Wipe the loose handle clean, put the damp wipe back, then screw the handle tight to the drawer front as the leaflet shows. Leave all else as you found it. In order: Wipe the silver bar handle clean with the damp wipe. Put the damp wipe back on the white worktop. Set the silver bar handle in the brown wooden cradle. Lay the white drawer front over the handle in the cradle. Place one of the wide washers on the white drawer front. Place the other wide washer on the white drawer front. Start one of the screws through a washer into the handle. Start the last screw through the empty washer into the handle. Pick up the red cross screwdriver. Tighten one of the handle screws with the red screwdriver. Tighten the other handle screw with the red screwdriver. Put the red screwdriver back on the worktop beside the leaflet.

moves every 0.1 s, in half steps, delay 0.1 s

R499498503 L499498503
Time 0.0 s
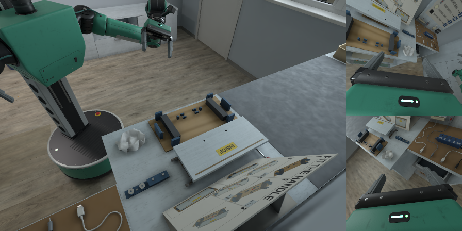C547 R377598338573568488473512405110e281630321 L487595427503558419416458466110e471627538

R499494503 L499494503
R499480503e500480500 L499480503e499484498
R498464501e501466502 L498464501e499466498
R499452503e500454500 L496452501e500454500
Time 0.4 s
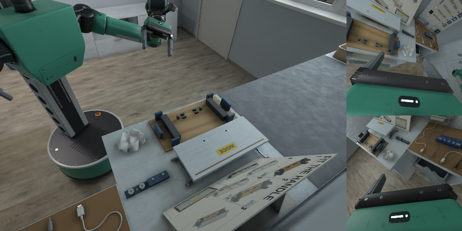C547 R377596338572568488473512405110e281628320 L487594427503558419416457466110e471625538

R499446503e498444494 L499446503e503452497
R499448503e498446494 L499450503e503456497
R499454503e499454498 L499456503e501460497
R499458503e500458500 L499458503e499460498
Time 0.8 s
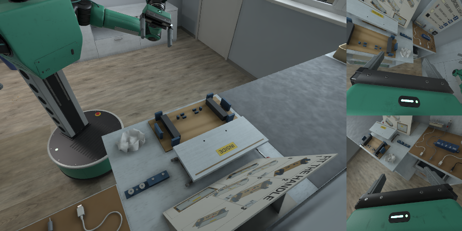C547 R377584338573568488473512405110e281617320 L487582427503558419416458466110e472615538

R498462501e499464503 L499460503e498462501
R499472503e500476506 L499472503e497468503
Re499490504
hold
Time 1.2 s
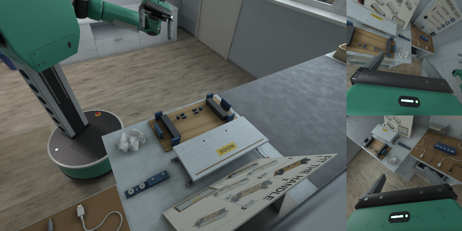C547 R377577338573568488473512405110e281609320 L487575427503558419416458466110e471606538

R498498501
L498496501
hold
hold
B502504496
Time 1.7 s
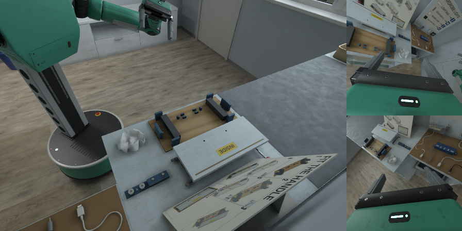C547 R377577338573568488473512405110e281609321 L487575427503558419416458466110e471606538

B504511489
B507518481
B510524474
B513530468
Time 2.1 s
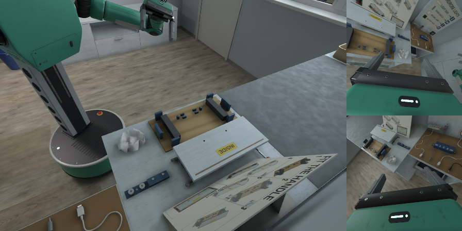C547 R376577339572568485470512406110e280609326 L489575425501558419415458469110e477606537

B516537462
B519542455
B522547449
B524551445
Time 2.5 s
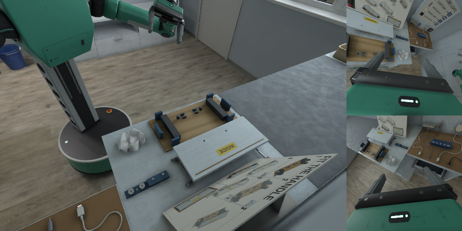C547 R375577346570568477459512410110e278609343 L496575418491558419412458479110e498606530

B525555442
B527559437
B528561434
B529562433
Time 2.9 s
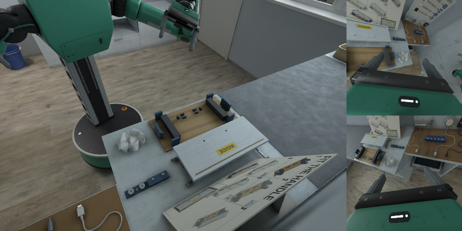C547 R374577356565568465443512418110e278609370 L507575404477558422410458495110e528606515

B530564432
B530564431
B530563431
B529562433
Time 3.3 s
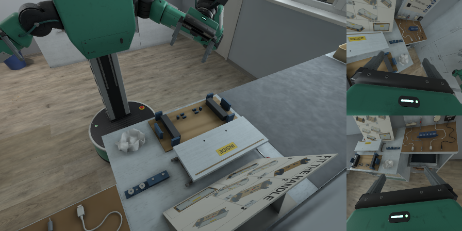C547 R376577367556568452427512432110e284609402 L515575387461558429411458514110e559606491

B529561435
B527558438
B525555441
B523551445
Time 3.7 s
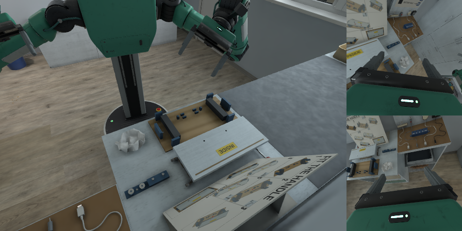C547 R379577378545568442415512448110e297609430 L520575369447558438415457532110e584606462

B521546451
B519541456
B516536462
B513530469
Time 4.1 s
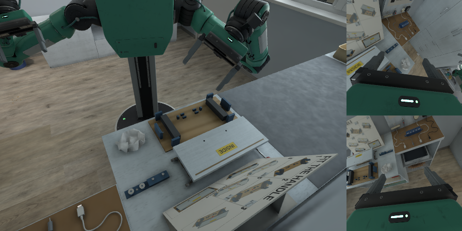C547 R383577384537568436409512460110e310609449 L522575357439558446421457543110e598606437

B510523475
B507516482
B504510490
hold
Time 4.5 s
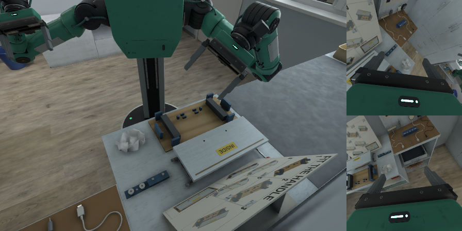C547 R386577389530568433406512469110e318609458 L521575348434558452425457551110e604606423

hold
hold
hold
hold
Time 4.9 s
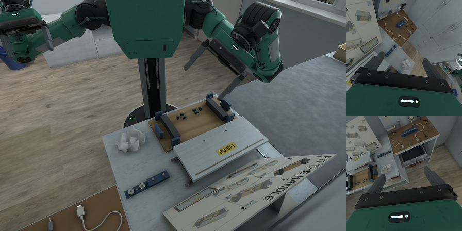C547 R386577389530568433405512470110e318609459 L521575347434558452425458551110e605606422

hold
hold
hold
R503498503500498500500
R511500501500494500500
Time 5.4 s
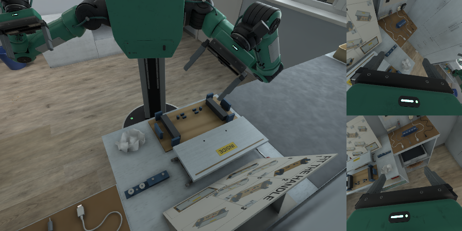C547 R386577389530568433405512470110e318609459 L521575347434558452425458551110e605606422

R523500501497488499500
R536500501497480497500
R551500502496470495500
R562498503493462492500
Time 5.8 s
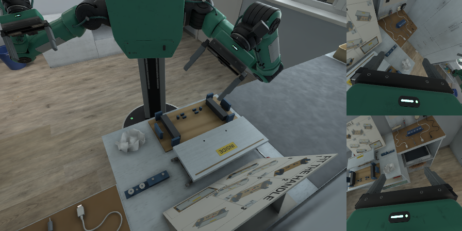C547 R389577389535567434408512463110e319609458 L521575347434558452425458551110e605606422

R573496506492458488500
R583492511491454484500
R589486515487448479500e506504485
R595478520485446473500e505506484
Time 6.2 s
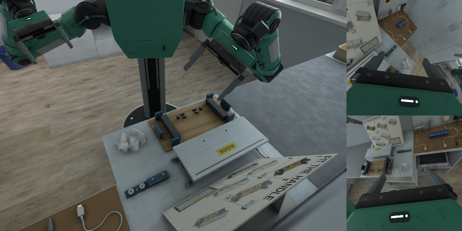C547 R406577389561559447427517434110e320610455 L521575347434558452425458551110e605606422

R594470524483448468500e510508478
R592462525481452462500e511510475
R585452523481456456500e510510473
R575444518481464449500e512510473
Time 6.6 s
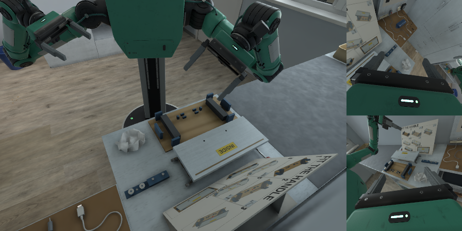C547 R427571393588536470462520410110e321611451 L521575347434558452425458551110e605606422

R565440506482474445500e512510473
R552442491486484444500e513508470
R542446474491496446500e515508468
R532456456498508448500e515508468
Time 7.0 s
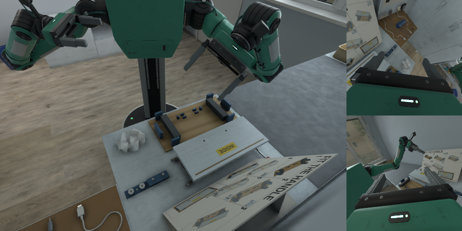C547 R440560395599502487487517402110e323612445 L521575347434558452425458551110e605606422

R525470441503518453500e517506467
R521488428508528461500e518506465
R521504422516534472500e519502460
R523524421522536482500e520500458
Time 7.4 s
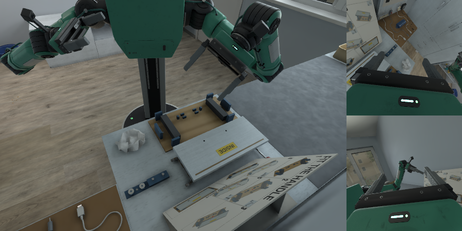C547 R447553381590464476483523404110e326612437 L521575347434558452425458551110e605606422

R526546424525538494500e521498455
R530570431530538507500e521494455
R531588441531534517500e521490455
R532604456533530529500e521486455
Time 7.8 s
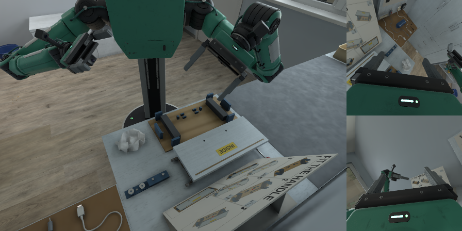C547 R453562364577466446460541418110e330612428 L521575347434558452425458551110e605606422

R531616471531526538500e519484456
R525622486532520546500e520480458
R517624501531514551500e519480462
R509622514528508552500e519482467
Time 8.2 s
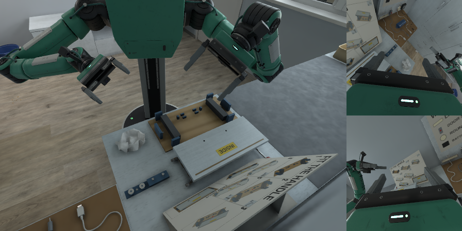C547 R460588357569502427434543439110e335610419 L521575347434558452425458551110e605606422

R501616523524504553500
R495604529523500551500
R490590533520498548500
R483576533519496544500
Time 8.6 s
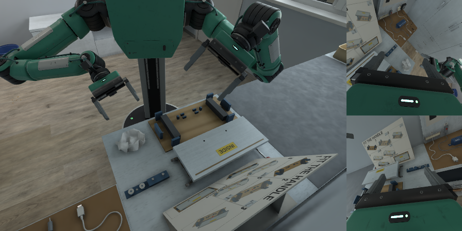C547 R461611360559536428419527447110e338606413 L521575347434558452425458551110e605606422

R483562531517496539500
R483550526512496530500
R486536521509496522500
R489522516507496516500
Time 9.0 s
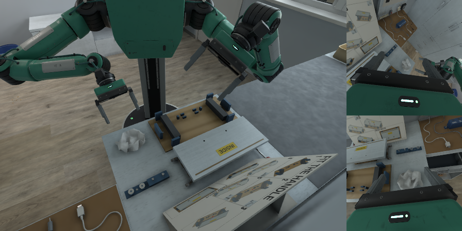C547 R457628367544563436416505447110e340604409 L521575347434558452425458551110e605606422

R495510510503498510500
hold
hold
hold
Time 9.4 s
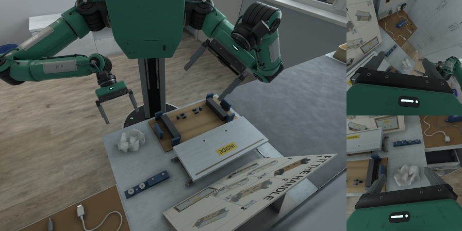C547 R455632369540568439416500445110e341603408 L521575347434558452425458551110e605606422

hold
hold
R499498503
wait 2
R499506503500500500475 L497512497504506492460
R499516503 L496530487508510485460
R499532503 L491552471512516477460
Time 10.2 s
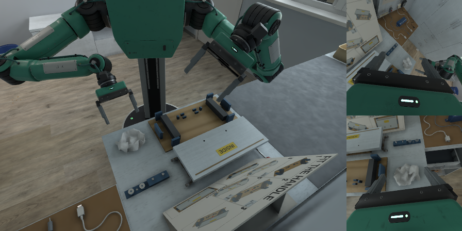C547 R455632369540568439416500445110e341603408 L521576347435560454425459552105e604605421

R499540503 L486572458513520470460
R501536502 L484582451514522466460
R501524502 L484588451514524464477
R499512503 L486590450514526464500
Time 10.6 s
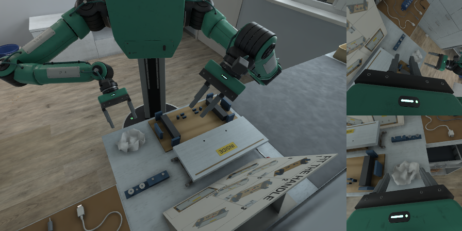C547 R455640369540568439416500445085e341607410 L518591338444577470426469559029e598602413

L488588449513524462500
L487586447512524460500
L487586447512526460500
L488588449512526460500
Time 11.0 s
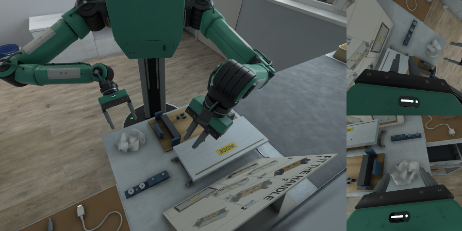C547 R455641369540568439416500445085e340608411 L516611326464593488432482571024e585598402

L491586453512526458500
L496582463511524456500
L503576478511522456500
L508570493509518463500
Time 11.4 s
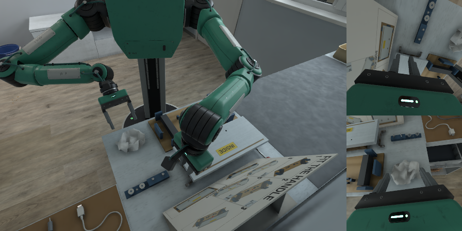C547 R455641369540568439416501445085e340608411 L514631316494600503444494582024e566592392

L509560501506514473500
L508544504503508484500
L505528503
hold
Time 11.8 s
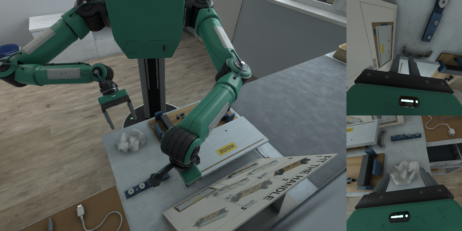C547 R455641369540568439416501445085e340608411 L515645315516598509452500588024e556593389

L501502502
L501498502
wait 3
R503498501 L501498504
L502496506
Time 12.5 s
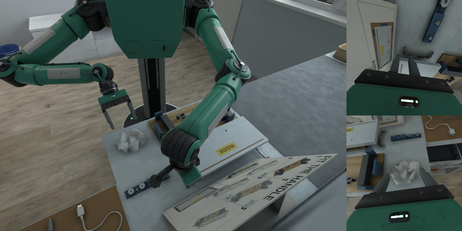C547 R455641369540568439416501445085e340608411 L516646315516598509452500588024e556594389

R503498503
hold
hold
hold
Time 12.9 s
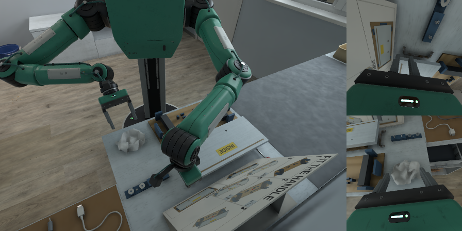C547 R455641370540568439416501445085e341608411 L516646315516598508452500588024e557594389

R502508499 L503508501
R506522498 L503520503e490520503
R509542495 L503536503498502501500e493526504
R510554492 L503546503
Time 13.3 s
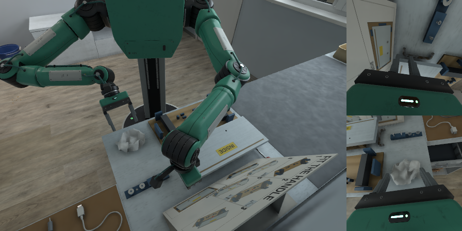C547 R456644369540568439416501445085e341609411 L516648315516598509452500588024e556596390

R513556489500498500500 L506546504
R514550485 L506540504
R513538483 L508532504
R513526483 L506526504
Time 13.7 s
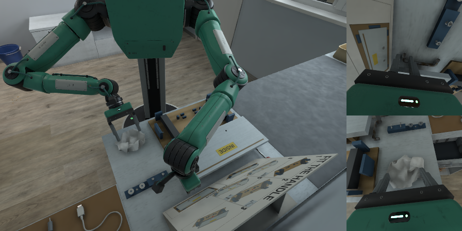C547 R458657366541569440417501445085e344615412 L517659315516598508453501588024e556600391

R511516488 L503518503
R506508494 L503510503
R504502499 L501504504
hold
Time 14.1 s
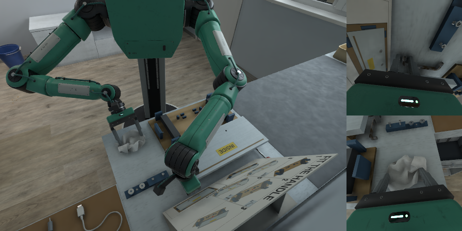C547 R460661363541569440417501445085e346617411 L517663316516598508453501588024e556602392

L501498502
hold
R501498502500500500490 L501498502500500500476
R501498502500500500490
R501498502500500500490
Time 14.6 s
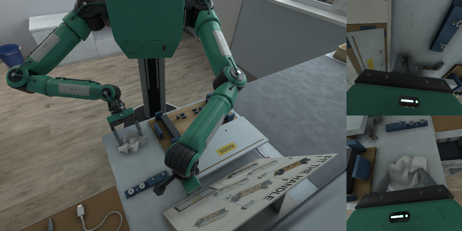C547 R460661363541569440417501445074e346617411 L517663316516598508453501588010e556602392

R503498501500500500490
R503498501500500500490
R501498502498500501490
R501498502498500501490
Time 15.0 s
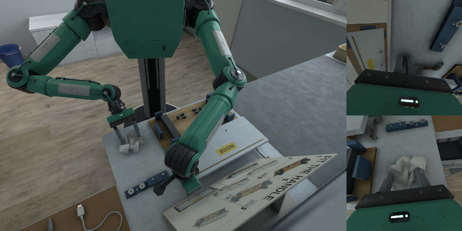C547 R460661363541569440417501445063e346617410 L517663316516598508453501588010e556602392

R501498502500500500490
R501498502500500500490
R501498502500500500490
R501500502500500500490
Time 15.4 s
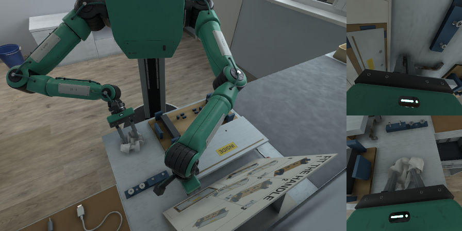C547 R460661363541568439417501445035e346617410 L517663316516598508453501588010e556602392

R501498502500500500490
R501498502500500500490
R501498502500500500490
R501498502500500500490
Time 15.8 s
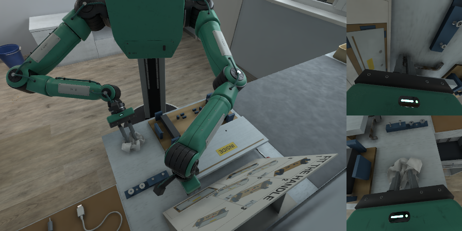C547 R460661363541568440417501445015e346617411 L517663316516598508453501588010e556602392

R501498502500500500492
R503498501500500500493
hold
R501498502500500500495
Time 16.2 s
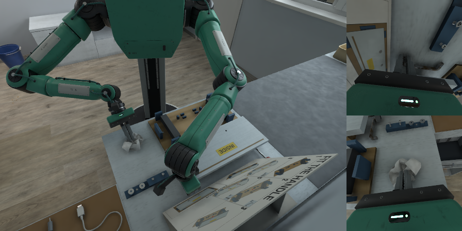C547 R460661363541569440417501445002e346617410 L517663316516598508453501588010e556602392

hold
hold
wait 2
L496496499
L490492495
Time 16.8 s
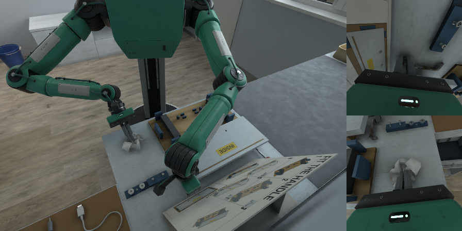C547 R460661363541569440417501445002e346617411 L517663316516598508453501588010e556602392

L480484492
L473474490
R501498502498500501500 L479454492
L489436497
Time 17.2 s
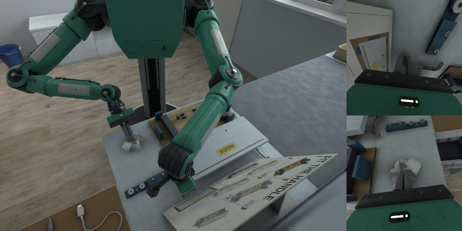C547 R460661363541568440417501445002e346617411 L513659313516598508453501588010e551600390

L498422501
R503496501 L502420506500498500500
R503486501 L505426515499488504500
R501472502 L509438529499474509500
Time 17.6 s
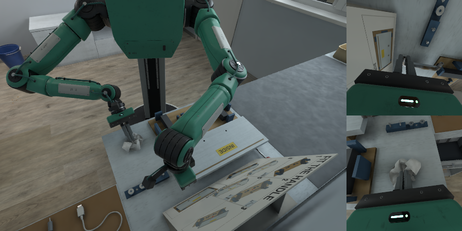C547 R460661363541568439417501445002e346617411 L512645313516598507452501588010e552593388

R501450502 L519456544497456516500
R505432503 L522470556497444518500e583512530
R513424502496496499500 L526476561498440520500e587514535
R521424501491490499500 L524476560497438522500e589510540
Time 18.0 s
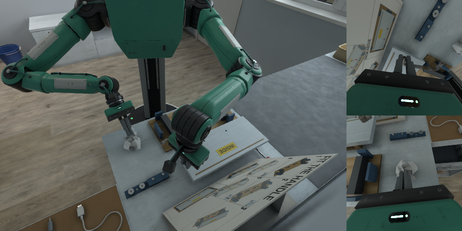C547 R460651363541568439417501445002e346613408 L514635321503600507428497570010e567593392

R544432498480478496500 L522476560497438522500e586514545
R566440495468466492500 L522476560497438522500e577522549
R578446495461460490500 L523478558497438522500
R583446496456456489500 L524476555497438522500
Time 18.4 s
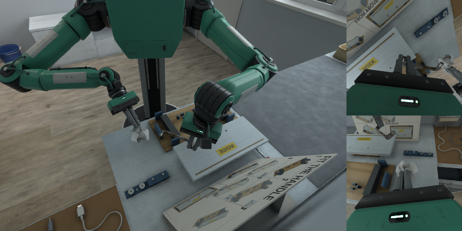C547 R472635362556555437429492430002e348609404 L520629335483599499404484525010e586597403

R586448499456454487500 L523476558497438522500
R587450501456454487500 L523474558497438522500
R585450504456454489500 L524474555497438522500
R583450504456454489500 L526476555497438522500
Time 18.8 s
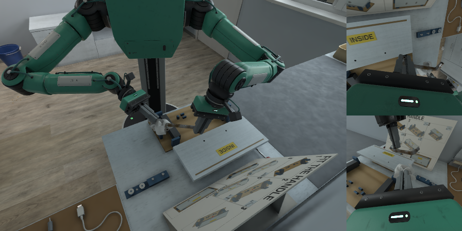C547 R491623361579529447454471416002e354609399 L525624348471594484407468479010e602601417

R579454504458456488500 L526476555497438522500e545522567
R571458504461460490500 L526474555497438522500
R552468504472468492500 L526474553496440520500
R533480504482480495500 L526474555496440520500
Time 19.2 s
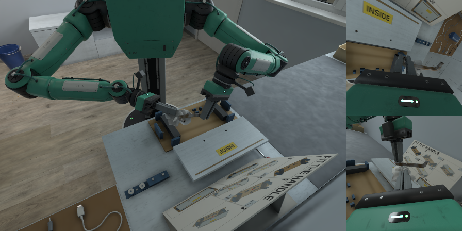C547 R508614362594509469478449417002e362608393 L531618359467588466434453442010e613605432

R514490504 L526476555496440520500
R501496504497498499500 L526476553498442520500
L519480540499454515500
L512488525499470511500
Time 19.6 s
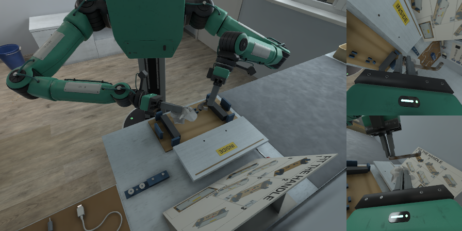C547 R511612362596506474482444419002e365607390 L537614369472583451468444423010e621603446

L506494513499486504500
hold
L499498503500500500500
hold
hold
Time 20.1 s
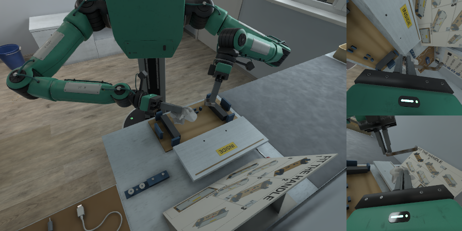C547 R510612362596506474482444419002e365607391 L539612373476582447482443420010e623603450

hold
R498498501 L496498501
R496498501
hold
L498498501
hold
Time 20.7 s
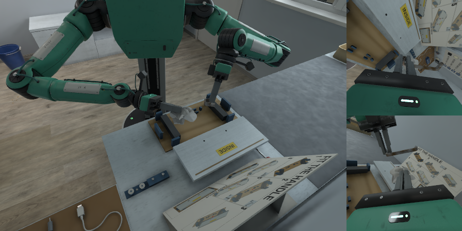C547 R510612362596506474482444419002e365607391 L538612373476582448481443420010e623603449

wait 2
R516490516
R536480532
R555472547 L499498503
R564470553
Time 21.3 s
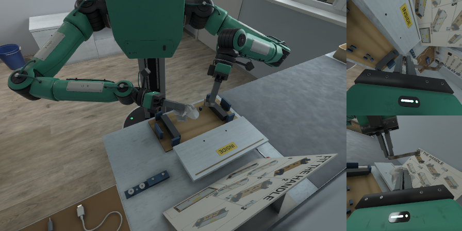C547 R514610365596506474482444419002e369607389 L538612372476582448481443420010e623603449

R558482542
R547496527
R533502512e538516494
R525498500e528510495
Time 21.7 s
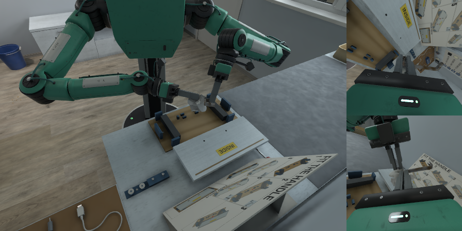C547 R527607373596506474482444419002e381608384 L538613373476582447481443420010e623603449

R508484480
R495470464
R489466453
R488464451
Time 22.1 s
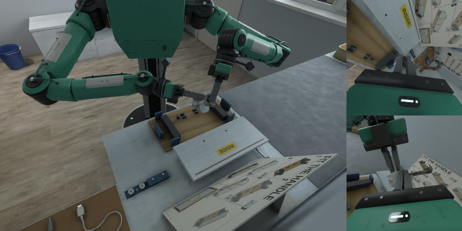C547 R530604369596506474482444419002e384605382 L539613372476582447482443420010e623603449

R488462451
R488464456
hold
R497498503
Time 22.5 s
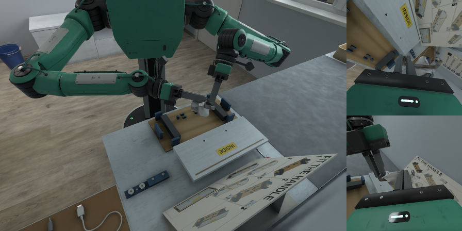C547 R528597359596506474482444419002e382594380 L538613372476582448482443420010e623603449

R505516528
R508528544
R509532552
R509532552
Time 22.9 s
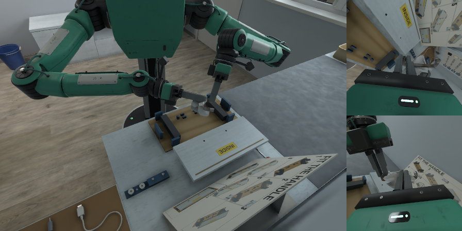C547 R528599362596506474482444419002e382598380 L538613373476582448482443420010e623603449

R509530547e513552515
R506522538
R499502509
R493482477
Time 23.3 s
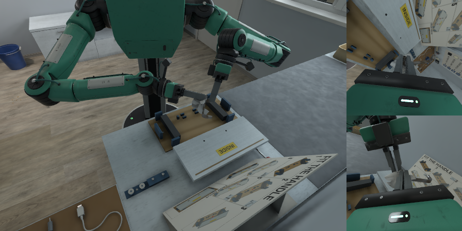C547 R531606373596506474482444419002e385608383 L538613373476582448481443420010e623603449

R489470459
R487466454
R486464452
R486464456
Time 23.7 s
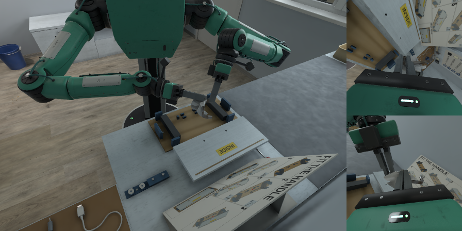C547 R529602365596506474482444419002e383601381 L538613372476582447481443420010e623603449

R489472468498500501500
R494486487
R501508515
R507524540
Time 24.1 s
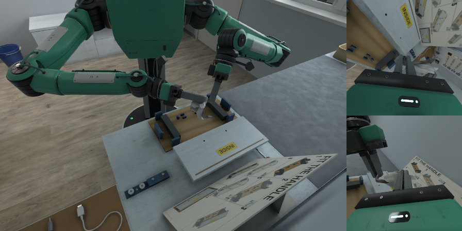C547 R527596358596507474482444419002e381593379 L538613372476582447481443420010e623603449

R509532552
R509532554
R510532549e513556515
R508528544
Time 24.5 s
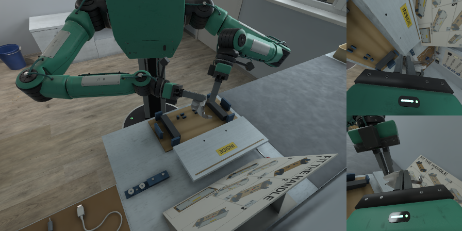C547 R529603367596506474482444419002e383602381 L538613373476582448481443420010e623603449

R502510520
R495490491
R489476468
R488466456
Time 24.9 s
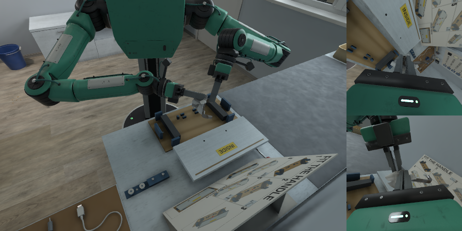C547 R531606371596506474482444419002e385607383 L538612373476582447481443420010e623603449

R487464454
R485464454
R483468459
R479478469
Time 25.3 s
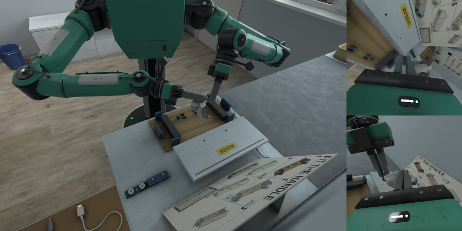C547 R528599362596506474482444419002e382596380 L538613372476582448481443420010e623603449

R469502489
R459526509
R445550520
R439566526
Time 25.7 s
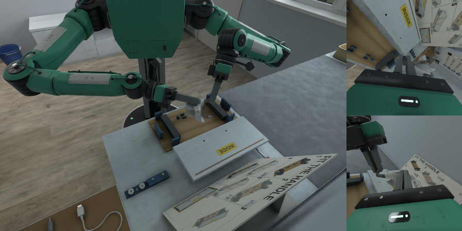C547 R522599358596507474482444419002e376595382 L538613372475582448481443420010e623603449

R447562524
R461544517
R480522509
R495506504
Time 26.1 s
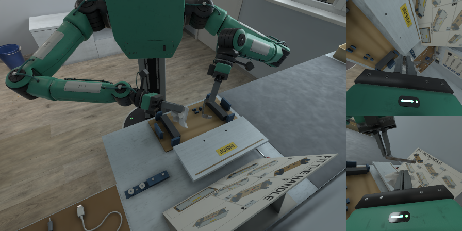C547 R511612362596506474482444419002e366606390 L538612373476582447481443420010e623603449

R501500502
hold
hold
hold
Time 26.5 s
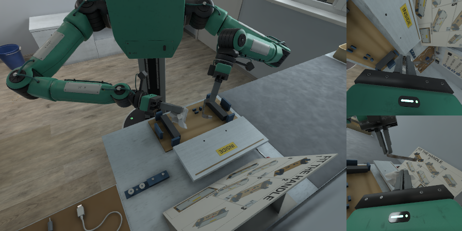C547 R510613362596506474482444419002e365607391 L538613372476582448481443420010e623603449

hold
hold
hold
hold
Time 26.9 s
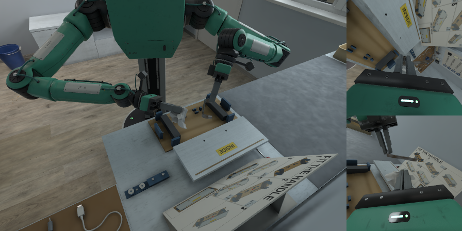C547 R510613362596506474482444419002e365607391 L538613372476582448481443420010e623603449

hold
hold
hold
hold
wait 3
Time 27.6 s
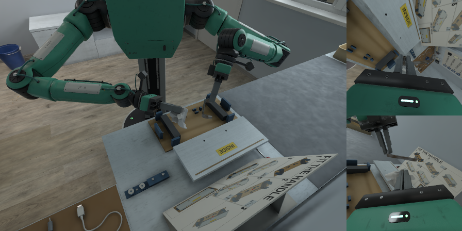C547 R510613362596506474482444419002e365607391 L538613372476582447481443420010e623603449

R515492514513500496500
R535484529529500493500
R555478541541500491500e551518483
R565476546545500490500
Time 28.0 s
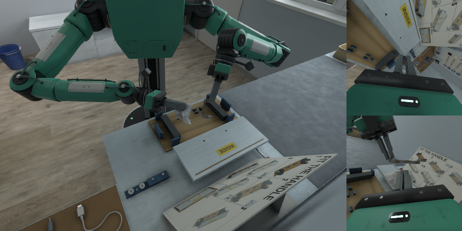C547 R516611366597507475480457412002e368608389 L538613372476582448481443420010e623603449

R559484538531500492500
R546494525513500496500
R532496508
R518496492
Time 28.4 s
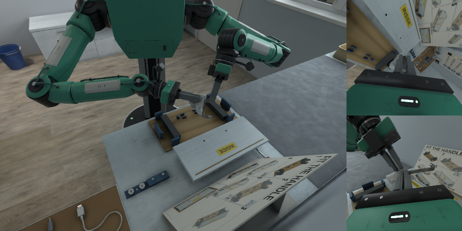C547 R527608372597507476479476405002e381613387 L538613373476582448481443420010e623603449

R503490470
R491486453
R485482442
R485482442
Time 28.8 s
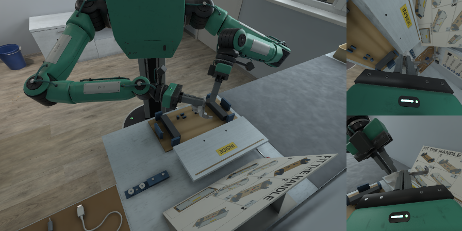C547 R529606364597507476479476405002e383609384 L538613372476582447482443420010e623603449

R486484446500500500500
R487486454
R493494484
R501502516
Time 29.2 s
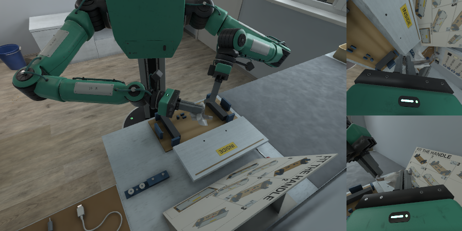C547 R526603353597507476479476405002e381600381 L538613372476582447482443420010e623603449

R508508544
R512512555
R512512561e513550515
R511512560
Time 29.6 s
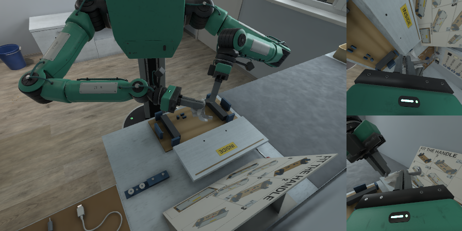C547 R528606361597507476479476405002e382605383 L538613373476582447482443420010e623603449

R509510547
R506504532
R497496499
R490490463
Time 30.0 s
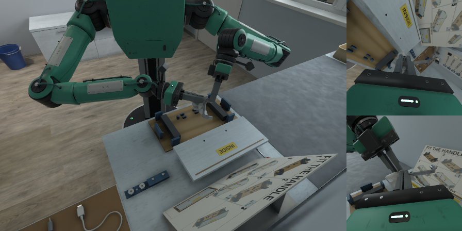C547 R530608371597507476479476405002e384613385 L538613373476582447482443420010e623603449

R486486444
R485482442
R486482444
R486484450
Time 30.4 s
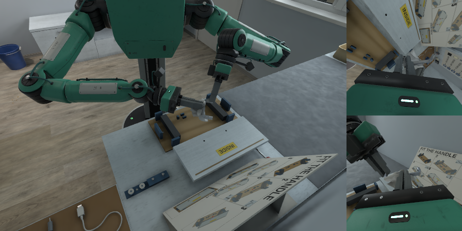C547 R528605360597507477479476405002e382605383 L538613372476582447482443420010e623603449

hold
R499498504
R507506535
R509512554
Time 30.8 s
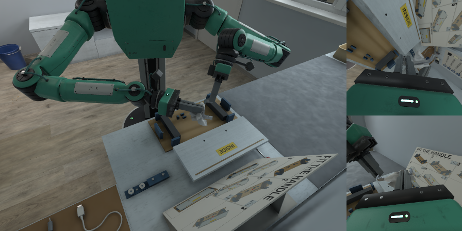C547 R526604354597507476479476405002e381600382 L538613372476582448482443420010e623603449

R512514561e511550515
R511512560e514550517
R507514554
R500514546
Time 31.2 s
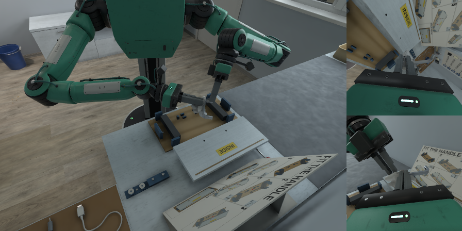C547 R529607368597507476479476405002e383610385 L538613373476582447482443420010e623603449

R478514524
R454518496
R435528475
R426536465
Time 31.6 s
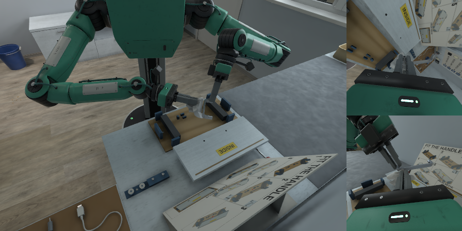C547 R525611371597507476478476405002e379614388 L538613373475581448481443420010e623603449

R434534467
R450524476
R473512488
hold
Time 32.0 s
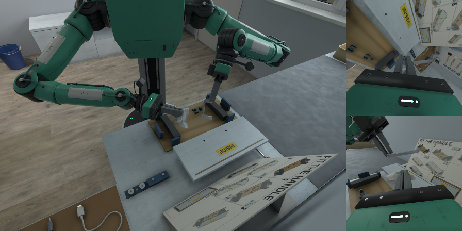C547 R511618364597507476479476405002e366613393 L538612372476582448481443420010e623603449

hold
hold
hold
hold
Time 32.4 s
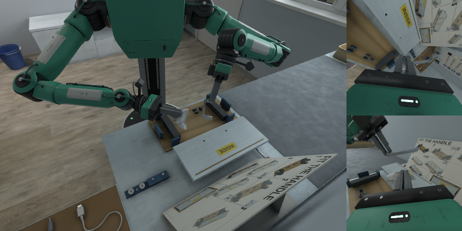C547 R510618364597507476479476405002e365613394 L538613373476582448481443420010e623603449

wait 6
R485502499505506503500
R468504493511514507500
R444508489520526515500e465488516
R424514485528538520500e454482519 L499496503499502498500
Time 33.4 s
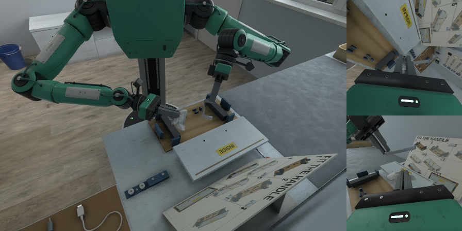C547 R507619363595510472474479406002e363612395 L538613372475582448481443420010e623603449

R408518484533544523500e453472517 L498498501501514491500
R404518483533546525500e458466514 L499500498503530482500
R400520484534546527500 L500500494505546475500
R401520486534546527500 L501498491506556473500
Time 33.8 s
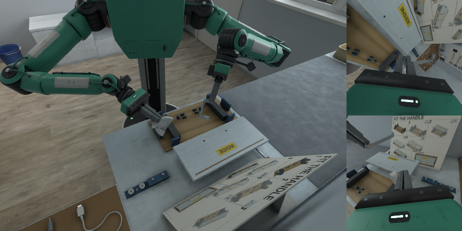C547 R491622360582531452452492413002e353607399 L538613372475583450473445421010e622602447

R403522487533546525500 L503500489506560473500
R408526490531544524500 L503500489505564475500
R425540497525534519500 L503498489504566480500
R447556505516522511500 L503496489503566482500
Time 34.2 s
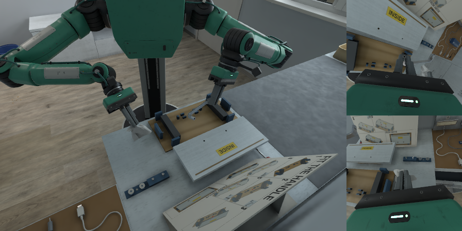C547 R470627356555558440426500433002e347599400 L539613370474590465432458440010e620600441

R468574511508512506500 L503498489502568487500
R482582516 L502498487503570489500
R492578515 L502498487501570491500
R494568513500500500500 L503498489499570496500
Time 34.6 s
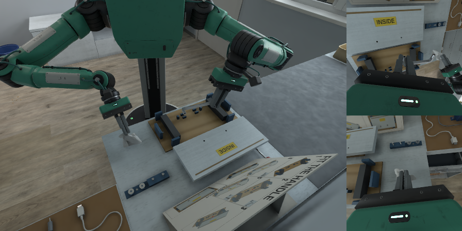C547 R459644358541568439417501445002e345604405 L540613366471595484405470489010e617598434

R496554508 L505496488498570501500
R499540504 L503496489499570503500
R501526502 L502496487497572505500e484486471
R499514503 L502496487496572508500e489472474
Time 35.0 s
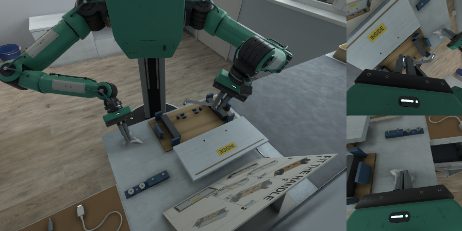C547 R458657360541569440417501445002e345610408 L540613363468595501413470539010e613598428

R499506504 L503496489494570513500e493468479
L501496491494566515500e491476480
L502496493494556515500e492476482
L501496496494544513500
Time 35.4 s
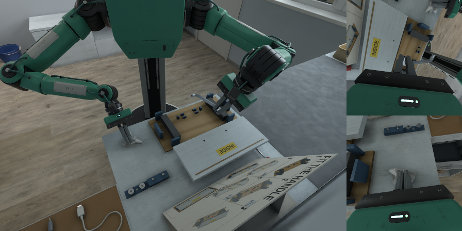C547 R459659360541568440417501445002e345611408 L541612360464592516448466578010e611592423

L500496500496524508500
hold
L499498503500502500500
hold
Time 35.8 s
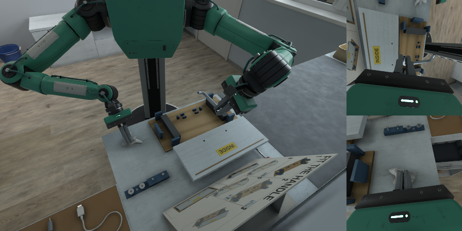C547 R459659360541568440417501445002e345611408 L541612359463590522468466588010e610590422

hold
R498498501500500500540
R498498501500500500540
R501498502500500500540
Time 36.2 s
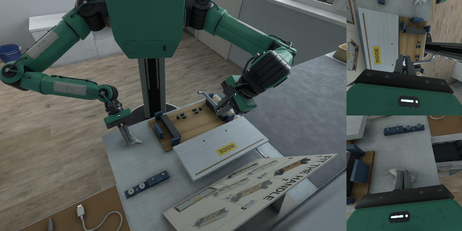C547 R459659360541569440417501445002e345611408 L541612359463590522468466588010e610590422

hold
hold
hold
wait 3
R497486503
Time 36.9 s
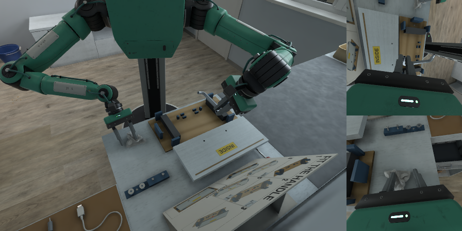C547 R459659360541569440417501445049e345611408 L541612359463590522468466588010e610590422

R496470506
R495448510
R495428512
R504420511506498498500
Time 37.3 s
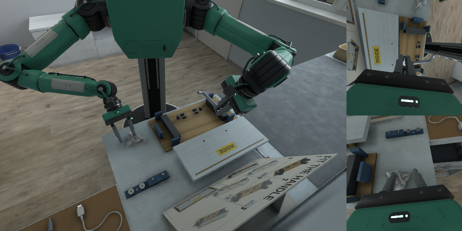C547 R458654360541569440417501445049e344608408 L541612359463590522468466588010e610590422

R518422509513496494500
R546430506529492486500
R573438504544486479500
R593442501553482474500
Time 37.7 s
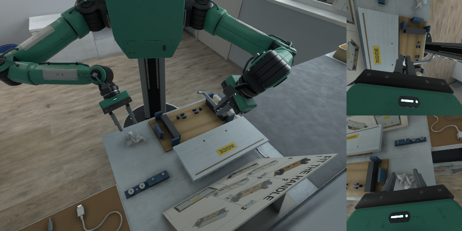C547 R462636362546573449419512443049e345599402 L541612360463590522468466588010e610590422

R600442503556480471500
R602438503556480471500
R602436503558480471500
R600436503558480471500
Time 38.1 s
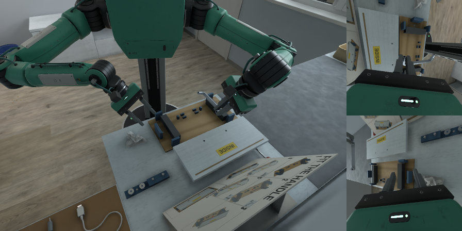C547 R484623362566574488433550445049e358595391 L541612359463590522468466588010e610590422

R597434502558480471500
R596436504556480471500
R595444507552482472500
R590468517537488479500
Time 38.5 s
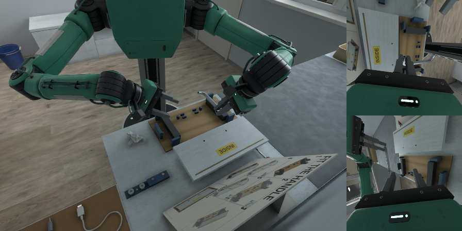C547 R506609362579555529455583466049e379601382 L541612359463590522468466588010e610590422

R582490526523492488500e582526492
R561504526511496494500e556514497
R536510520503500497500e532510500
R514506510
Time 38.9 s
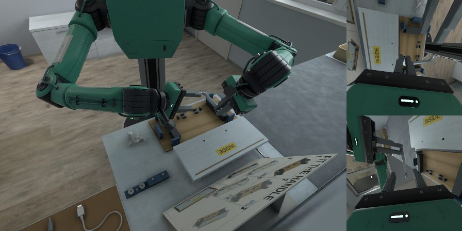C547 R524606366581539544466592482049e397607380 L542612359463590522468466588010e610590422

hold
hold
hold
R504502507500500500481
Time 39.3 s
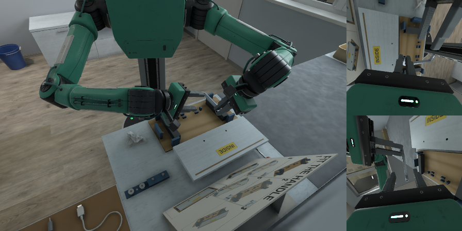C547 R526607367581538544466592482049e398608380 L541612359463590522468466588010e610590422

R512506511
R522512516500502500500
R531514517
R532514519499502498500
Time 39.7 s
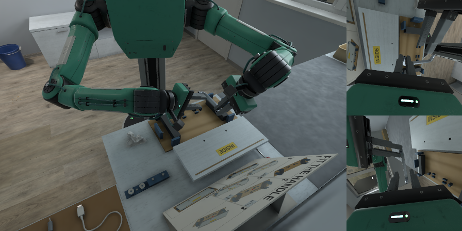C547 R530609370581538544466592483030e401609381 L541612359463590522468466588010e610590422

R529512518
R524512515
R521510514
R519508513e516500499
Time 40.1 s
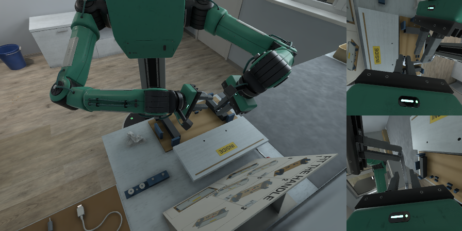C547 R536612372582538543467593483030e406611381 L541612359463590522468466588010e610590422

R516506511
R511502509
R507502508
hold
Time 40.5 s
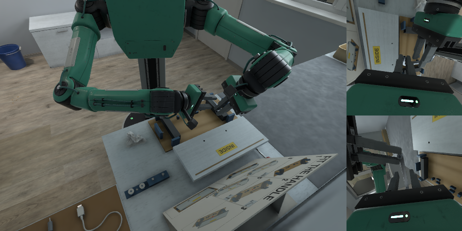C547 R540614375582538543467593483030e408612381 L541612359463590522468466588010e610590422

hold
hold
R496498501500500500470
hold
hold
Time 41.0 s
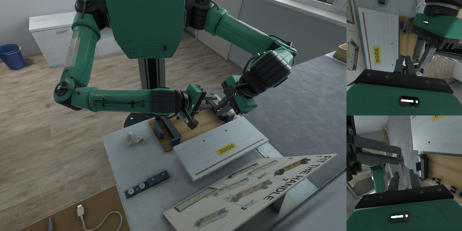C547 R540614375582538543466593483020e409612381 L541612359463590522468466588010e610590422

R499498503
hold
hold
L497498503500500500518
hold
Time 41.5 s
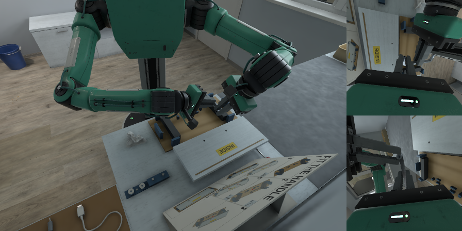C547 R540614375582538543466593483010e409612381 L542612359463590522468466588010e610590422

hold
hold
L498492501
L499482496
R494496502 L504472492e496476489
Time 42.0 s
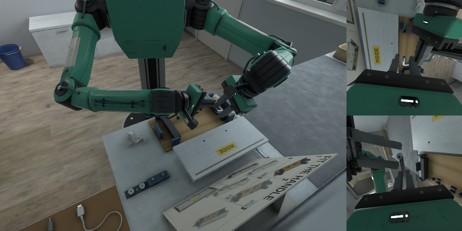C547 R540614375582538543466593483010e409612381 L541612359463590522468466588028e610590422

R489494499 L511462490e502462493
R485496499502506506500 L530466494498500507500e514470510
R482502504504516513500 L554486503495502516500e531492538
R484514516508526525500 L578510512490502527500
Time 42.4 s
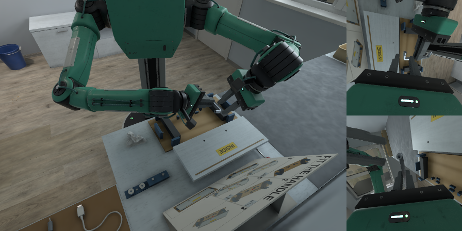C547 R539614374582539542465592484010e407611381 L545605357461590521469465589028e612584422

R485526526511538534500 L590524517482502535500
R486534534512546542500 L595530520476500537500
R485538537514548544500e496408476 L597530519473498532500
R485540537514548544500 L595530515468494525500
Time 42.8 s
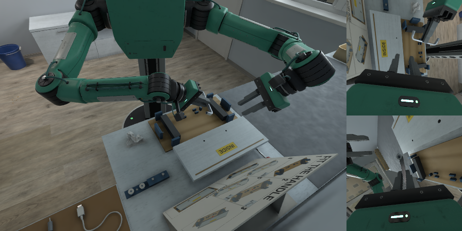C547 R536619378580553526445583500010e400599377 L562609360443581513477469592028e623588441

R483540537515550546500 L593530514464492520500
R481538538515550546500 L580524512464492514500
R481536540515550546500 L555516507468492506500
R480536540515550546500 L528508503480494502500
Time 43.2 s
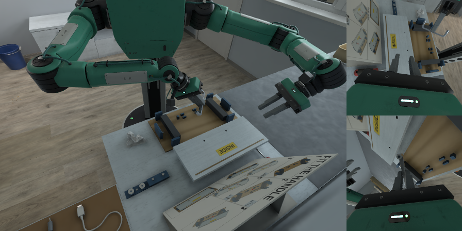C547 R533629387561579504425556537010e406583374 L585617363429569489477491597028e631589462

R480538540515548546500 L509502501492496501500
R480536542515548546500
R479534545514548544500
R478534543514546542500
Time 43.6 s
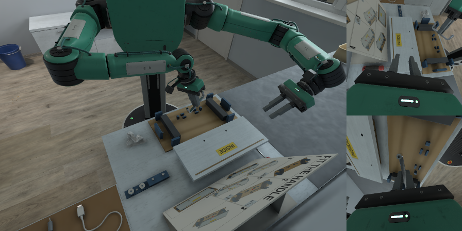C547 R528637396530595497431524569010e422576374 L589618363428567480473500596028e632587467

R481538538512540536500
R487542530509528527500e548512512
R493548517505516515500
R496542508
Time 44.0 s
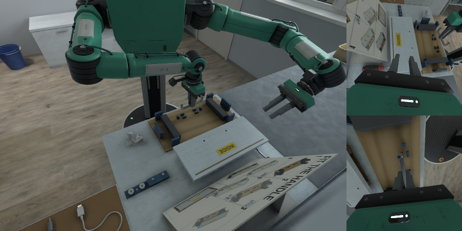C547 R525646404503600500451501587010e435577376 L589618363428567480473500596028e632588467

R497532503
R498518501
hold
R499498503
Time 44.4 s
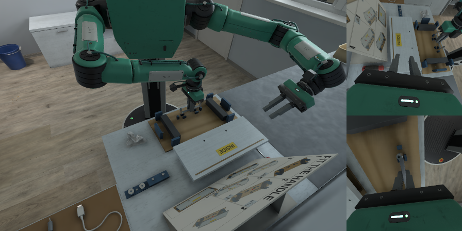C547 R525654404500600501453499588010e437581377 L589618363428567480473500596028e632588467

hold
hold
R496502501
R494506500498500501500
R492512501
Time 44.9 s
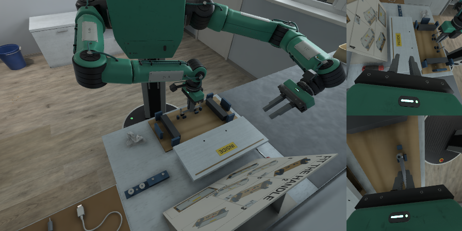C547 R525654404500600501453499588010e437581377 L589618363428567480473500596028e632588467

R494516502
R497520503
R499520503
R498516501
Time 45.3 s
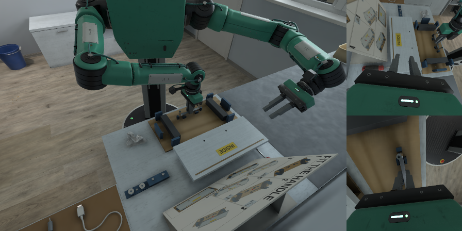C547 R524657404500600500453500588010e436583377 L589618363428567480473500596028e632588467

R496512501
R499506503
hold
R499500503
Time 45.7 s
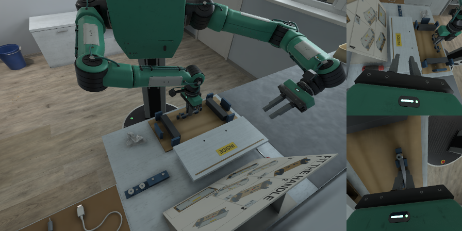C547 R524661404500600500453500588010e437585377 L589618363428567480473500596028e632588467

hold
R499500503502500499535
hold
hold
hold
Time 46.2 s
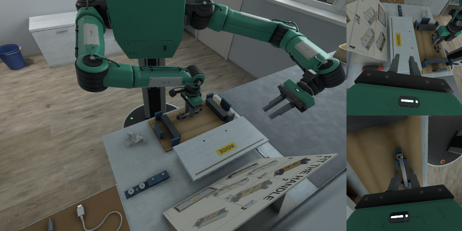C547 R524661404500600501453499588028e437585377 L589618363428567480473500596028e632588467

R498496501
R498486501
R498474501
R498456501497500499500e501472497
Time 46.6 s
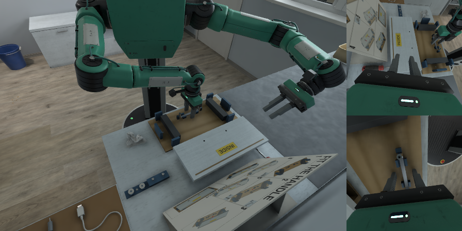C547 R524661404500600501453499588045e436585377 L589618363428567480473500596028e632588467

R499444496492498496500e499462496
R506448485481496487500e494460496
R510460473468496479500e490458495
R513472462457494472500
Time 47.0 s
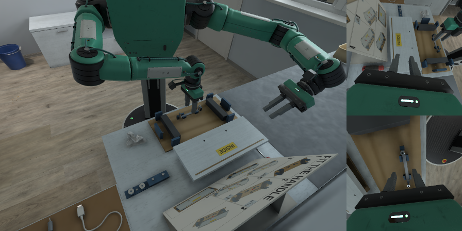C547 R525650403505600494452508587045e435577376 L589618363428567480473500596028e632587467

R517478455450494468500
R517478455446494465500
R517476456445492466500
R518476458445492466500
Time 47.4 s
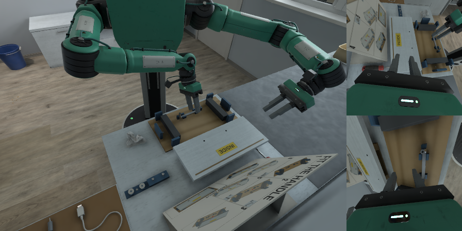C547 R528645393528587460455549575045e433570375 L589618363428567480473500596028e632588467

R518474458446492465500
R517474461446492465500
R515478462449492466500
R516492465460494473500e509528503
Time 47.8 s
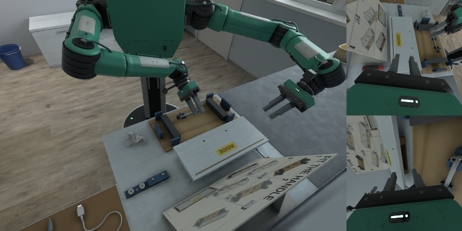C547 R532640383550554433469584545045e432572375 L589618363428567480473500596028e632588467

R517508469471496482500e516526505
R519528473484498490500e516528505
R516540478
R511532484
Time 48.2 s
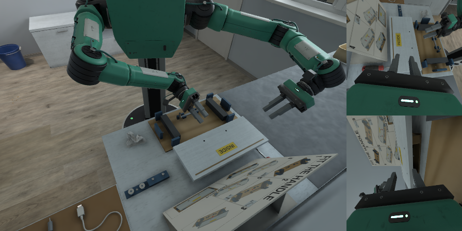C547 R537642376559530425481595524045e435578376 L589618363428567480473500596028e632588467

R505520490
R501508497
R500500500
hold
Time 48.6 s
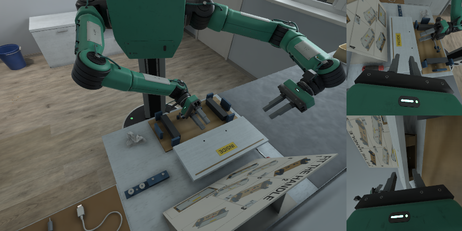C547 R539647373559530425481595523045e436582377 L589618363428567480473500596028e632588467

hold
R501500497
R507502489
R513506481
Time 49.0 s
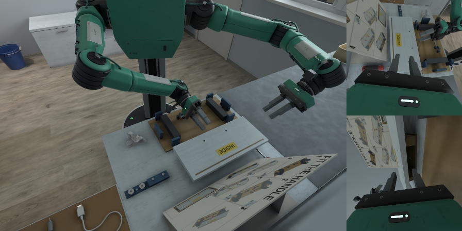C547 R539648372559530425481595524045e436582377 L589618363428567480473500596028e632588467

R517510475
R519510475
R518508477e499518503
R515506480e497526503
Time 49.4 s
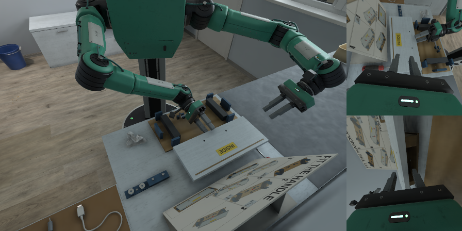C547 R544650367559530425481595524045e438584378 L589618363428567480473500596028e632588467

R511506482e497526503
R508504487
R506500492
L499496503
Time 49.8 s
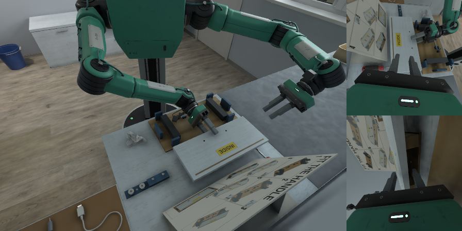C547 R546652363559530425481595524045e437589378 L589618363428567480473500596028e632587467

hold
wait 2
R498498501500500500460
R498498501500500500460
R498498501499500498460
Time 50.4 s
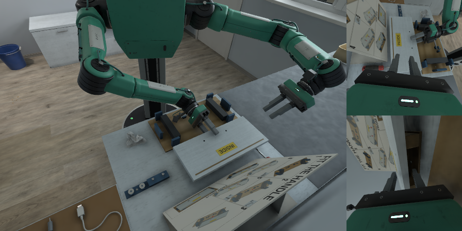C547 R547652363559530425481595524044e437589378 L589618363428567480473500596028e632587467

R499498503500500500475
hold
hold
R499498503500500500500
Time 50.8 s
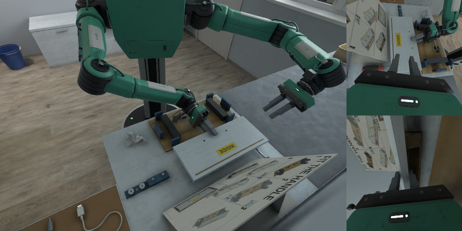C547 R547651363559529425482596523024e437589378 L589618363428567480473500596028e632587467

R499490503497498499500
R498480501492498494500
R498466501486500490500
R499458503481500487500
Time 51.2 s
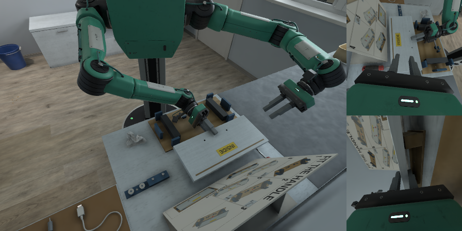C547 R547649363560523424487597519019e437590378 L589618363428567480473500596028e632587467

R496454508479498488500e504494501
R489454518481498487500e502492499
R479462538486500488500e500500500
R467478559489500493500e498506501
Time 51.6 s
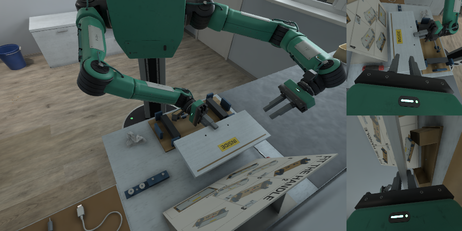C547 R546641364562507422496600506015e437590378 L589618363428567480473500596028e632587467

R459488574e496510501
R455496582e497518503
R454496584e499520504
R455496586e490542508
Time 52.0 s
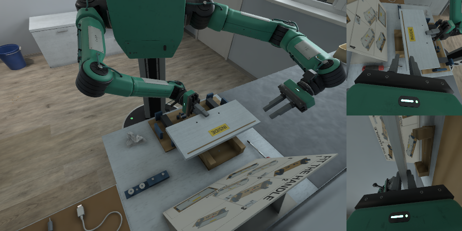C547 R538639379562503421498600502015e435592378 L589618363428567480473500596028e632587467

R455498586e469578514
R455500580e459598522
R460504570e459596528
R471512552e466584530
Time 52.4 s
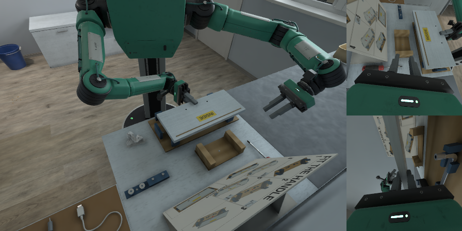C547 R529639395562503422498600502015e430606381 L589618363428567480473500596028e632587467

R483522531e470570531
R494524513e475554525
R497518505e481536519
R497510503e489522512
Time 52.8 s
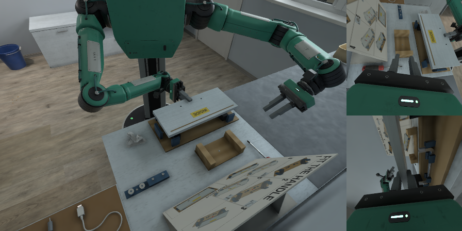C547 R524644405562502422499600502015e422622387 L589618363428567480473500596028e632587467

Re497508505
hold
R498494501497500497500
hold
hold
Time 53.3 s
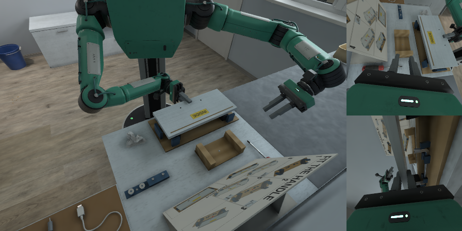C547 R524645405562502422499600502015e421625389 L589618363428567480473500596028e632587467

R497500503495502497500
R497504505
R498506507494502496500
R497504505
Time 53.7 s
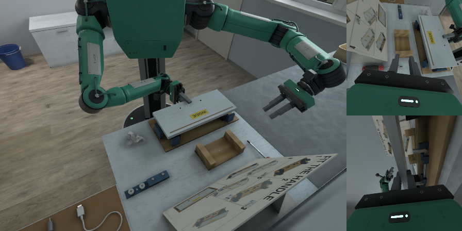C547 R524646405561501421500600501015e421626389 L589618363428567480473500596028e632587467

R497500505
hold
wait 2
R498496501
R498500501
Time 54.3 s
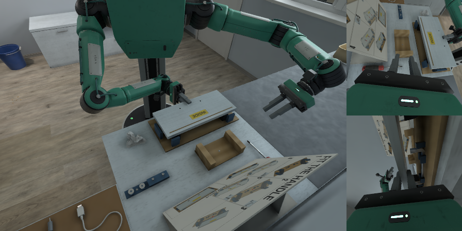C547 R524647406561500421500600500015e422627390 L589618363428567480473500596028e632587467

R499504503
R499508503
R499508503
R496508501
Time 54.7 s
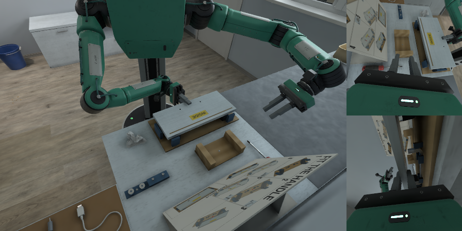C547 R524649406561499421501600500015e422628391 L589618363428567480473500596028e632587467

R497508503
R499506503
R499500503497500499500
hold
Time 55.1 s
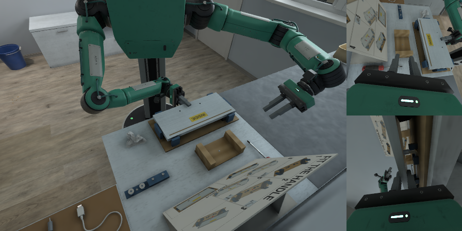C547 R524651406561499421500600500015e421629391 L589618363428567480473500596028e632587467

hold
R499500503500500500510
R499500503500500500507
hold
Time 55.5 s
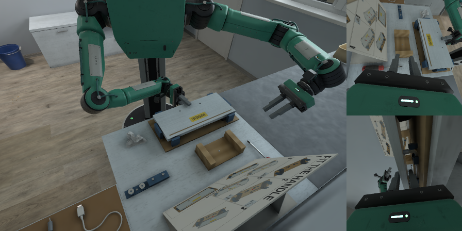C547 R524652406561500421500600500025e421629391 L589618363428567480473500596028e632587467

hold
R495498504
R489498512
R482498521e482522514
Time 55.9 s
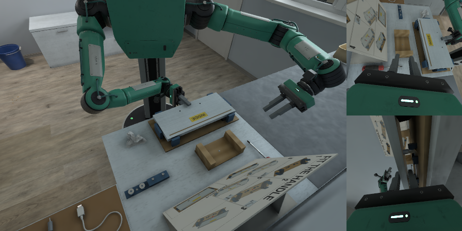C547 R523652406561500421500600500022e421629392 L589618363428567480473500596028e632587467

R473494532e466538526
R469482533e461540529
R473462526e471522516
R473446509502500506500e478490490
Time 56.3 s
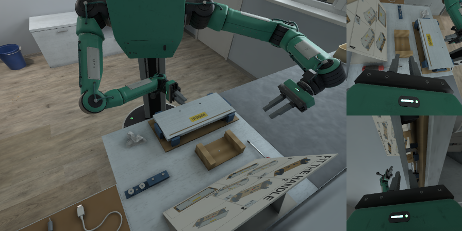C547 R519650412561500421500600500022e415636396 L589618363428567480473500596028e632587467

R470436487502498514500e475462468
R462440468505494528500e460440454
R451454453510490545500e440418446
R442466445514488554500e429396445
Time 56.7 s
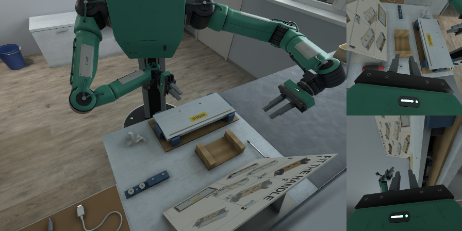C547 R512638410562510422488599503022e408629391 L589618363428567480473500596028e632587467

R437470443513488559500e428382448
R435472441514488561500e431370457
R435474441514488563500
R435476437516486562500
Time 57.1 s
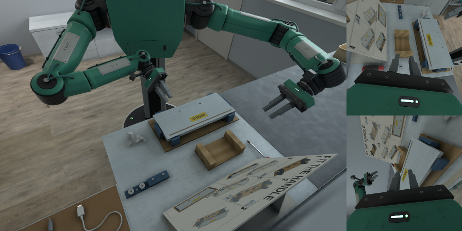C547 R499631397557544431446584509022e393604380 L589618363428567480473500596028e632587467

R440486433517482558500
R452500419518478549500
R466520404520472542500
R476532394523468537500
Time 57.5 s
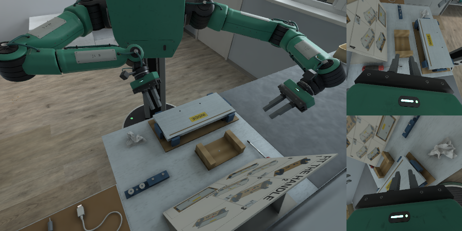C547 R487629381541572444415552507022e378577378 L589618363428567480473500596028e632587467

R481538390523466532500
R482538388523464530500
R482538386521464531500
R482538388521464533500
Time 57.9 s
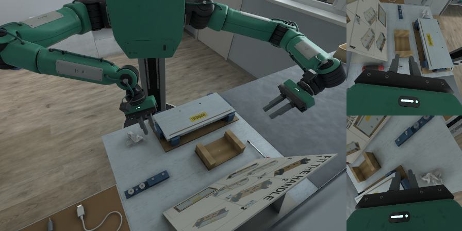C547 R483637356531589468405529490022e375566380 L589618363428567480473500596028e632587467

R480538389521464533500
R479538389521466531500
R480540393521466531500
R482540411517470526500
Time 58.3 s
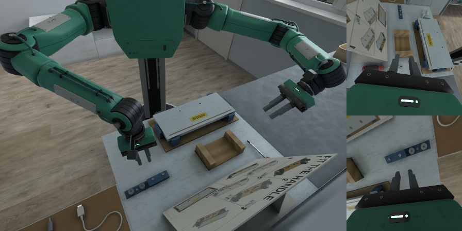C547 R478646327511599492407508465022e389569375 L589618363428567480473500596028e632587467

R486542439513480519500
R489538468506488511500
R494528489
R496518501
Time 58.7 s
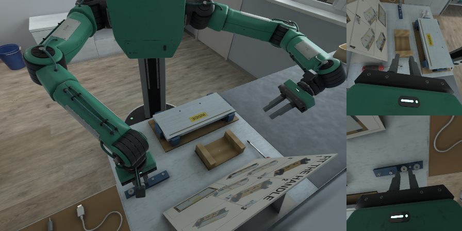C547 R476655315501600502412501453022e406576373 L589618363428567480473500596028e632587467

R499506503499500503500
hold
hold
hold
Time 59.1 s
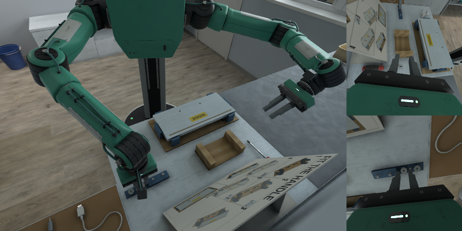C547 R476657315499600501412500453022e407578373 L589618363428567480473500596028e632587467

R498504501497500499500
R498510501
R499512503
R501510502
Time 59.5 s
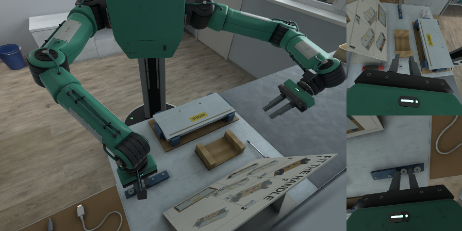C547 R476658314500600500412500453022e407579373 L589618363428567480473500596028e632587467

R499504503
hold
hold
hold
R499500503499502498500
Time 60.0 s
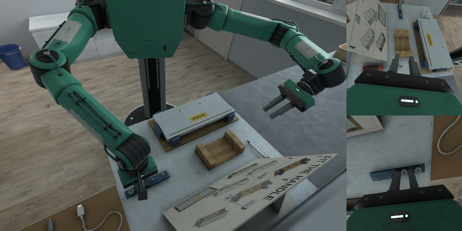C547 R477659315500600500412500453022e407580373 L589618363428567480473500596028e632587467

R501504502
R499506503
R499506503
hold
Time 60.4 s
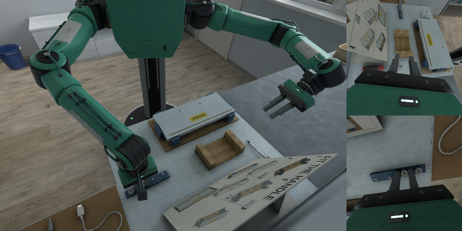C547 R477660315501600500412500453022e407580373 L589618363428567480473500596028e632587467

hold
hold
R498500501e512498498
R498496501
R498494501
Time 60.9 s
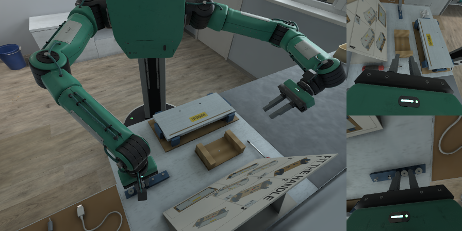C547 R477660315501600500412501453023e408580373 L589618363428567480473500596028e632587467

R499492503
R497492503
hold
hold
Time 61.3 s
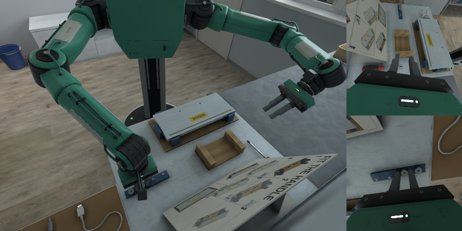C547 R477659315501600500412500453022e407579373 L589618363428567480473500596028e632587467

hold
R499502503
R499506503
R499506503
R499504503
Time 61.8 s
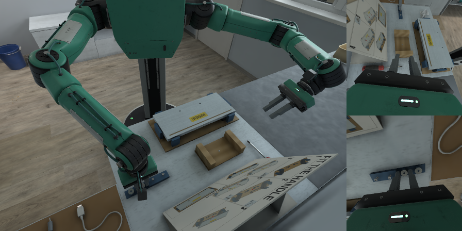C547 R477660315501600500412500453022e407580373 L589618363428567480473500596028e632587467

R498502501
hold
hold
hold
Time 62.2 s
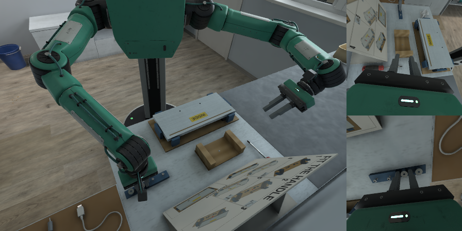C547 R477661314501600500412500453022e408580373 L589618363428567480473500596028e632587467

R499498503500500500494
hold
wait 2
R499492503
R499484504
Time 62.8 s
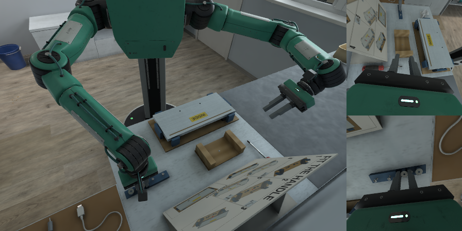C547 R477661314500600500412500453019e408580373 L589618363428567480473500596028e632587467

R505470515
R518458536
R534450560e496464499
R549450585e501460497
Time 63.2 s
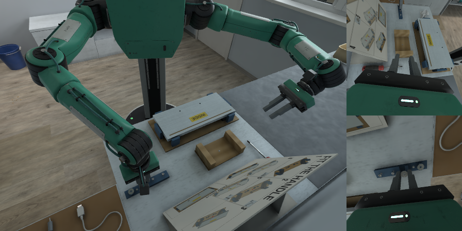C547 R478657317501600500412500453019e406577373 L589618363428567480473500596028e632587467

R558454599e510470499
R561456604e519472500 Le497510490
R561464604e525476500
R562476606e538482500
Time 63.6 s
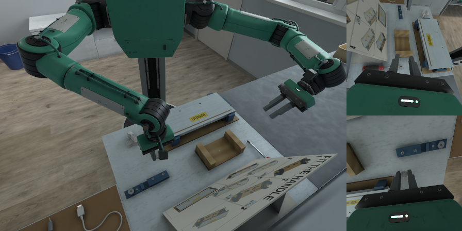C547 R491645338500600499412500453019e407568373 L589618363428567480473500596028e632587467

R564484607e549486501
R566496611e551498502
R566498611e560502504
R565500609e565502506
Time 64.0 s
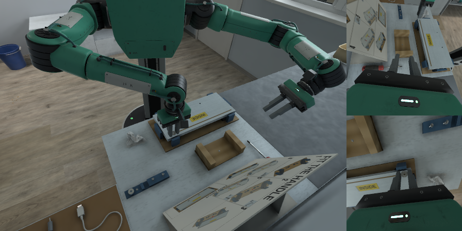C547 R506642362500600500412500453019e415564373 L589618363428567480473500596028e632588467

R565500609e573498510
R566502611
R566502611
R566500611
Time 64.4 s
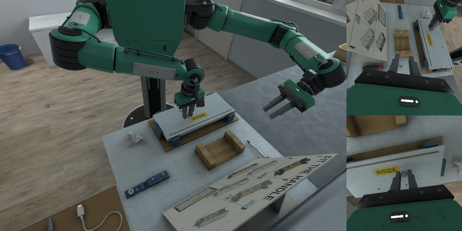C547 R521643386500600500412500453019e431564375 L589618363428567480473500596028e632588467

R558502599e582504526
R548510581
R531512555
R514512529
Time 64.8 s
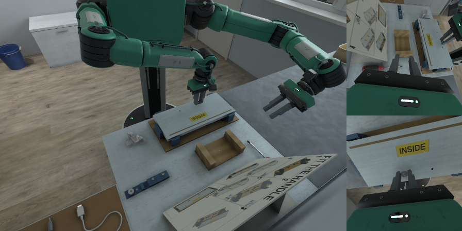C547 R534644407500600500412500453019e448565380 L589618363428567480473500596028e632588467

R504508511
hold
R498500501500498500500
hold
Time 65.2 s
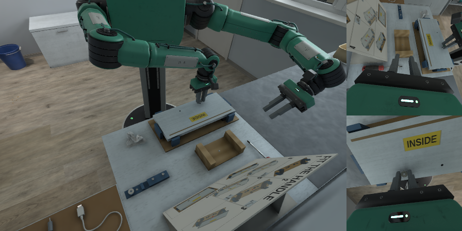C547 R536646411500600500412500453019e451567382 L589618363428567480473500596028e632588467

R499498503
R499500503
R499504503
R498508501
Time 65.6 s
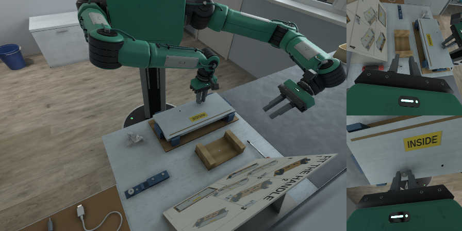C547 R536647411500600500412500453019e451567382 L589618363428567480473500596028e632588467

R498510501
R499510503
R499506503
R498504501
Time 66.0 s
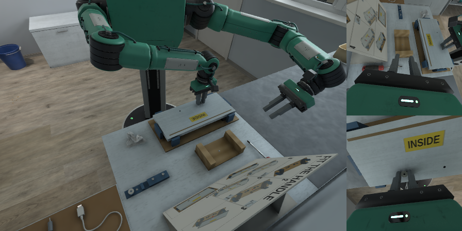C547 R537649411500600500412500453019e451569382 L589618363428567480473500596028e632588467

hold
hold
hold
R499498503500500500506
hold
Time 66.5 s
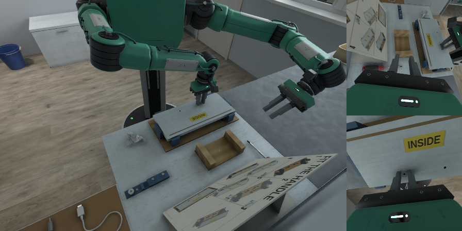C547 R537649411500600500412500453019e451569382 L589618363428567480473500596028e632588467

hold
hold
R496494499
R492486494
R479482475
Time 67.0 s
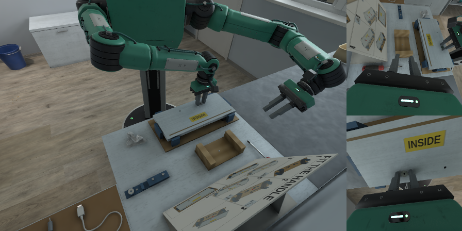C547 R537649411500600500412500453025e451569382 L589618363428567480473500596028e632588467

R462480447e456486483
R445480421e436484477
R431486405e418490474
R424492396e415496477
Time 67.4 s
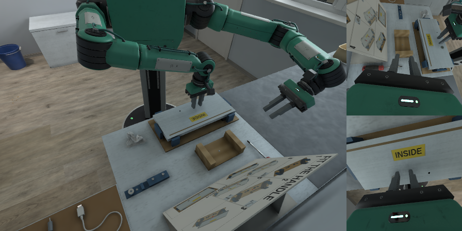C547 R529645400500600500412500453025e441566378 L589618363428567480473500596028e632588467

R423492393e414500482
R425490392e418500487
R425490392e430498491
R423492393e433502495
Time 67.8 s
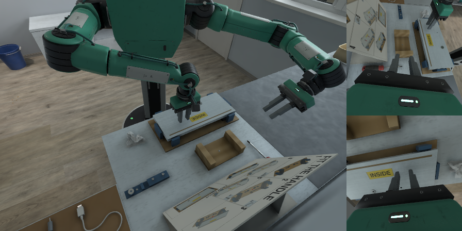C547 R515644379500600501412501453025e422565374 L589618363428567480473500596028e632588467

R423492395e438506497
R425496394e449504500
R425500394
R426508396
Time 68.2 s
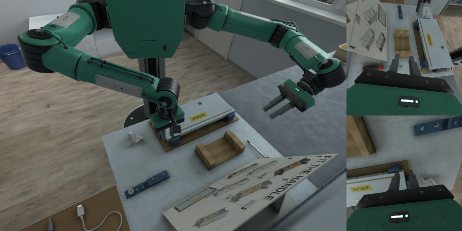C547 R496643352500600501412500453025e408565373 L589618363428567480473500596028e632588467

R427520398
R427532400e487526500
R429536397
R434536406
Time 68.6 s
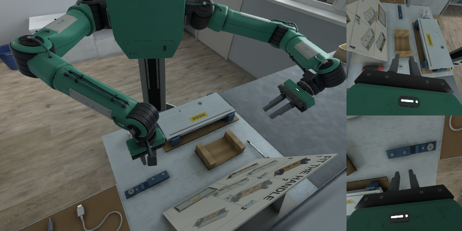C547 R480647329500600501412501453025e401570373 L589618363428567480473500596028e632588467

R445536423
R462530449
R482522476
R494512494
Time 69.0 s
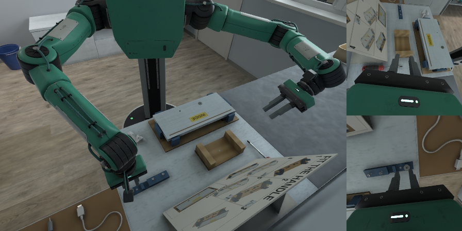C547 R468655311500600501412501453025e402577373 L589618363428567480473500596028e632588467

hold
hold
R498504501
R500510500
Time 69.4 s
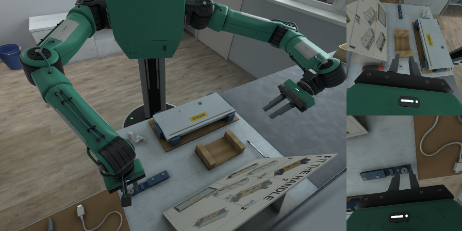C547 R468657310500600500412500453025e402578373 L589618363428567480473500596028e632588467

R501514502
R499512503497500499500
R497510503e508504498
R497508503
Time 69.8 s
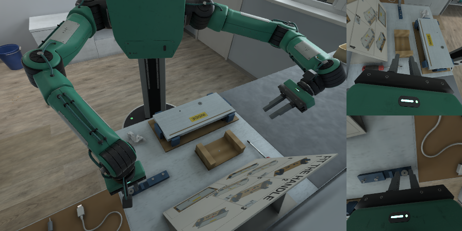C547 R468660310500600500412500453025e403580373 L589618363428567480473500596028e632588467

hold
R499500503
R498498501
hold
R499498503500500500492
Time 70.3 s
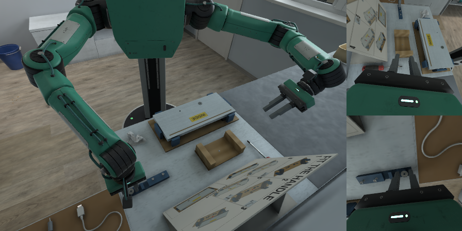C547 R468661310501600499412500453025e403580373 L589618363428567480473500596028e632588467

hold
hold
hold
hold
R499488503
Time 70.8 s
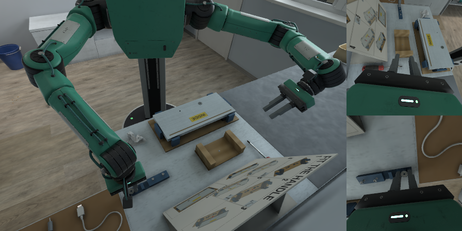C547 R468661310500600499412500453019e403580373 L589618363428567480473500596028e632588467

R501478508
R509462527
R522452548
R537446574e487460498
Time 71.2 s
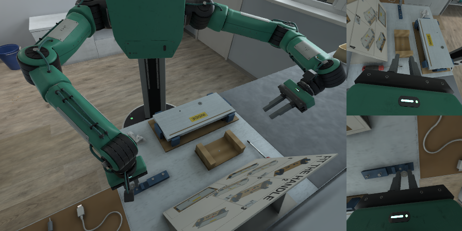C547 R470655314500600499412500453019e401577373 L589618363428567480473500596028e632588467

R546448596e488456502
R549452606e494462502
R550460608e506470500
R553474611e515480499
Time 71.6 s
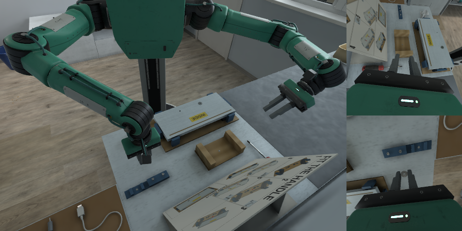C547 R480645334500600498412500453019e398568374 L589618363428567480473500596028e632588467

R554486615e527486498
R556496614e535494497
R557500616e541498497
R557502616e552498498
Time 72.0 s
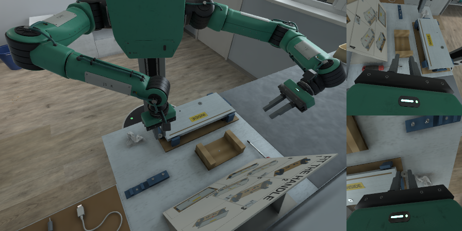C547 R491642356500600499412500453019e402563374 L589618363428567480473500596028e632588467

R557502616e556502498
R555502617502500499500e563502500
R554504613e568502503
R546508595e567506505
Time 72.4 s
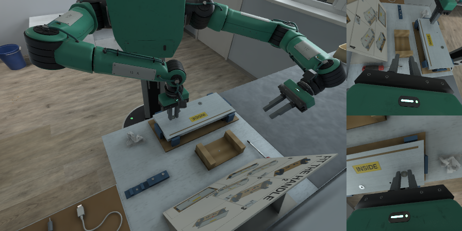C547 R505643384500600499412500453019e414563373 L589618363428567480473500596028e632588467

R534512573
R519512544
R506510519
R500506506
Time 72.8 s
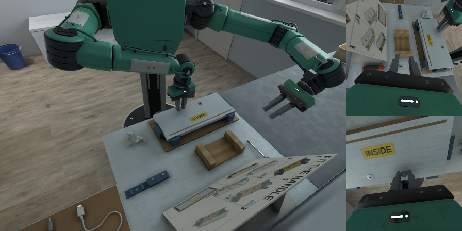C547 R512646397500600499412500453019e425564374 L589618363428567480473500596028e632588467

hold
hold
R498502501
R496506499
R496508499
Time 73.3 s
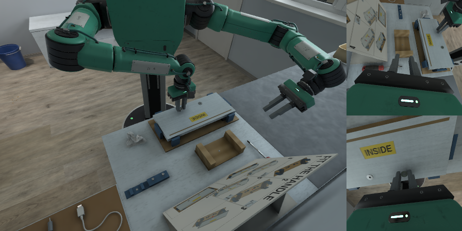C547 R512647398500600500412500453019e426565374 L589618363428567480473500596028e632588467

R496510501
R499508503
R499504503
hold
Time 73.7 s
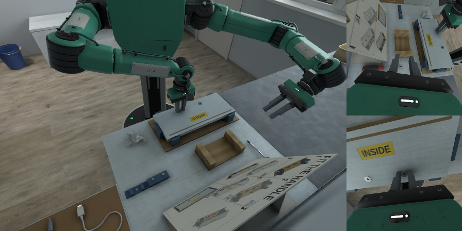C547 R512649398500600500412500453019e426566374 L589618363428567480473500596028e632588467

hold
hold
R498500501500500500506
hold
hold
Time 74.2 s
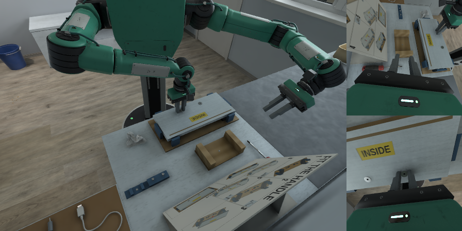C547 R512649397500600500412500453023e426566374 L589618363428567480473500596028e632588467

hold
R497494499
R496488495
R492486475
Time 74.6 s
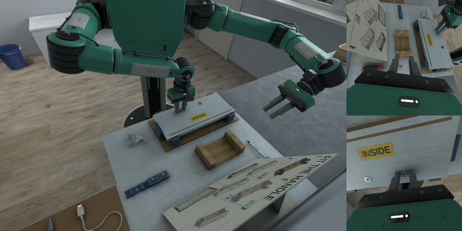C547 R512649397500600500412500453025e426566374 L589618363428567480473500596028e632588467

R485486446
R477490417e467498496
R473498393e467504496
R470504383e465510497
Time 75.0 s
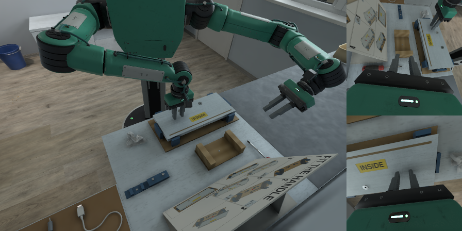C547 R508647383500600500412500453025e420565374 L589618363428567480473500596028e632588467

R469508380e474512498
R468508378
R469506380
R469506380
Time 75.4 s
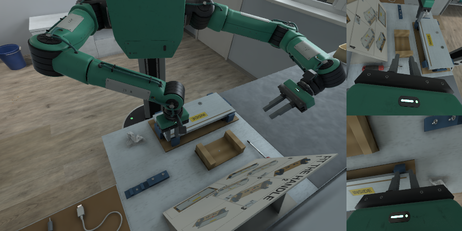C547 R503649359500600500412500453025e414568373 L589618363428567480473500596028e632588467

R469504380e513518500
R473508391e525516500
R478512413
R485514442
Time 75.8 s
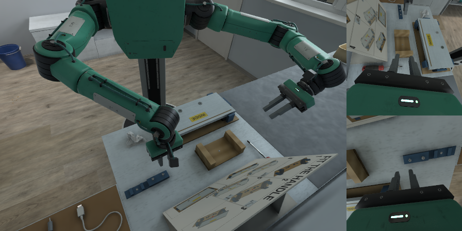C547 R496651330500600500412500453025e415572373 L589618363428567480473500596028e632588467

R493512473
R498508492
hold
hold
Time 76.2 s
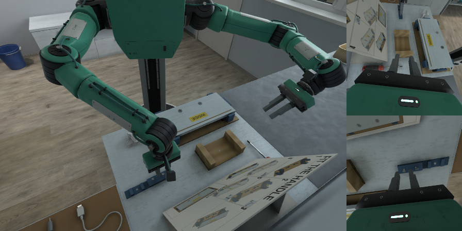C547 R495654324500600500412500453025e417575373 L589618363428567480473500596028e632588467

hold
hold
R499502503500500500490
R499506503
R499508503
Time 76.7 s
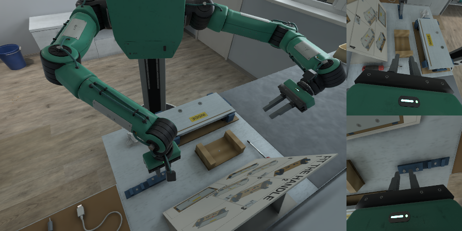C547 R495654324500600500412500453025e418576373 L589618363428567480473500596028e632588467

R499510503
R499512503
R497512503
R497510503
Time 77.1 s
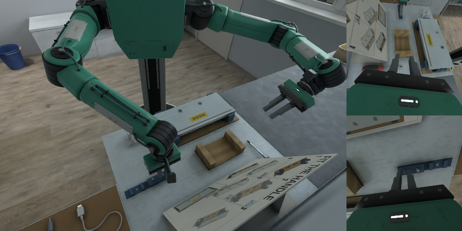C547 R495657324500600500412500453015e418577373 L589618363428567480473500596028e632588467

R498506501
R498502501
hold
R499498503
hold
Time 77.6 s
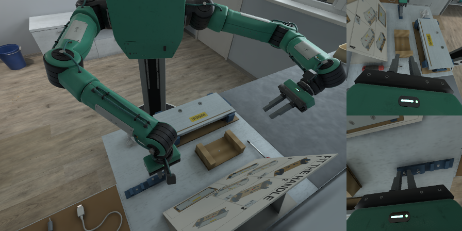C547 R495659324500600500412500453015e418579373 L589618363428567480473500596028e632588467

R499498503497500499484
hold
R496498501500500500500
hold
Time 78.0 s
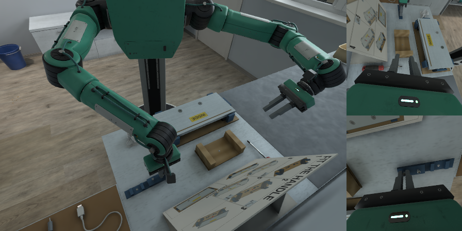C547 R495659324501600499412500453008e418579373 L589618363428567480473500596028e632588467

R499496503
R499488503
R499476504
R506460517500494500500e500476500
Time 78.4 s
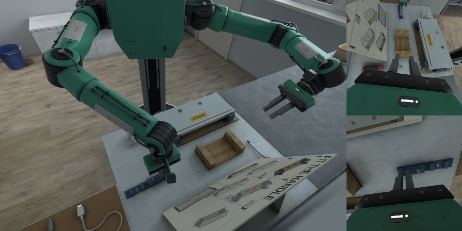C547 R495657324500600499412500453008e418578373 L589618363428567480473500596028e632588467

R514448536500488500500e501468497
R527446565500478500500e499468498
R540448590500468500500e503466501 Le498502494
R546450603500462500500e515464501
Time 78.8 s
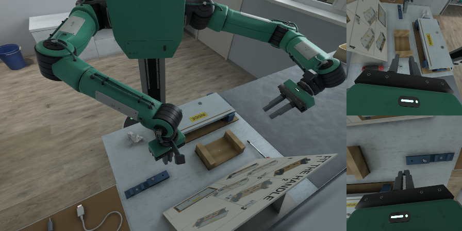C547 R499648332501600499417500444008e416571373 L589618363428567480473500596028e632588467

R548458608503460501500
R551468612503458501500
R554482615500458500500e537488505
R555494617500456500500e551490507
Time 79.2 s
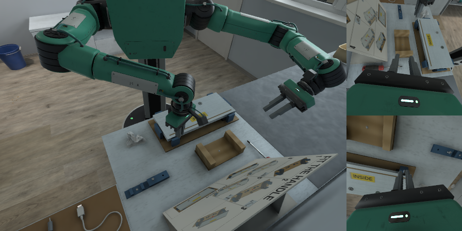C547 R510639355500600499437500422008e419565374 L589618363428567480473500596028e632589467

R556498619502456499500
R554502619502456499500
R553500617500458500500e566504514
R555500617500458500500e571500519
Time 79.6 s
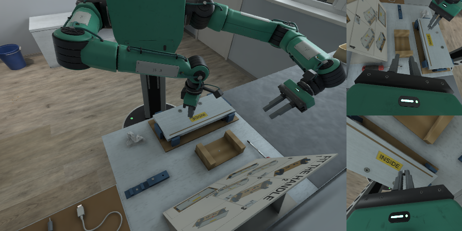C547 R524639384500600500471500404008e431564375 L589618363428567480473500596028e632588467

R554502615500458500500e577504523
R545506599500464500500
R533510575500472500500
R516512543502484499500
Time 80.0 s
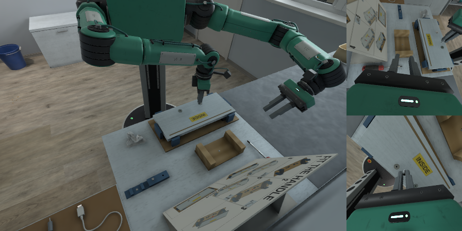C547 R534640405500600499497499400008e446564380 L589618363428567480473500596028e632588467

R506512519502494499500
R500506506
hold
hold
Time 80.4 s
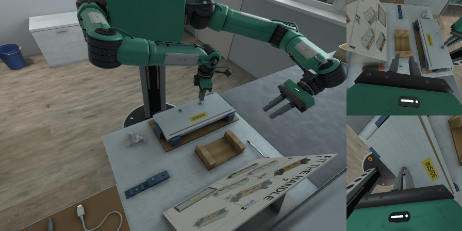C547 R537642411500600500504500400008e450566382 L589618363428567480473500596028e632588467

R499500503
R499502503
R497504503
R497504503
R497506503
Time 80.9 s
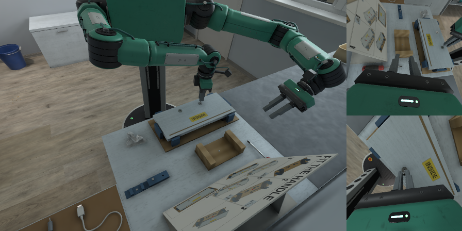C547 R537643411500600500504500400008e451567382 L589618363428567480473500596028e632588467

R499508503
R498508501
R498506501
hold
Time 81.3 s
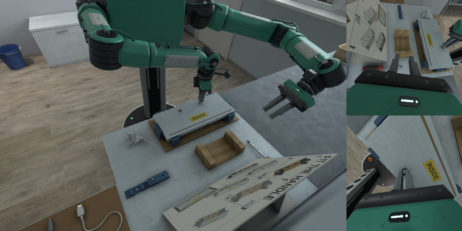C547 R537645411500600500504500400008e451568382 L589618363428567480473500596028e632588467

hold
hold
R496504501
R498508501
R498510501
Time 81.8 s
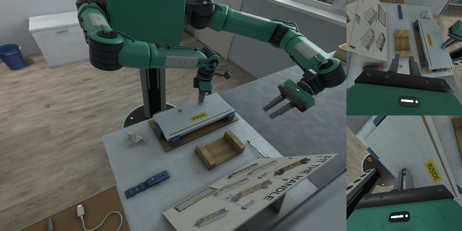C547 R537646411500600500504500400008e451568382 L589618363428567480473500596028e632588467

R498510501
R498508501
R498504501500508500500
R498502501500548500500e503500501
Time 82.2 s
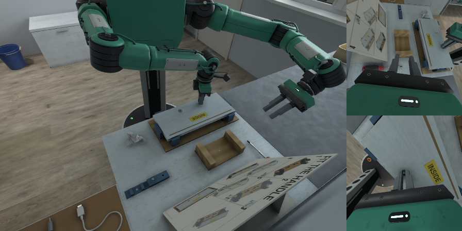C547 R537648411500600500504500400008e451570382 L589618363428567480473500596028e632588467

R498500501500592500500
R497500503500612500500e503498501
R497500503500614500500
R497500503500614500500e503498501
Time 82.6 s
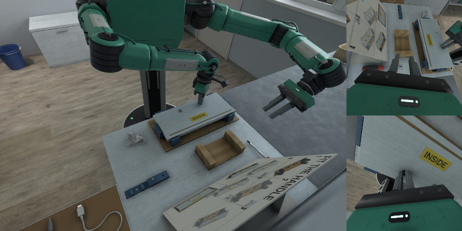C547 R537648411500600501449500414008e451569382 L589618363428567480473500596028e632588467

R497500503500616500500e505494503
R497500503500614500500
R497500503500614500500e503498501
R497500503502614499500
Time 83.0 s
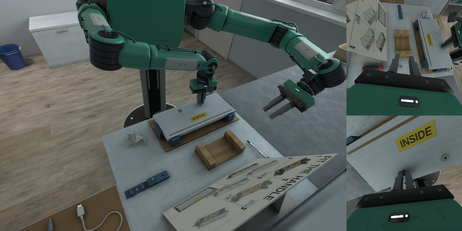C547 R536648411500600500404500474008e451568382 L589618363428567480473500596028e632588467

R499500503502614499500e505494503
R499500503501616502500
R499500504501616502500
R499500504500614500500e503500501
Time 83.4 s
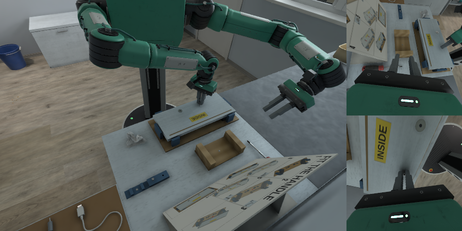C547 R536649411501600500418500557008e452567382 L589618363428567480473500596028e632588467

R499500504501614497500
R499500504502614499500e505496503
R499500503502614499500
R499500503500614500500e505496503
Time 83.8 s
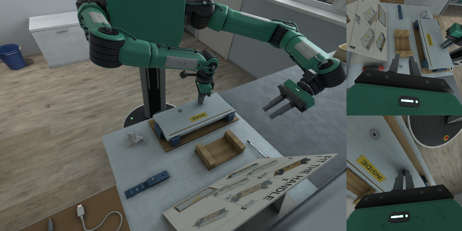C547 R536649411500600500492500600008e452566382 L589618363428567480473500596028e632588467

R499500503500616500500
R501500502502614499500e508492504
R501500502501614497500
R499500503499614498500
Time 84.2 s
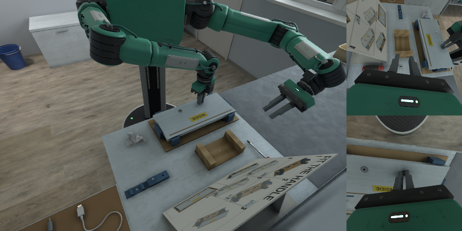C547 R536649411500600500571500570008e453564383 L589618363428567480473500596028e632588467

R499500503500614500500e506490504
R499500503502616499500
R499500503502616499500
R499500503500614500500e506488504
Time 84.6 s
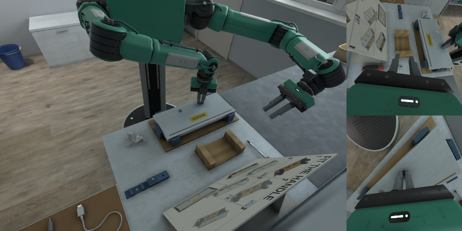C547 R537649411500600500598500479008e453561383 L589618363428567480473500596028e632588467

R499500503500606500500
R499500503500566500500
hold
hold
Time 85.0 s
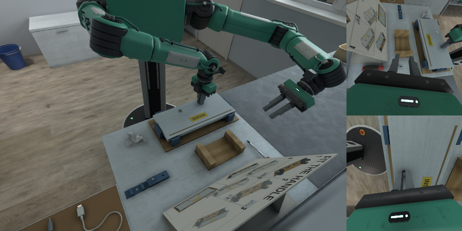C547 R537649411500600500560500420008e454559384 L589618363428567480473500596028e632588467

hold
R499500503500500500510
R499500503500500500508
hold
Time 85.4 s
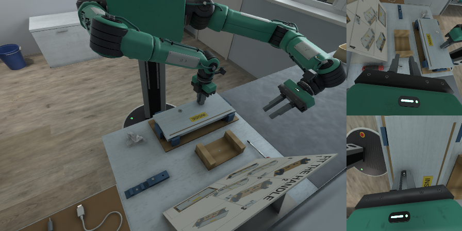C547 R537649411500600501558500419018e454559384 L589618363428567480473500596028e632588467

hold
R496494499
R494488496
R487482481499474498500
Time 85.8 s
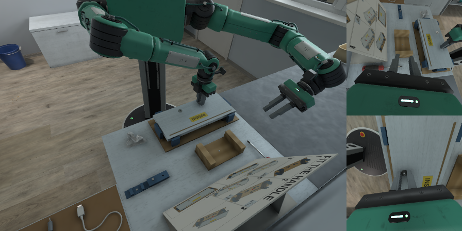C547 R536648411500600501559500419016e454559384 L589618363428567480473500596028e632588467

R473482456499430498500e463500483
R455488426500402500500e446506476
R443498403498392501500e432516472
R438504394498392501500e428524473
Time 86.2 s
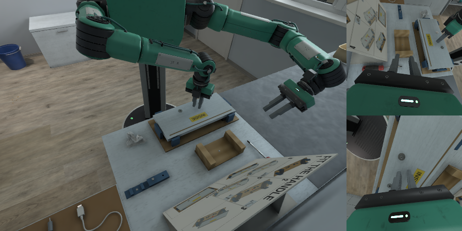C547 R530646398500600501592500462016e445558380 L589618363428567480473500596028e632588467

R438506394498394501500e427522477
R438504394498396501500e431518483
R438504394498396501500e443516487
R441504395498396501500
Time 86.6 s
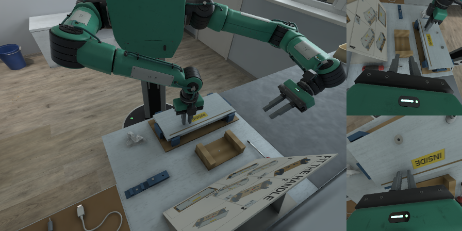C547 R518647377501600500595499531016e429562375 L589618363428567480473500596028e632588467

R441506397498400501500
R442506399498400501500
R442504399496400501500e465518497
R442504401496400501500e476514497 Le498506494
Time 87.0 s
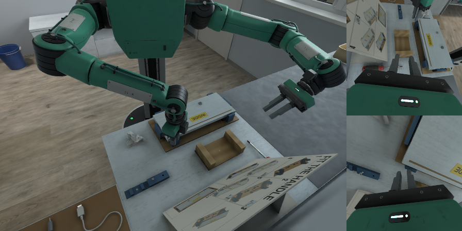C547 R504649351501600500537499593016e417567373 L589618363428567480473500596028e632588467

R442504401498400501500e483516499
R442506401499400503500
R447506410496398501500
R455512426496394501500
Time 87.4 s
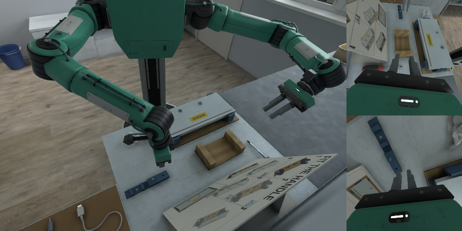C547 R491650329501600500464500593016e411571373 L589618363428567480473500596028e632588467

R469514451498392501500e509518501
R487514479498390501500
R496506495496390501500
R499502503497392503500e506512500
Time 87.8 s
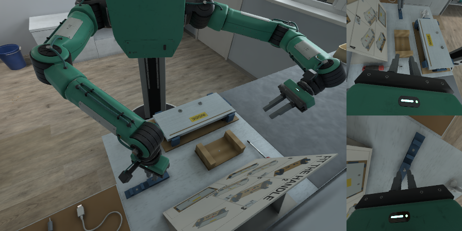C547 R486654320501600499407501536016e411575373 L589618363428567480473500596028e632587467

R499498503498392501500
R501496502498392501500e504502501
R498496501498424501500
R499498503500468500500
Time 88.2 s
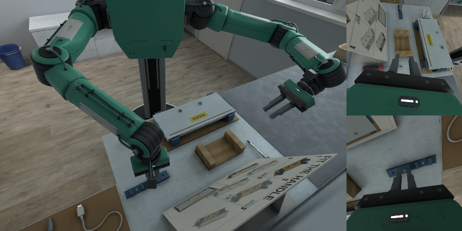C547 R486653320501600499409500459016e411577373 L589618363428567480473500596028e632588467

hold
R498498501
hold
R499500503
R499502503
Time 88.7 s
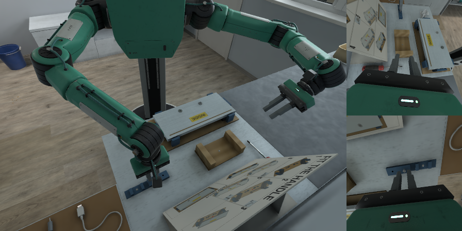C547 R486654320501600499412500453016e411577373 L589618363428567480473500596028e632588467

R498506501
R498510501
R499512503
R499512503
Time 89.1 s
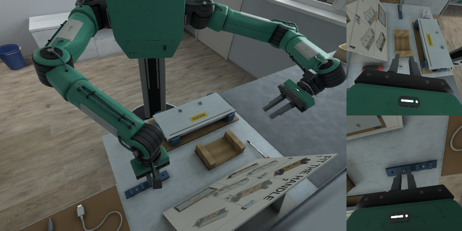C547 R486655319501600499412500453016e411578373 L589618363428567480473500596028e632588467

R499510503
R499508503
R497504503
hold
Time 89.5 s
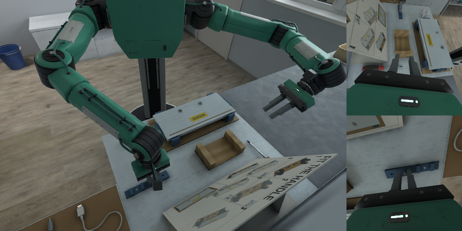C547 R486658319501600499412500453016e412579373 L589618363428567480473500596028e632588467

hold
R498498501500500500484
hold
R499498503
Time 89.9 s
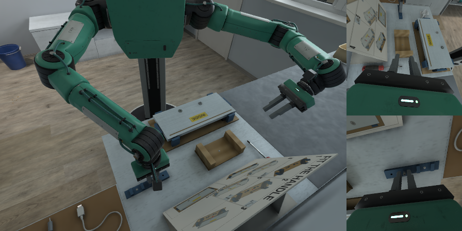C547 R486658320501600499412500453015e412580373 L589618363428567480473500596028e632588467

hold
hold
R499490503
R499480503
R502464514498496501500
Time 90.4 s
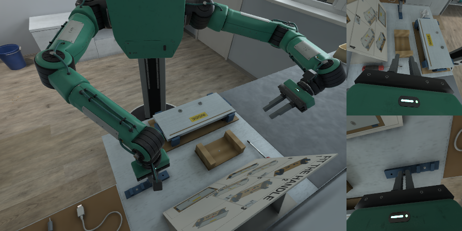C547 R486658320501600499412500453008e412579373 L589618363428567480473500596028e632588467

R508450531500490500500
R517442558500478500500e487460498
R524442585500466500500e483460499
R532448603500460500500e490462501
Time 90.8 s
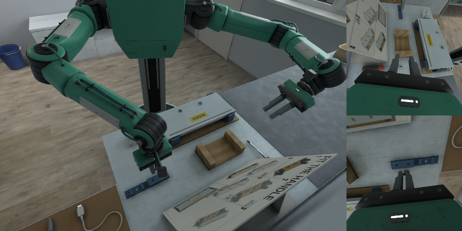C547 R489648326501600498416500445008e409573373 L589618363428567480473500596028e632588467

R535454613503458501500 Le498504494
R535470619503454501500
R538482622502452499500
R539498626503452501500
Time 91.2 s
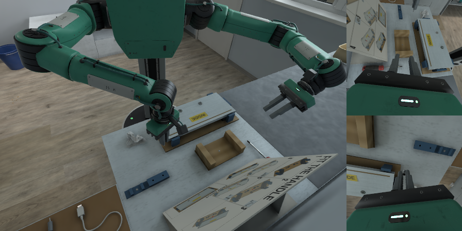C547 R495639347500600499435499424008e407564373 L589618363428567480473500596028e632588467

R540500624501452502500
R541500625500452500500
R538500624500452500500e551502502
R532506612503458501500e554502503
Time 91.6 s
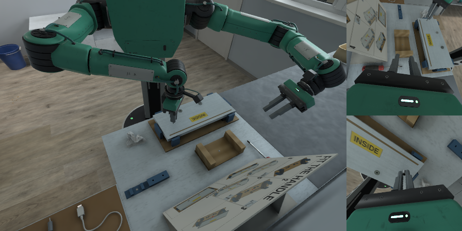C547 R505639377500600499471499404008e413565373 L589618363428567480473500596028e632588467

R527512590503466501500e550504505
R517514558502476499500
R507510527
R501506510500498500500
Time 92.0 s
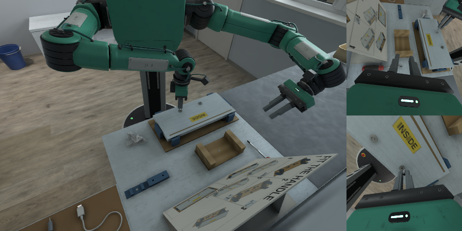C547 R511641396500600500496500400008e423565374 L589618363428567480473500596028e632589467

hold
hold
R498500501
R498502501
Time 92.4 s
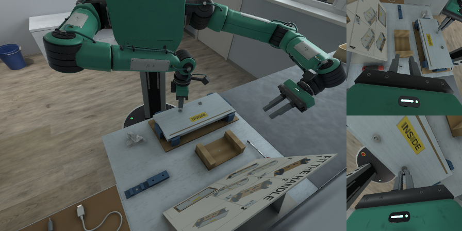C547 R512642398500600500498500400008e424566374 L589618363428567480473500596028e632589467

R499504503501498497500
R501506502
R498506501
R499506503
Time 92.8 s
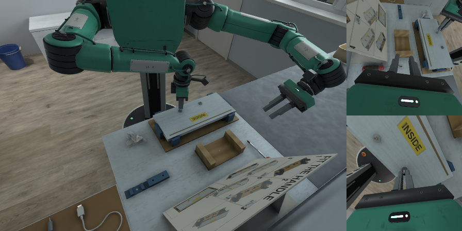C547 R512643398501600500499500400008e424567374 L589618363428567480473500596028e632589467

R499506503
R498506501
hold
hold
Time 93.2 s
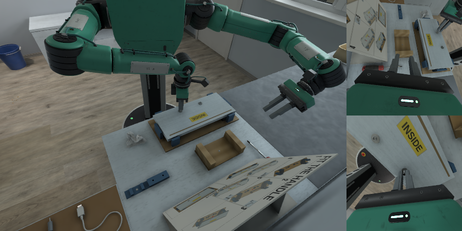C547 R512645398501600501499501400008e424568374 L589618363428567480473500596028e632589467

hold
R499502503 L498498501500500500507
R499508503
R498512501
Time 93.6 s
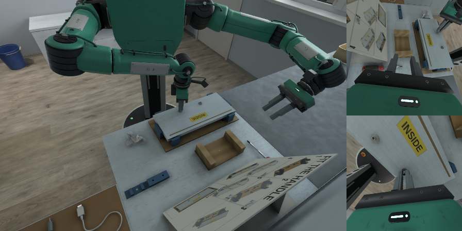C547 R512645398501600501499501400008e424568374 L589618363428567480473500596035e632589467

R498510501 L497498503502500499500
R498508501 L498502501511492494500
R498504501500508500500 L501508497519482487500
R498502501500550500500 L503514495527472481500
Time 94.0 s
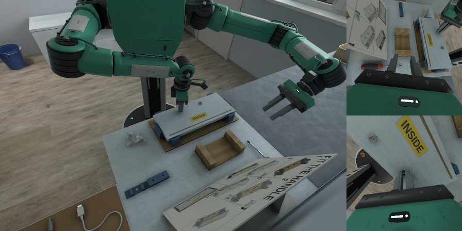C547 R512648398500600501498501400008e425570374 L589619363431570481469495595035e632589466

R498500501500592500500e502502499 L504518492530464477500e498498486
R496500501500612500500 L503522489530458477500e496496480
R496500501500616500500 L505522488526456477500
R496500501500614500500 L504522486522456476500
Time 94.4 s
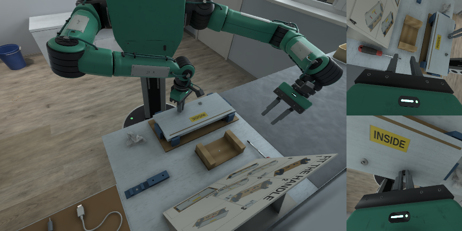C547 R512648397500600500435500424008e425570374 L590624361449584482442483580035e631587463

R497500503500614500500 L506522485518454477500
R497500503500616500500e499506498 L506520485514454479500
R497500503502616499500 L506520487510452480500
R497500503502614499500e499504498 L505518488505452482500
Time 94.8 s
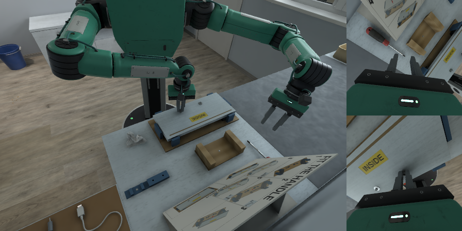C547 R512648397500600500400500502008e424571374 L592629357471593479416486553035e630587459

R497500503500614500500 L504520486500452481500
R497500503500614500500 L506520485496452482500
R499500503502616499500e500506500 L506518485493452485500
R499500504502616499500 L504518486489454487500
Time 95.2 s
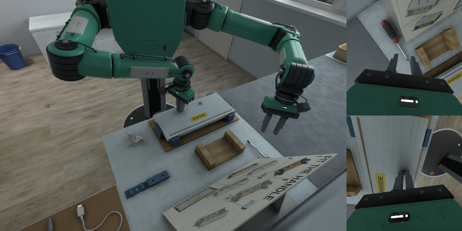C547 R512648398500600500429500570008e424572374 L593633354490596473403497523035e629588457

R499500504500616500500 L503518484486454488500
R499500504502616499500 L505516484482454491500
R499500504502614499500e500510500 L505516484479456492500e496510493
R501500504502614499500 L504520486475458495500
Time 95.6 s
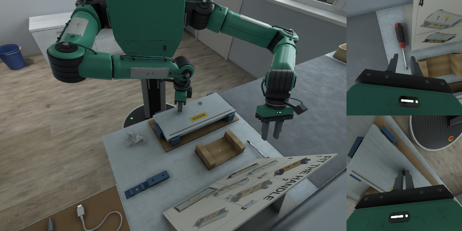C547 R512648398500600500520500598008e423574374 L595638350512592462402506483035e628591455

R501500502501616497500 L504526486472460499500
R501500502499616498500e503510501 L505536488475466500500
R501500502500614500500 L503540491479476501500
R501500502502614499500e500508500 L503532495487486500500
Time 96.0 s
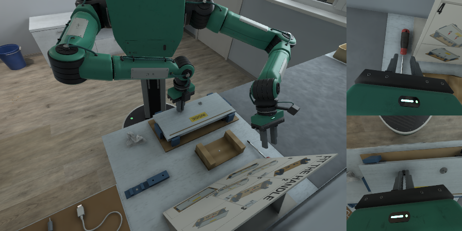C547 R512648398500600500588500547008e423575374 L596645347525583450410501456035e627594455

R501500502501616497500 L501522497
R501500502499616498500 L499510498
R501500502499616498500e498514501
R500500500501614497500
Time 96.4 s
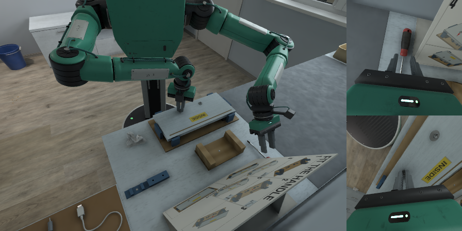C547 R512648398500600500592500462008e423577374 L597650346528581448412500453035e627598455

R500500500501606497500e498512501 L499496503
R498500501500566500500
R499500503500524500500
hold
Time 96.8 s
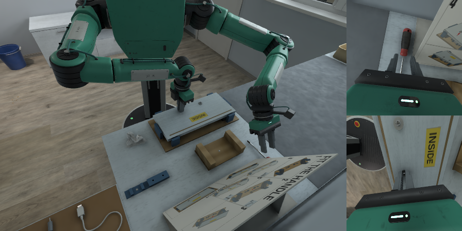C547 R512648398500600500553500415008e423579374 L597650346527581448412500453035e627598455

hold
R499500503500498500510
R499500503500498500508
hold
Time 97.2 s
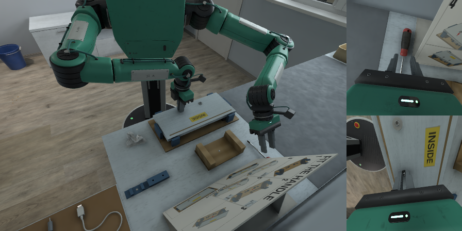C547 R512648398500600500552500415017e423579374 L597650346527581448412500453035e627598455

R498498501
R498496501 L498498501
R498490501 L501506496
R498484501 L505516490
R498472501 L508524485
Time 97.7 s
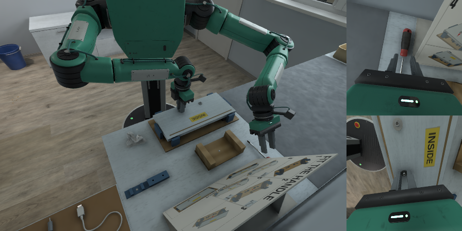C547 R512648398500600500553500415016e423579374 L597650345527581448412500453035e627598455

R497462503 L509530482
R497458503 L509528482
R498460501 L508522485
R498468501 L506518485
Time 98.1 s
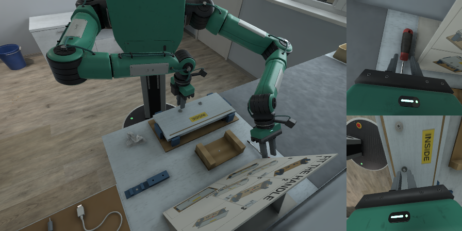C547 R512641398500600500553500415016e423575374 L599657341528581449412500453035e625601452

R498478501 L507518489
L504512492
R499496503 L501506496
hold
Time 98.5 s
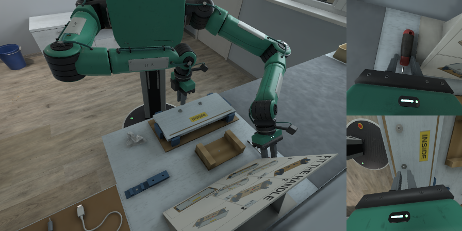C547 R512636398500600500553500415016e422573374 L601661338527581448412500453035e624603451

hold
hold
hold
R499498503499500498534 L498498501500498500465
hold
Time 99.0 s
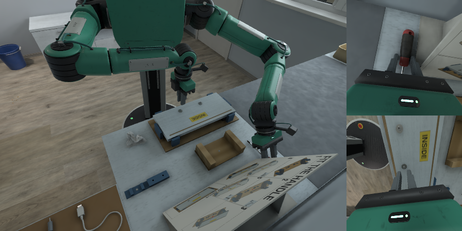C547 R512636398500600500553500415019e422573374 L601662338528581448412500453033e623603451

R498498501500500500500
hold
R498498501 L499496503
R500488494506494494500 L499484503
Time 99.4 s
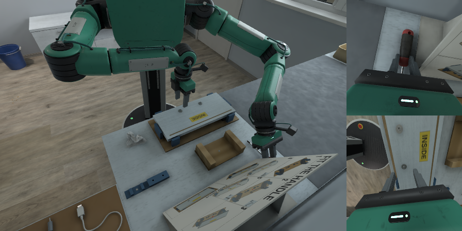C547 R512636398500600500553500415050e422573374 L601662338528581449412500452027e623603450

R501474485512488486500 L499470503
R504454467518482477500 L496446501
R505436452520476472500 L496426501
R507426443519476468500e453508498 L499416503e508470498
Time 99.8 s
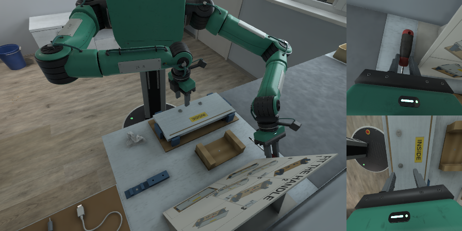C547 R513630393510599509560502420050e416575373 L601656338528581449412500452027e624601451

R509422438517478467500 L498418507e508468499
R511418436514478464500 L495430516
R511418437511480463500 L488446529500502500500
R509420438508482460500 L482464542509508503500
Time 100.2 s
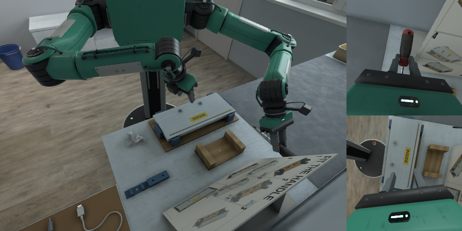C547 R516611378534590527574492433050e407577373 L600638340528581448412500452027e626595451

R512424441505484458500 L477478552519514506500
R519444456503486457500 L474482557525520513500
R527468474499488458500 L473482559531526517500
R527492493496492463500 L471484560532530519500
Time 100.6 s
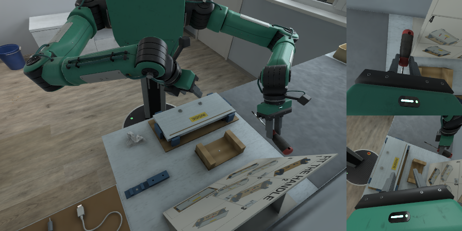C547 R520597366557574536576471442050e404582374 L596633351516590459407500463027e629590456

R523504505497494472500 L469484561528534522500
R511504507499496484500 L471480560525534525500
R504500505 L471480560523536526500
L471480560520538529500
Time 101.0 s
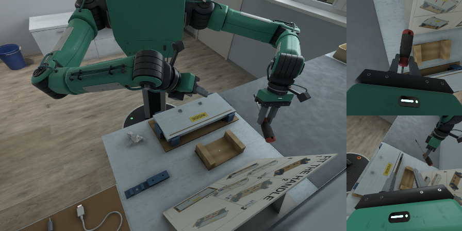C547 R524597366567564537572457445050e404591375 L590630363495597475402491483027e631587461

L469480561517538532500
L469478561513538534500
L468476557510538537500
L467478553506538538500
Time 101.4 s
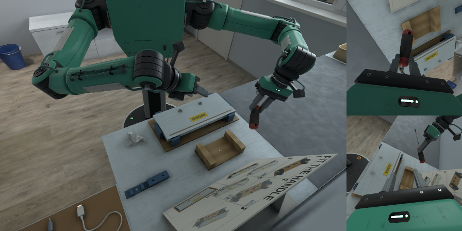C547 R525598366567564537572457445050e404591375 L584626376468594492405469509027e632584467

L464480543504536539500
L454482526501536542500
L446486507496534546500
L439488495492532547500
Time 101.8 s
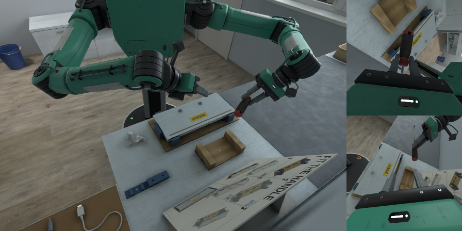C547 R525597366567564537572457445050e404591375 L574621384438578509428439534027e633584470

L437488489490530547500e486536458
L437488489486528547500
L437488487483526550500
R497496503 L437488487481522550500
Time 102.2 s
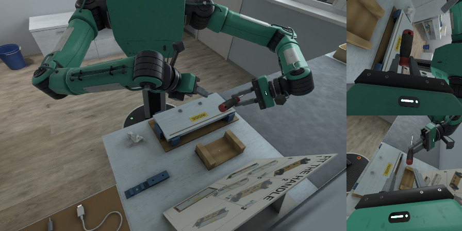C547 R525598366567564537572457445050e404592375 L561619382418553520463424553027e630592462

L441486486479518551500
L443486487478516554500
L448486488476514554500
L461488492477508545500
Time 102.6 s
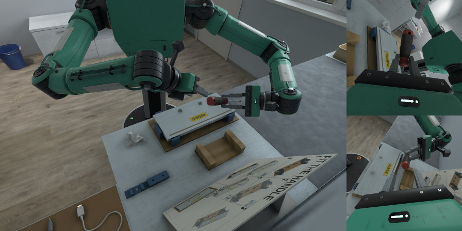C547 R524597366567564537572457445050e404591375 L548617378406521526503427569027e625604455

L475490495482504535500
L487492500490502520500
hold
hold
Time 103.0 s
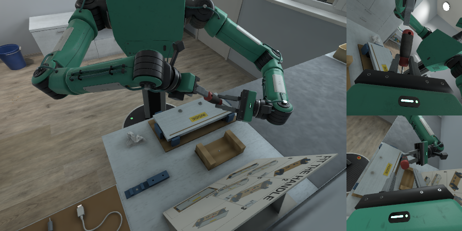C547 R524597366567564537572457445050e404591375 L544616377404503528520438576027e620613452

hold
R504502507497502499500
R513506513
R523512520497502499500
R529516524497502497500e517506501
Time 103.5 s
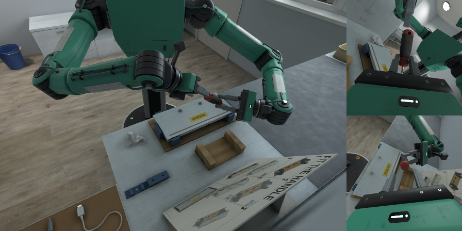C547 R526598367568564536571456445050e404592375 L544616377404503528520438576027e620613452

R531518524497502497500e517504501
R527518519497502499500
R522520516
R521520514
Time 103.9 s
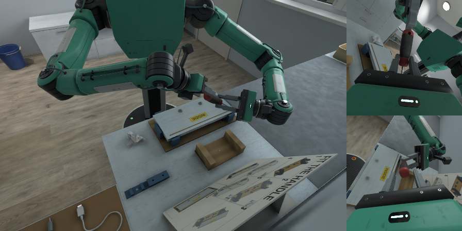C547 R533603372569564534570454445050e408593375 L544616377404503528520438576027e620613452

R519518513
R516516511
R511510509
R506506506
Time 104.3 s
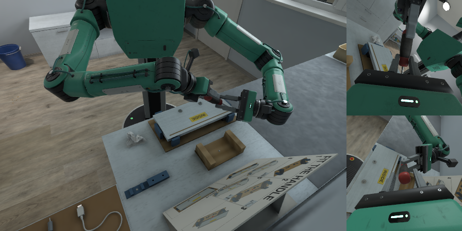C547 R538607374569564534570454445050e412595376 L544616377404503528520438576027e620613452

R501502504
hold
hold
R499496503500500500460
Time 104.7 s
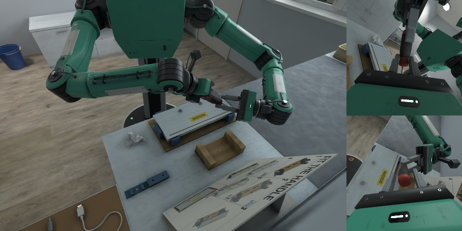C547 R539608375569564534570454445050e412596376 L544616377404503528520438576027e620613452

R499498503500500500460
R499498503500500500460
hold
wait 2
L497498503500500500510
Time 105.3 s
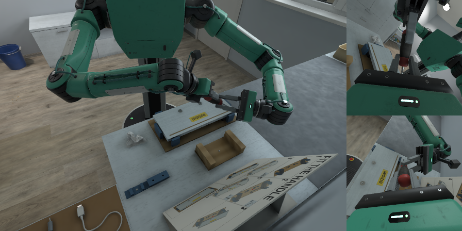C547 R539608375569564534570454445028e413596376 L544616377404503528520438576027e620613452

L497498503500500500508
hold
hold
R496496501499500498500 L502496499
L511494494
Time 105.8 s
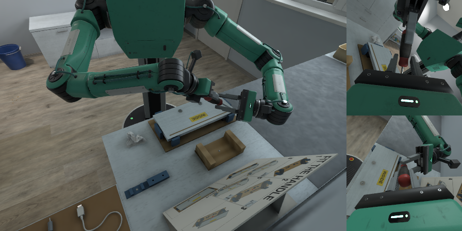C547 R539608375569564534570454445028e413596376 L544616377404503528520438576035e620613452

L525490488494496496500
L539484479485490492500
R498498507494494500500 L551484488473482488500
R496496514484482501500 L556488509464478480500
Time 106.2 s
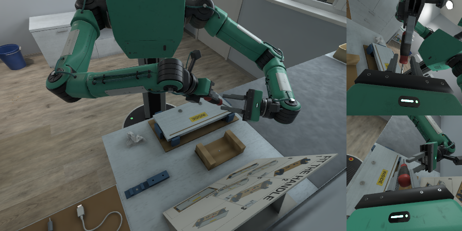C547 R539608374569564533569454445028e412596376 L548614375403506525517440578035e621611452

R496490527473470502500 L563490538460478475500
R497486537468462504500 L567492562460480473500
R498484545464456505500 L564494574459484471500
R495484548462452506500 L560494575460488467500
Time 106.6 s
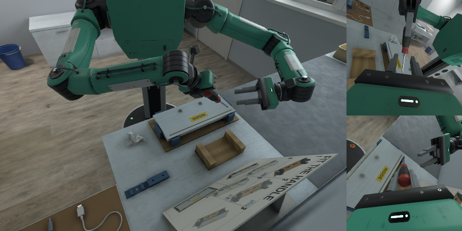C547 R539607379561571535579447469028e416592375 L564612380404528503493466594035e631597471

R495484548464452505500 L550496562464492468500
R494482546465452507500 L533498542470496472500
R494482546466452507500e540446500 L518500524482500483500
R496484546467452509500e539446502 L509498510493500492500
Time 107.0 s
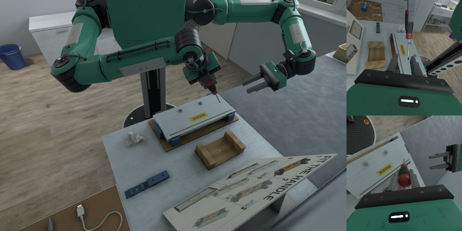C547 R538604390544584532585449515028e424582374 L575612393413548486482496598035e634566492

R498484545468452511500 L501498504
R497480547468452512500
R494480546470452512500
R494480546471452514500
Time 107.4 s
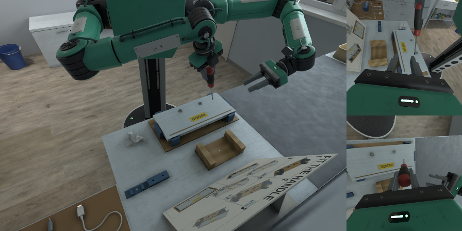C547 R538600399527593523575465556028e433571375 L577612395415550485482500598035e634563493

R495484544473452515500
R496488539474452517500
R495498531476456518500
R494512519482464516500
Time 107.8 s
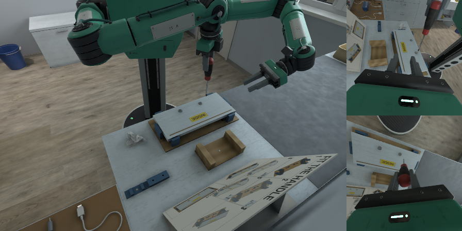C547 R537597408509599509550487585028e443561379 L577612395415550485482500598035e634563493

R495524510489476510500
R497530503
R498530501
R499520503
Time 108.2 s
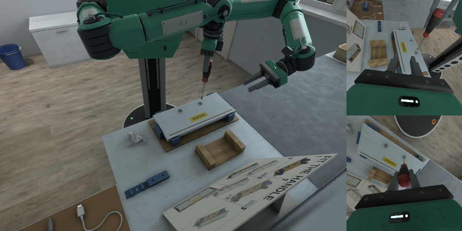C547 R536602411500600501534499594028e448559381 L577612395415550485482500598035e634563493

R497510503
hold
hold
hold
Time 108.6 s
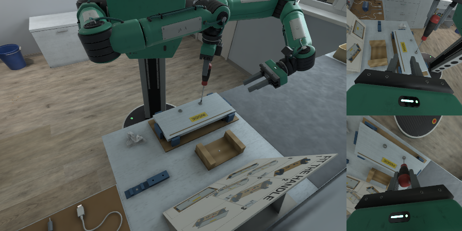C547 R536606411500600501534499594028e448561381 L577612395415550485482500598035e634563493

R499502504498500501500
R502508506499500503500
R499510504
R499510503500506500500e500500500
R498510501502546499500e500498500
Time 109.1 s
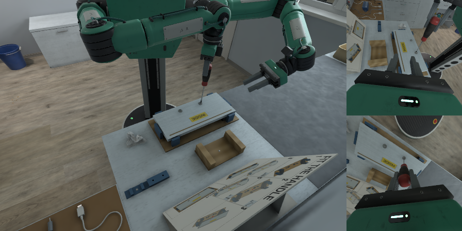C547 R537607411499600500534500594028e449561382 L577612395415550485482500598035e634563493

R500510500502590499500e503496501
R500510500500608500500
R498510501501612502500
R497510499501612502500
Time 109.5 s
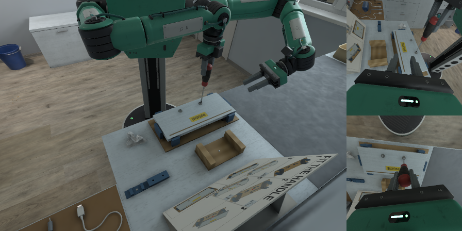C547 R537607411500600500579500562028e449559382 L577612395415550485482500598035e634563493

R497510499501612502500e501490502
R496510499500612500500
R496510499498614501500
R496510499500614500500
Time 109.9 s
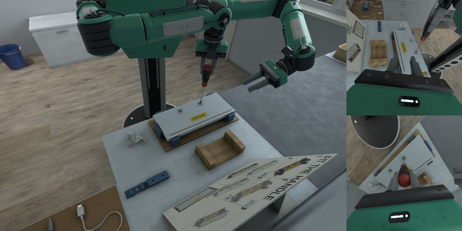C547 R537607411500600501600501493028e449556382 L577612395415550485482500598035e634563493

R496510499501602502500e501490502
R496504501
R497500503500496500500
R497496503500442500500
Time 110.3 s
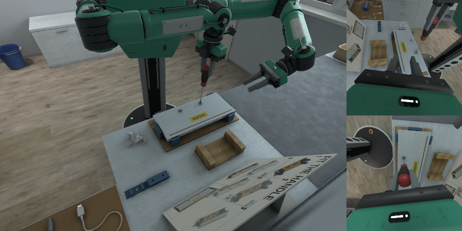C547 R537607410500600501566501425028e448553382 L577612395415550485482500598035e634563493

R497494503500404500500
R499494504500392500500
R498496507500388500500e509514501
R497498505500388500500
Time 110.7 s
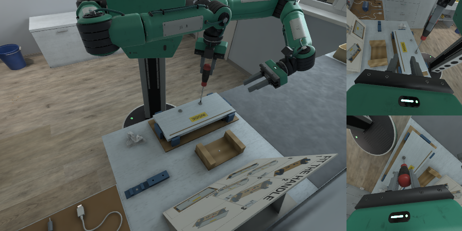C547 R537606410500600501595501467028e449557382 L577612395415550485482500598035e634563493

R497498503500388500500
R497498503500388500500e502512499
R495498504500388500500
R495498504500388500500
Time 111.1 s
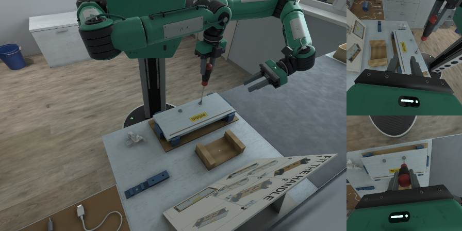C547 R537606411499600501581500559028e449559382 L577612395415550485482500598035e634563493

R497498503500388500500
R496498501500388500500e504508501
R494498502500388500500
R494498502500388500500
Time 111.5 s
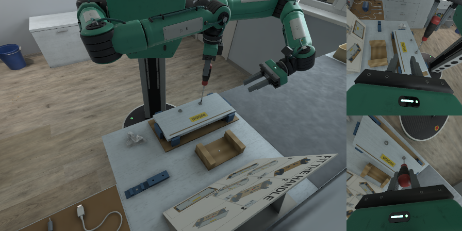C547 R537606411499600501519500598028e449562381 L577612395415550485482500598035e634563493

R496498501500388500500e503498501
R498498501500388500500e499474503
R496498499500386500500
R496498499500386500500e500502500
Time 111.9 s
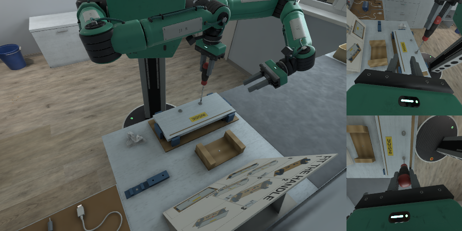C547 R536606411499600501430499571028e449561381 L577612395415550485482500598035e634563493

R497498499500388500500
R497498499500388500500
R498498501502388499500
R498498501502388499500e504510501
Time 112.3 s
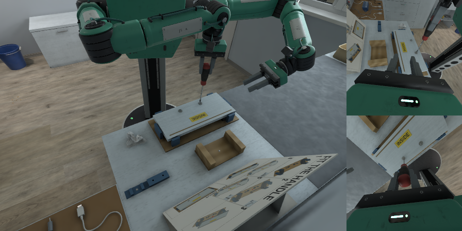C547 R536606410499600500400499493028e449562381 L577612395415550485482500598035e634563493

R500498500499388498500e503494501
R500498500499388498500e499472503
R498498501500394500500
R498496501500434500500
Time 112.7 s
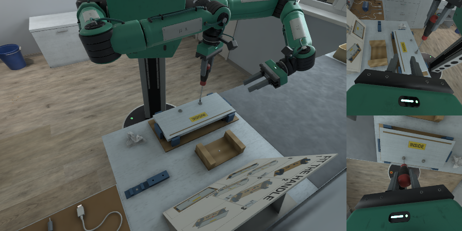C547 R536606410499600500432500427028e448561381 L577612395415550485482500598035e634563493

hold
R499498503500498500500
hold
hold
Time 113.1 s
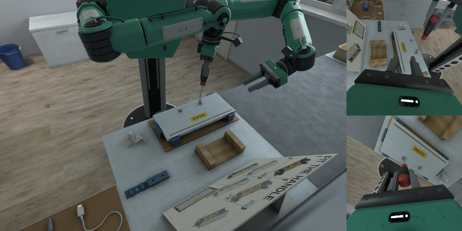C547 R537606410499600500466500406028e449561381 L577612395415550485482500598035e634563493

hold
R497498503499498498500
R499498504
R499500504499500498500
R499502503
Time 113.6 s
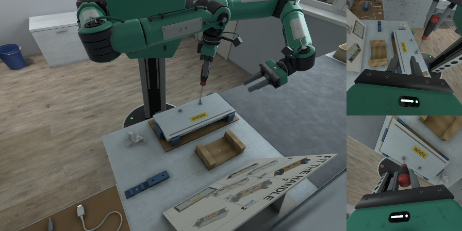C547 R537606410500600500466500406028e449561381 L577612395415550485482500598035e634563493

R496506501
R497508503500508500500
R497506503500548500500e503496501
R497506503502592499500
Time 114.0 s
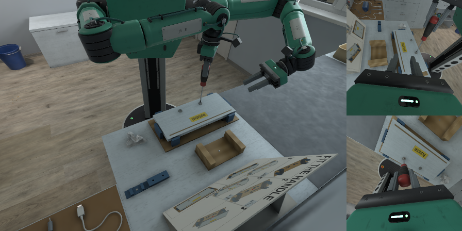C547 R537607410501600500464500407028e448561381 L577612395415550485482500598035e634563493

R496506501502612499500e498492501
R497504503502616499500
R497504505502614499500
R497504505502614499500e501488502
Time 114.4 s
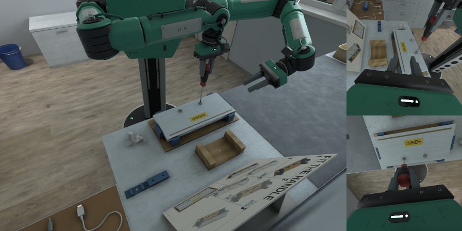C547 R536607410500600500409500459028e448559381 L577612395415550485482500598035e634563493

R497504505501616497500
R497504505501616497500
R499504504501616497500e501488502
R499504504501616497500
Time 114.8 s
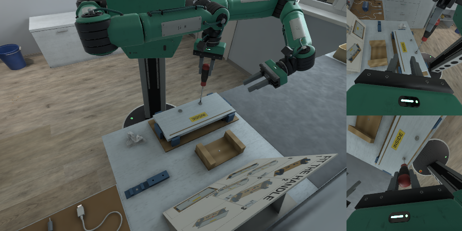C547 R536607411500600499410500543028e448556382 L577612395415550485482500598035e634563493

R499504504501616497500e499486503
R501504504501616497500
R501504504501616497500e501486504
R501504504501616497500
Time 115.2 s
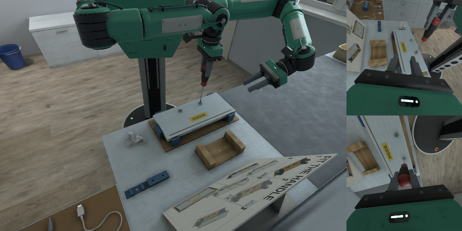C547 R536607411499600500476500597028e448551383 L577612395415550485482500598035e634563493

R501504502501616497500e499480504
R501504502501616497500
R501504502501616497500
R501504504499614498500e501476508
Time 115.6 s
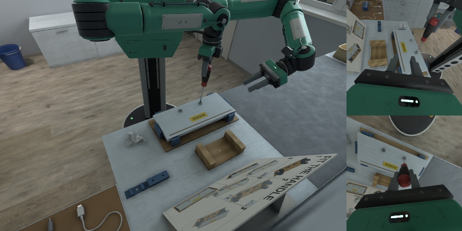C547 R537607411499600500560500580028e448546384 L577612395415550485482500598035e634563493

R501504502501616497500
R501504502501618497500e501474510
R501504502501616497500
R501504502499614498500
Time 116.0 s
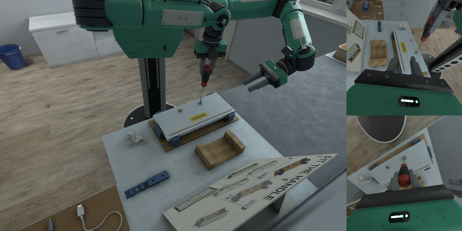C547 R537607411499600500600501505028e448540386 L577612395415550485482500598035e634563493

R498504501499616498500e502468514
R498504501501606496500
R498498501
R499494503499496498500
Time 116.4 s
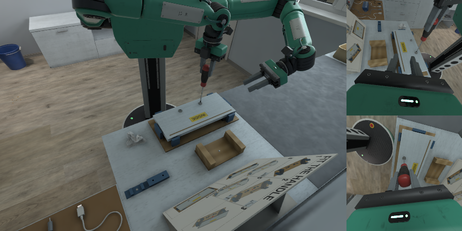C547 R537608411499600500576501436028e448533389 L577612395415550485482500598035e634563493

R501490502499442498500
R499490503499406498500e500528487
R497494503500392500500e503530489
R497496503498388501500
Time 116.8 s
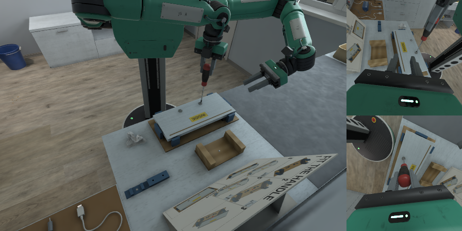C547 R537606411501600500586500448028e447536387 L577612395415550485482500598035e634563493

R497498503498388501500
R497498503500388500500e503530491
R497498503500386500500
R495498504498388501500
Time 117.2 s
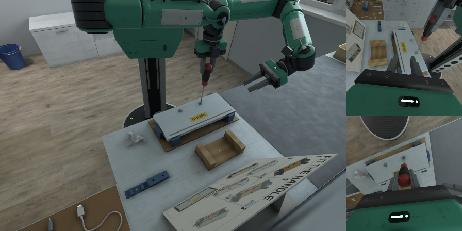C547 R537606411500600501591499540028e447543385 L577612395415550485482500598035e634563493

R495500504498388501500e504526494
R496498501498388501500
R496498501500388500500
R496498501500388500500e501520496
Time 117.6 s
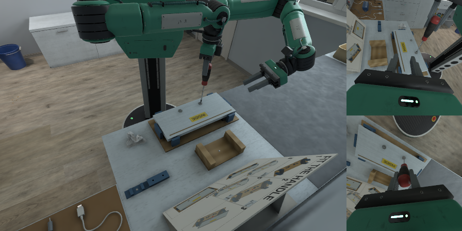C547 R537606411500600500529500596028e447548383 L577612395415550485482500598035e634563493

R496498501498388501500
R496498501498386501500
R496498501498388501500
R497498499500388500500e501516497
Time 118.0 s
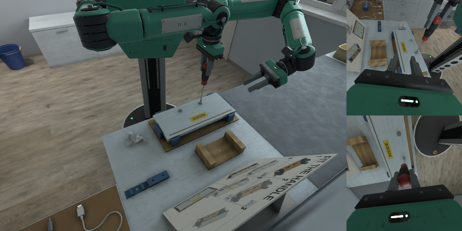C547 R536606411500600500455500590028e447553382 L577612395415550485482500598035e634563493

R498498501500388500500
R498498501497388499500
R498498501497388499500e504518499
R498498501500388500500
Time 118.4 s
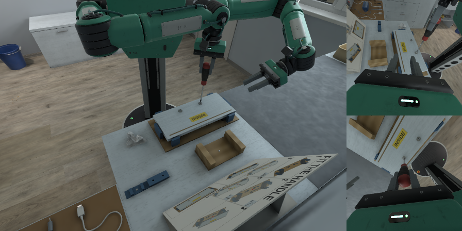C547 R536606411500600500401500514028e448557381 L577612395415550485482500598035e634563493

R498498501500388500500e502512499
R498498501498388501500
R501498502498386501500
R501498502500394500500e504510501
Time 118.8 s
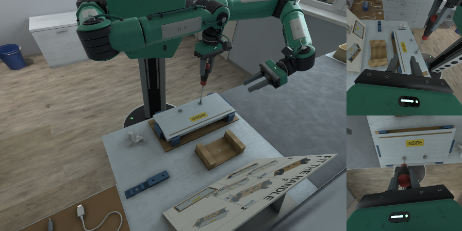C547 R536606410500600500424500435028e448560381 L577612395415550485482500598035e634563493

R499498503500436500500
R496498501500478500500
hold
R499498503
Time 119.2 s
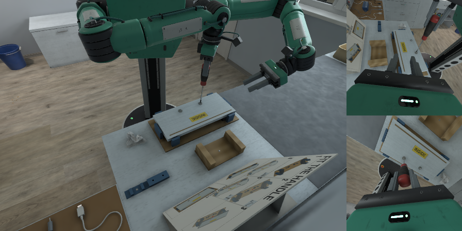C547 R537606410500600500466500406028e448561381 L577612395415550485482500598035e634563493

hold
R499500503
R497502503
R497506503
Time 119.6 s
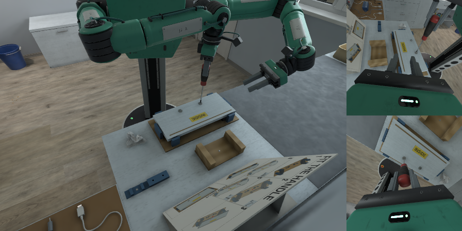C547 R537606410500600500466500406028e449561381 L577612395415550485482500598035e634563493

R499508503499508498500
R499506503499548498500
R499506503499592498500
R499506503501612497500e500496500
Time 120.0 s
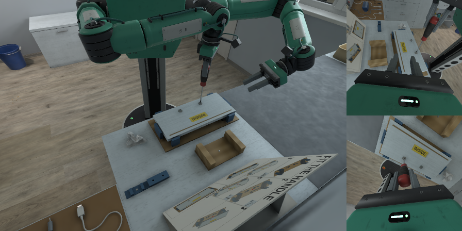C547 R537607411500600500452500412028e449562381 L576612395415550485482500598035e634563493

R499506503501616497500 Le501514497
R497504503502616499500e498490501
R497504505501616497500
R497504505501616497500
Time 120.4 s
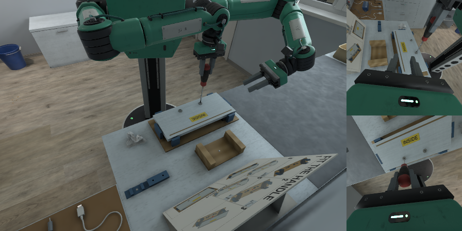C547 R537608411500600500405500469028e448559381 L577612395415550485482500598035e634564493

R499504504501614497500e501490502
R499504504502616499500
R499504504501616497500e501488502
R499504504501616497500
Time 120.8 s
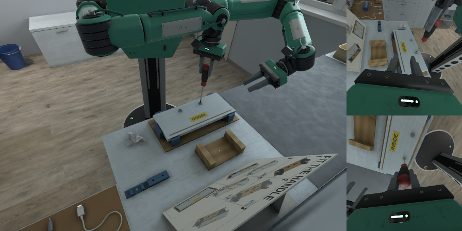C547 R536608411500600500422500562028e448556382 L577612395415550485482500598035e634564493

R501504502501616497500e499486503
R501504502501616497500
R501504502501616497500
R501504502501616497500e501484504
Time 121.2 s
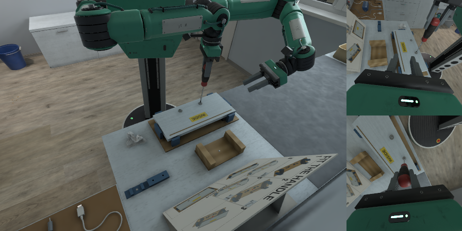C547 R537608411500600500487500599028e448552382 L577612395415550485482500598035e634564493

R501504502501616497500
R501504502501616497500e499482504
R501504502501616497500
R501504502501616497500e500478506
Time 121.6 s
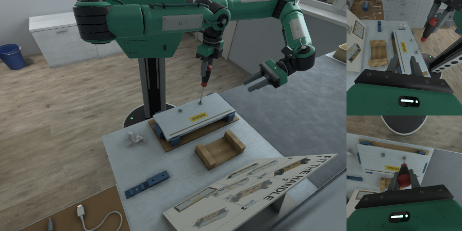C547 R537608411499600500575500566028e448547384 L577612395415550485482500598035e634564493

R499504503499616496500
R499504503499616496500
R501504502501616497500e501476508
R500504500501616497500
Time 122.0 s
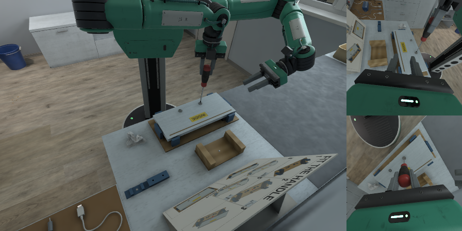C547 R537608411500600500599500484028e448542385 L577612395415550485482500598035e634564493

R498502501499606498500
R499498503
R499492503499494498500
R499490503499440498500e499510496
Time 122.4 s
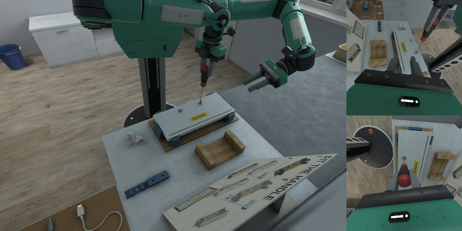C547 R537608411500600500567500425028e448537387 L577612395415550485482500598035e634564493

R499490503499406498500e499522492
R497494503500392500500e501530489
R497496503500388500500
R496498501498388501500
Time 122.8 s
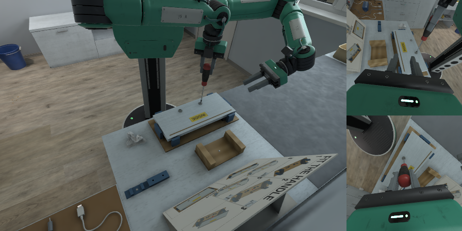C547 R537606411501600500597499477028e447541385 L577612395415550485482500598035e634564494

R497498503498388501500e506528494
R497498503498388501500
R497498503500386500500
R497498503500388500500e505522496
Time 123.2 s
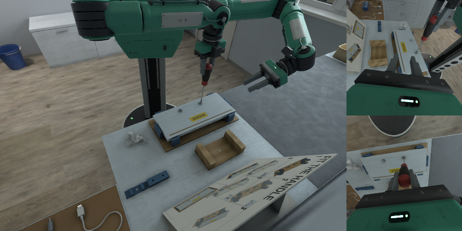C547 R537606411501600500586499550028e447547383 L577612395415550485482500598035e634564494

R496498501498388501500
R497498503498388501500
R496500501498388501500e506520498
R496498501498388501500
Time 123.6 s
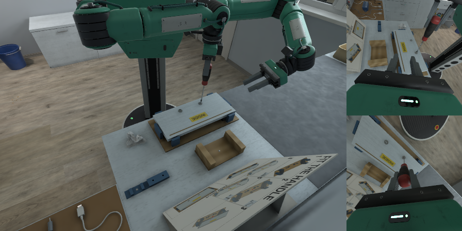C547 R537606411500600500507500600028e448552382 L577612395415550485482500598035e634564494

R496498501498388501500
R496498501498388501500e504516499
R498498501500388500500
R498498501500388500500
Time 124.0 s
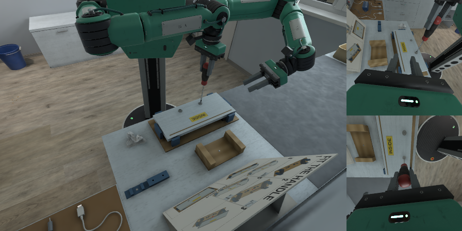C547 R536606411500600500429500571028e448556382 L577612395415550485482500598035e634564494

R498498501498388501500e506514500
R498498501498388501500
R499498503500388500500e502512499
R498498501500388500500
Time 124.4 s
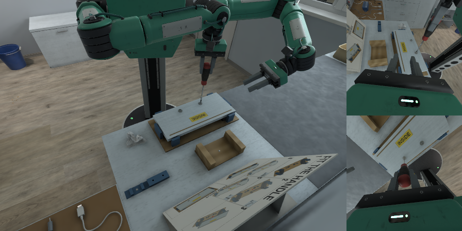C547 R537606411500600500400500504028e448559381 L577612395415550485482500598035e634563494

R498498501499388498500
R499498503499386498500e504510501
R499498503498394501500
R498498501498436501500
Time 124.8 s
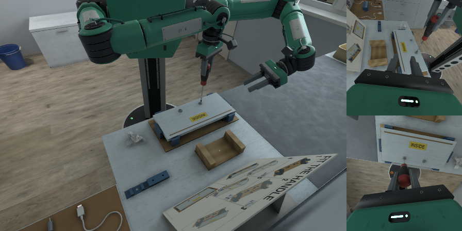C547 R537606411501600500441501419028e448562381 L577612395415550485482500598035e634564494

R498498501500478500500
hold
hold
R497500503
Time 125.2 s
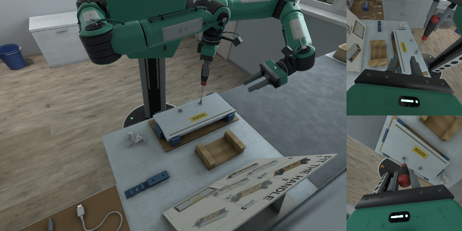C547 R537606410500600500466500406028e449562381 L577612395415550485482500598035e634564494

R497504503
R497508503
R497508503500508500500
R497506503500548500500
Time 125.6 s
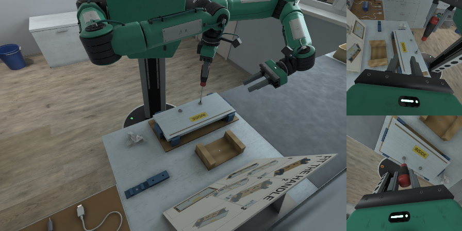C547 R537607411500600500466500406028e449563381 L577612395415550485482500598035e634564494

R497506503502592499500e500498500
R499506503502610499500
R499506503502614499500
R497504505499616498500e498490501
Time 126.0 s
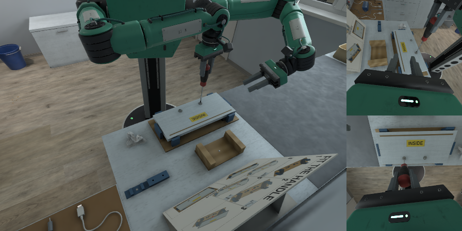C547 R537608411500600500414500448028e448562381 L577612395415550485482500598035e634564493

R497504505499616498500
R499504504502616499500
R501504502502616499500e501490502
R499504503501616497500
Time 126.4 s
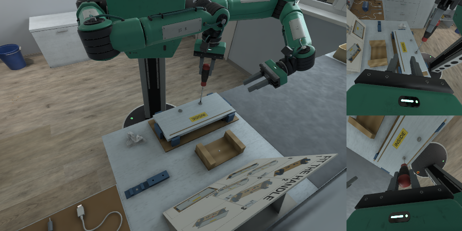C547 R536608411500600500406500533028e448560381 L577612395415550485482500598035e634564493

R499504504501616497500
R501504504501616497500e501488502
R501504502501616497500
R501504502501616497500
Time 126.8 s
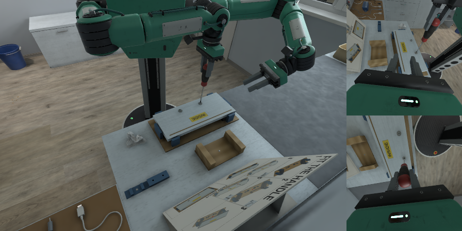C547 R537608411500600500455500589028e448556382 L577612395415550485482500598035e634564494

R501504502501616497500e499486503
R501504502501616497500
R501504502501616497500
R499504503499616498500e501484504
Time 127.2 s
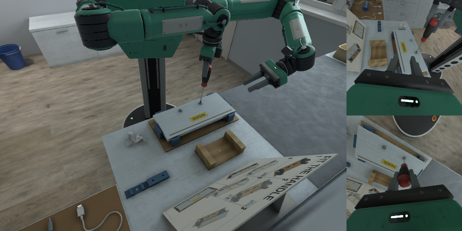C547 R537608411500600500550500587028e448552382 L577612395415550485482500598035e634564493

R499504503501616497500
R499504503501616497500e499480504
R499504503501616497500
R501504502501616497500
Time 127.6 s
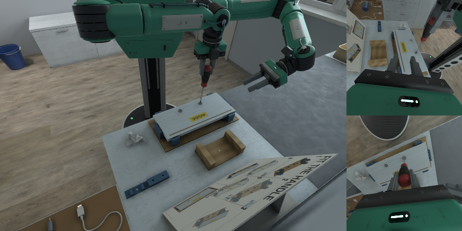C547 R537608411500600500599500517028e448548383 L577612395415550485482500598035e634564493

R500504500501616497500e501476508
R498504501501616497500
R499502503499606498500
R499498503
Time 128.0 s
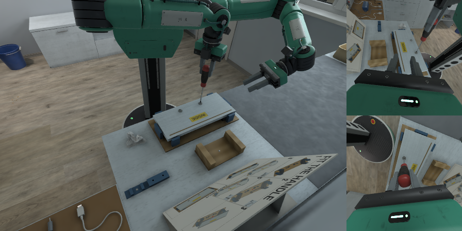C547 R537608411500600500576501435028e448542385 L577612395415550485482500598035e634564493

R499492503499496498500
R499490503499442498500
R499490503499404498500e499522492
R497494503500390500500e502522493
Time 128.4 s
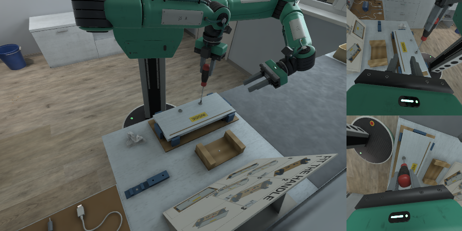C547 R537607411500600500586500448028e448542385 L577612395415550485482500598035e634564494

R497496503500390500500
R499498503500388500500
R499498503498388501500e507526496
R499498503498388501500
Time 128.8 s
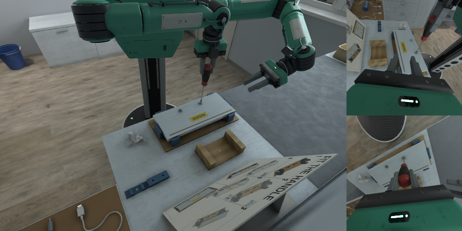C547 R537606411501600501595499531028e447547383 L577612395415550485482500598035e634564494

R497498503498388501500
R497498503500388500500e503520497
R496498501498388501500
R497498503498386501500
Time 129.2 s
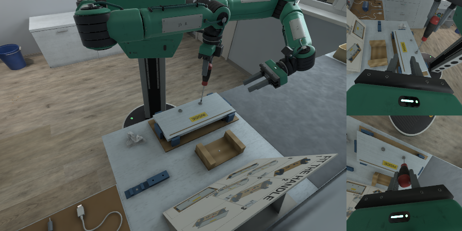C547 R537606411501600500539499592028e448552382 L577612395415550485482500598035e634564494

R497498503498388501500e504516499
R496498501498388501500
R496498501500388500500
R497498503500388500500
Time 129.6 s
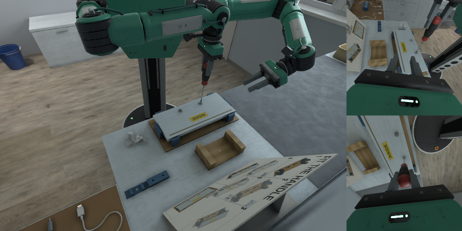C547 R537606411500600500466500594028e448556382 L577612395415550485482500598035e634564494

R496498501498388501500e506514500
R497498503498386501500
R497498503498388501500e504510501
R498500501500388500500
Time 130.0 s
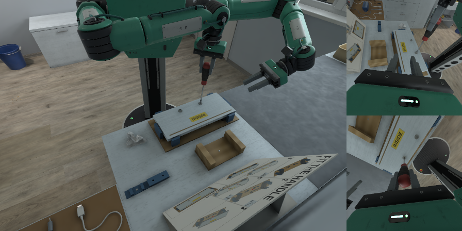C547 R537606411500600500406500535028e448559381 L577612395415550485482500598035e634563493

R497498499500388500500e504510501
R498498501499386498500
R498498501499388498500
R498498501498388501500e507508502
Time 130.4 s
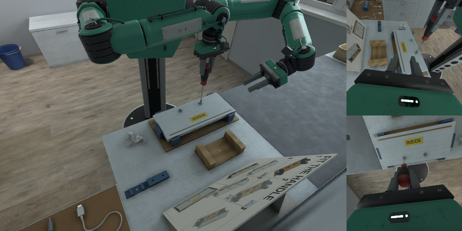C547 R537606411501600500418501443028e448562381 L577612395415550485482500598035e634564494

R498498501498396501500
R499498503500434500500
hold
hold
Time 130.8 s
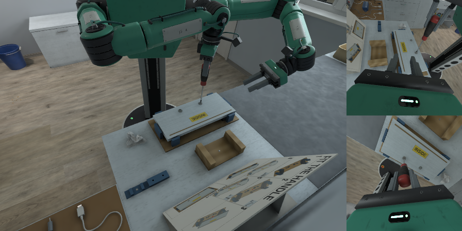C547 R537607411500600500466500406028e449564381 L577612395415550485482500598035e634564494

hold
R497500503
R497502503500498500500
R496506501
R496508501500508500500
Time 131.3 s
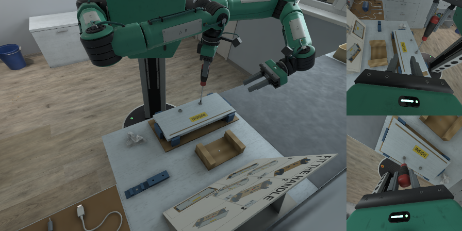C547 R537607411500600501467501406028e449564381 L577612395415550485482500598035e634564494

R497506503500550500500
R497506505500592500500e503494501
R499506504500612500500
R499506503502616499500
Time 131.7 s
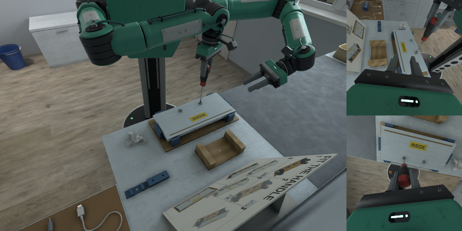C547 R536608411500600500427500431028e449563381 L577612395415550485482500598035e634563493

R499504503501614497500e498492501
R499504504501616497500
R499504504501616497500
R501504504502616499500
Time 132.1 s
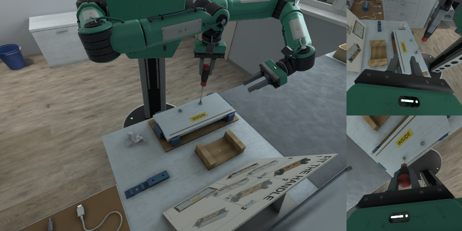C547 R536608411500600500401500512028e448561381 L577612395415550485482500598035e634564493

R501504504501616497500e498490501
R501504504501616497500
R501504502501616497500
R501504502501616497500e501488502
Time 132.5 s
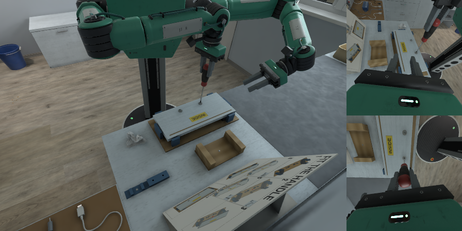C547 R537608411500600500446500584028e449559382 L577612395415550485482500598035e634564494

R501504502501616497500
R498504501501616497500
R498504501501616497500
R500504500501616497500e499484503
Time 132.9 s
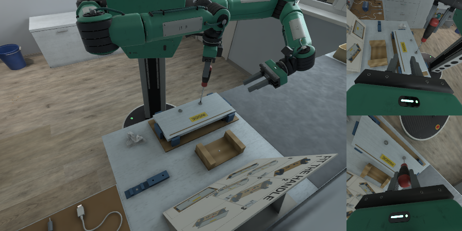C547 R537608411500600500530500595028e448556382 L577612395415550485482500598035e634564493

R501504502501616497500
R499504503501616497500
R499504503501616497500
R498504501501616497500e499480504
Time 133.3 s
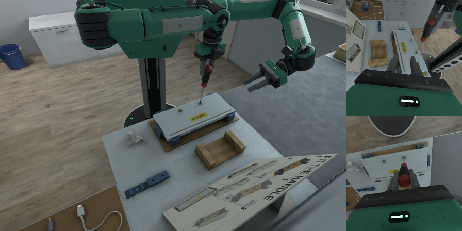C547 R537608411500600500593500538028e448552383 L577612395415550485482500598035e634564493

R498502501501616497500
R499502503501616497500
R499502503499616498500
R499502503499606498500e500478506
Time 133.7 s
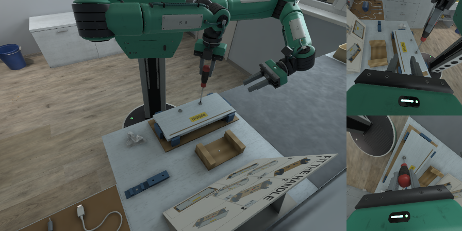C547 R537608411499600500588501453028e448547384 L577612395415550485482500598035e634564493

R499498503
R499492503499496498500
R499488503499442498500
R498490501501406497500
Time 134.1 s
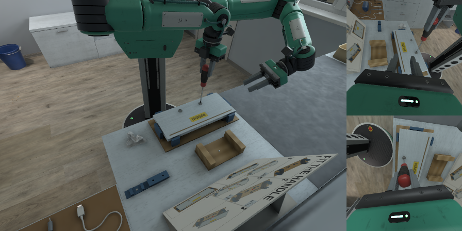C547 R537607411500600500575500433028e448544385 L577612395415550485482500598035e634564494

R498494501500392500500e504526494
R499496503498388501500
R499498504498388501500e508522498
R499498503500388500500
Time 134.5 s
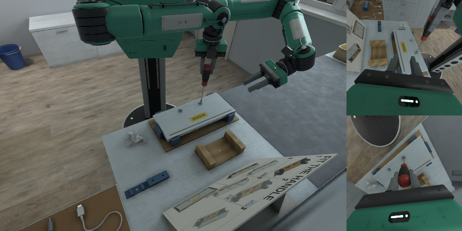C547 R537606411501600500600499499028e448549383 L577612395415550485482500598035e634564494

R499498503500388500500e506518498
R497500503498388501500
R497498503498386501500
R497498503498388501500
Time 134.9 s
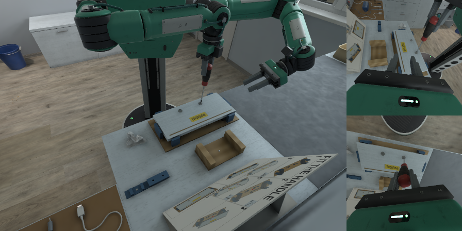C547 R537607411501600500566499575028e448553382 L577612395415550485482500598035e634564494

R497498503498388501500e506514500
R497498505498388501500
R497498503498388501500
R496498501498386501500
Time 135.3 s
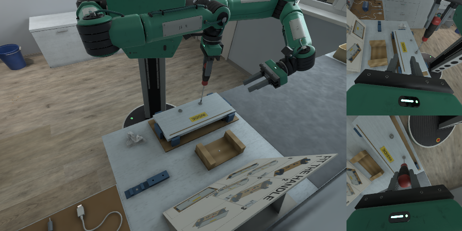C547 R537607411501600500476500597028e448557382 L577612395415550485482500598035e634564494

R496498501500388500500e502510499
R497498503500388500500
R496498501498388501500
R496498501498388501500
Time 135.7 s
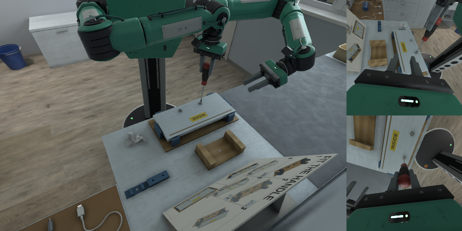C547 R537607411501600500411500545028e448560381 L577612395415550485482500598035e634564494

R496498501498388501500e504510501
R496498501498386501500
R496498501500386500500
R498498501500388500500e500504500
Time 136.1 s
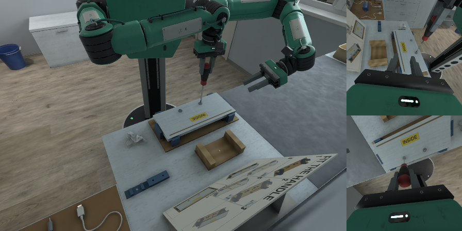C547 R536606411500600500408500461028e449562381 L577612395415550485482500598035e634564494

R498498501500388500500
R498498501498396501500
R498498501500436500500
R499498503500478500500
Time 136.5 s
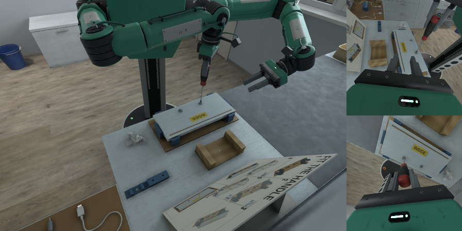C547 R537607411500600500462500407028e449564381 L577612395415550485482500598035e634564494

hold
hold
R496500501
R494502502
R495506504
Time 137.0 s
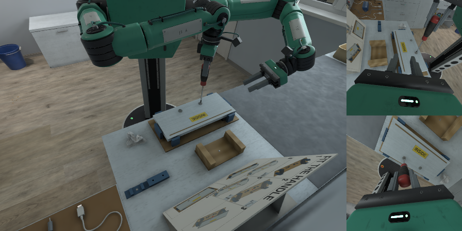C547 R537607411500600500466500406028e449564381 L577612395415550485482500598035e634564494

R497508503499506498500
R499506503499548498500
R499504503502592499500e503494501
R501504504502612499500
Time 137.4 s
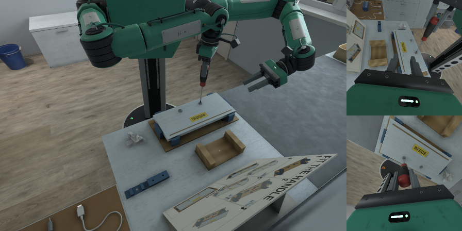C547 R536608411501600500452500412028e448565381 L576612395415550485482500598035e634564494

R501504504502616499500
R499502504499614498500
R499502504499614498500
R501502502501616497500e503494501
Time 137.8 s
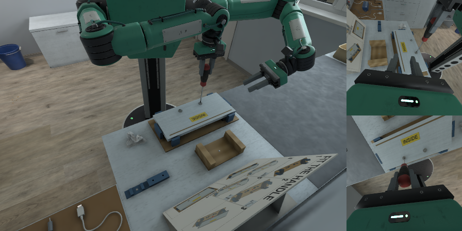C547 R536608411500600500402500479028e449563381 L577612395415550485482500598035e634564493

R501502502501616497500
R501502502501616497500e503494501
R501502502501616497500
R501502502501616497500e501488502
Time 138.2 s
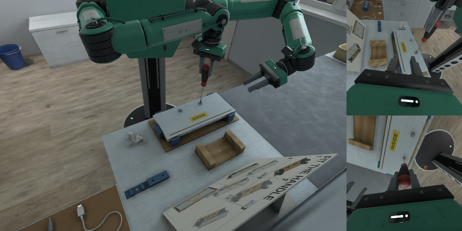C547 R537608411500600500415500553028e449561381 L577612395415550485482500598035e634564493

R501502502501616497500
R500502500501616497500
R500502500501614497500
R500502500501616497500e501488502
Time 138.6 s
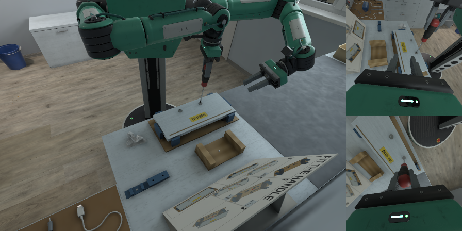C547 R537608411500600500498500600028e449559382 L577612395415550485482500598035e634564493

R500502500501616497500
R500502500501614497500
R498502501501614497500e496484501
R498502501501616497500
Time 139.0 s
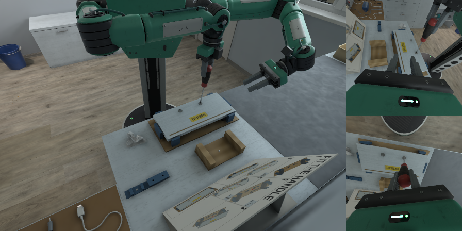C547 R537608411500600500568500574028e449556382 L577612395415550485482500598035e634564493

R498502501499618498500
R498502501499616498500
R496502501501616497500e497482503
R496502501501616497500
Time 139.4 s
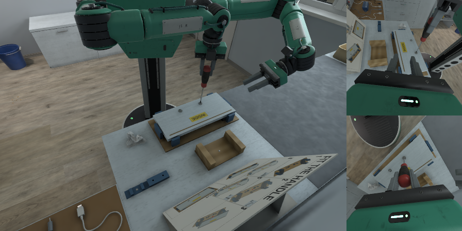C547 R537608411499600500600501495028e448552383 L577612395415550485482500598035e634564493

R497502503499606498500
R499496503
R498492501499496498500
R498488501499442498500
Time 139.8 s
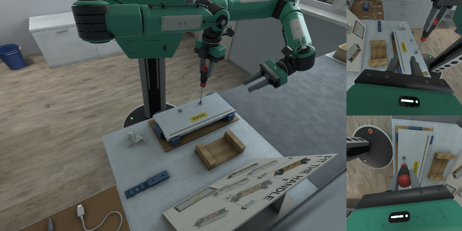C547 R536608411500600500567500426028e447548383 L577612395415550485482500598035e634564494

R498490501499406498500e503514497
R499494503500390500500e506516498
R501496502498388501500
R501498502498388501500
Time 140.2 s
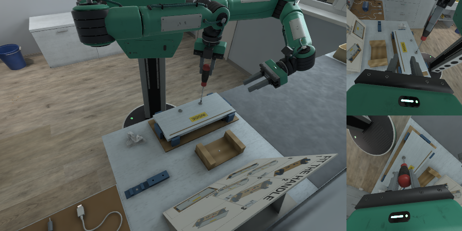C547 R537607410501600500598499478028e447550382 L577612395415550485482500598035e634564494

R499498503498388501500
R499498504498388501500e506514500
R497498505498388501500
R497498505499388503500
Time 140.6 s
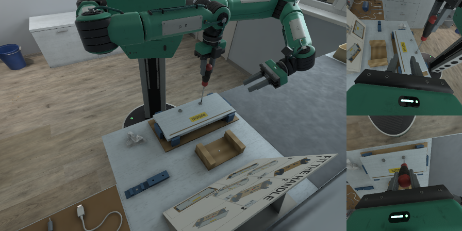C547 R537607411501600500581499559028e448555382 L577612395415550485482500598035e634564494

R497500505501388502500
R499498503500388500500e506514500
R499498503497388499500
R495498504498388501500
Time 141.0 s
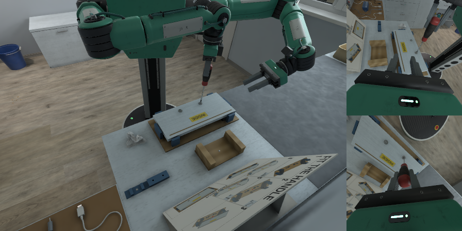C547 R537607411500600501508499600028e449558382 L577612395415550485482500598035e634564494

R495498504498388501500
R497498503500386500500e504508501
R497498503500388500500
R496498501498388501500
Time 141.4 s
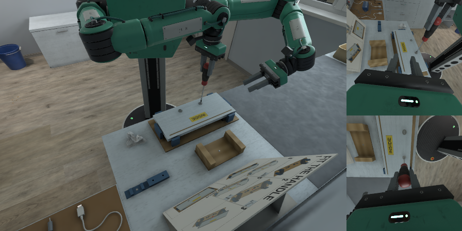C547 R537607411500600500437500578028e449561381 L577612395415550485482500598035e634564494

R494498502498388501500
R494498502500388500500
R496498501500388500500e497506499
R498498501499388498500
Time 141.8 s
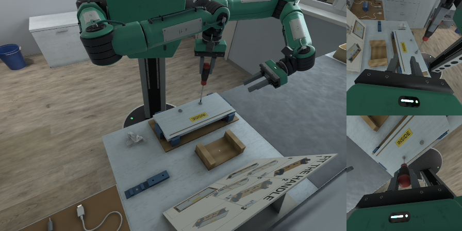C547 R536607411500600500400500493028e449564381 L577612395415550485482500598035e634564494

R498498501497386499500
R496498501498386501500e498488501
R496498501500396500500e499468503
R498496501500436500500
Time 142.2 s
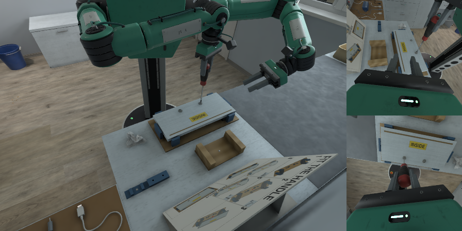C547 R536607411500600500441500420028e449563381 L577612395415550485482500598035e634564494

R498496501500478500500
hold
hold
R497500503
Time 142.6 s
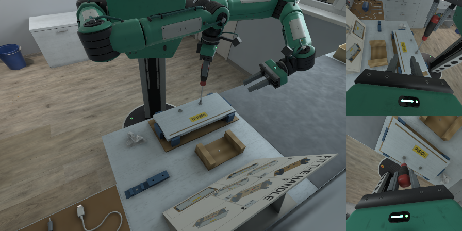C547 R536607411500600500466500406028e448561381 L577612395415550485482500598035e634564494

R497504503
R498508501
R498508501500506500500
R499504503499546498500
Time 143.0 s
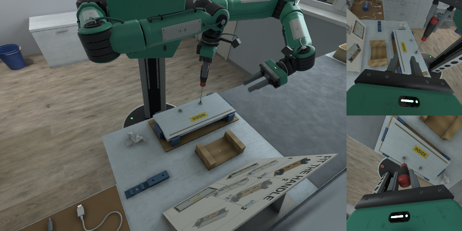C547 R536608411500600500465500406028e448561381 L577612395415550485482500598035e634564494

R497504503499590498500
R499504503501608497500e498490501
R499504503502612499500
R499502504500614500500
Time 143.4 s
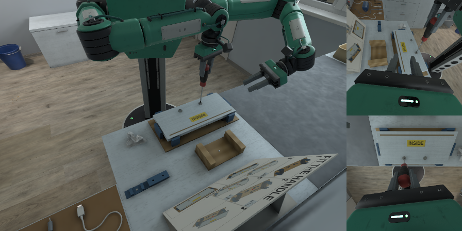C547 R536608411501600500422501438028e448560381 L577612395415550485482500598035e634564494

R499502504500612500500e501490502
R499502504502612499500
R501502502501612497500
R501502504501614497500e503486503
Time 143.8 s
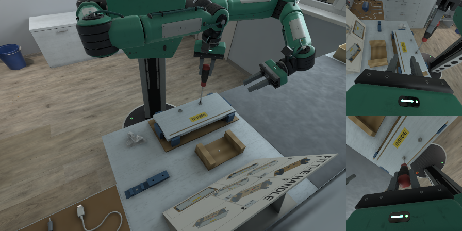C547 R536608411500600500402500518028e448557381 L577612395415550485482500598035e634564494

R501502502501614497500
R501502502501612497500e501484504
R501502502501614497500
R500502500502614499500
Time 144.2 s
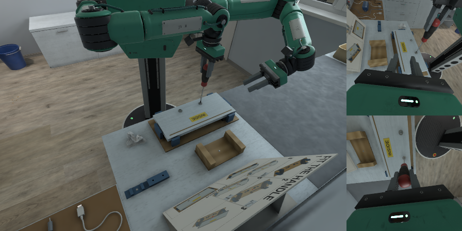C547 R537608411500600500458500591028e448553382 L577612395415550485482500598035e634564493

R500502500502614499500e501484504
R498502501501616497500
R498502501499608498500
R499502503500570500500
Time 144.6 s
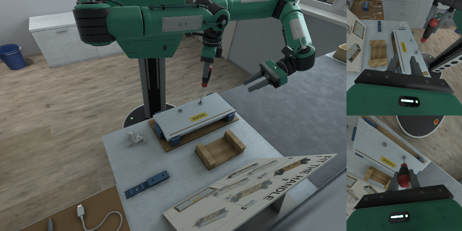C547 R537608411501600500530500595028e448549383 L577612395415550485482500598035e634564494

R499502503e503494503
R497502503502508499500e500500500
Re502504499
hold
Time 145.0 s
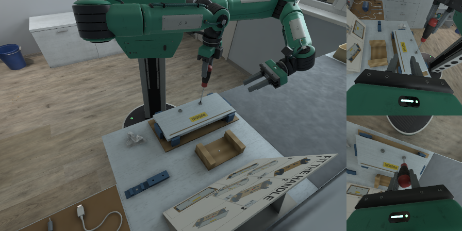C547 R537608411501600500556500583028e448547383 L577612395415550485482500598035e634564493

hold
R498502501502538499500
R498502501502568499500
R499502503502552499500
R497502503
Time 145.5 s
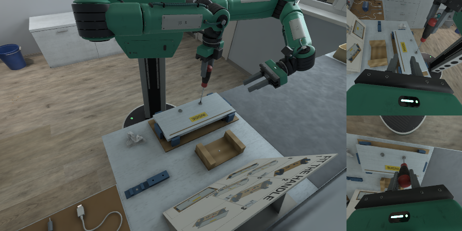C547 R537608411501600500574500567028e448547384 L577612395415550485482500598035e634564493

hold
hold
R499502503502530499500e504490505
R499502503502552499500
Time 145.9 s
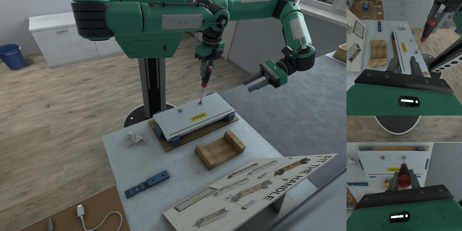C547 R537608411501600500579500562028e447546384 L577612395415550485482500598035e634564493

R499502503502538499500
R497502503502516499500
hold
hold
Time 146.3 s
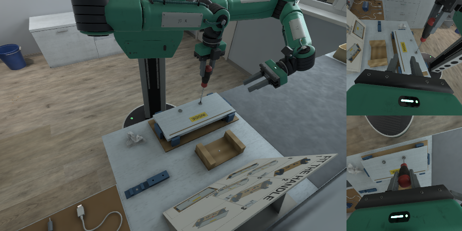C547 R537608411501600499590500543029e447544385 L577612395415550485482500598035e634564494

R499502503502532499500
R499502503502552499500
R499502503502538499500
R497502503502518499500
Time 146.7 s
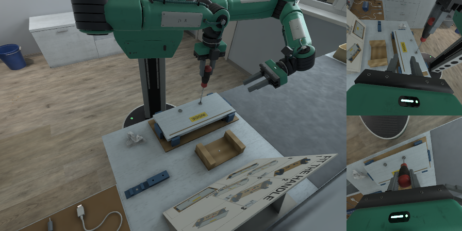C547 R537608411501600499596500526029e448543385 L577612395415550485482500598035e634564494

hold
hold
R499502503502528499500
R499502503502548499500
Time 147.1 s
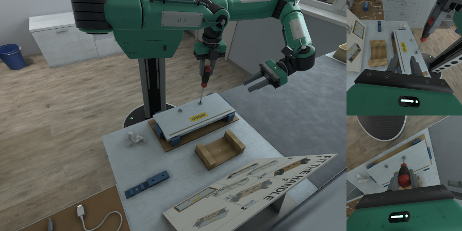C547 R537608411501600499598499521029e447543385 L577612395415550485482500598035e634564494

R497502503502538499500
hold
hold
R498500501502490499500e504502501
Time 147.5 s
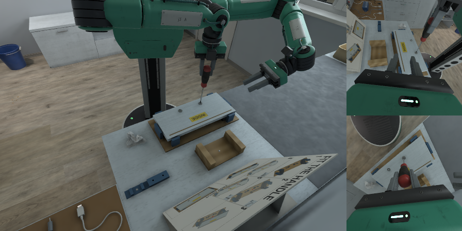C547 R537608411501600500600499501029e447541385 L577612395415550485482500598035e634564494

R499498503500474500500
R499490503500478500500
R499484503
R496486501
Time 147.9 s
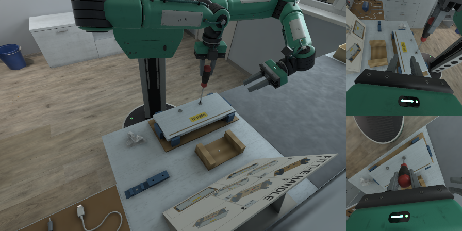C547 R537608411500600500599500513029e447542385 L577612395415550485482500598035e634564494

hold
hold
hold
R499500504500456500500 L488498508497502509507
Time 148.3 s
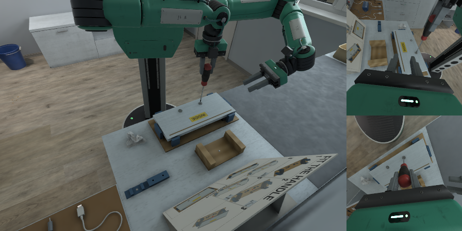C547 R537606411500600500599500514029e447541385 L577612395415550485482500598035e634564494

R499502504500422500500 L475500519492504520500
R499504503500444500500 L456504533490504527500
R497504503 L440506547490500533500
R497506503 L431508554490494533500
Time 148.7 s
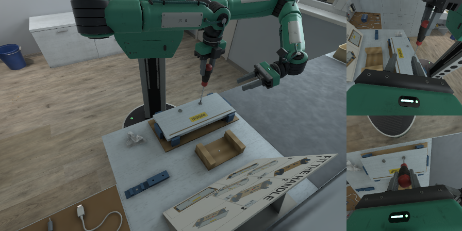C547 R537607411500600501587499550029e447545384 L570613400408535484484503599042e634562495

R497508503498504501500 L429510555493490530500
R499506503500526500500e506492504 L430512550496486527500
R498504501500548500500 L434514543499484523500
R497504499500558500500 L442514527501484516500
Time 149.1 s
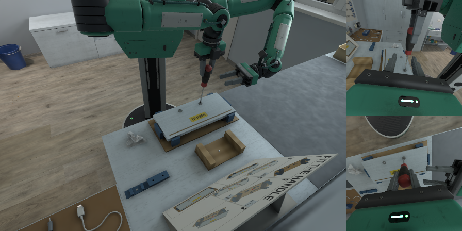C547 R537608411500600500593500538029e448544384 L555616411404514474474503597042e633557498

R496504499500556500500 L449512512501486510500
R496502501500534500500 L463506502502492506500
R496502501500512500500 L476502497
L489500499
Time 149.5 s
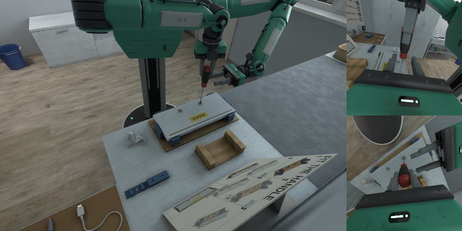C547 R537608411500600500600500508029e447542385 L545618413406507466466500594042e633559497

hold
hold
L489500497
L479502494
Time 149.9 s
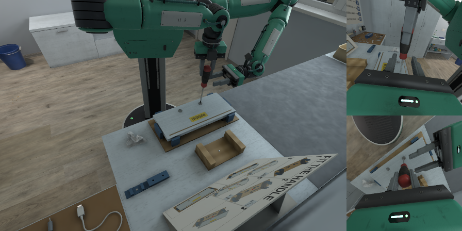C547 R537608411501600500600499507029e447542385 L544618413406507466466500594042e633560497

L469502489
L460502486
L460502486
L465502488
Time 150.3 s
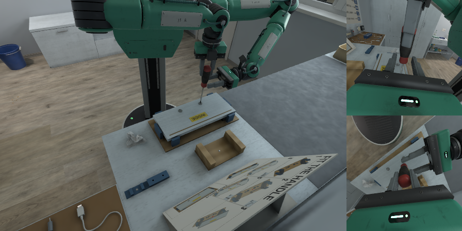C547 R537608411501600500600499507029e447542385 L538619410406507467466500594042e634566494

L475500494
L482498497
hold
hold
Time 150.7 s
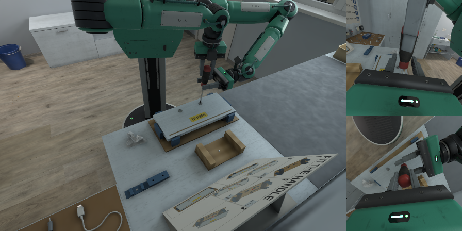C547 R537608411501600500600499507029e447542385 L532620408406507467466500594042e635572491

hold
L498500501500500500460
L498500501500500500460
L499498503500500500460
L499498503
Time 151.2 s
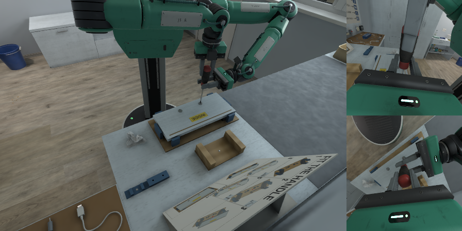C547 R537608411500600500600499507029e447542385 L532620408406507467466500594026e635573491

R498502501500508500500 L499498503497506499500
R496502501500520500500 L497500505497520499500
R496502501500528500500 L497500505497528499500
R497502499500532500500e504490505 L497500505497530499500
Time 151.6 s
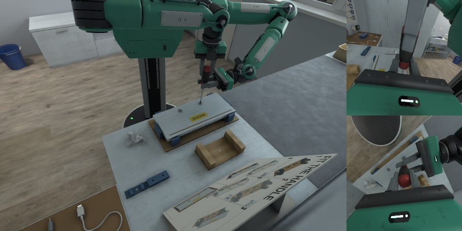C547 R537608411501600500600499501029e447542385 L532620408404507473473499596026e635575490

R498502501500536500500 L498500507497532499500
R496502501500536500500 L500500506497532499500
R496502499500536500500 L500502506497532499500
R496502499500536500500 L500502506497532499500
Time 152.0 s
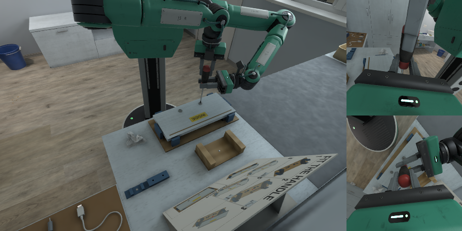C547 R537608411501600500598499479029e448539386 L532620409400507495495499600026e634583484

R496502501500528500500 L502502506497526499500
R496502501500516500500
hold
hold
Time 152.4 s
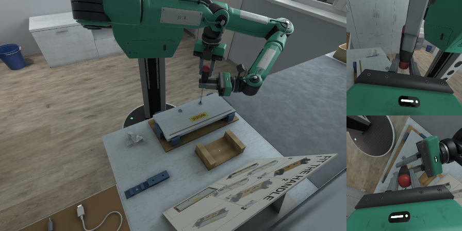C547 R537608411501600500593499463029e447538386 L531620410401507512512498599026e633589479

R496502499503518501500 L503502501497516499500
R496502499503532501500 L503502503497528499500
R496502499502536499500e502488506 L504502505496532499500
R496502501500536500500 L504502505496532499500
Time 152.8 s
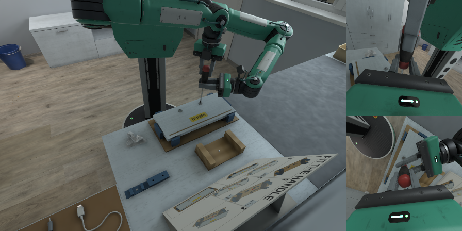C547 R537608411501600500590499457029e447538386 L531620411402507519519498598026e632593475

R496502501500536500500 L504502505496530501500
R496502501500534500500 L506502504496530501500
R494502502500536500500 L506502504496532501500
R494502500500534500500 L505502503496530501500
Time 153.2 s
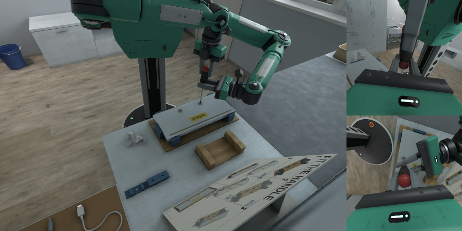C547 R537608411501600500579499438029e448535388 L532620412409507540540498592026e629600467

R494502500501524502500 L504502501498520501500
hold
hold
L504502501496502501516
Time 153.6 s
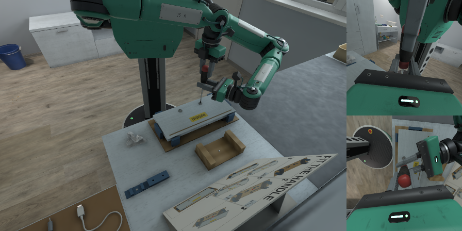C547 R537608410501600500567500426029e448535388 L532620412416506554554498584026e626604461

hold
hold
hold
R497502503500504500500 L496496501
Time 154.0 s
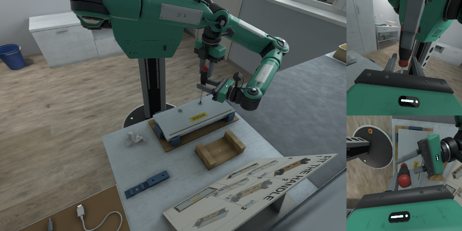C547 R536608410500600500567500426030e447534388 L533620412417507555555500584042e626604461

R497502503500494500500 L502496499
R499500503500484500500 L511498494
R499498503500480500500 L521496487
R499496503500484500500 L527496481
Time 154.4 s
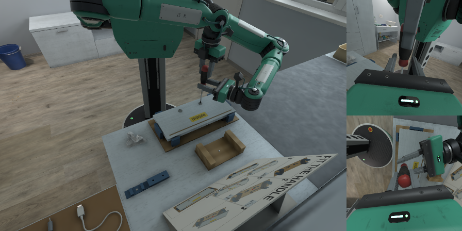C547 R536608410500600500571500430030e447535388 L534620411417507555555500583042e626604460

R497490503500492500500 L531496479
R497484503 L530496482
L521496487
R498494501 L512496492
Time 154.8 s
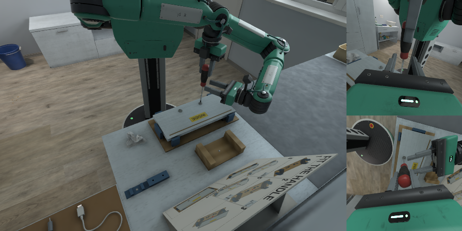C547 R536607411500600500576500435030e447535388 L541619407417507555555500583042e626603460

L505498496
hold
R497498503
hold
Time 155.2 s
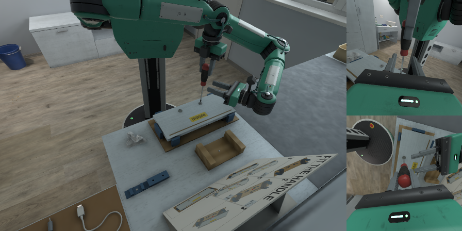C547 R536606410500600500576500435030e447535388 L543619405417507555555500583042e626603459

hold
hold
R493492498500458500500e496508495 L510496497499488492500
R484486495500418500500e485518486 L523492493498474482500
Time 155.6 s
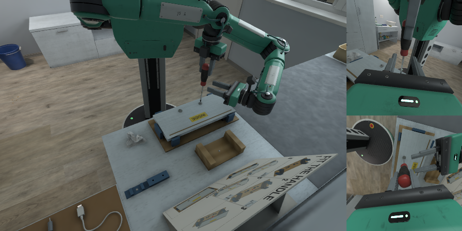C547 R536606410500600500579500439030e447535388 L543619405416507554554500584042e626603459

R463486485500406500500e465524476 L544486488496464476500
R443492474498404501500e444526470 L565482481495456472500
R433494467500404500500e433528469 L577480477494454470500
R429498464500404500500e432530472 L580478476495454472500
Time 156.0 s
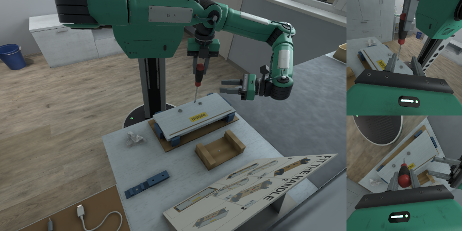C547 R527604406501600500600499507030e439539383 L555616401407526527527494596042e632590472

R432500465500404500500e433530476 L582478475493454473500
R438502472498404501500e439530480 L577482479493456473500
R458504482498404501500e464530486 L558486483493462477500
R480504492499410503500e489528491 L536490488494470483500
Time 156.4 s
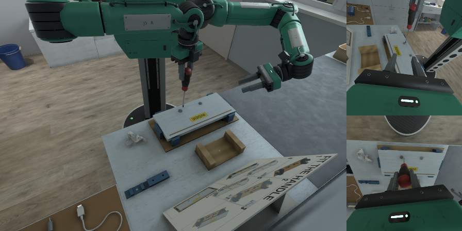C547 R514605399501600500569499572030e423545377 L573612396411545494492497600042e635573488

R493504498499444503500e496516495 L517494494497484490500
R498500501500482500500 L504498501499496496500
hold
R496498501500500500500
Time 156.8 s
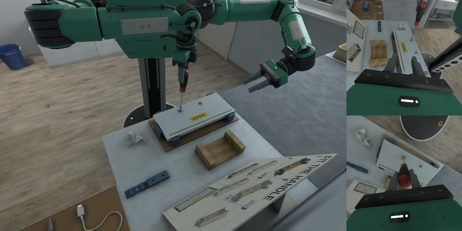C547 R513605398500600501541499591029e421549376 L577612395415550485482500598042e634567494

R497498503
hold
R499498503
R498500501
R498504501
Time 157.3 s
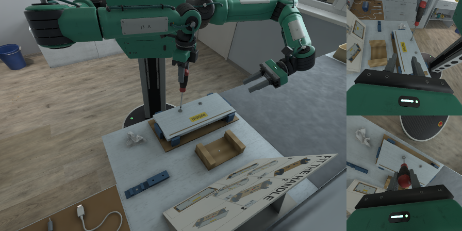C547 R512605398500600501541499591029e421549376 L577612395415550485482500598042e634567494

R498508501501500502500
R497510503
R497508503500526500500
R498502501500572500500
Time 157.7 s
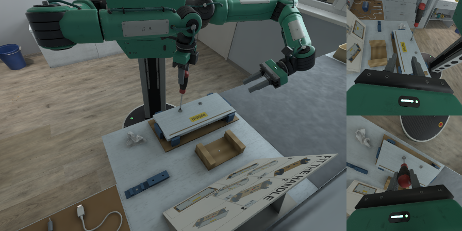C547 R512607398499600501541499591029e422550376 L577612395415550485482500598042e634567494

R497502499500602500500e502480506
R497502499498610501500 L498498501
R498502501498612501500
R496502501500612500500e502474508
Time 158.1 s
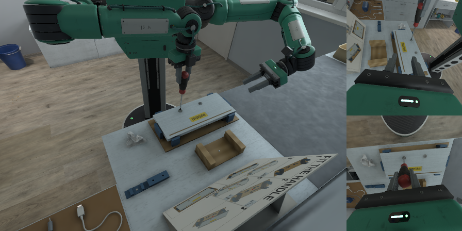C547 R512607397499600501584500555029e422546377 L577612395415550485482500598042e634567494

R496502499500612500500
R494502500498612501500
R494500502498610501500e504468511
R496500501498610501500
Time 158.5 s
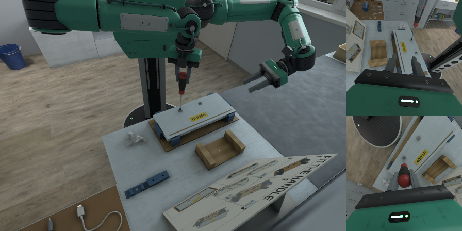C547 R512608397499600501596501473029e422540379 L577612395415550485482500598042e634567494

R496498501500580500500
R496492501500524500500
R499488503500466500500e502502499
R499488503500420500500e502518493
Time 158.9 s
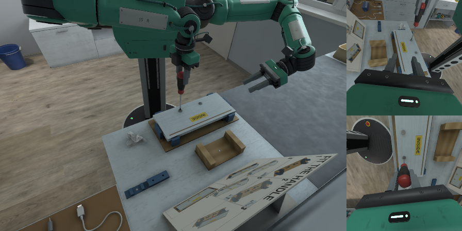C547 R512607397499600501559501420029e421535381 L577612395415550485482500598042e634567494

R501492502500394500500e501530489
R501496502500388500500e503534489
R499498503500388500500
R499498503500388500500
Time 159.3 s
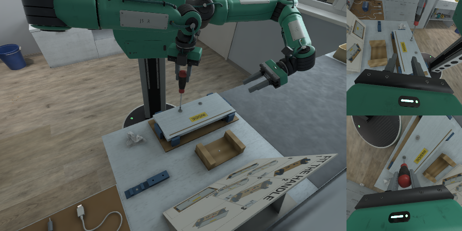C547 R512606397499600501598501480029e422540379 L577612395415550485482500598042e634567494

R499498503500388500500e501530491
R499498504502388499500
R499498504502388499500e502526493
R497500505500388500500
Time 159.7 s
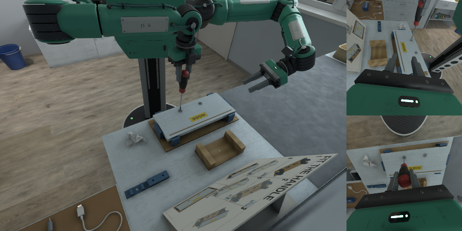C547 R513606397499600501579500562029e422547377 L577612395415550485482500598042e634567494

R497498505499388498500
R497498503500388500500e503524495
R496498501500388500500
R495498504500388500500e503520497
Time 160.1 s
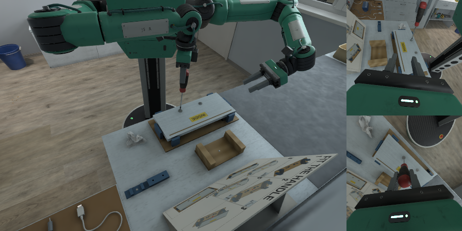C547 R512606398499600501516499599029e422552376 L577612395415550485482500598042e634567494

R495498504500388500500
R497498503499388498500
R497498503499386498500e501518497
R496498501500388500500
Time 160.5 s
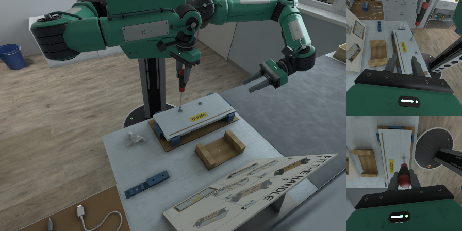C547 R512606398499600501428499569029e422557375 L577612395415550485482500598042e634567494

R496498501500388500500
R496498499500386500500e504516499
R496498499500386500500
R496498501500388500500
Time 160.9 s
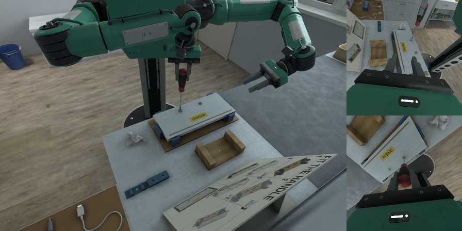C547 R512606398499600501401499490029e422561374 L577612395415550485482500598042e634567494

R496498501502388499500e499514498
R498498501502388499500
R498498501499414498500
R498498501499460498500
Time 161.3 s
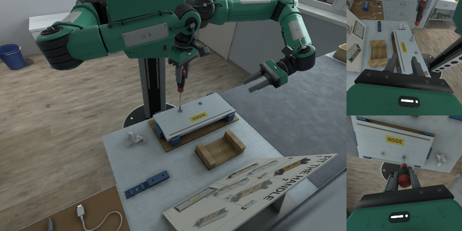C547 R511606397499600501443500418029e422564374 L577612395415550485482500598042e634567494

R496498501500490500500
hold
R499498503500500500500
hold
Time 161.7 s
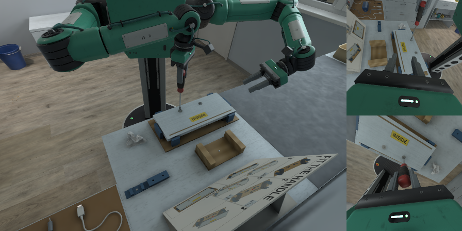C547 R511606397499600501458501409029e422565374 L577612395415550485482500598042e634567494

hold
R499498503499500498500
R499500503
R499502503
R499504503
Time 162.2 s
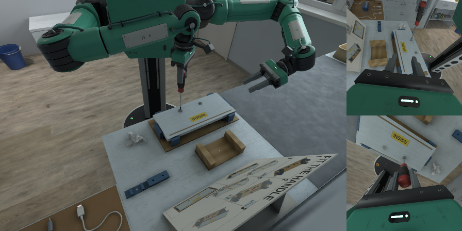C547 R512606397500600501458501409029e422565374 L577612395415550485482500598042e634567494

R499508503
R497506503499526498500
R499502503499572498500e498492501
R499502503499604498500
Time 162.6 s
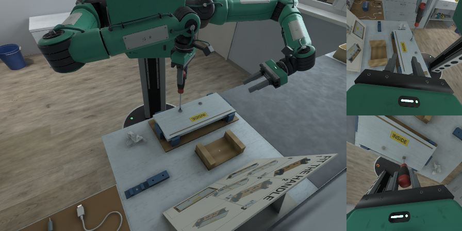C547 R512607398500600500451500413029e422565374 L577612395415550485482500598042e634567494

R499502504499614498500
R499500504500614500500
R501500504501614497500e503490501
R501500502501616497500
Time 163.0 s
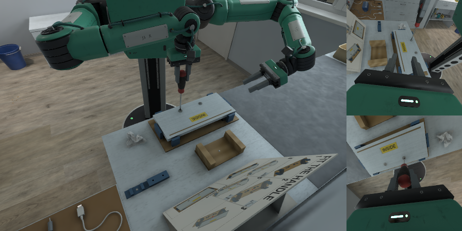C547 R512608398500600500403500477029e422563374 L577612395415550485482500598042e634567494

R501500502501616497500e498488501
R501500502499614498500
R501500502499614498500
R501500502499616498500e503484503
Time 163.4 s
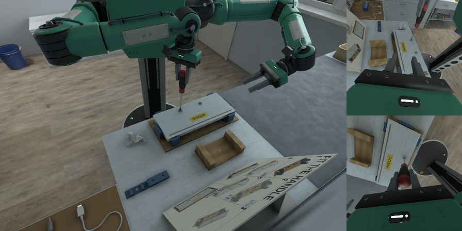C547 R512608398500600500414500551029e422560374 L577612395415550485482500598042e634567494

R500500500502616499500
R498500501502614499500
R499500503501614497500e499482503
R499500503501614497500
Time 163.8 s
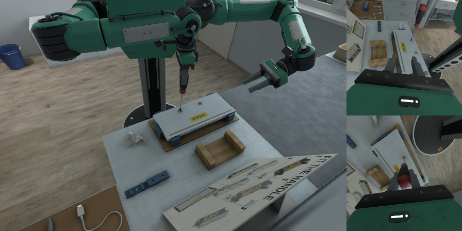C547 R513608398500600500495500600029e422556375 L577612395415550485482500598042e634567494

R499500503502614499500
R498500501502614499500e501482504
R498500501501616497500
R498500501501616497500
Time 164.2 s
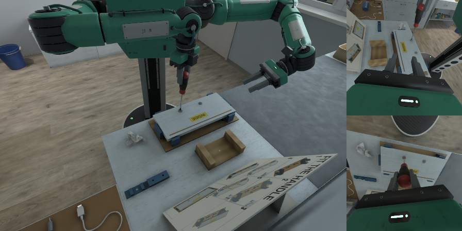C547 R513608398499600500574501568029e422551376 L577612395415550485482500598042e634567494

R498500501501614497500e497478505
R498500501501614497500
R498500501499614498500
R496500501499614498500
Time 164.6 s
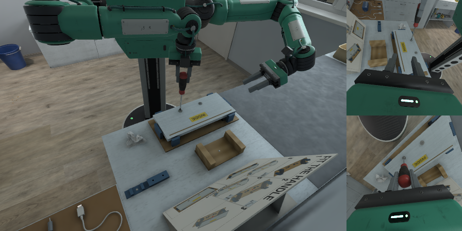C547 R512608397499600501599501486029e422546377 L577612395415550485482500598042e634567494

R496500501499616498500e499470509
R496498501499582498500
R499492503499524498500
R499488503497466499500
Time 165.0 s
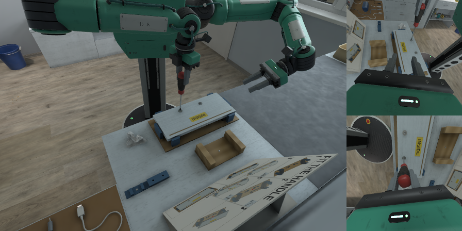C547 R512608397500600501561501420029e421541379 L577612395415550485482500598042e634567494

R498488501498420501500
R499492503500396500500
R501496502500388500500e504528492
R499498503498388501500
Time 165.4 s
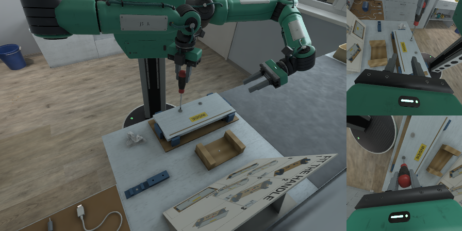C547 R512606397500600500592500460029e421544377 L577612395415550485482500598042e634567494

R499498504498388501500
R499498504500388500500e504524494
R499498503500388500500
R497498503498388501500
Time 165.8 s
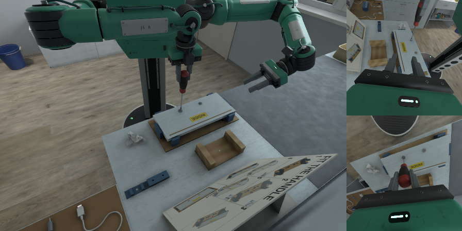C547 R513606397501600500590499543029e421550376 L577612395415550485482500598042e634567494

R497498505498388501500
R497498505498388501500e508520498
R497498503498388501500
R497498503500388500500
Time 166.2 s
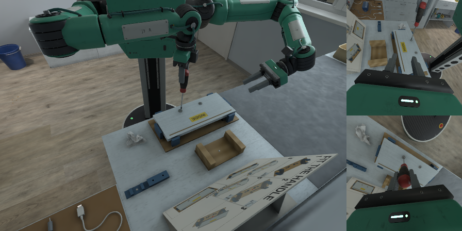C547 R513606398500600500526500596029e422555375 L577612395415550485482500598042e634567494

R497498503500388500500e501516497
R497498503498388501500
R497498503498388501500
R496498501498386501500
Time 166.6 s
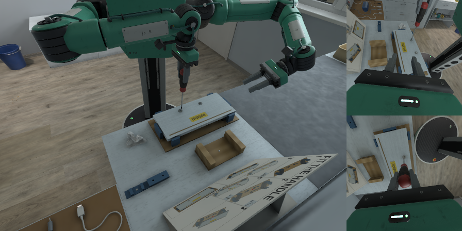C547 R512606398500600500445500583029e422558375 L577612395415550485482500598042e634567494

R494498500498388501500e499514498
R494498502500388500500
R496498501500386500500
R497498499500386500500e502512499
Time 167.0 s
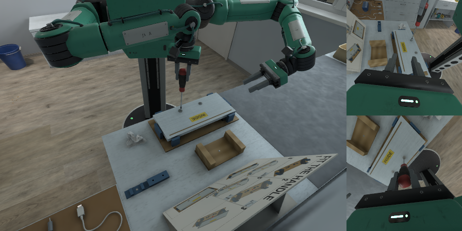C547 R512606398500600500401500512029e422562374 L577612395415550485482500598042e634567494

R497498499498388501500
R496498501497390499500
R496498501500388500500
R498498501500412500500e502508499
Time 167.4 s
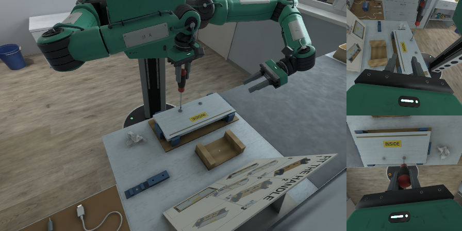C547 R512606398500600500426500432029e422565374 L577612395415550485482500598042e634567494

R498498501500460500500
R498498501500490500500
hold
hold
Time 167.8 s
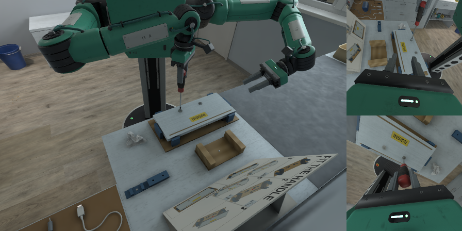C547 R512606397500600500459500409029e423566374 L577612395415550485482500598042e634567494

R498500501
R500504500
R500508500
R498508501500508500500
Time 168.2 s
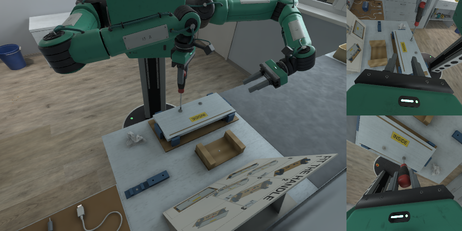C547 R512607397500600500459500409029e423566374 L577612395415550485482500598042e634567494

R497506503500548500500
R495506504500592500500
R495506504500612500500e498490501
R497506503502616499500
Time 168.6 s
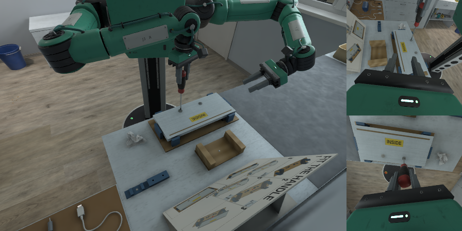C547 R512607397500600500429500429029e423566374 L577612395415550485482500598042e634567494

R497506505502616499500
R497506505502616499500
R497506505501616497500e498492501
R499506504501616497500
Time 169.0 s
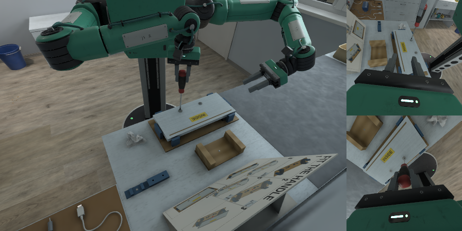C547 R512607398500600500402500520029e422564374 L577612395415550485482500598042e634567494

R499506504502616499500
R501506504502616499500e503490501
R501506504502616499500
R499506504502616499500
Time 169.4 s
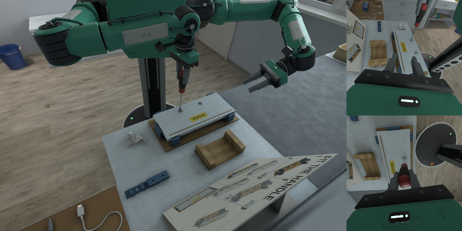C547 R512607398500600500443500582029e422560374 L577612395415550485482500598042e634567494

R499506504501616497500e501488502
R501506504501616497500
R501504504502616499500
R501504502503616497500e499486503
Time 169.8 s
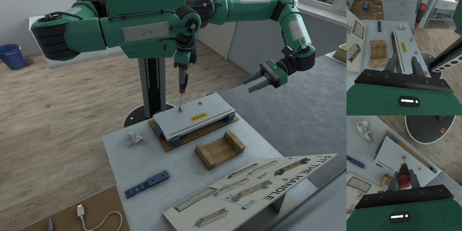C547 R512607398500600499527501596028e422557375 L577612395415550485482500598042e634567494

R501504502503616497500
R499502503503616497500
R499502503501614497500
R499502503501614497500e497482503
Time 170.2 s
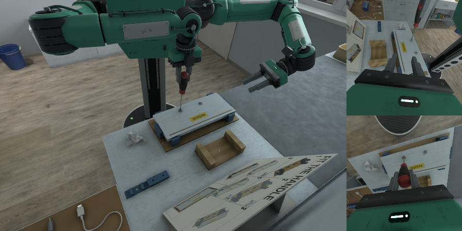C547 R513608398500600499596501530028e422553375 L577612395415550485482500598042e634567494

R501502502503616497500
R500502500503616497500
R498500501501614496500e497478505
R496498501499604496500
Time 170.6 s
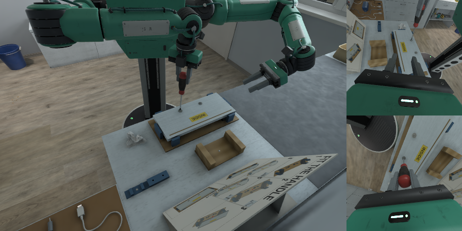C547 R513608397499600501584501445028e422548376 L577612395415550485482500598042e634567494

R498494501
R501488502499494498500
R501486502499440498500
R497490503500404500500
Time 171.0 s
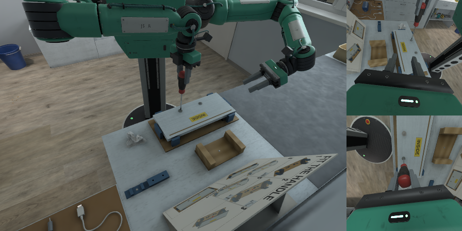C547 R513607397500600500569500427028e422545377 L577612395415550485482500598042e634567494

R497494505498390501500e505520496
R499498504498390501500
R497498505498388501500
R497498505500388500500
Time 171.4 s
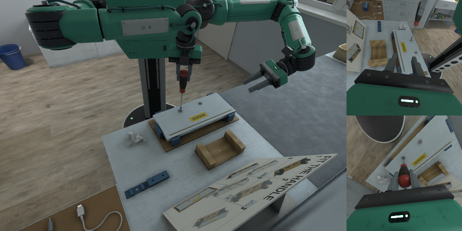C547 R513606398500600500600500490028e422549376 L577612395415550485482500598042e634567494

R497498503500388500500e501520496
R497500503499388503500
R495498504498388501500
R497498503500386500500
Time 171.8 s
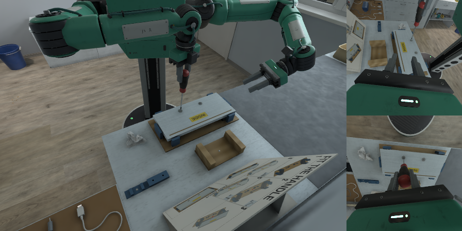C547 R513606398500600500572500569028e422554375 L577612395415550485482500598042e634567494

R494498502498388501500e501516497
R494498502498388501500
R496498501500388500500
R496498501500388500500e504516499
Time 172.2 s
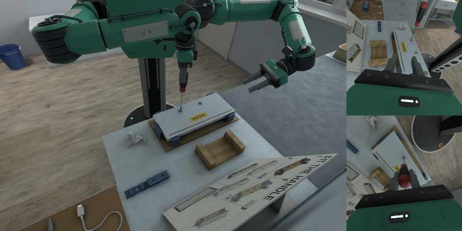C547 R512606398500600500484500599028e422558374 L577612395415550485482500598042e634567494

R496498501498388501500
R496498501498388501500
R496498499498388501500
R497498499500386500500e502510499
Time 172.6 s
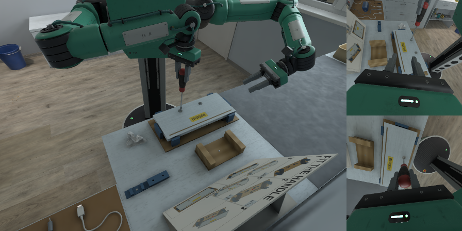C547 R512606398500600500415500552028e422562374 L577612395415550485482500598042e634567494

R497498499500388500500
R497498499499388498500
R498498501499388498500
R498498501498388501500e502508499
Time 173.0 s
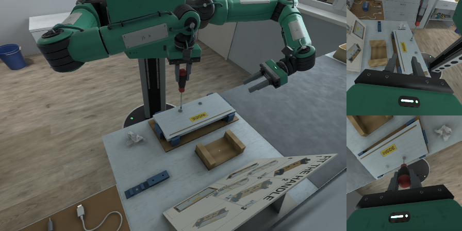C547 R512606397501600501405501469028e422565374 L577612395415550485482500598042e634567494

R500498500498386501500
R500498500500396500500
R498498501500436500500
R497498503500478500500
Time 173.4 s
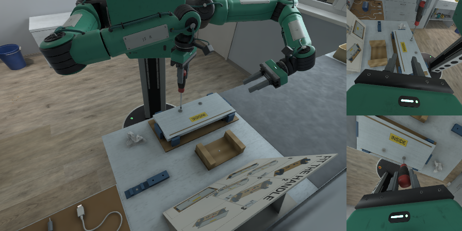C547 R512606397500600501454501411028e423567374 L577612395415550485482500598042e634567494

R497498503
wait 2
R498500501
R498504501499498498500
R498508501
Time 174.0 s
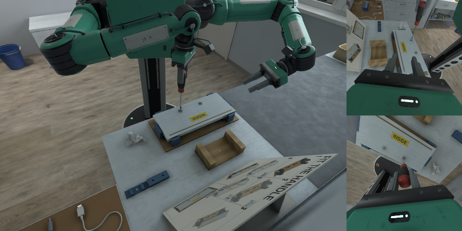C547 R512606397500600501458501409028e423568374 L577612395415550485482500598042e634567494

R497508503500508500500
R497504503500550500500
R495504504500592500500e503492501
R495506504502612499500
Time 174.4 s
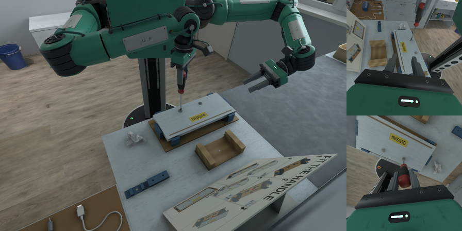C547 R512607397501600500445500417028e423568374 L577612395415550485482500598042e634567494

R496506506502616499500
R497504505502616499500e500492500
R497504505502614499500
R500504506502616499500
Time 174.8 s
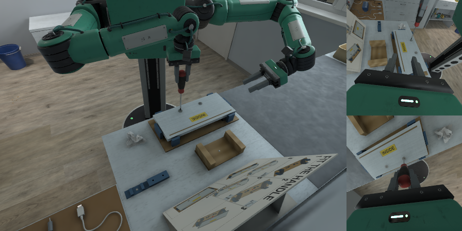C547 R511607397500600499401500487028e422566374 L577612395415550485482500598042e634567494

R500504506502616499500e500496500
R500504506501616497500
R500504506503616497500e498492501
R501504504503616497500
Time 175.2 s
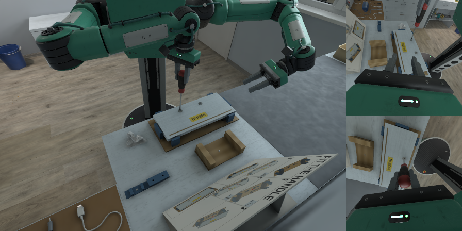C547 R511607398500600499427500568028e422563374 L577612395415550485482500598042e634567494

R501504504501616497500
R503504503501616497500
R503504503501616497500e498488501
R503504503501616497500
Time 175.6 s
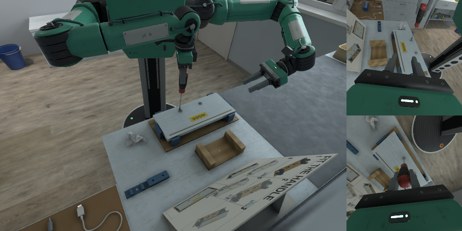C547 R512607398500600499506501600028e423561374 L577612395415550485482500598042e634567494

R503504501501618497500
R503504501501616496500e501490502
R502504499501614496500
R500502500503616497500
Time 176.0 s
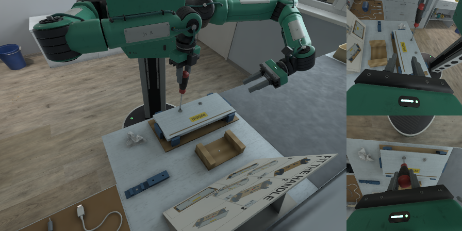C547 R513608398499600499581501559028e423557375 L577612395415550485482500598042e634567494

R500500500501616497500e499484503
R501498502501614496500
R500498500501614496500
R498498501501614496500e492482502
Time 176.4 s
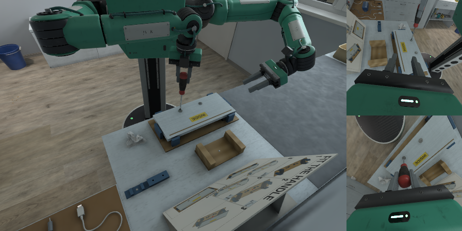C547 R513608398499600500597501475028e423553375 L577612395415550485482500598042e634567494

R498498501501606496500
R498492501
R501488502499494496500
R501488502499440498500
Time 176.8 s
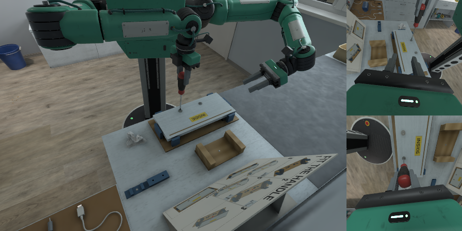C547 R513608397499600501559501420028e422549376 L577612395415550485482500598042e634567494

R497492505498404501500
R497494505498390501500e503516497
R497496505500388500500
R497498505500388500500
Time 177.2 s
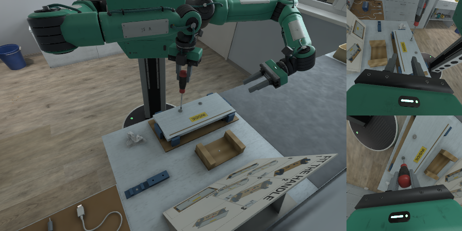C547 R513606398501600500595499470028e422552376 L577612395415550485482500598042e634567494

R497500505498388501500
R497498503498388501500e506516498
R495498504499388503500
R495498504498388501500
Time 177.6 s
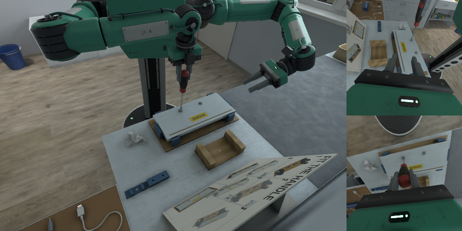C547 R513606398501600500585499552028e422557375 L577612395415550485482500598042e634567494

R495498504500388500500
R494498502498388501500e502510499
R496498501498388501500
R496498501498388501500
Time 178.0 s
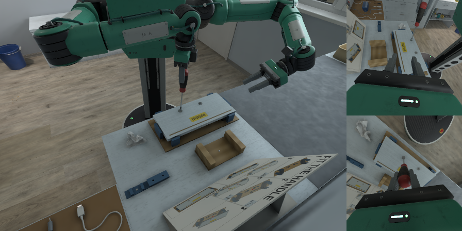C547 R512606398500600500516500599028e422560374 L577612395415550485482500598042e634567494

R496498501500388500500
R494498500500386500500
R495498497498386501500e502510499
R496498499498388501500
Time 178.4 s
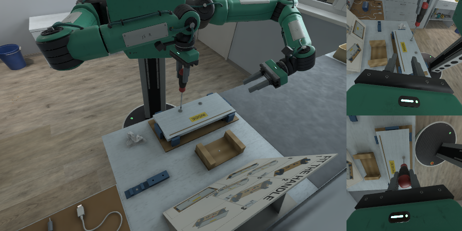C547 R512606398500600501435500576028e422564374 L577612395415550485482500598042e634567494

R498498501498388501500
R498498501500388500500
R497498499500388500500e504506501
R497498499497386499500
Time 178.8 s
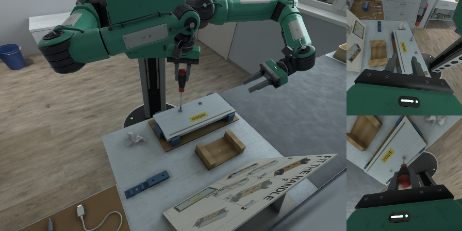C547 R512606398500600500401500512028e423566374 L577612395415550485482500598042e634567494

R499498498497388499500
R500498500500388500500e498482501
R500498500500396500500e496470501
R500496500498434501500
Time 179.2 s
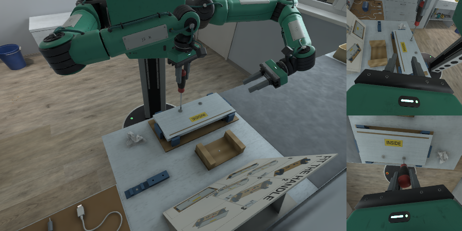C547 R512606397500600500434501425028e422566374 L577612395415550485482500598042e634567494

R499498503
hold
hold
R497500503502500499500
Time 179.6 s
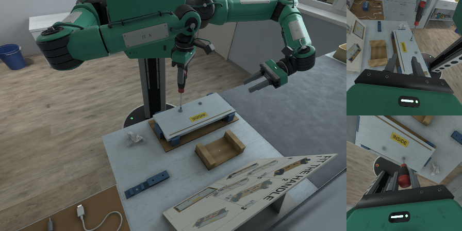C547 R512606397500600500458500409028e422563374 L577612395415550485482500598042e634567494

R497504503
R499508503
R499508503500508500500
R497504503500548500500
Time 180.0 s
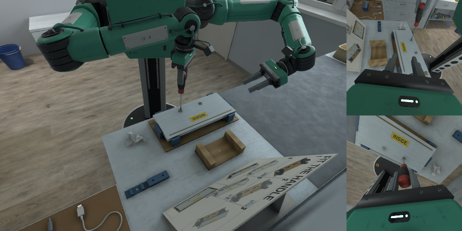C547 R512607397500600501458501409028e422565374 L577612395415550485482500598042e634567494

R495504504500590500500e498490501
R495504504500612500500
R497504503502616499500
R497504505502616499500
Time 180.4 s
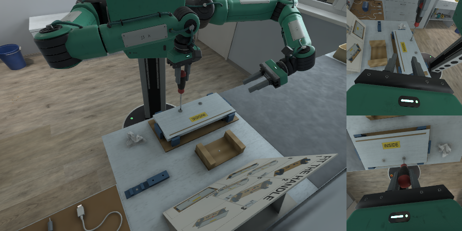C547 R512607397500600500410500456028e422562374 L577612395415550485482500598042e634567494

R497504505502616499500e498490501
R500504506502616499500
R500504506502616499500
R500504506501616497500e501488502
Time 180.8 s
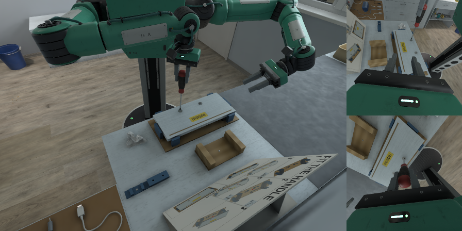C547 R512607398500600500409500541028e422560374 L577612395415550485482500598042e634567494

R499504504501616497500
R501504504501616497500
R501504504501616497500e501486502
R503504503501616497500
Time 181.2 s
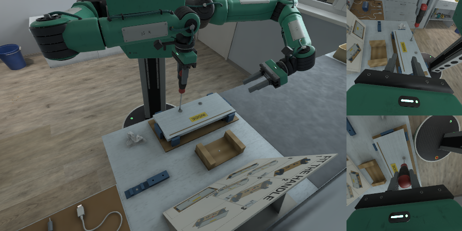C547 R512608398500600500473500596028e422556375 L577612395415550485482500598042e634567494

R503504503501616497500e499484503
R501500502502616499500
R501498502502616499500e501480504
R499498503501616497500
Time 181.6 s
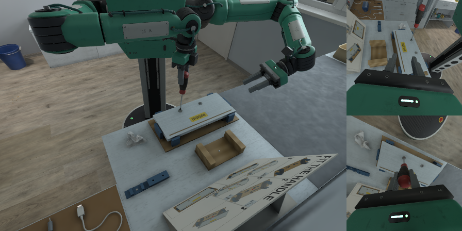C547 R513608398500600500557501582028e422552376 L577612395415550485482500598042e634567494

R499498503501614497500e499480504
R501498502503614497500
R500498500503614497500e500478506
R500498500503614497500
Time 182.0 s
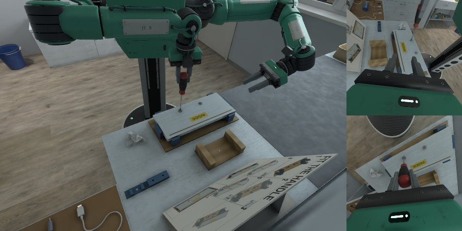C547 R513608398499600499598501519028e422547377 L577612395415550485482500598042e634567494

R500498500501616496500
R498498501499616496500e499472509
R498498501499604496500
R498492501
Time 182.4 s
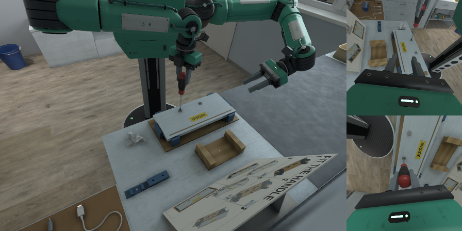C547 R513608397499600500571501429028e422540379 L577612395415550485482500598042e634567494

R500488500499496498500
R501488502499442498500
R497492503500404500500e499524492
R497494503500390500500e501526491
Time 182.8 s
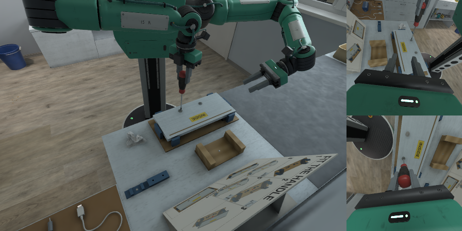C547 R513607397500600500581500441028e422540379 L577612395415550485482500598042e634567494

R497496505500388500500
R497498505500388500500
R497500505498386501500e502528493
R497498505498388501500
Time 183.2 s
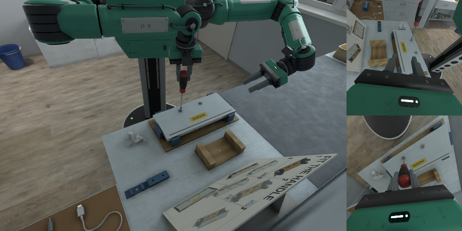C547 R513606398500600501599499512028e422546377 L577612395415550485482500598042e634567494

R497498505500388500500
R497498503500388500500e503524495
R494498502498388501500
R494498502498388501500
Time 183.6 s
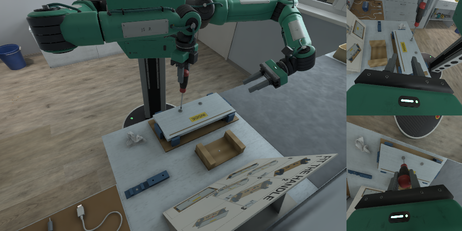C547 R513606398500600501556499583028e422552376 L577612395415550485482500598042e634567494

R494498502500388500500e503520497
R496498501500388500500
R496498501497388499500
R496498501497386499500e501518497
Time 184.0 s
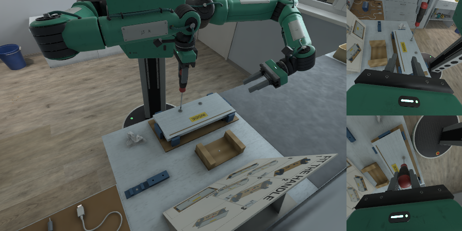C547 R512606398500600501463499593028e422556375 L577612395415550485482500598042e634567494

R496498499500388500500
R496498499500388500500
R497498499498388501500e499512498
R497498499498386501500
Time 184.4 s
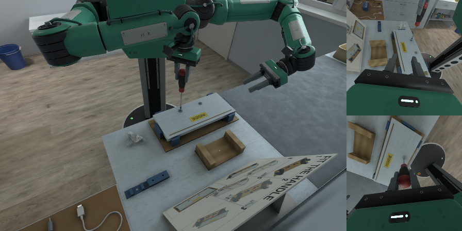C547 R512606398500600501405500532028e421560374 L577612395415550485482500598042e634567494

R498498501498388501500
R498498501499388498500
R500498500500388500500e499512498
R500498500500388500500
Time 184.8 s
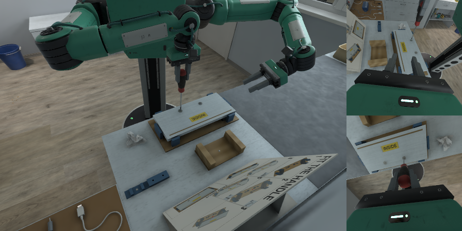C547 R512606397501600500414501449028e422563374 L577612395415550485482500598042e634567494

R500498500500396500500
R498498501499434498500
hold
hold
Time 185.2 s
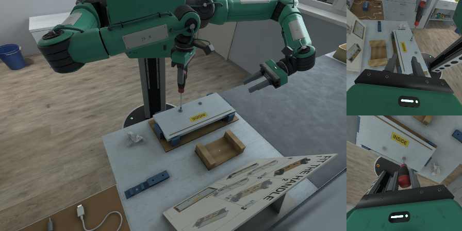C547 R512606397501600501458501409028e422566374 L577612395415550485482500598042e634567494

R499498503498500501500
hold
hold
R496502501500500500500
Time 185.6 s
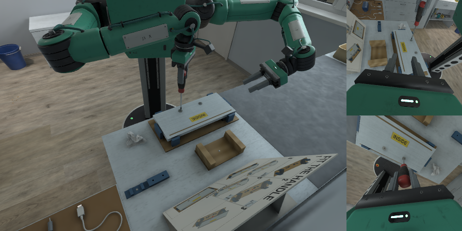C547 R512606397501600500459500409028e423565374 L577612395415550485482500598042e634567494

R496504501
R497508503
R499508503500508500500
R499504503500548500500e500496500
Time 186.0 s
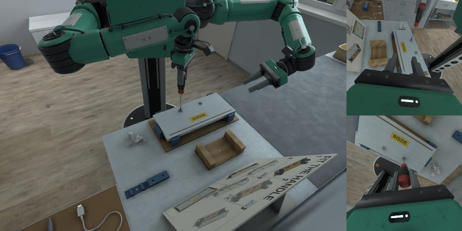C547 R512608397500600500459500409028e422566374 L577612395415550485482500598042e634567494

R497504503500592500500
R497504503500612500500
R497504503500616500500e498490501
R497500503499614498500
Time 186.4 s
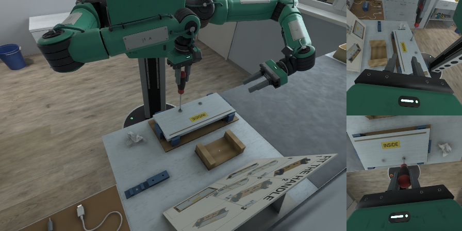C547 R512608397499600501410500456028e422565374 L577612395415550485482500598042e634567494

R497500505499614498500
R499500504499616498500e503490501
R499500504500614500500
R501500504499614498500e501482502
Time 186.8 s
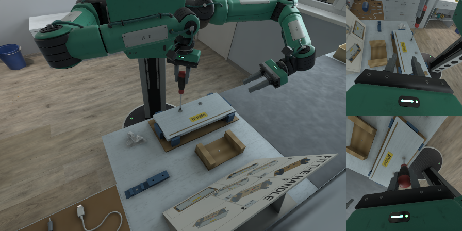C547 R511608398500600500405500531028e422562374 L577612395415550485482500598042e634567494

R501500504499614498500
R501500502499616498500
R501500502501616497500
R501500502499616498500e496484501
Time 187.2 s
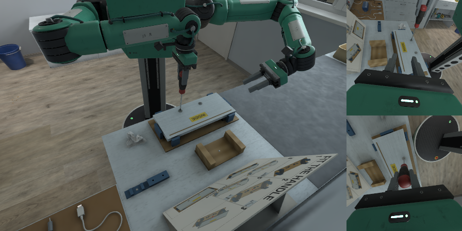C547 R512608398499600500463500593028e422559375 L577612395415550485482500598042e634567494

R501500504499614498500
R501500502499614498500
R501500502499614498500e499484503
R500500500499614498500
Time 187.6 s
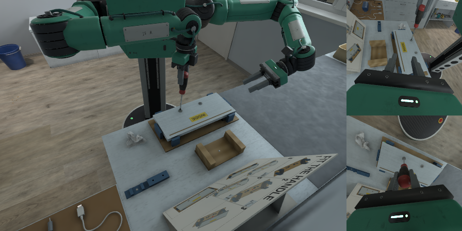C547 R512608398499600500548500588028e422555375 L577612395415550485482500598042e634567494

R500500500499614498500e499478504
R500500500499616496500
R500500500499616496500
R500500500499616498500
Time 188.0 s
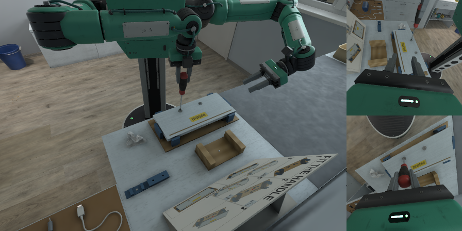C547 R513608398499600500600501508028e422550376 L577612395415550485482500598042e634567494

R499500498499614498500e497478505
R499500498499614496500
R498498501499604496500e498474507
R498494501
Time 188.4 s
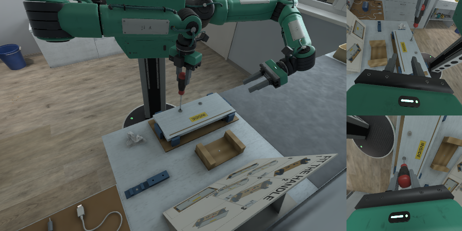C547 R513608397499600501577502436028e422545377 L577612395415550485482500598042e634567494

R500488500499494498500
R501486502499442498500
R497490505497406499500
R497494505498390501500
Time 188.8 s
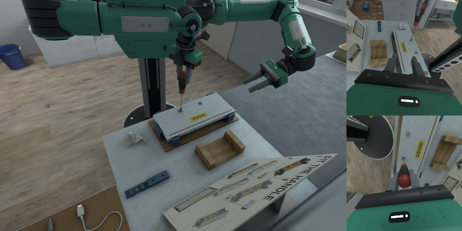C547 R513607397500600501575501434028e422544378 L577612395415550485482500598042e634567494

R497496505500388500500e504524494
R497500503500388500500
R497498503500388500500
R497498505500388500500e505522496
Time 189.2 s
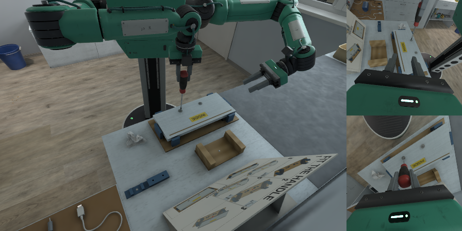C547 R513607398500600500597500523028e422549376 L577612395415550485482500598042e634567494

R497498503498388501500
R495498504498386501500
R495498504500388500500
R496498501500388500500e501516497
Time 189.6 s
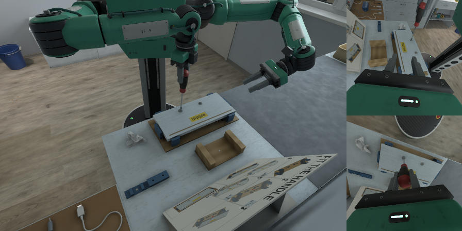C547 R512607398500600500546500589028e422554375 L577612395415550485482500598042e634567494

R496498501498388501500
R496498501498388501500
R496498501500388500500
R496498501500388500500e501518497
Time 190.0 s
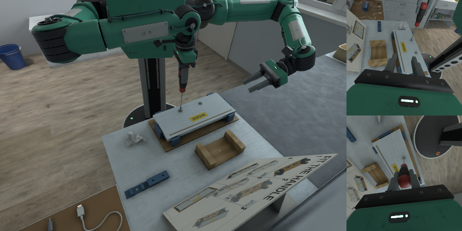C547 R512606398500600500473500596028e422558375 L577612395415550485482500598042e634567494

R496498499498388501500
R496498499498388501500
R496500501500388500500e502512499
R498498501500388500500
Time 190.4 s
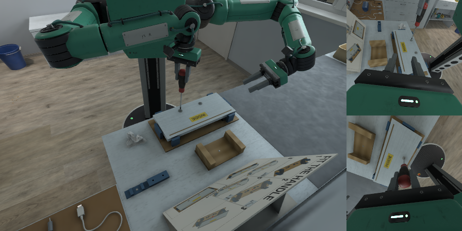C547 R512606398500600500409500542028e422562374 L577612395415550485482500598042e634567494

R497496499500388500500
R499498498499386498500
R500500500499386498500e502510499
R498498501500388500500
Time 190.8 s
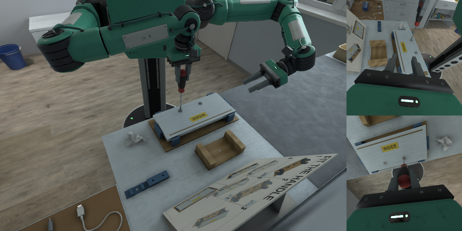C547 R512607397500600500414501449028e422565374 L577612395415550485482500598042e634567494

R498496501498396501500
R499498503500434500500
hold
R498498501500496500500
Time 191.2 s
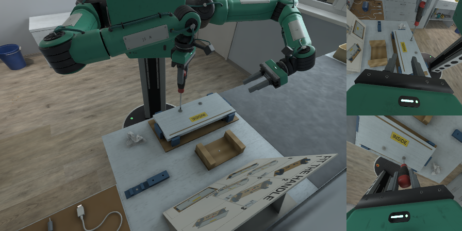C547 R512607397500600501458501409028e423566374 L577612395415550485482500598042e634567494

hold
hold
R499500504
R499504504
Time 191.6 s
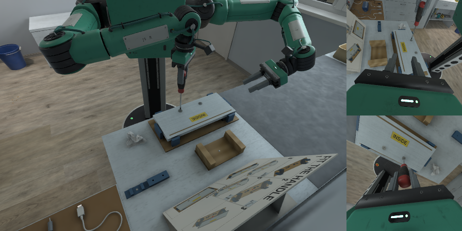C547 R512607397500600500459500409028e423567374 L577612395415550485482500598042e634567494

R497508503
R497508503499508498500
R497504503499544498500
R498502501500584500500e500496500 L496498501498500501500
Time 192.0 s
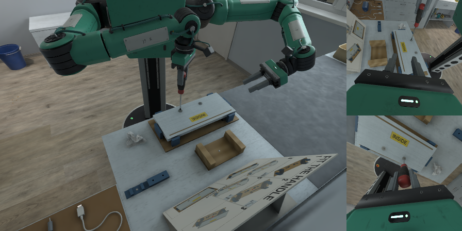C547 R512608397500600500453500412028e423567374 L577612395415550485482500598042e634567494

R498500501500600500500 L486498502496500506500
R497500503499604498500 L470500506494502513500
R497498503499604498500e498490501 L449502510489500518500
R497498503499604498500 L428502513488498523500
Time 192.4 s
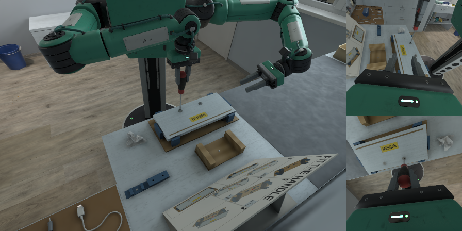C547 R512608397500600500405500468028e423566374 L572612395412544483483503598042e634567494

R499498503499604498500 L418502514489498525500
R499498503499602498500e503490501 L414504513491496524500
R499498503499604498500 L411506512492494521500
R499500504499604498500 L411506512494494521500
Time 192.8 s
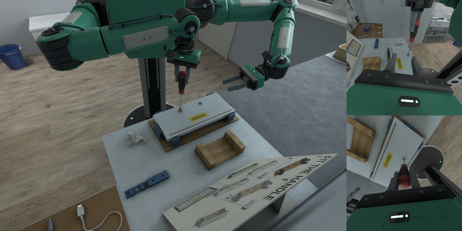C547 R512608398499600500411499545028e422564374 L554613398406526478479507598042e634568493

R499500504499604498500e498488501 L414508513497492518500
R501500502501604497500 L416508513499490517500
R501500502501606497500 L416506513501490516500
R499500503499606498500 L421508509504490513500
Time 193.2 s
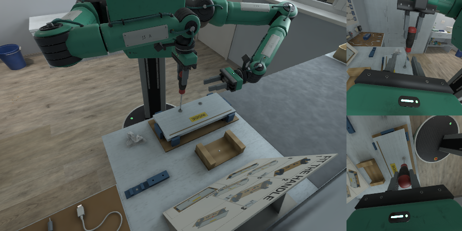C547 R512608398500600500468500595028e422561374 L535615400405512472472505596042e635574489

R499500503499606498500e501486502 L431508501505492509500
R501500502499606498500 L444508497504494507500
R501500502502608499500 L463506495
R501500502502600499500e503484503 L478504497
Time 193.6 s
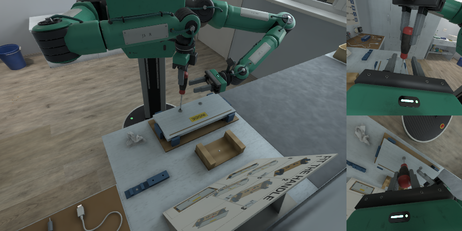C547 R512609398500600500536500593028e422558374 L522617400406507467467500594042e634584483

R499500503501564497500
L496498501
L498498501
hold
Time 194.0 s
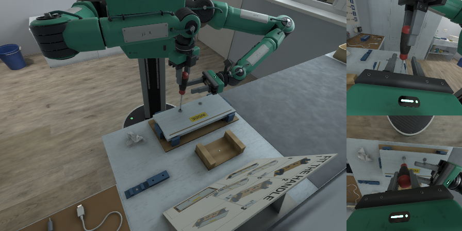C547 R512609398500600500574500568028e422556375 L520618399406507467467500594042e634586481

R499500503502508499500
R499500503500524500500 L491500499
R499502503500540500500 L482500495
R499502503502546499500 L470502491
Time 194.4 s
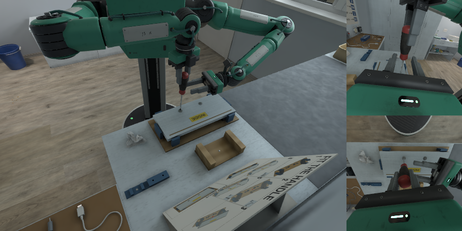C547 R512609398500600499580500560028e422555375 L519618399406507467467500594042e633587480

R499502503502548499500 L462504487499498498500e493526465
R499502503502548499500 L460502488
R499502503502548499500 L465500490
R499502503501548497500 L475500495
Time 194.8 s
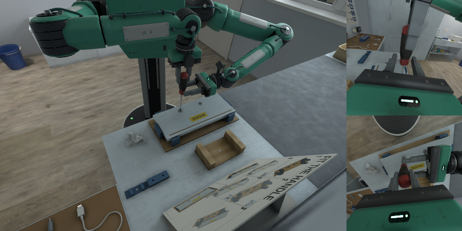C547 R513609398500600499595501531029e422554375 L511619396406507466466500594042e632593473

R499502503501546497500 L486500496
R499502503501530497500 L492500501
R498502501502514499500
hold
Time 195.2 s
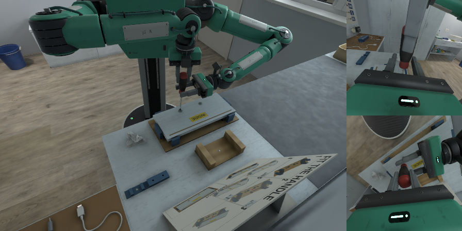C547 R512609398500600499600500509029e422553375 L508620395406507466466501594042e631595470

hold
R499502503 L498498501500500500460
L498498501500500500460
L498498501500500500465
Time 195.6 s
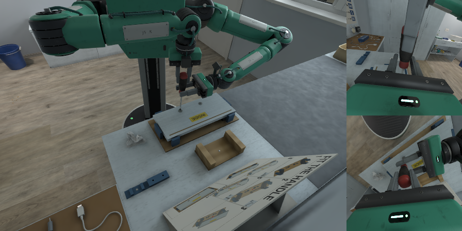C547 R513609398500600500600500508029e422553375 L508620395406507466466500594035e631595470

hold
R499502503501508497500 L498498501500502500500
R499502503501520497500 L499498503498514501500
R499502503501532497500 L497500505497528499500
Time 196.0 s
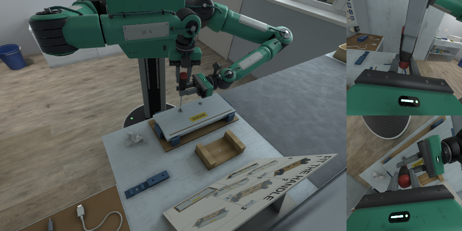C547 R512609398500600499600500506029e422553375 L508620395405507468468500595026e631595470

R498502501502538499500e498494501 L497500505497534499500
R498502501502538499500 L499500504497534499500
R498502501501538497500 L500500506497536499500
R498502501501538497500 L502500506497536499500
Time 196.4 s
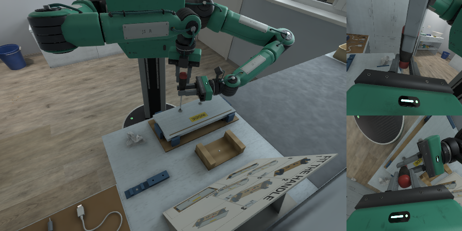C547 R513609398500600500598500481029e422552376 L508620396401507492492499600026e629595463

R498502501500536500500 L502500506497536499500e486502450
R498502501500536500500 L504500507497538499500
R498502501499536498500 L504500507496538499500
R498502501499536498500 L504500505496538499500
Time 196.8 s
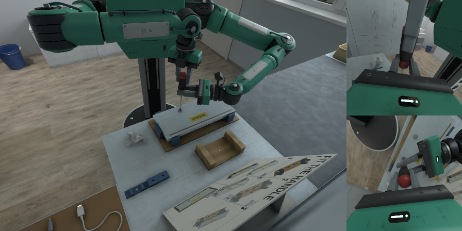C547 R513609398500600500590500457029e422551376 L508619397402506518518499598026e626596453

R496502501500536500500e496490501 L506500504497538499500
R496502499500536500500 L506500504497538499500
R496502499500536500500 L508502504496538499500
R496502501500536500500 L508502504496540499500
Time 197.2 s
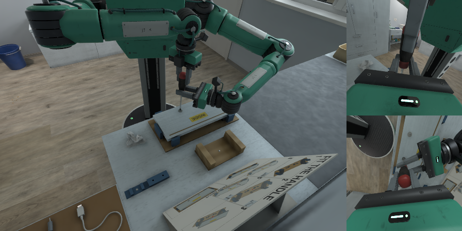C547 R513609398500600500577500436029e422549376 L508619398410506543543499590026e621598442

R496502501500536500500 L509502503496540499500
R496502501500534500500 L509502503496536499500
R494502502500522500500 L509502501496524499500
hold
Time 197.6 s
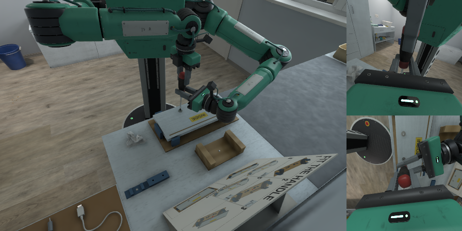C547 R513609398500600500560500420029e422548377 L509619399423506563563499577026e615600432

hold
L506502498497506499500
hold
L506502498497504499516
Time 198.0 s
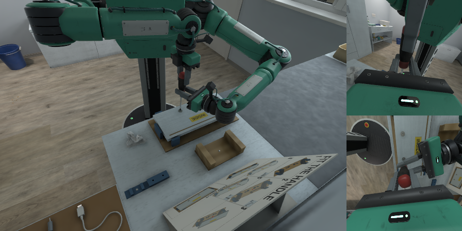C547 R513609398500600500559500419029e422547377 L509619400424506565565500576026e614600430

hold
hold
R496502501
R496502501500500500500 L499496503
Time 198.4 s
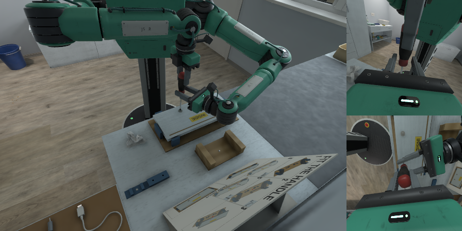C547 R513609398500600500559500419029e422547377 L510620399425507565566500576042e614600430

R496502501500490500500 L502496499
R499500503498480501500 L508498493
R499498503498480501500 L518496484
R498494501500484500500 L524496477
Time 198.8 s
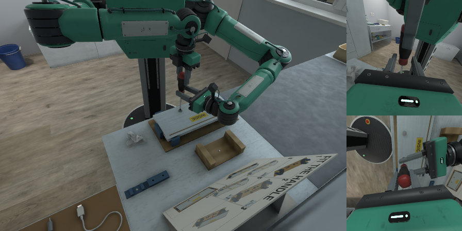C547 R513609398500600500564500423029e422548376 L511620398425507566566500575042e614600430

R496488501500490500500 L528496476e498492492
R497486503 L526496477e498490492
R499488503 L520496483
R499494503 L511496490
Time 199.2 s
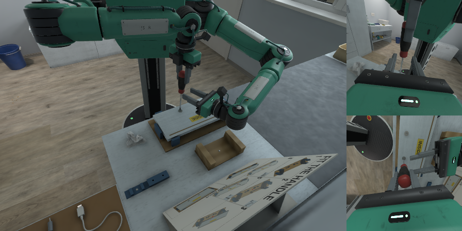C547 R513607398500600500570500428029e422548377 L518619392425507566566500575042e614598429

L505498496
hold
hold
R497490503 L505496496507494496500
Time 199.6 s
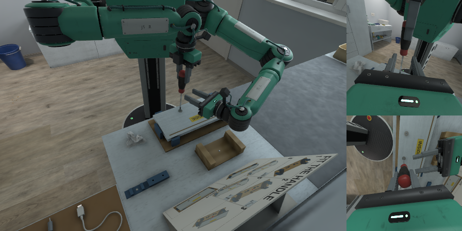C547 R513607398500600500570500428029e422547377 L519619391425507566566500575042e614598429

R498480501501500497500 L520494489514486491500
R508474493509494489500 L537490479521480487500
R520478485520488477500 L553486470526478483500
R534500464528486463500 L564484464528476482500
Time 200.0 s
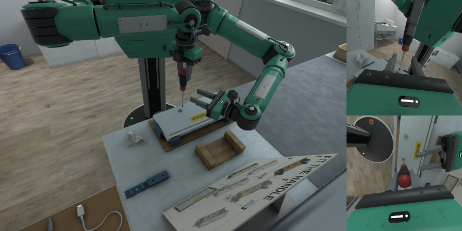C547 R514603397504600503571500430029e420548376 L524618388420506559558489580042e617596433

R549524444531486454500 L567486461530476484500
R560538432528488449500 L567486461531476486500e518478522
R562538431523492448500 L566484464532476488500e518474522
R557524442521498447500e490606503 L563484467532476488500
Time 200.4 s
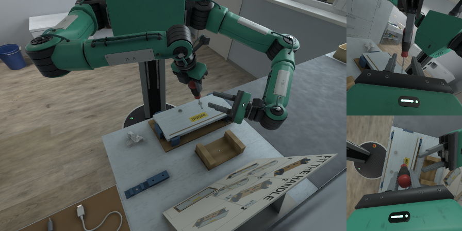C547 R526608384537588528577488437029e414568373 L541615378410504543538460584042e622591439

R550508454517502450500e488588508 L556486471530478490500
R535496472512506458500 L541488478527480491500
R521488487507506468500 L523494486521484493500
R509488495503504482500 L509496495512492498500
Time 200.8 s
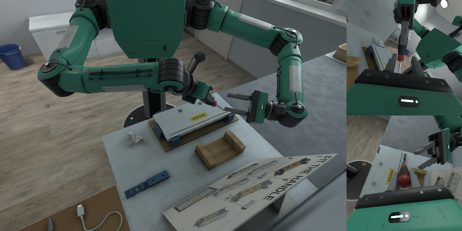C547 R536610375564567536568471433029e411588374 L552612372404503528521440577042e625587444

L500498500
R499498503 L498498501
hold
R497498503499500498500
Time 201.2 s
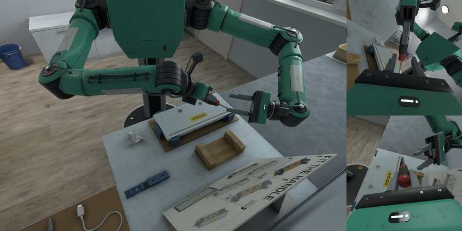C547 R537609374568564536566468432029e410591375 L553612371403502526519437576042e625587445

hold
hold
L496496501
hold
L497498503
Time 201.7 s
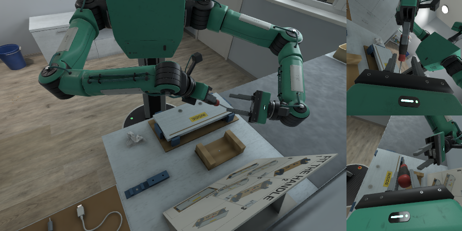C547 R537609374568563536566468432029e409591375 L553612371403502526519438576042e625587445

hold
hold
L491500505
L485502505499498498500
L475504508
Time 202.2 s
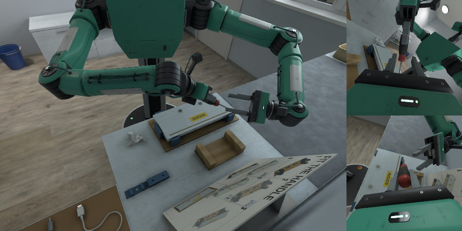C547 R537609374568564536566468432029e410591375 L552612372403502526519438576042e625587445

L466506513499498498500
L463508516
L467510515500498500500
L471510516
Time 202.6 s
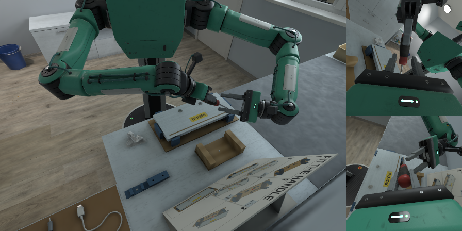C547 R537609374568563536566468432029e410591375 L546614374403503525517438576042e626587446

L475508514
L483504512
L488502508
hold
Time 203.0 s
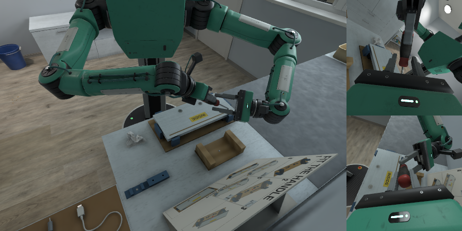C547 R537609374568564536566468432029e410591375 L541616377403503524517438576042e626588447

hold
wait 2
L499498503500500500460
L497498503500500500460
L496498501500500500468
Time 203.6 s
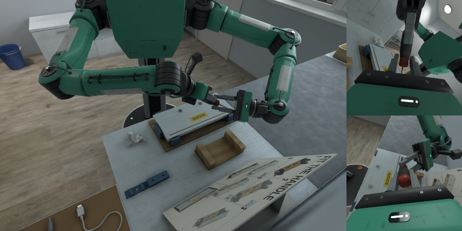C547 R537609374568563536566468432029e410591375 L541617377403503524517437576027e626589447

hold
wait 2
R499498503500500500530 L499498503
hold
hold
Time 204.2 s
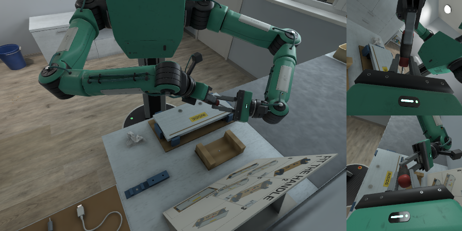C547 R537609374568564536566468432029e410591375 L541617377403503524517437576027e626589447

hold
hold
hold
R494494500
R489488497
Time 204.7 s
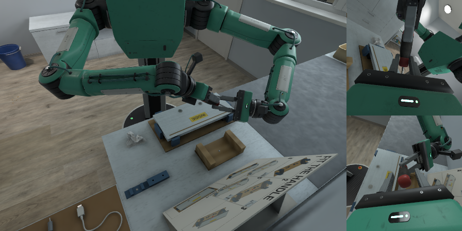C547 R537609374568564536566468432059e410591375 L541617377403503524517437576027e626589447

R476478491
R463466485
R451458478 L501498504503498491500
R441458473 L511500507512498477500
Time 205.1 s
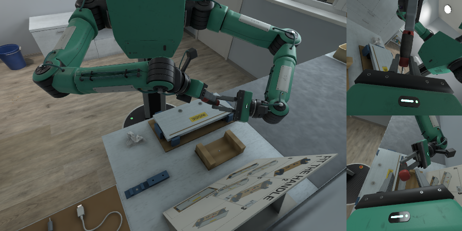C547 R531604371568564536566468432059e406590375 L541617377403504524516437576027e626589447

R433464467 L525502511518496465500
R422474462 L540506514522492453500
R419484459e446494507 L552506517524486446500
R420488461 L556506517522484446500
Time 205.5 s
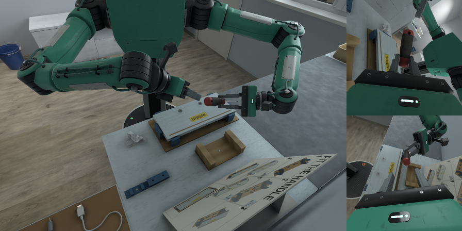C547 R515597363568563536566468432059e395587375 L548618379407529521492425566027e629582452

R435490469 L559506519521482449500
R455494479 L561504518519478450500
R475496489 L564504517517474450500
R489496497 L564504517514472451500
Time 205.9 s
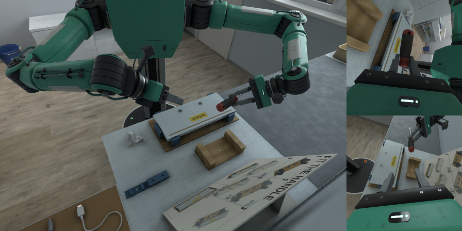C547 R504596357568563536566468432059e386587377 L560619382419556516458425551027e632575462

R496498501 L561504514510472453500
L558502509508470455500
L551506494505466456500e500486513
L543510476501464458500e496486495
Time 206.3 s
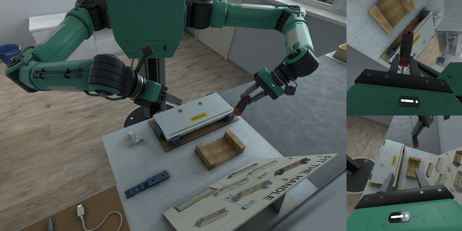C547 R503595356568563536566468432059e385587377 L576621384444583504421446529027e634572471

L535512459498464461500
L530514450495464464500
L528514445491464465500
L528514445487464466500
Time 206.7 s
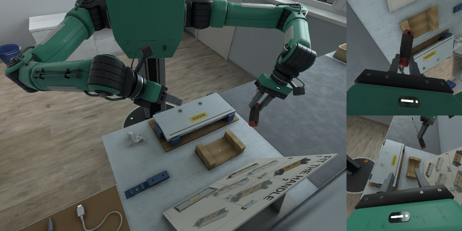C547 R503596356568563536566468432059e385587377 L584624375471595490404472505027e633569468

L526512445483464468500
L526512445480464471500
L526512445477466474500
L526512445474468477500e493498471
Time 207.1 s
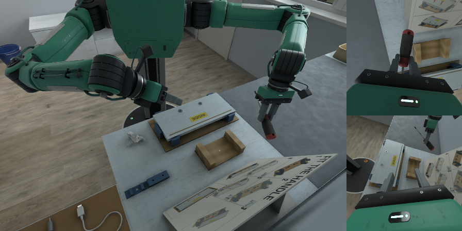C547 R503595356568564536566468432059e385587377 L591628362499596474402494480027e632569461

L526510445470468480500e493500471
L526508445468470481500e493506471
L524510446469476483500e489508466
L522510446475480487500
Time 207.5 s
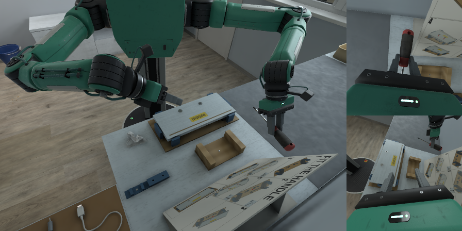C547 R503595356568564536566468432059e385586377 L597630351519589458408501461027e630569456

L518518452483488493500
L514532464
L510550478497500499500
L506566492
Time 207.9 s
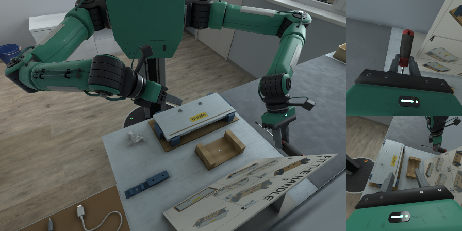C547 R503595356568564536566468432059e385587377 L602636340529581449412501452027e628571450

L500574500
L501574502501500502500e492520482
L501560502
L501538502
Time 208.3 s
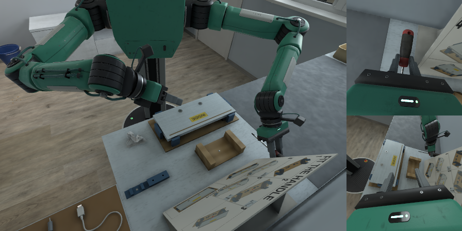C547 R503596356568564536566468432059e385587377 L603652339528581449412500452027e627576446

L499518504
L499506504
L499498503
hold
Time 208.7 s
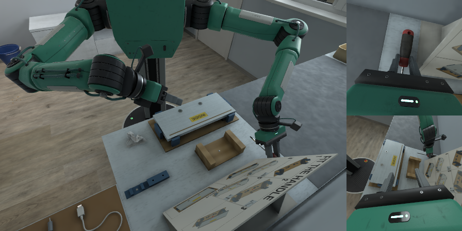C547 R503595356568564536566468432059e385587377 L603657339528581449412500452027e627578445

hold
hold
hold
L498496501
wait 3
L500504500497500499500
L499512498
L497516499497500499500
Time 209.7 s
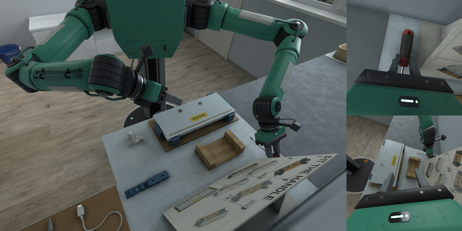C547 R503595356568564536566468432059e385587377 L603658339529580448412500452027e626578445

L497518499
L498514501
L496508501
hold
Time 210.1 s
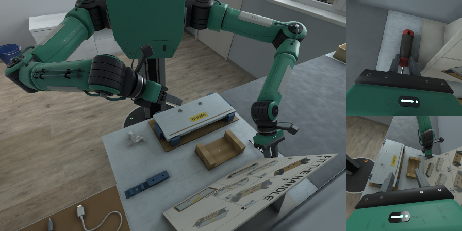C547 R503596356568564536566468432059e385587377 L603662338529580447412500452027e626580444

hold
hold
L499498503500500500512
hold
hold
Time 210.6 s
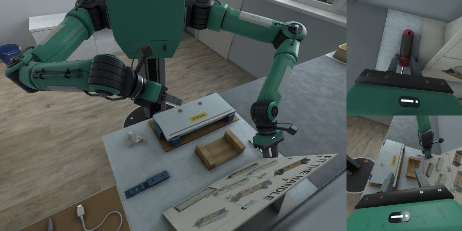C547 R503595356568564536566468432059e385587377 L603662338529580447412500452039e626581444

hold
L499492503
L497484505
L494470508
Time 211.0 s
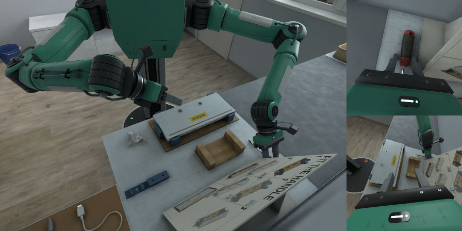C547 R503596356568564536566468432059e385587377 L603661339529580447412500452039e626581444

L492454513
L489436518e510474518
L487422523e508472518
L483414526e510474524
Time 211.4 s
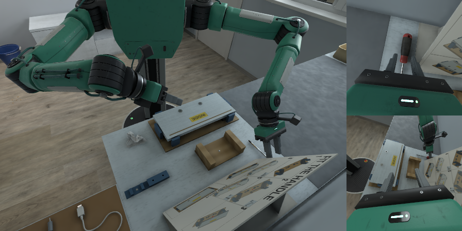C547 R503596356568563536566468432059e385587377 L602653341529580447412500452039e627577447

L485410530e510474524
L485422526e509482520
L489444518e502486514
L495468510
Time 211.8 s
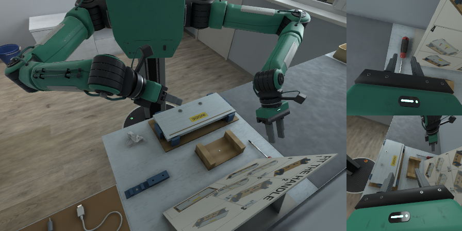C547 R503596356568564536566468432059e385587377 L599634347529580447412500452039e630572454

hold
L496494501
hold
hold
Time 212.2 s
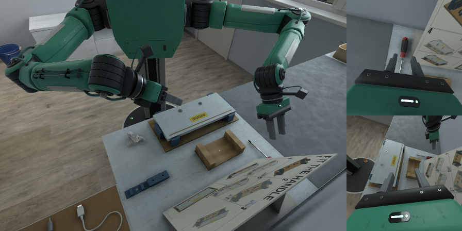C547 R503595356568564536566468432059e385587377 L598630348529580447412500452039e630570455

L499498503
hold
hold
hold
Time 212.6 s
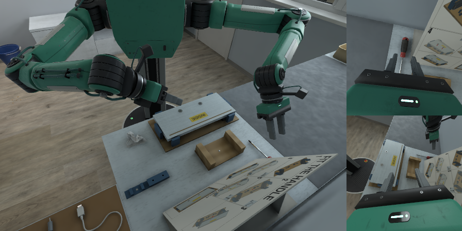C547 R503595356568564536566468432059e385587377 L598631348529580447412500452039e630570455

hold
hold
hold
hold
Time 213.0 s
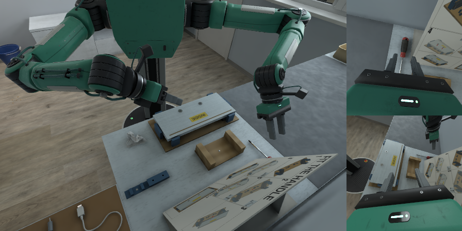C547 R503595356568564536566468432059e385587377 L598631348529580447412500452039e630570455

done
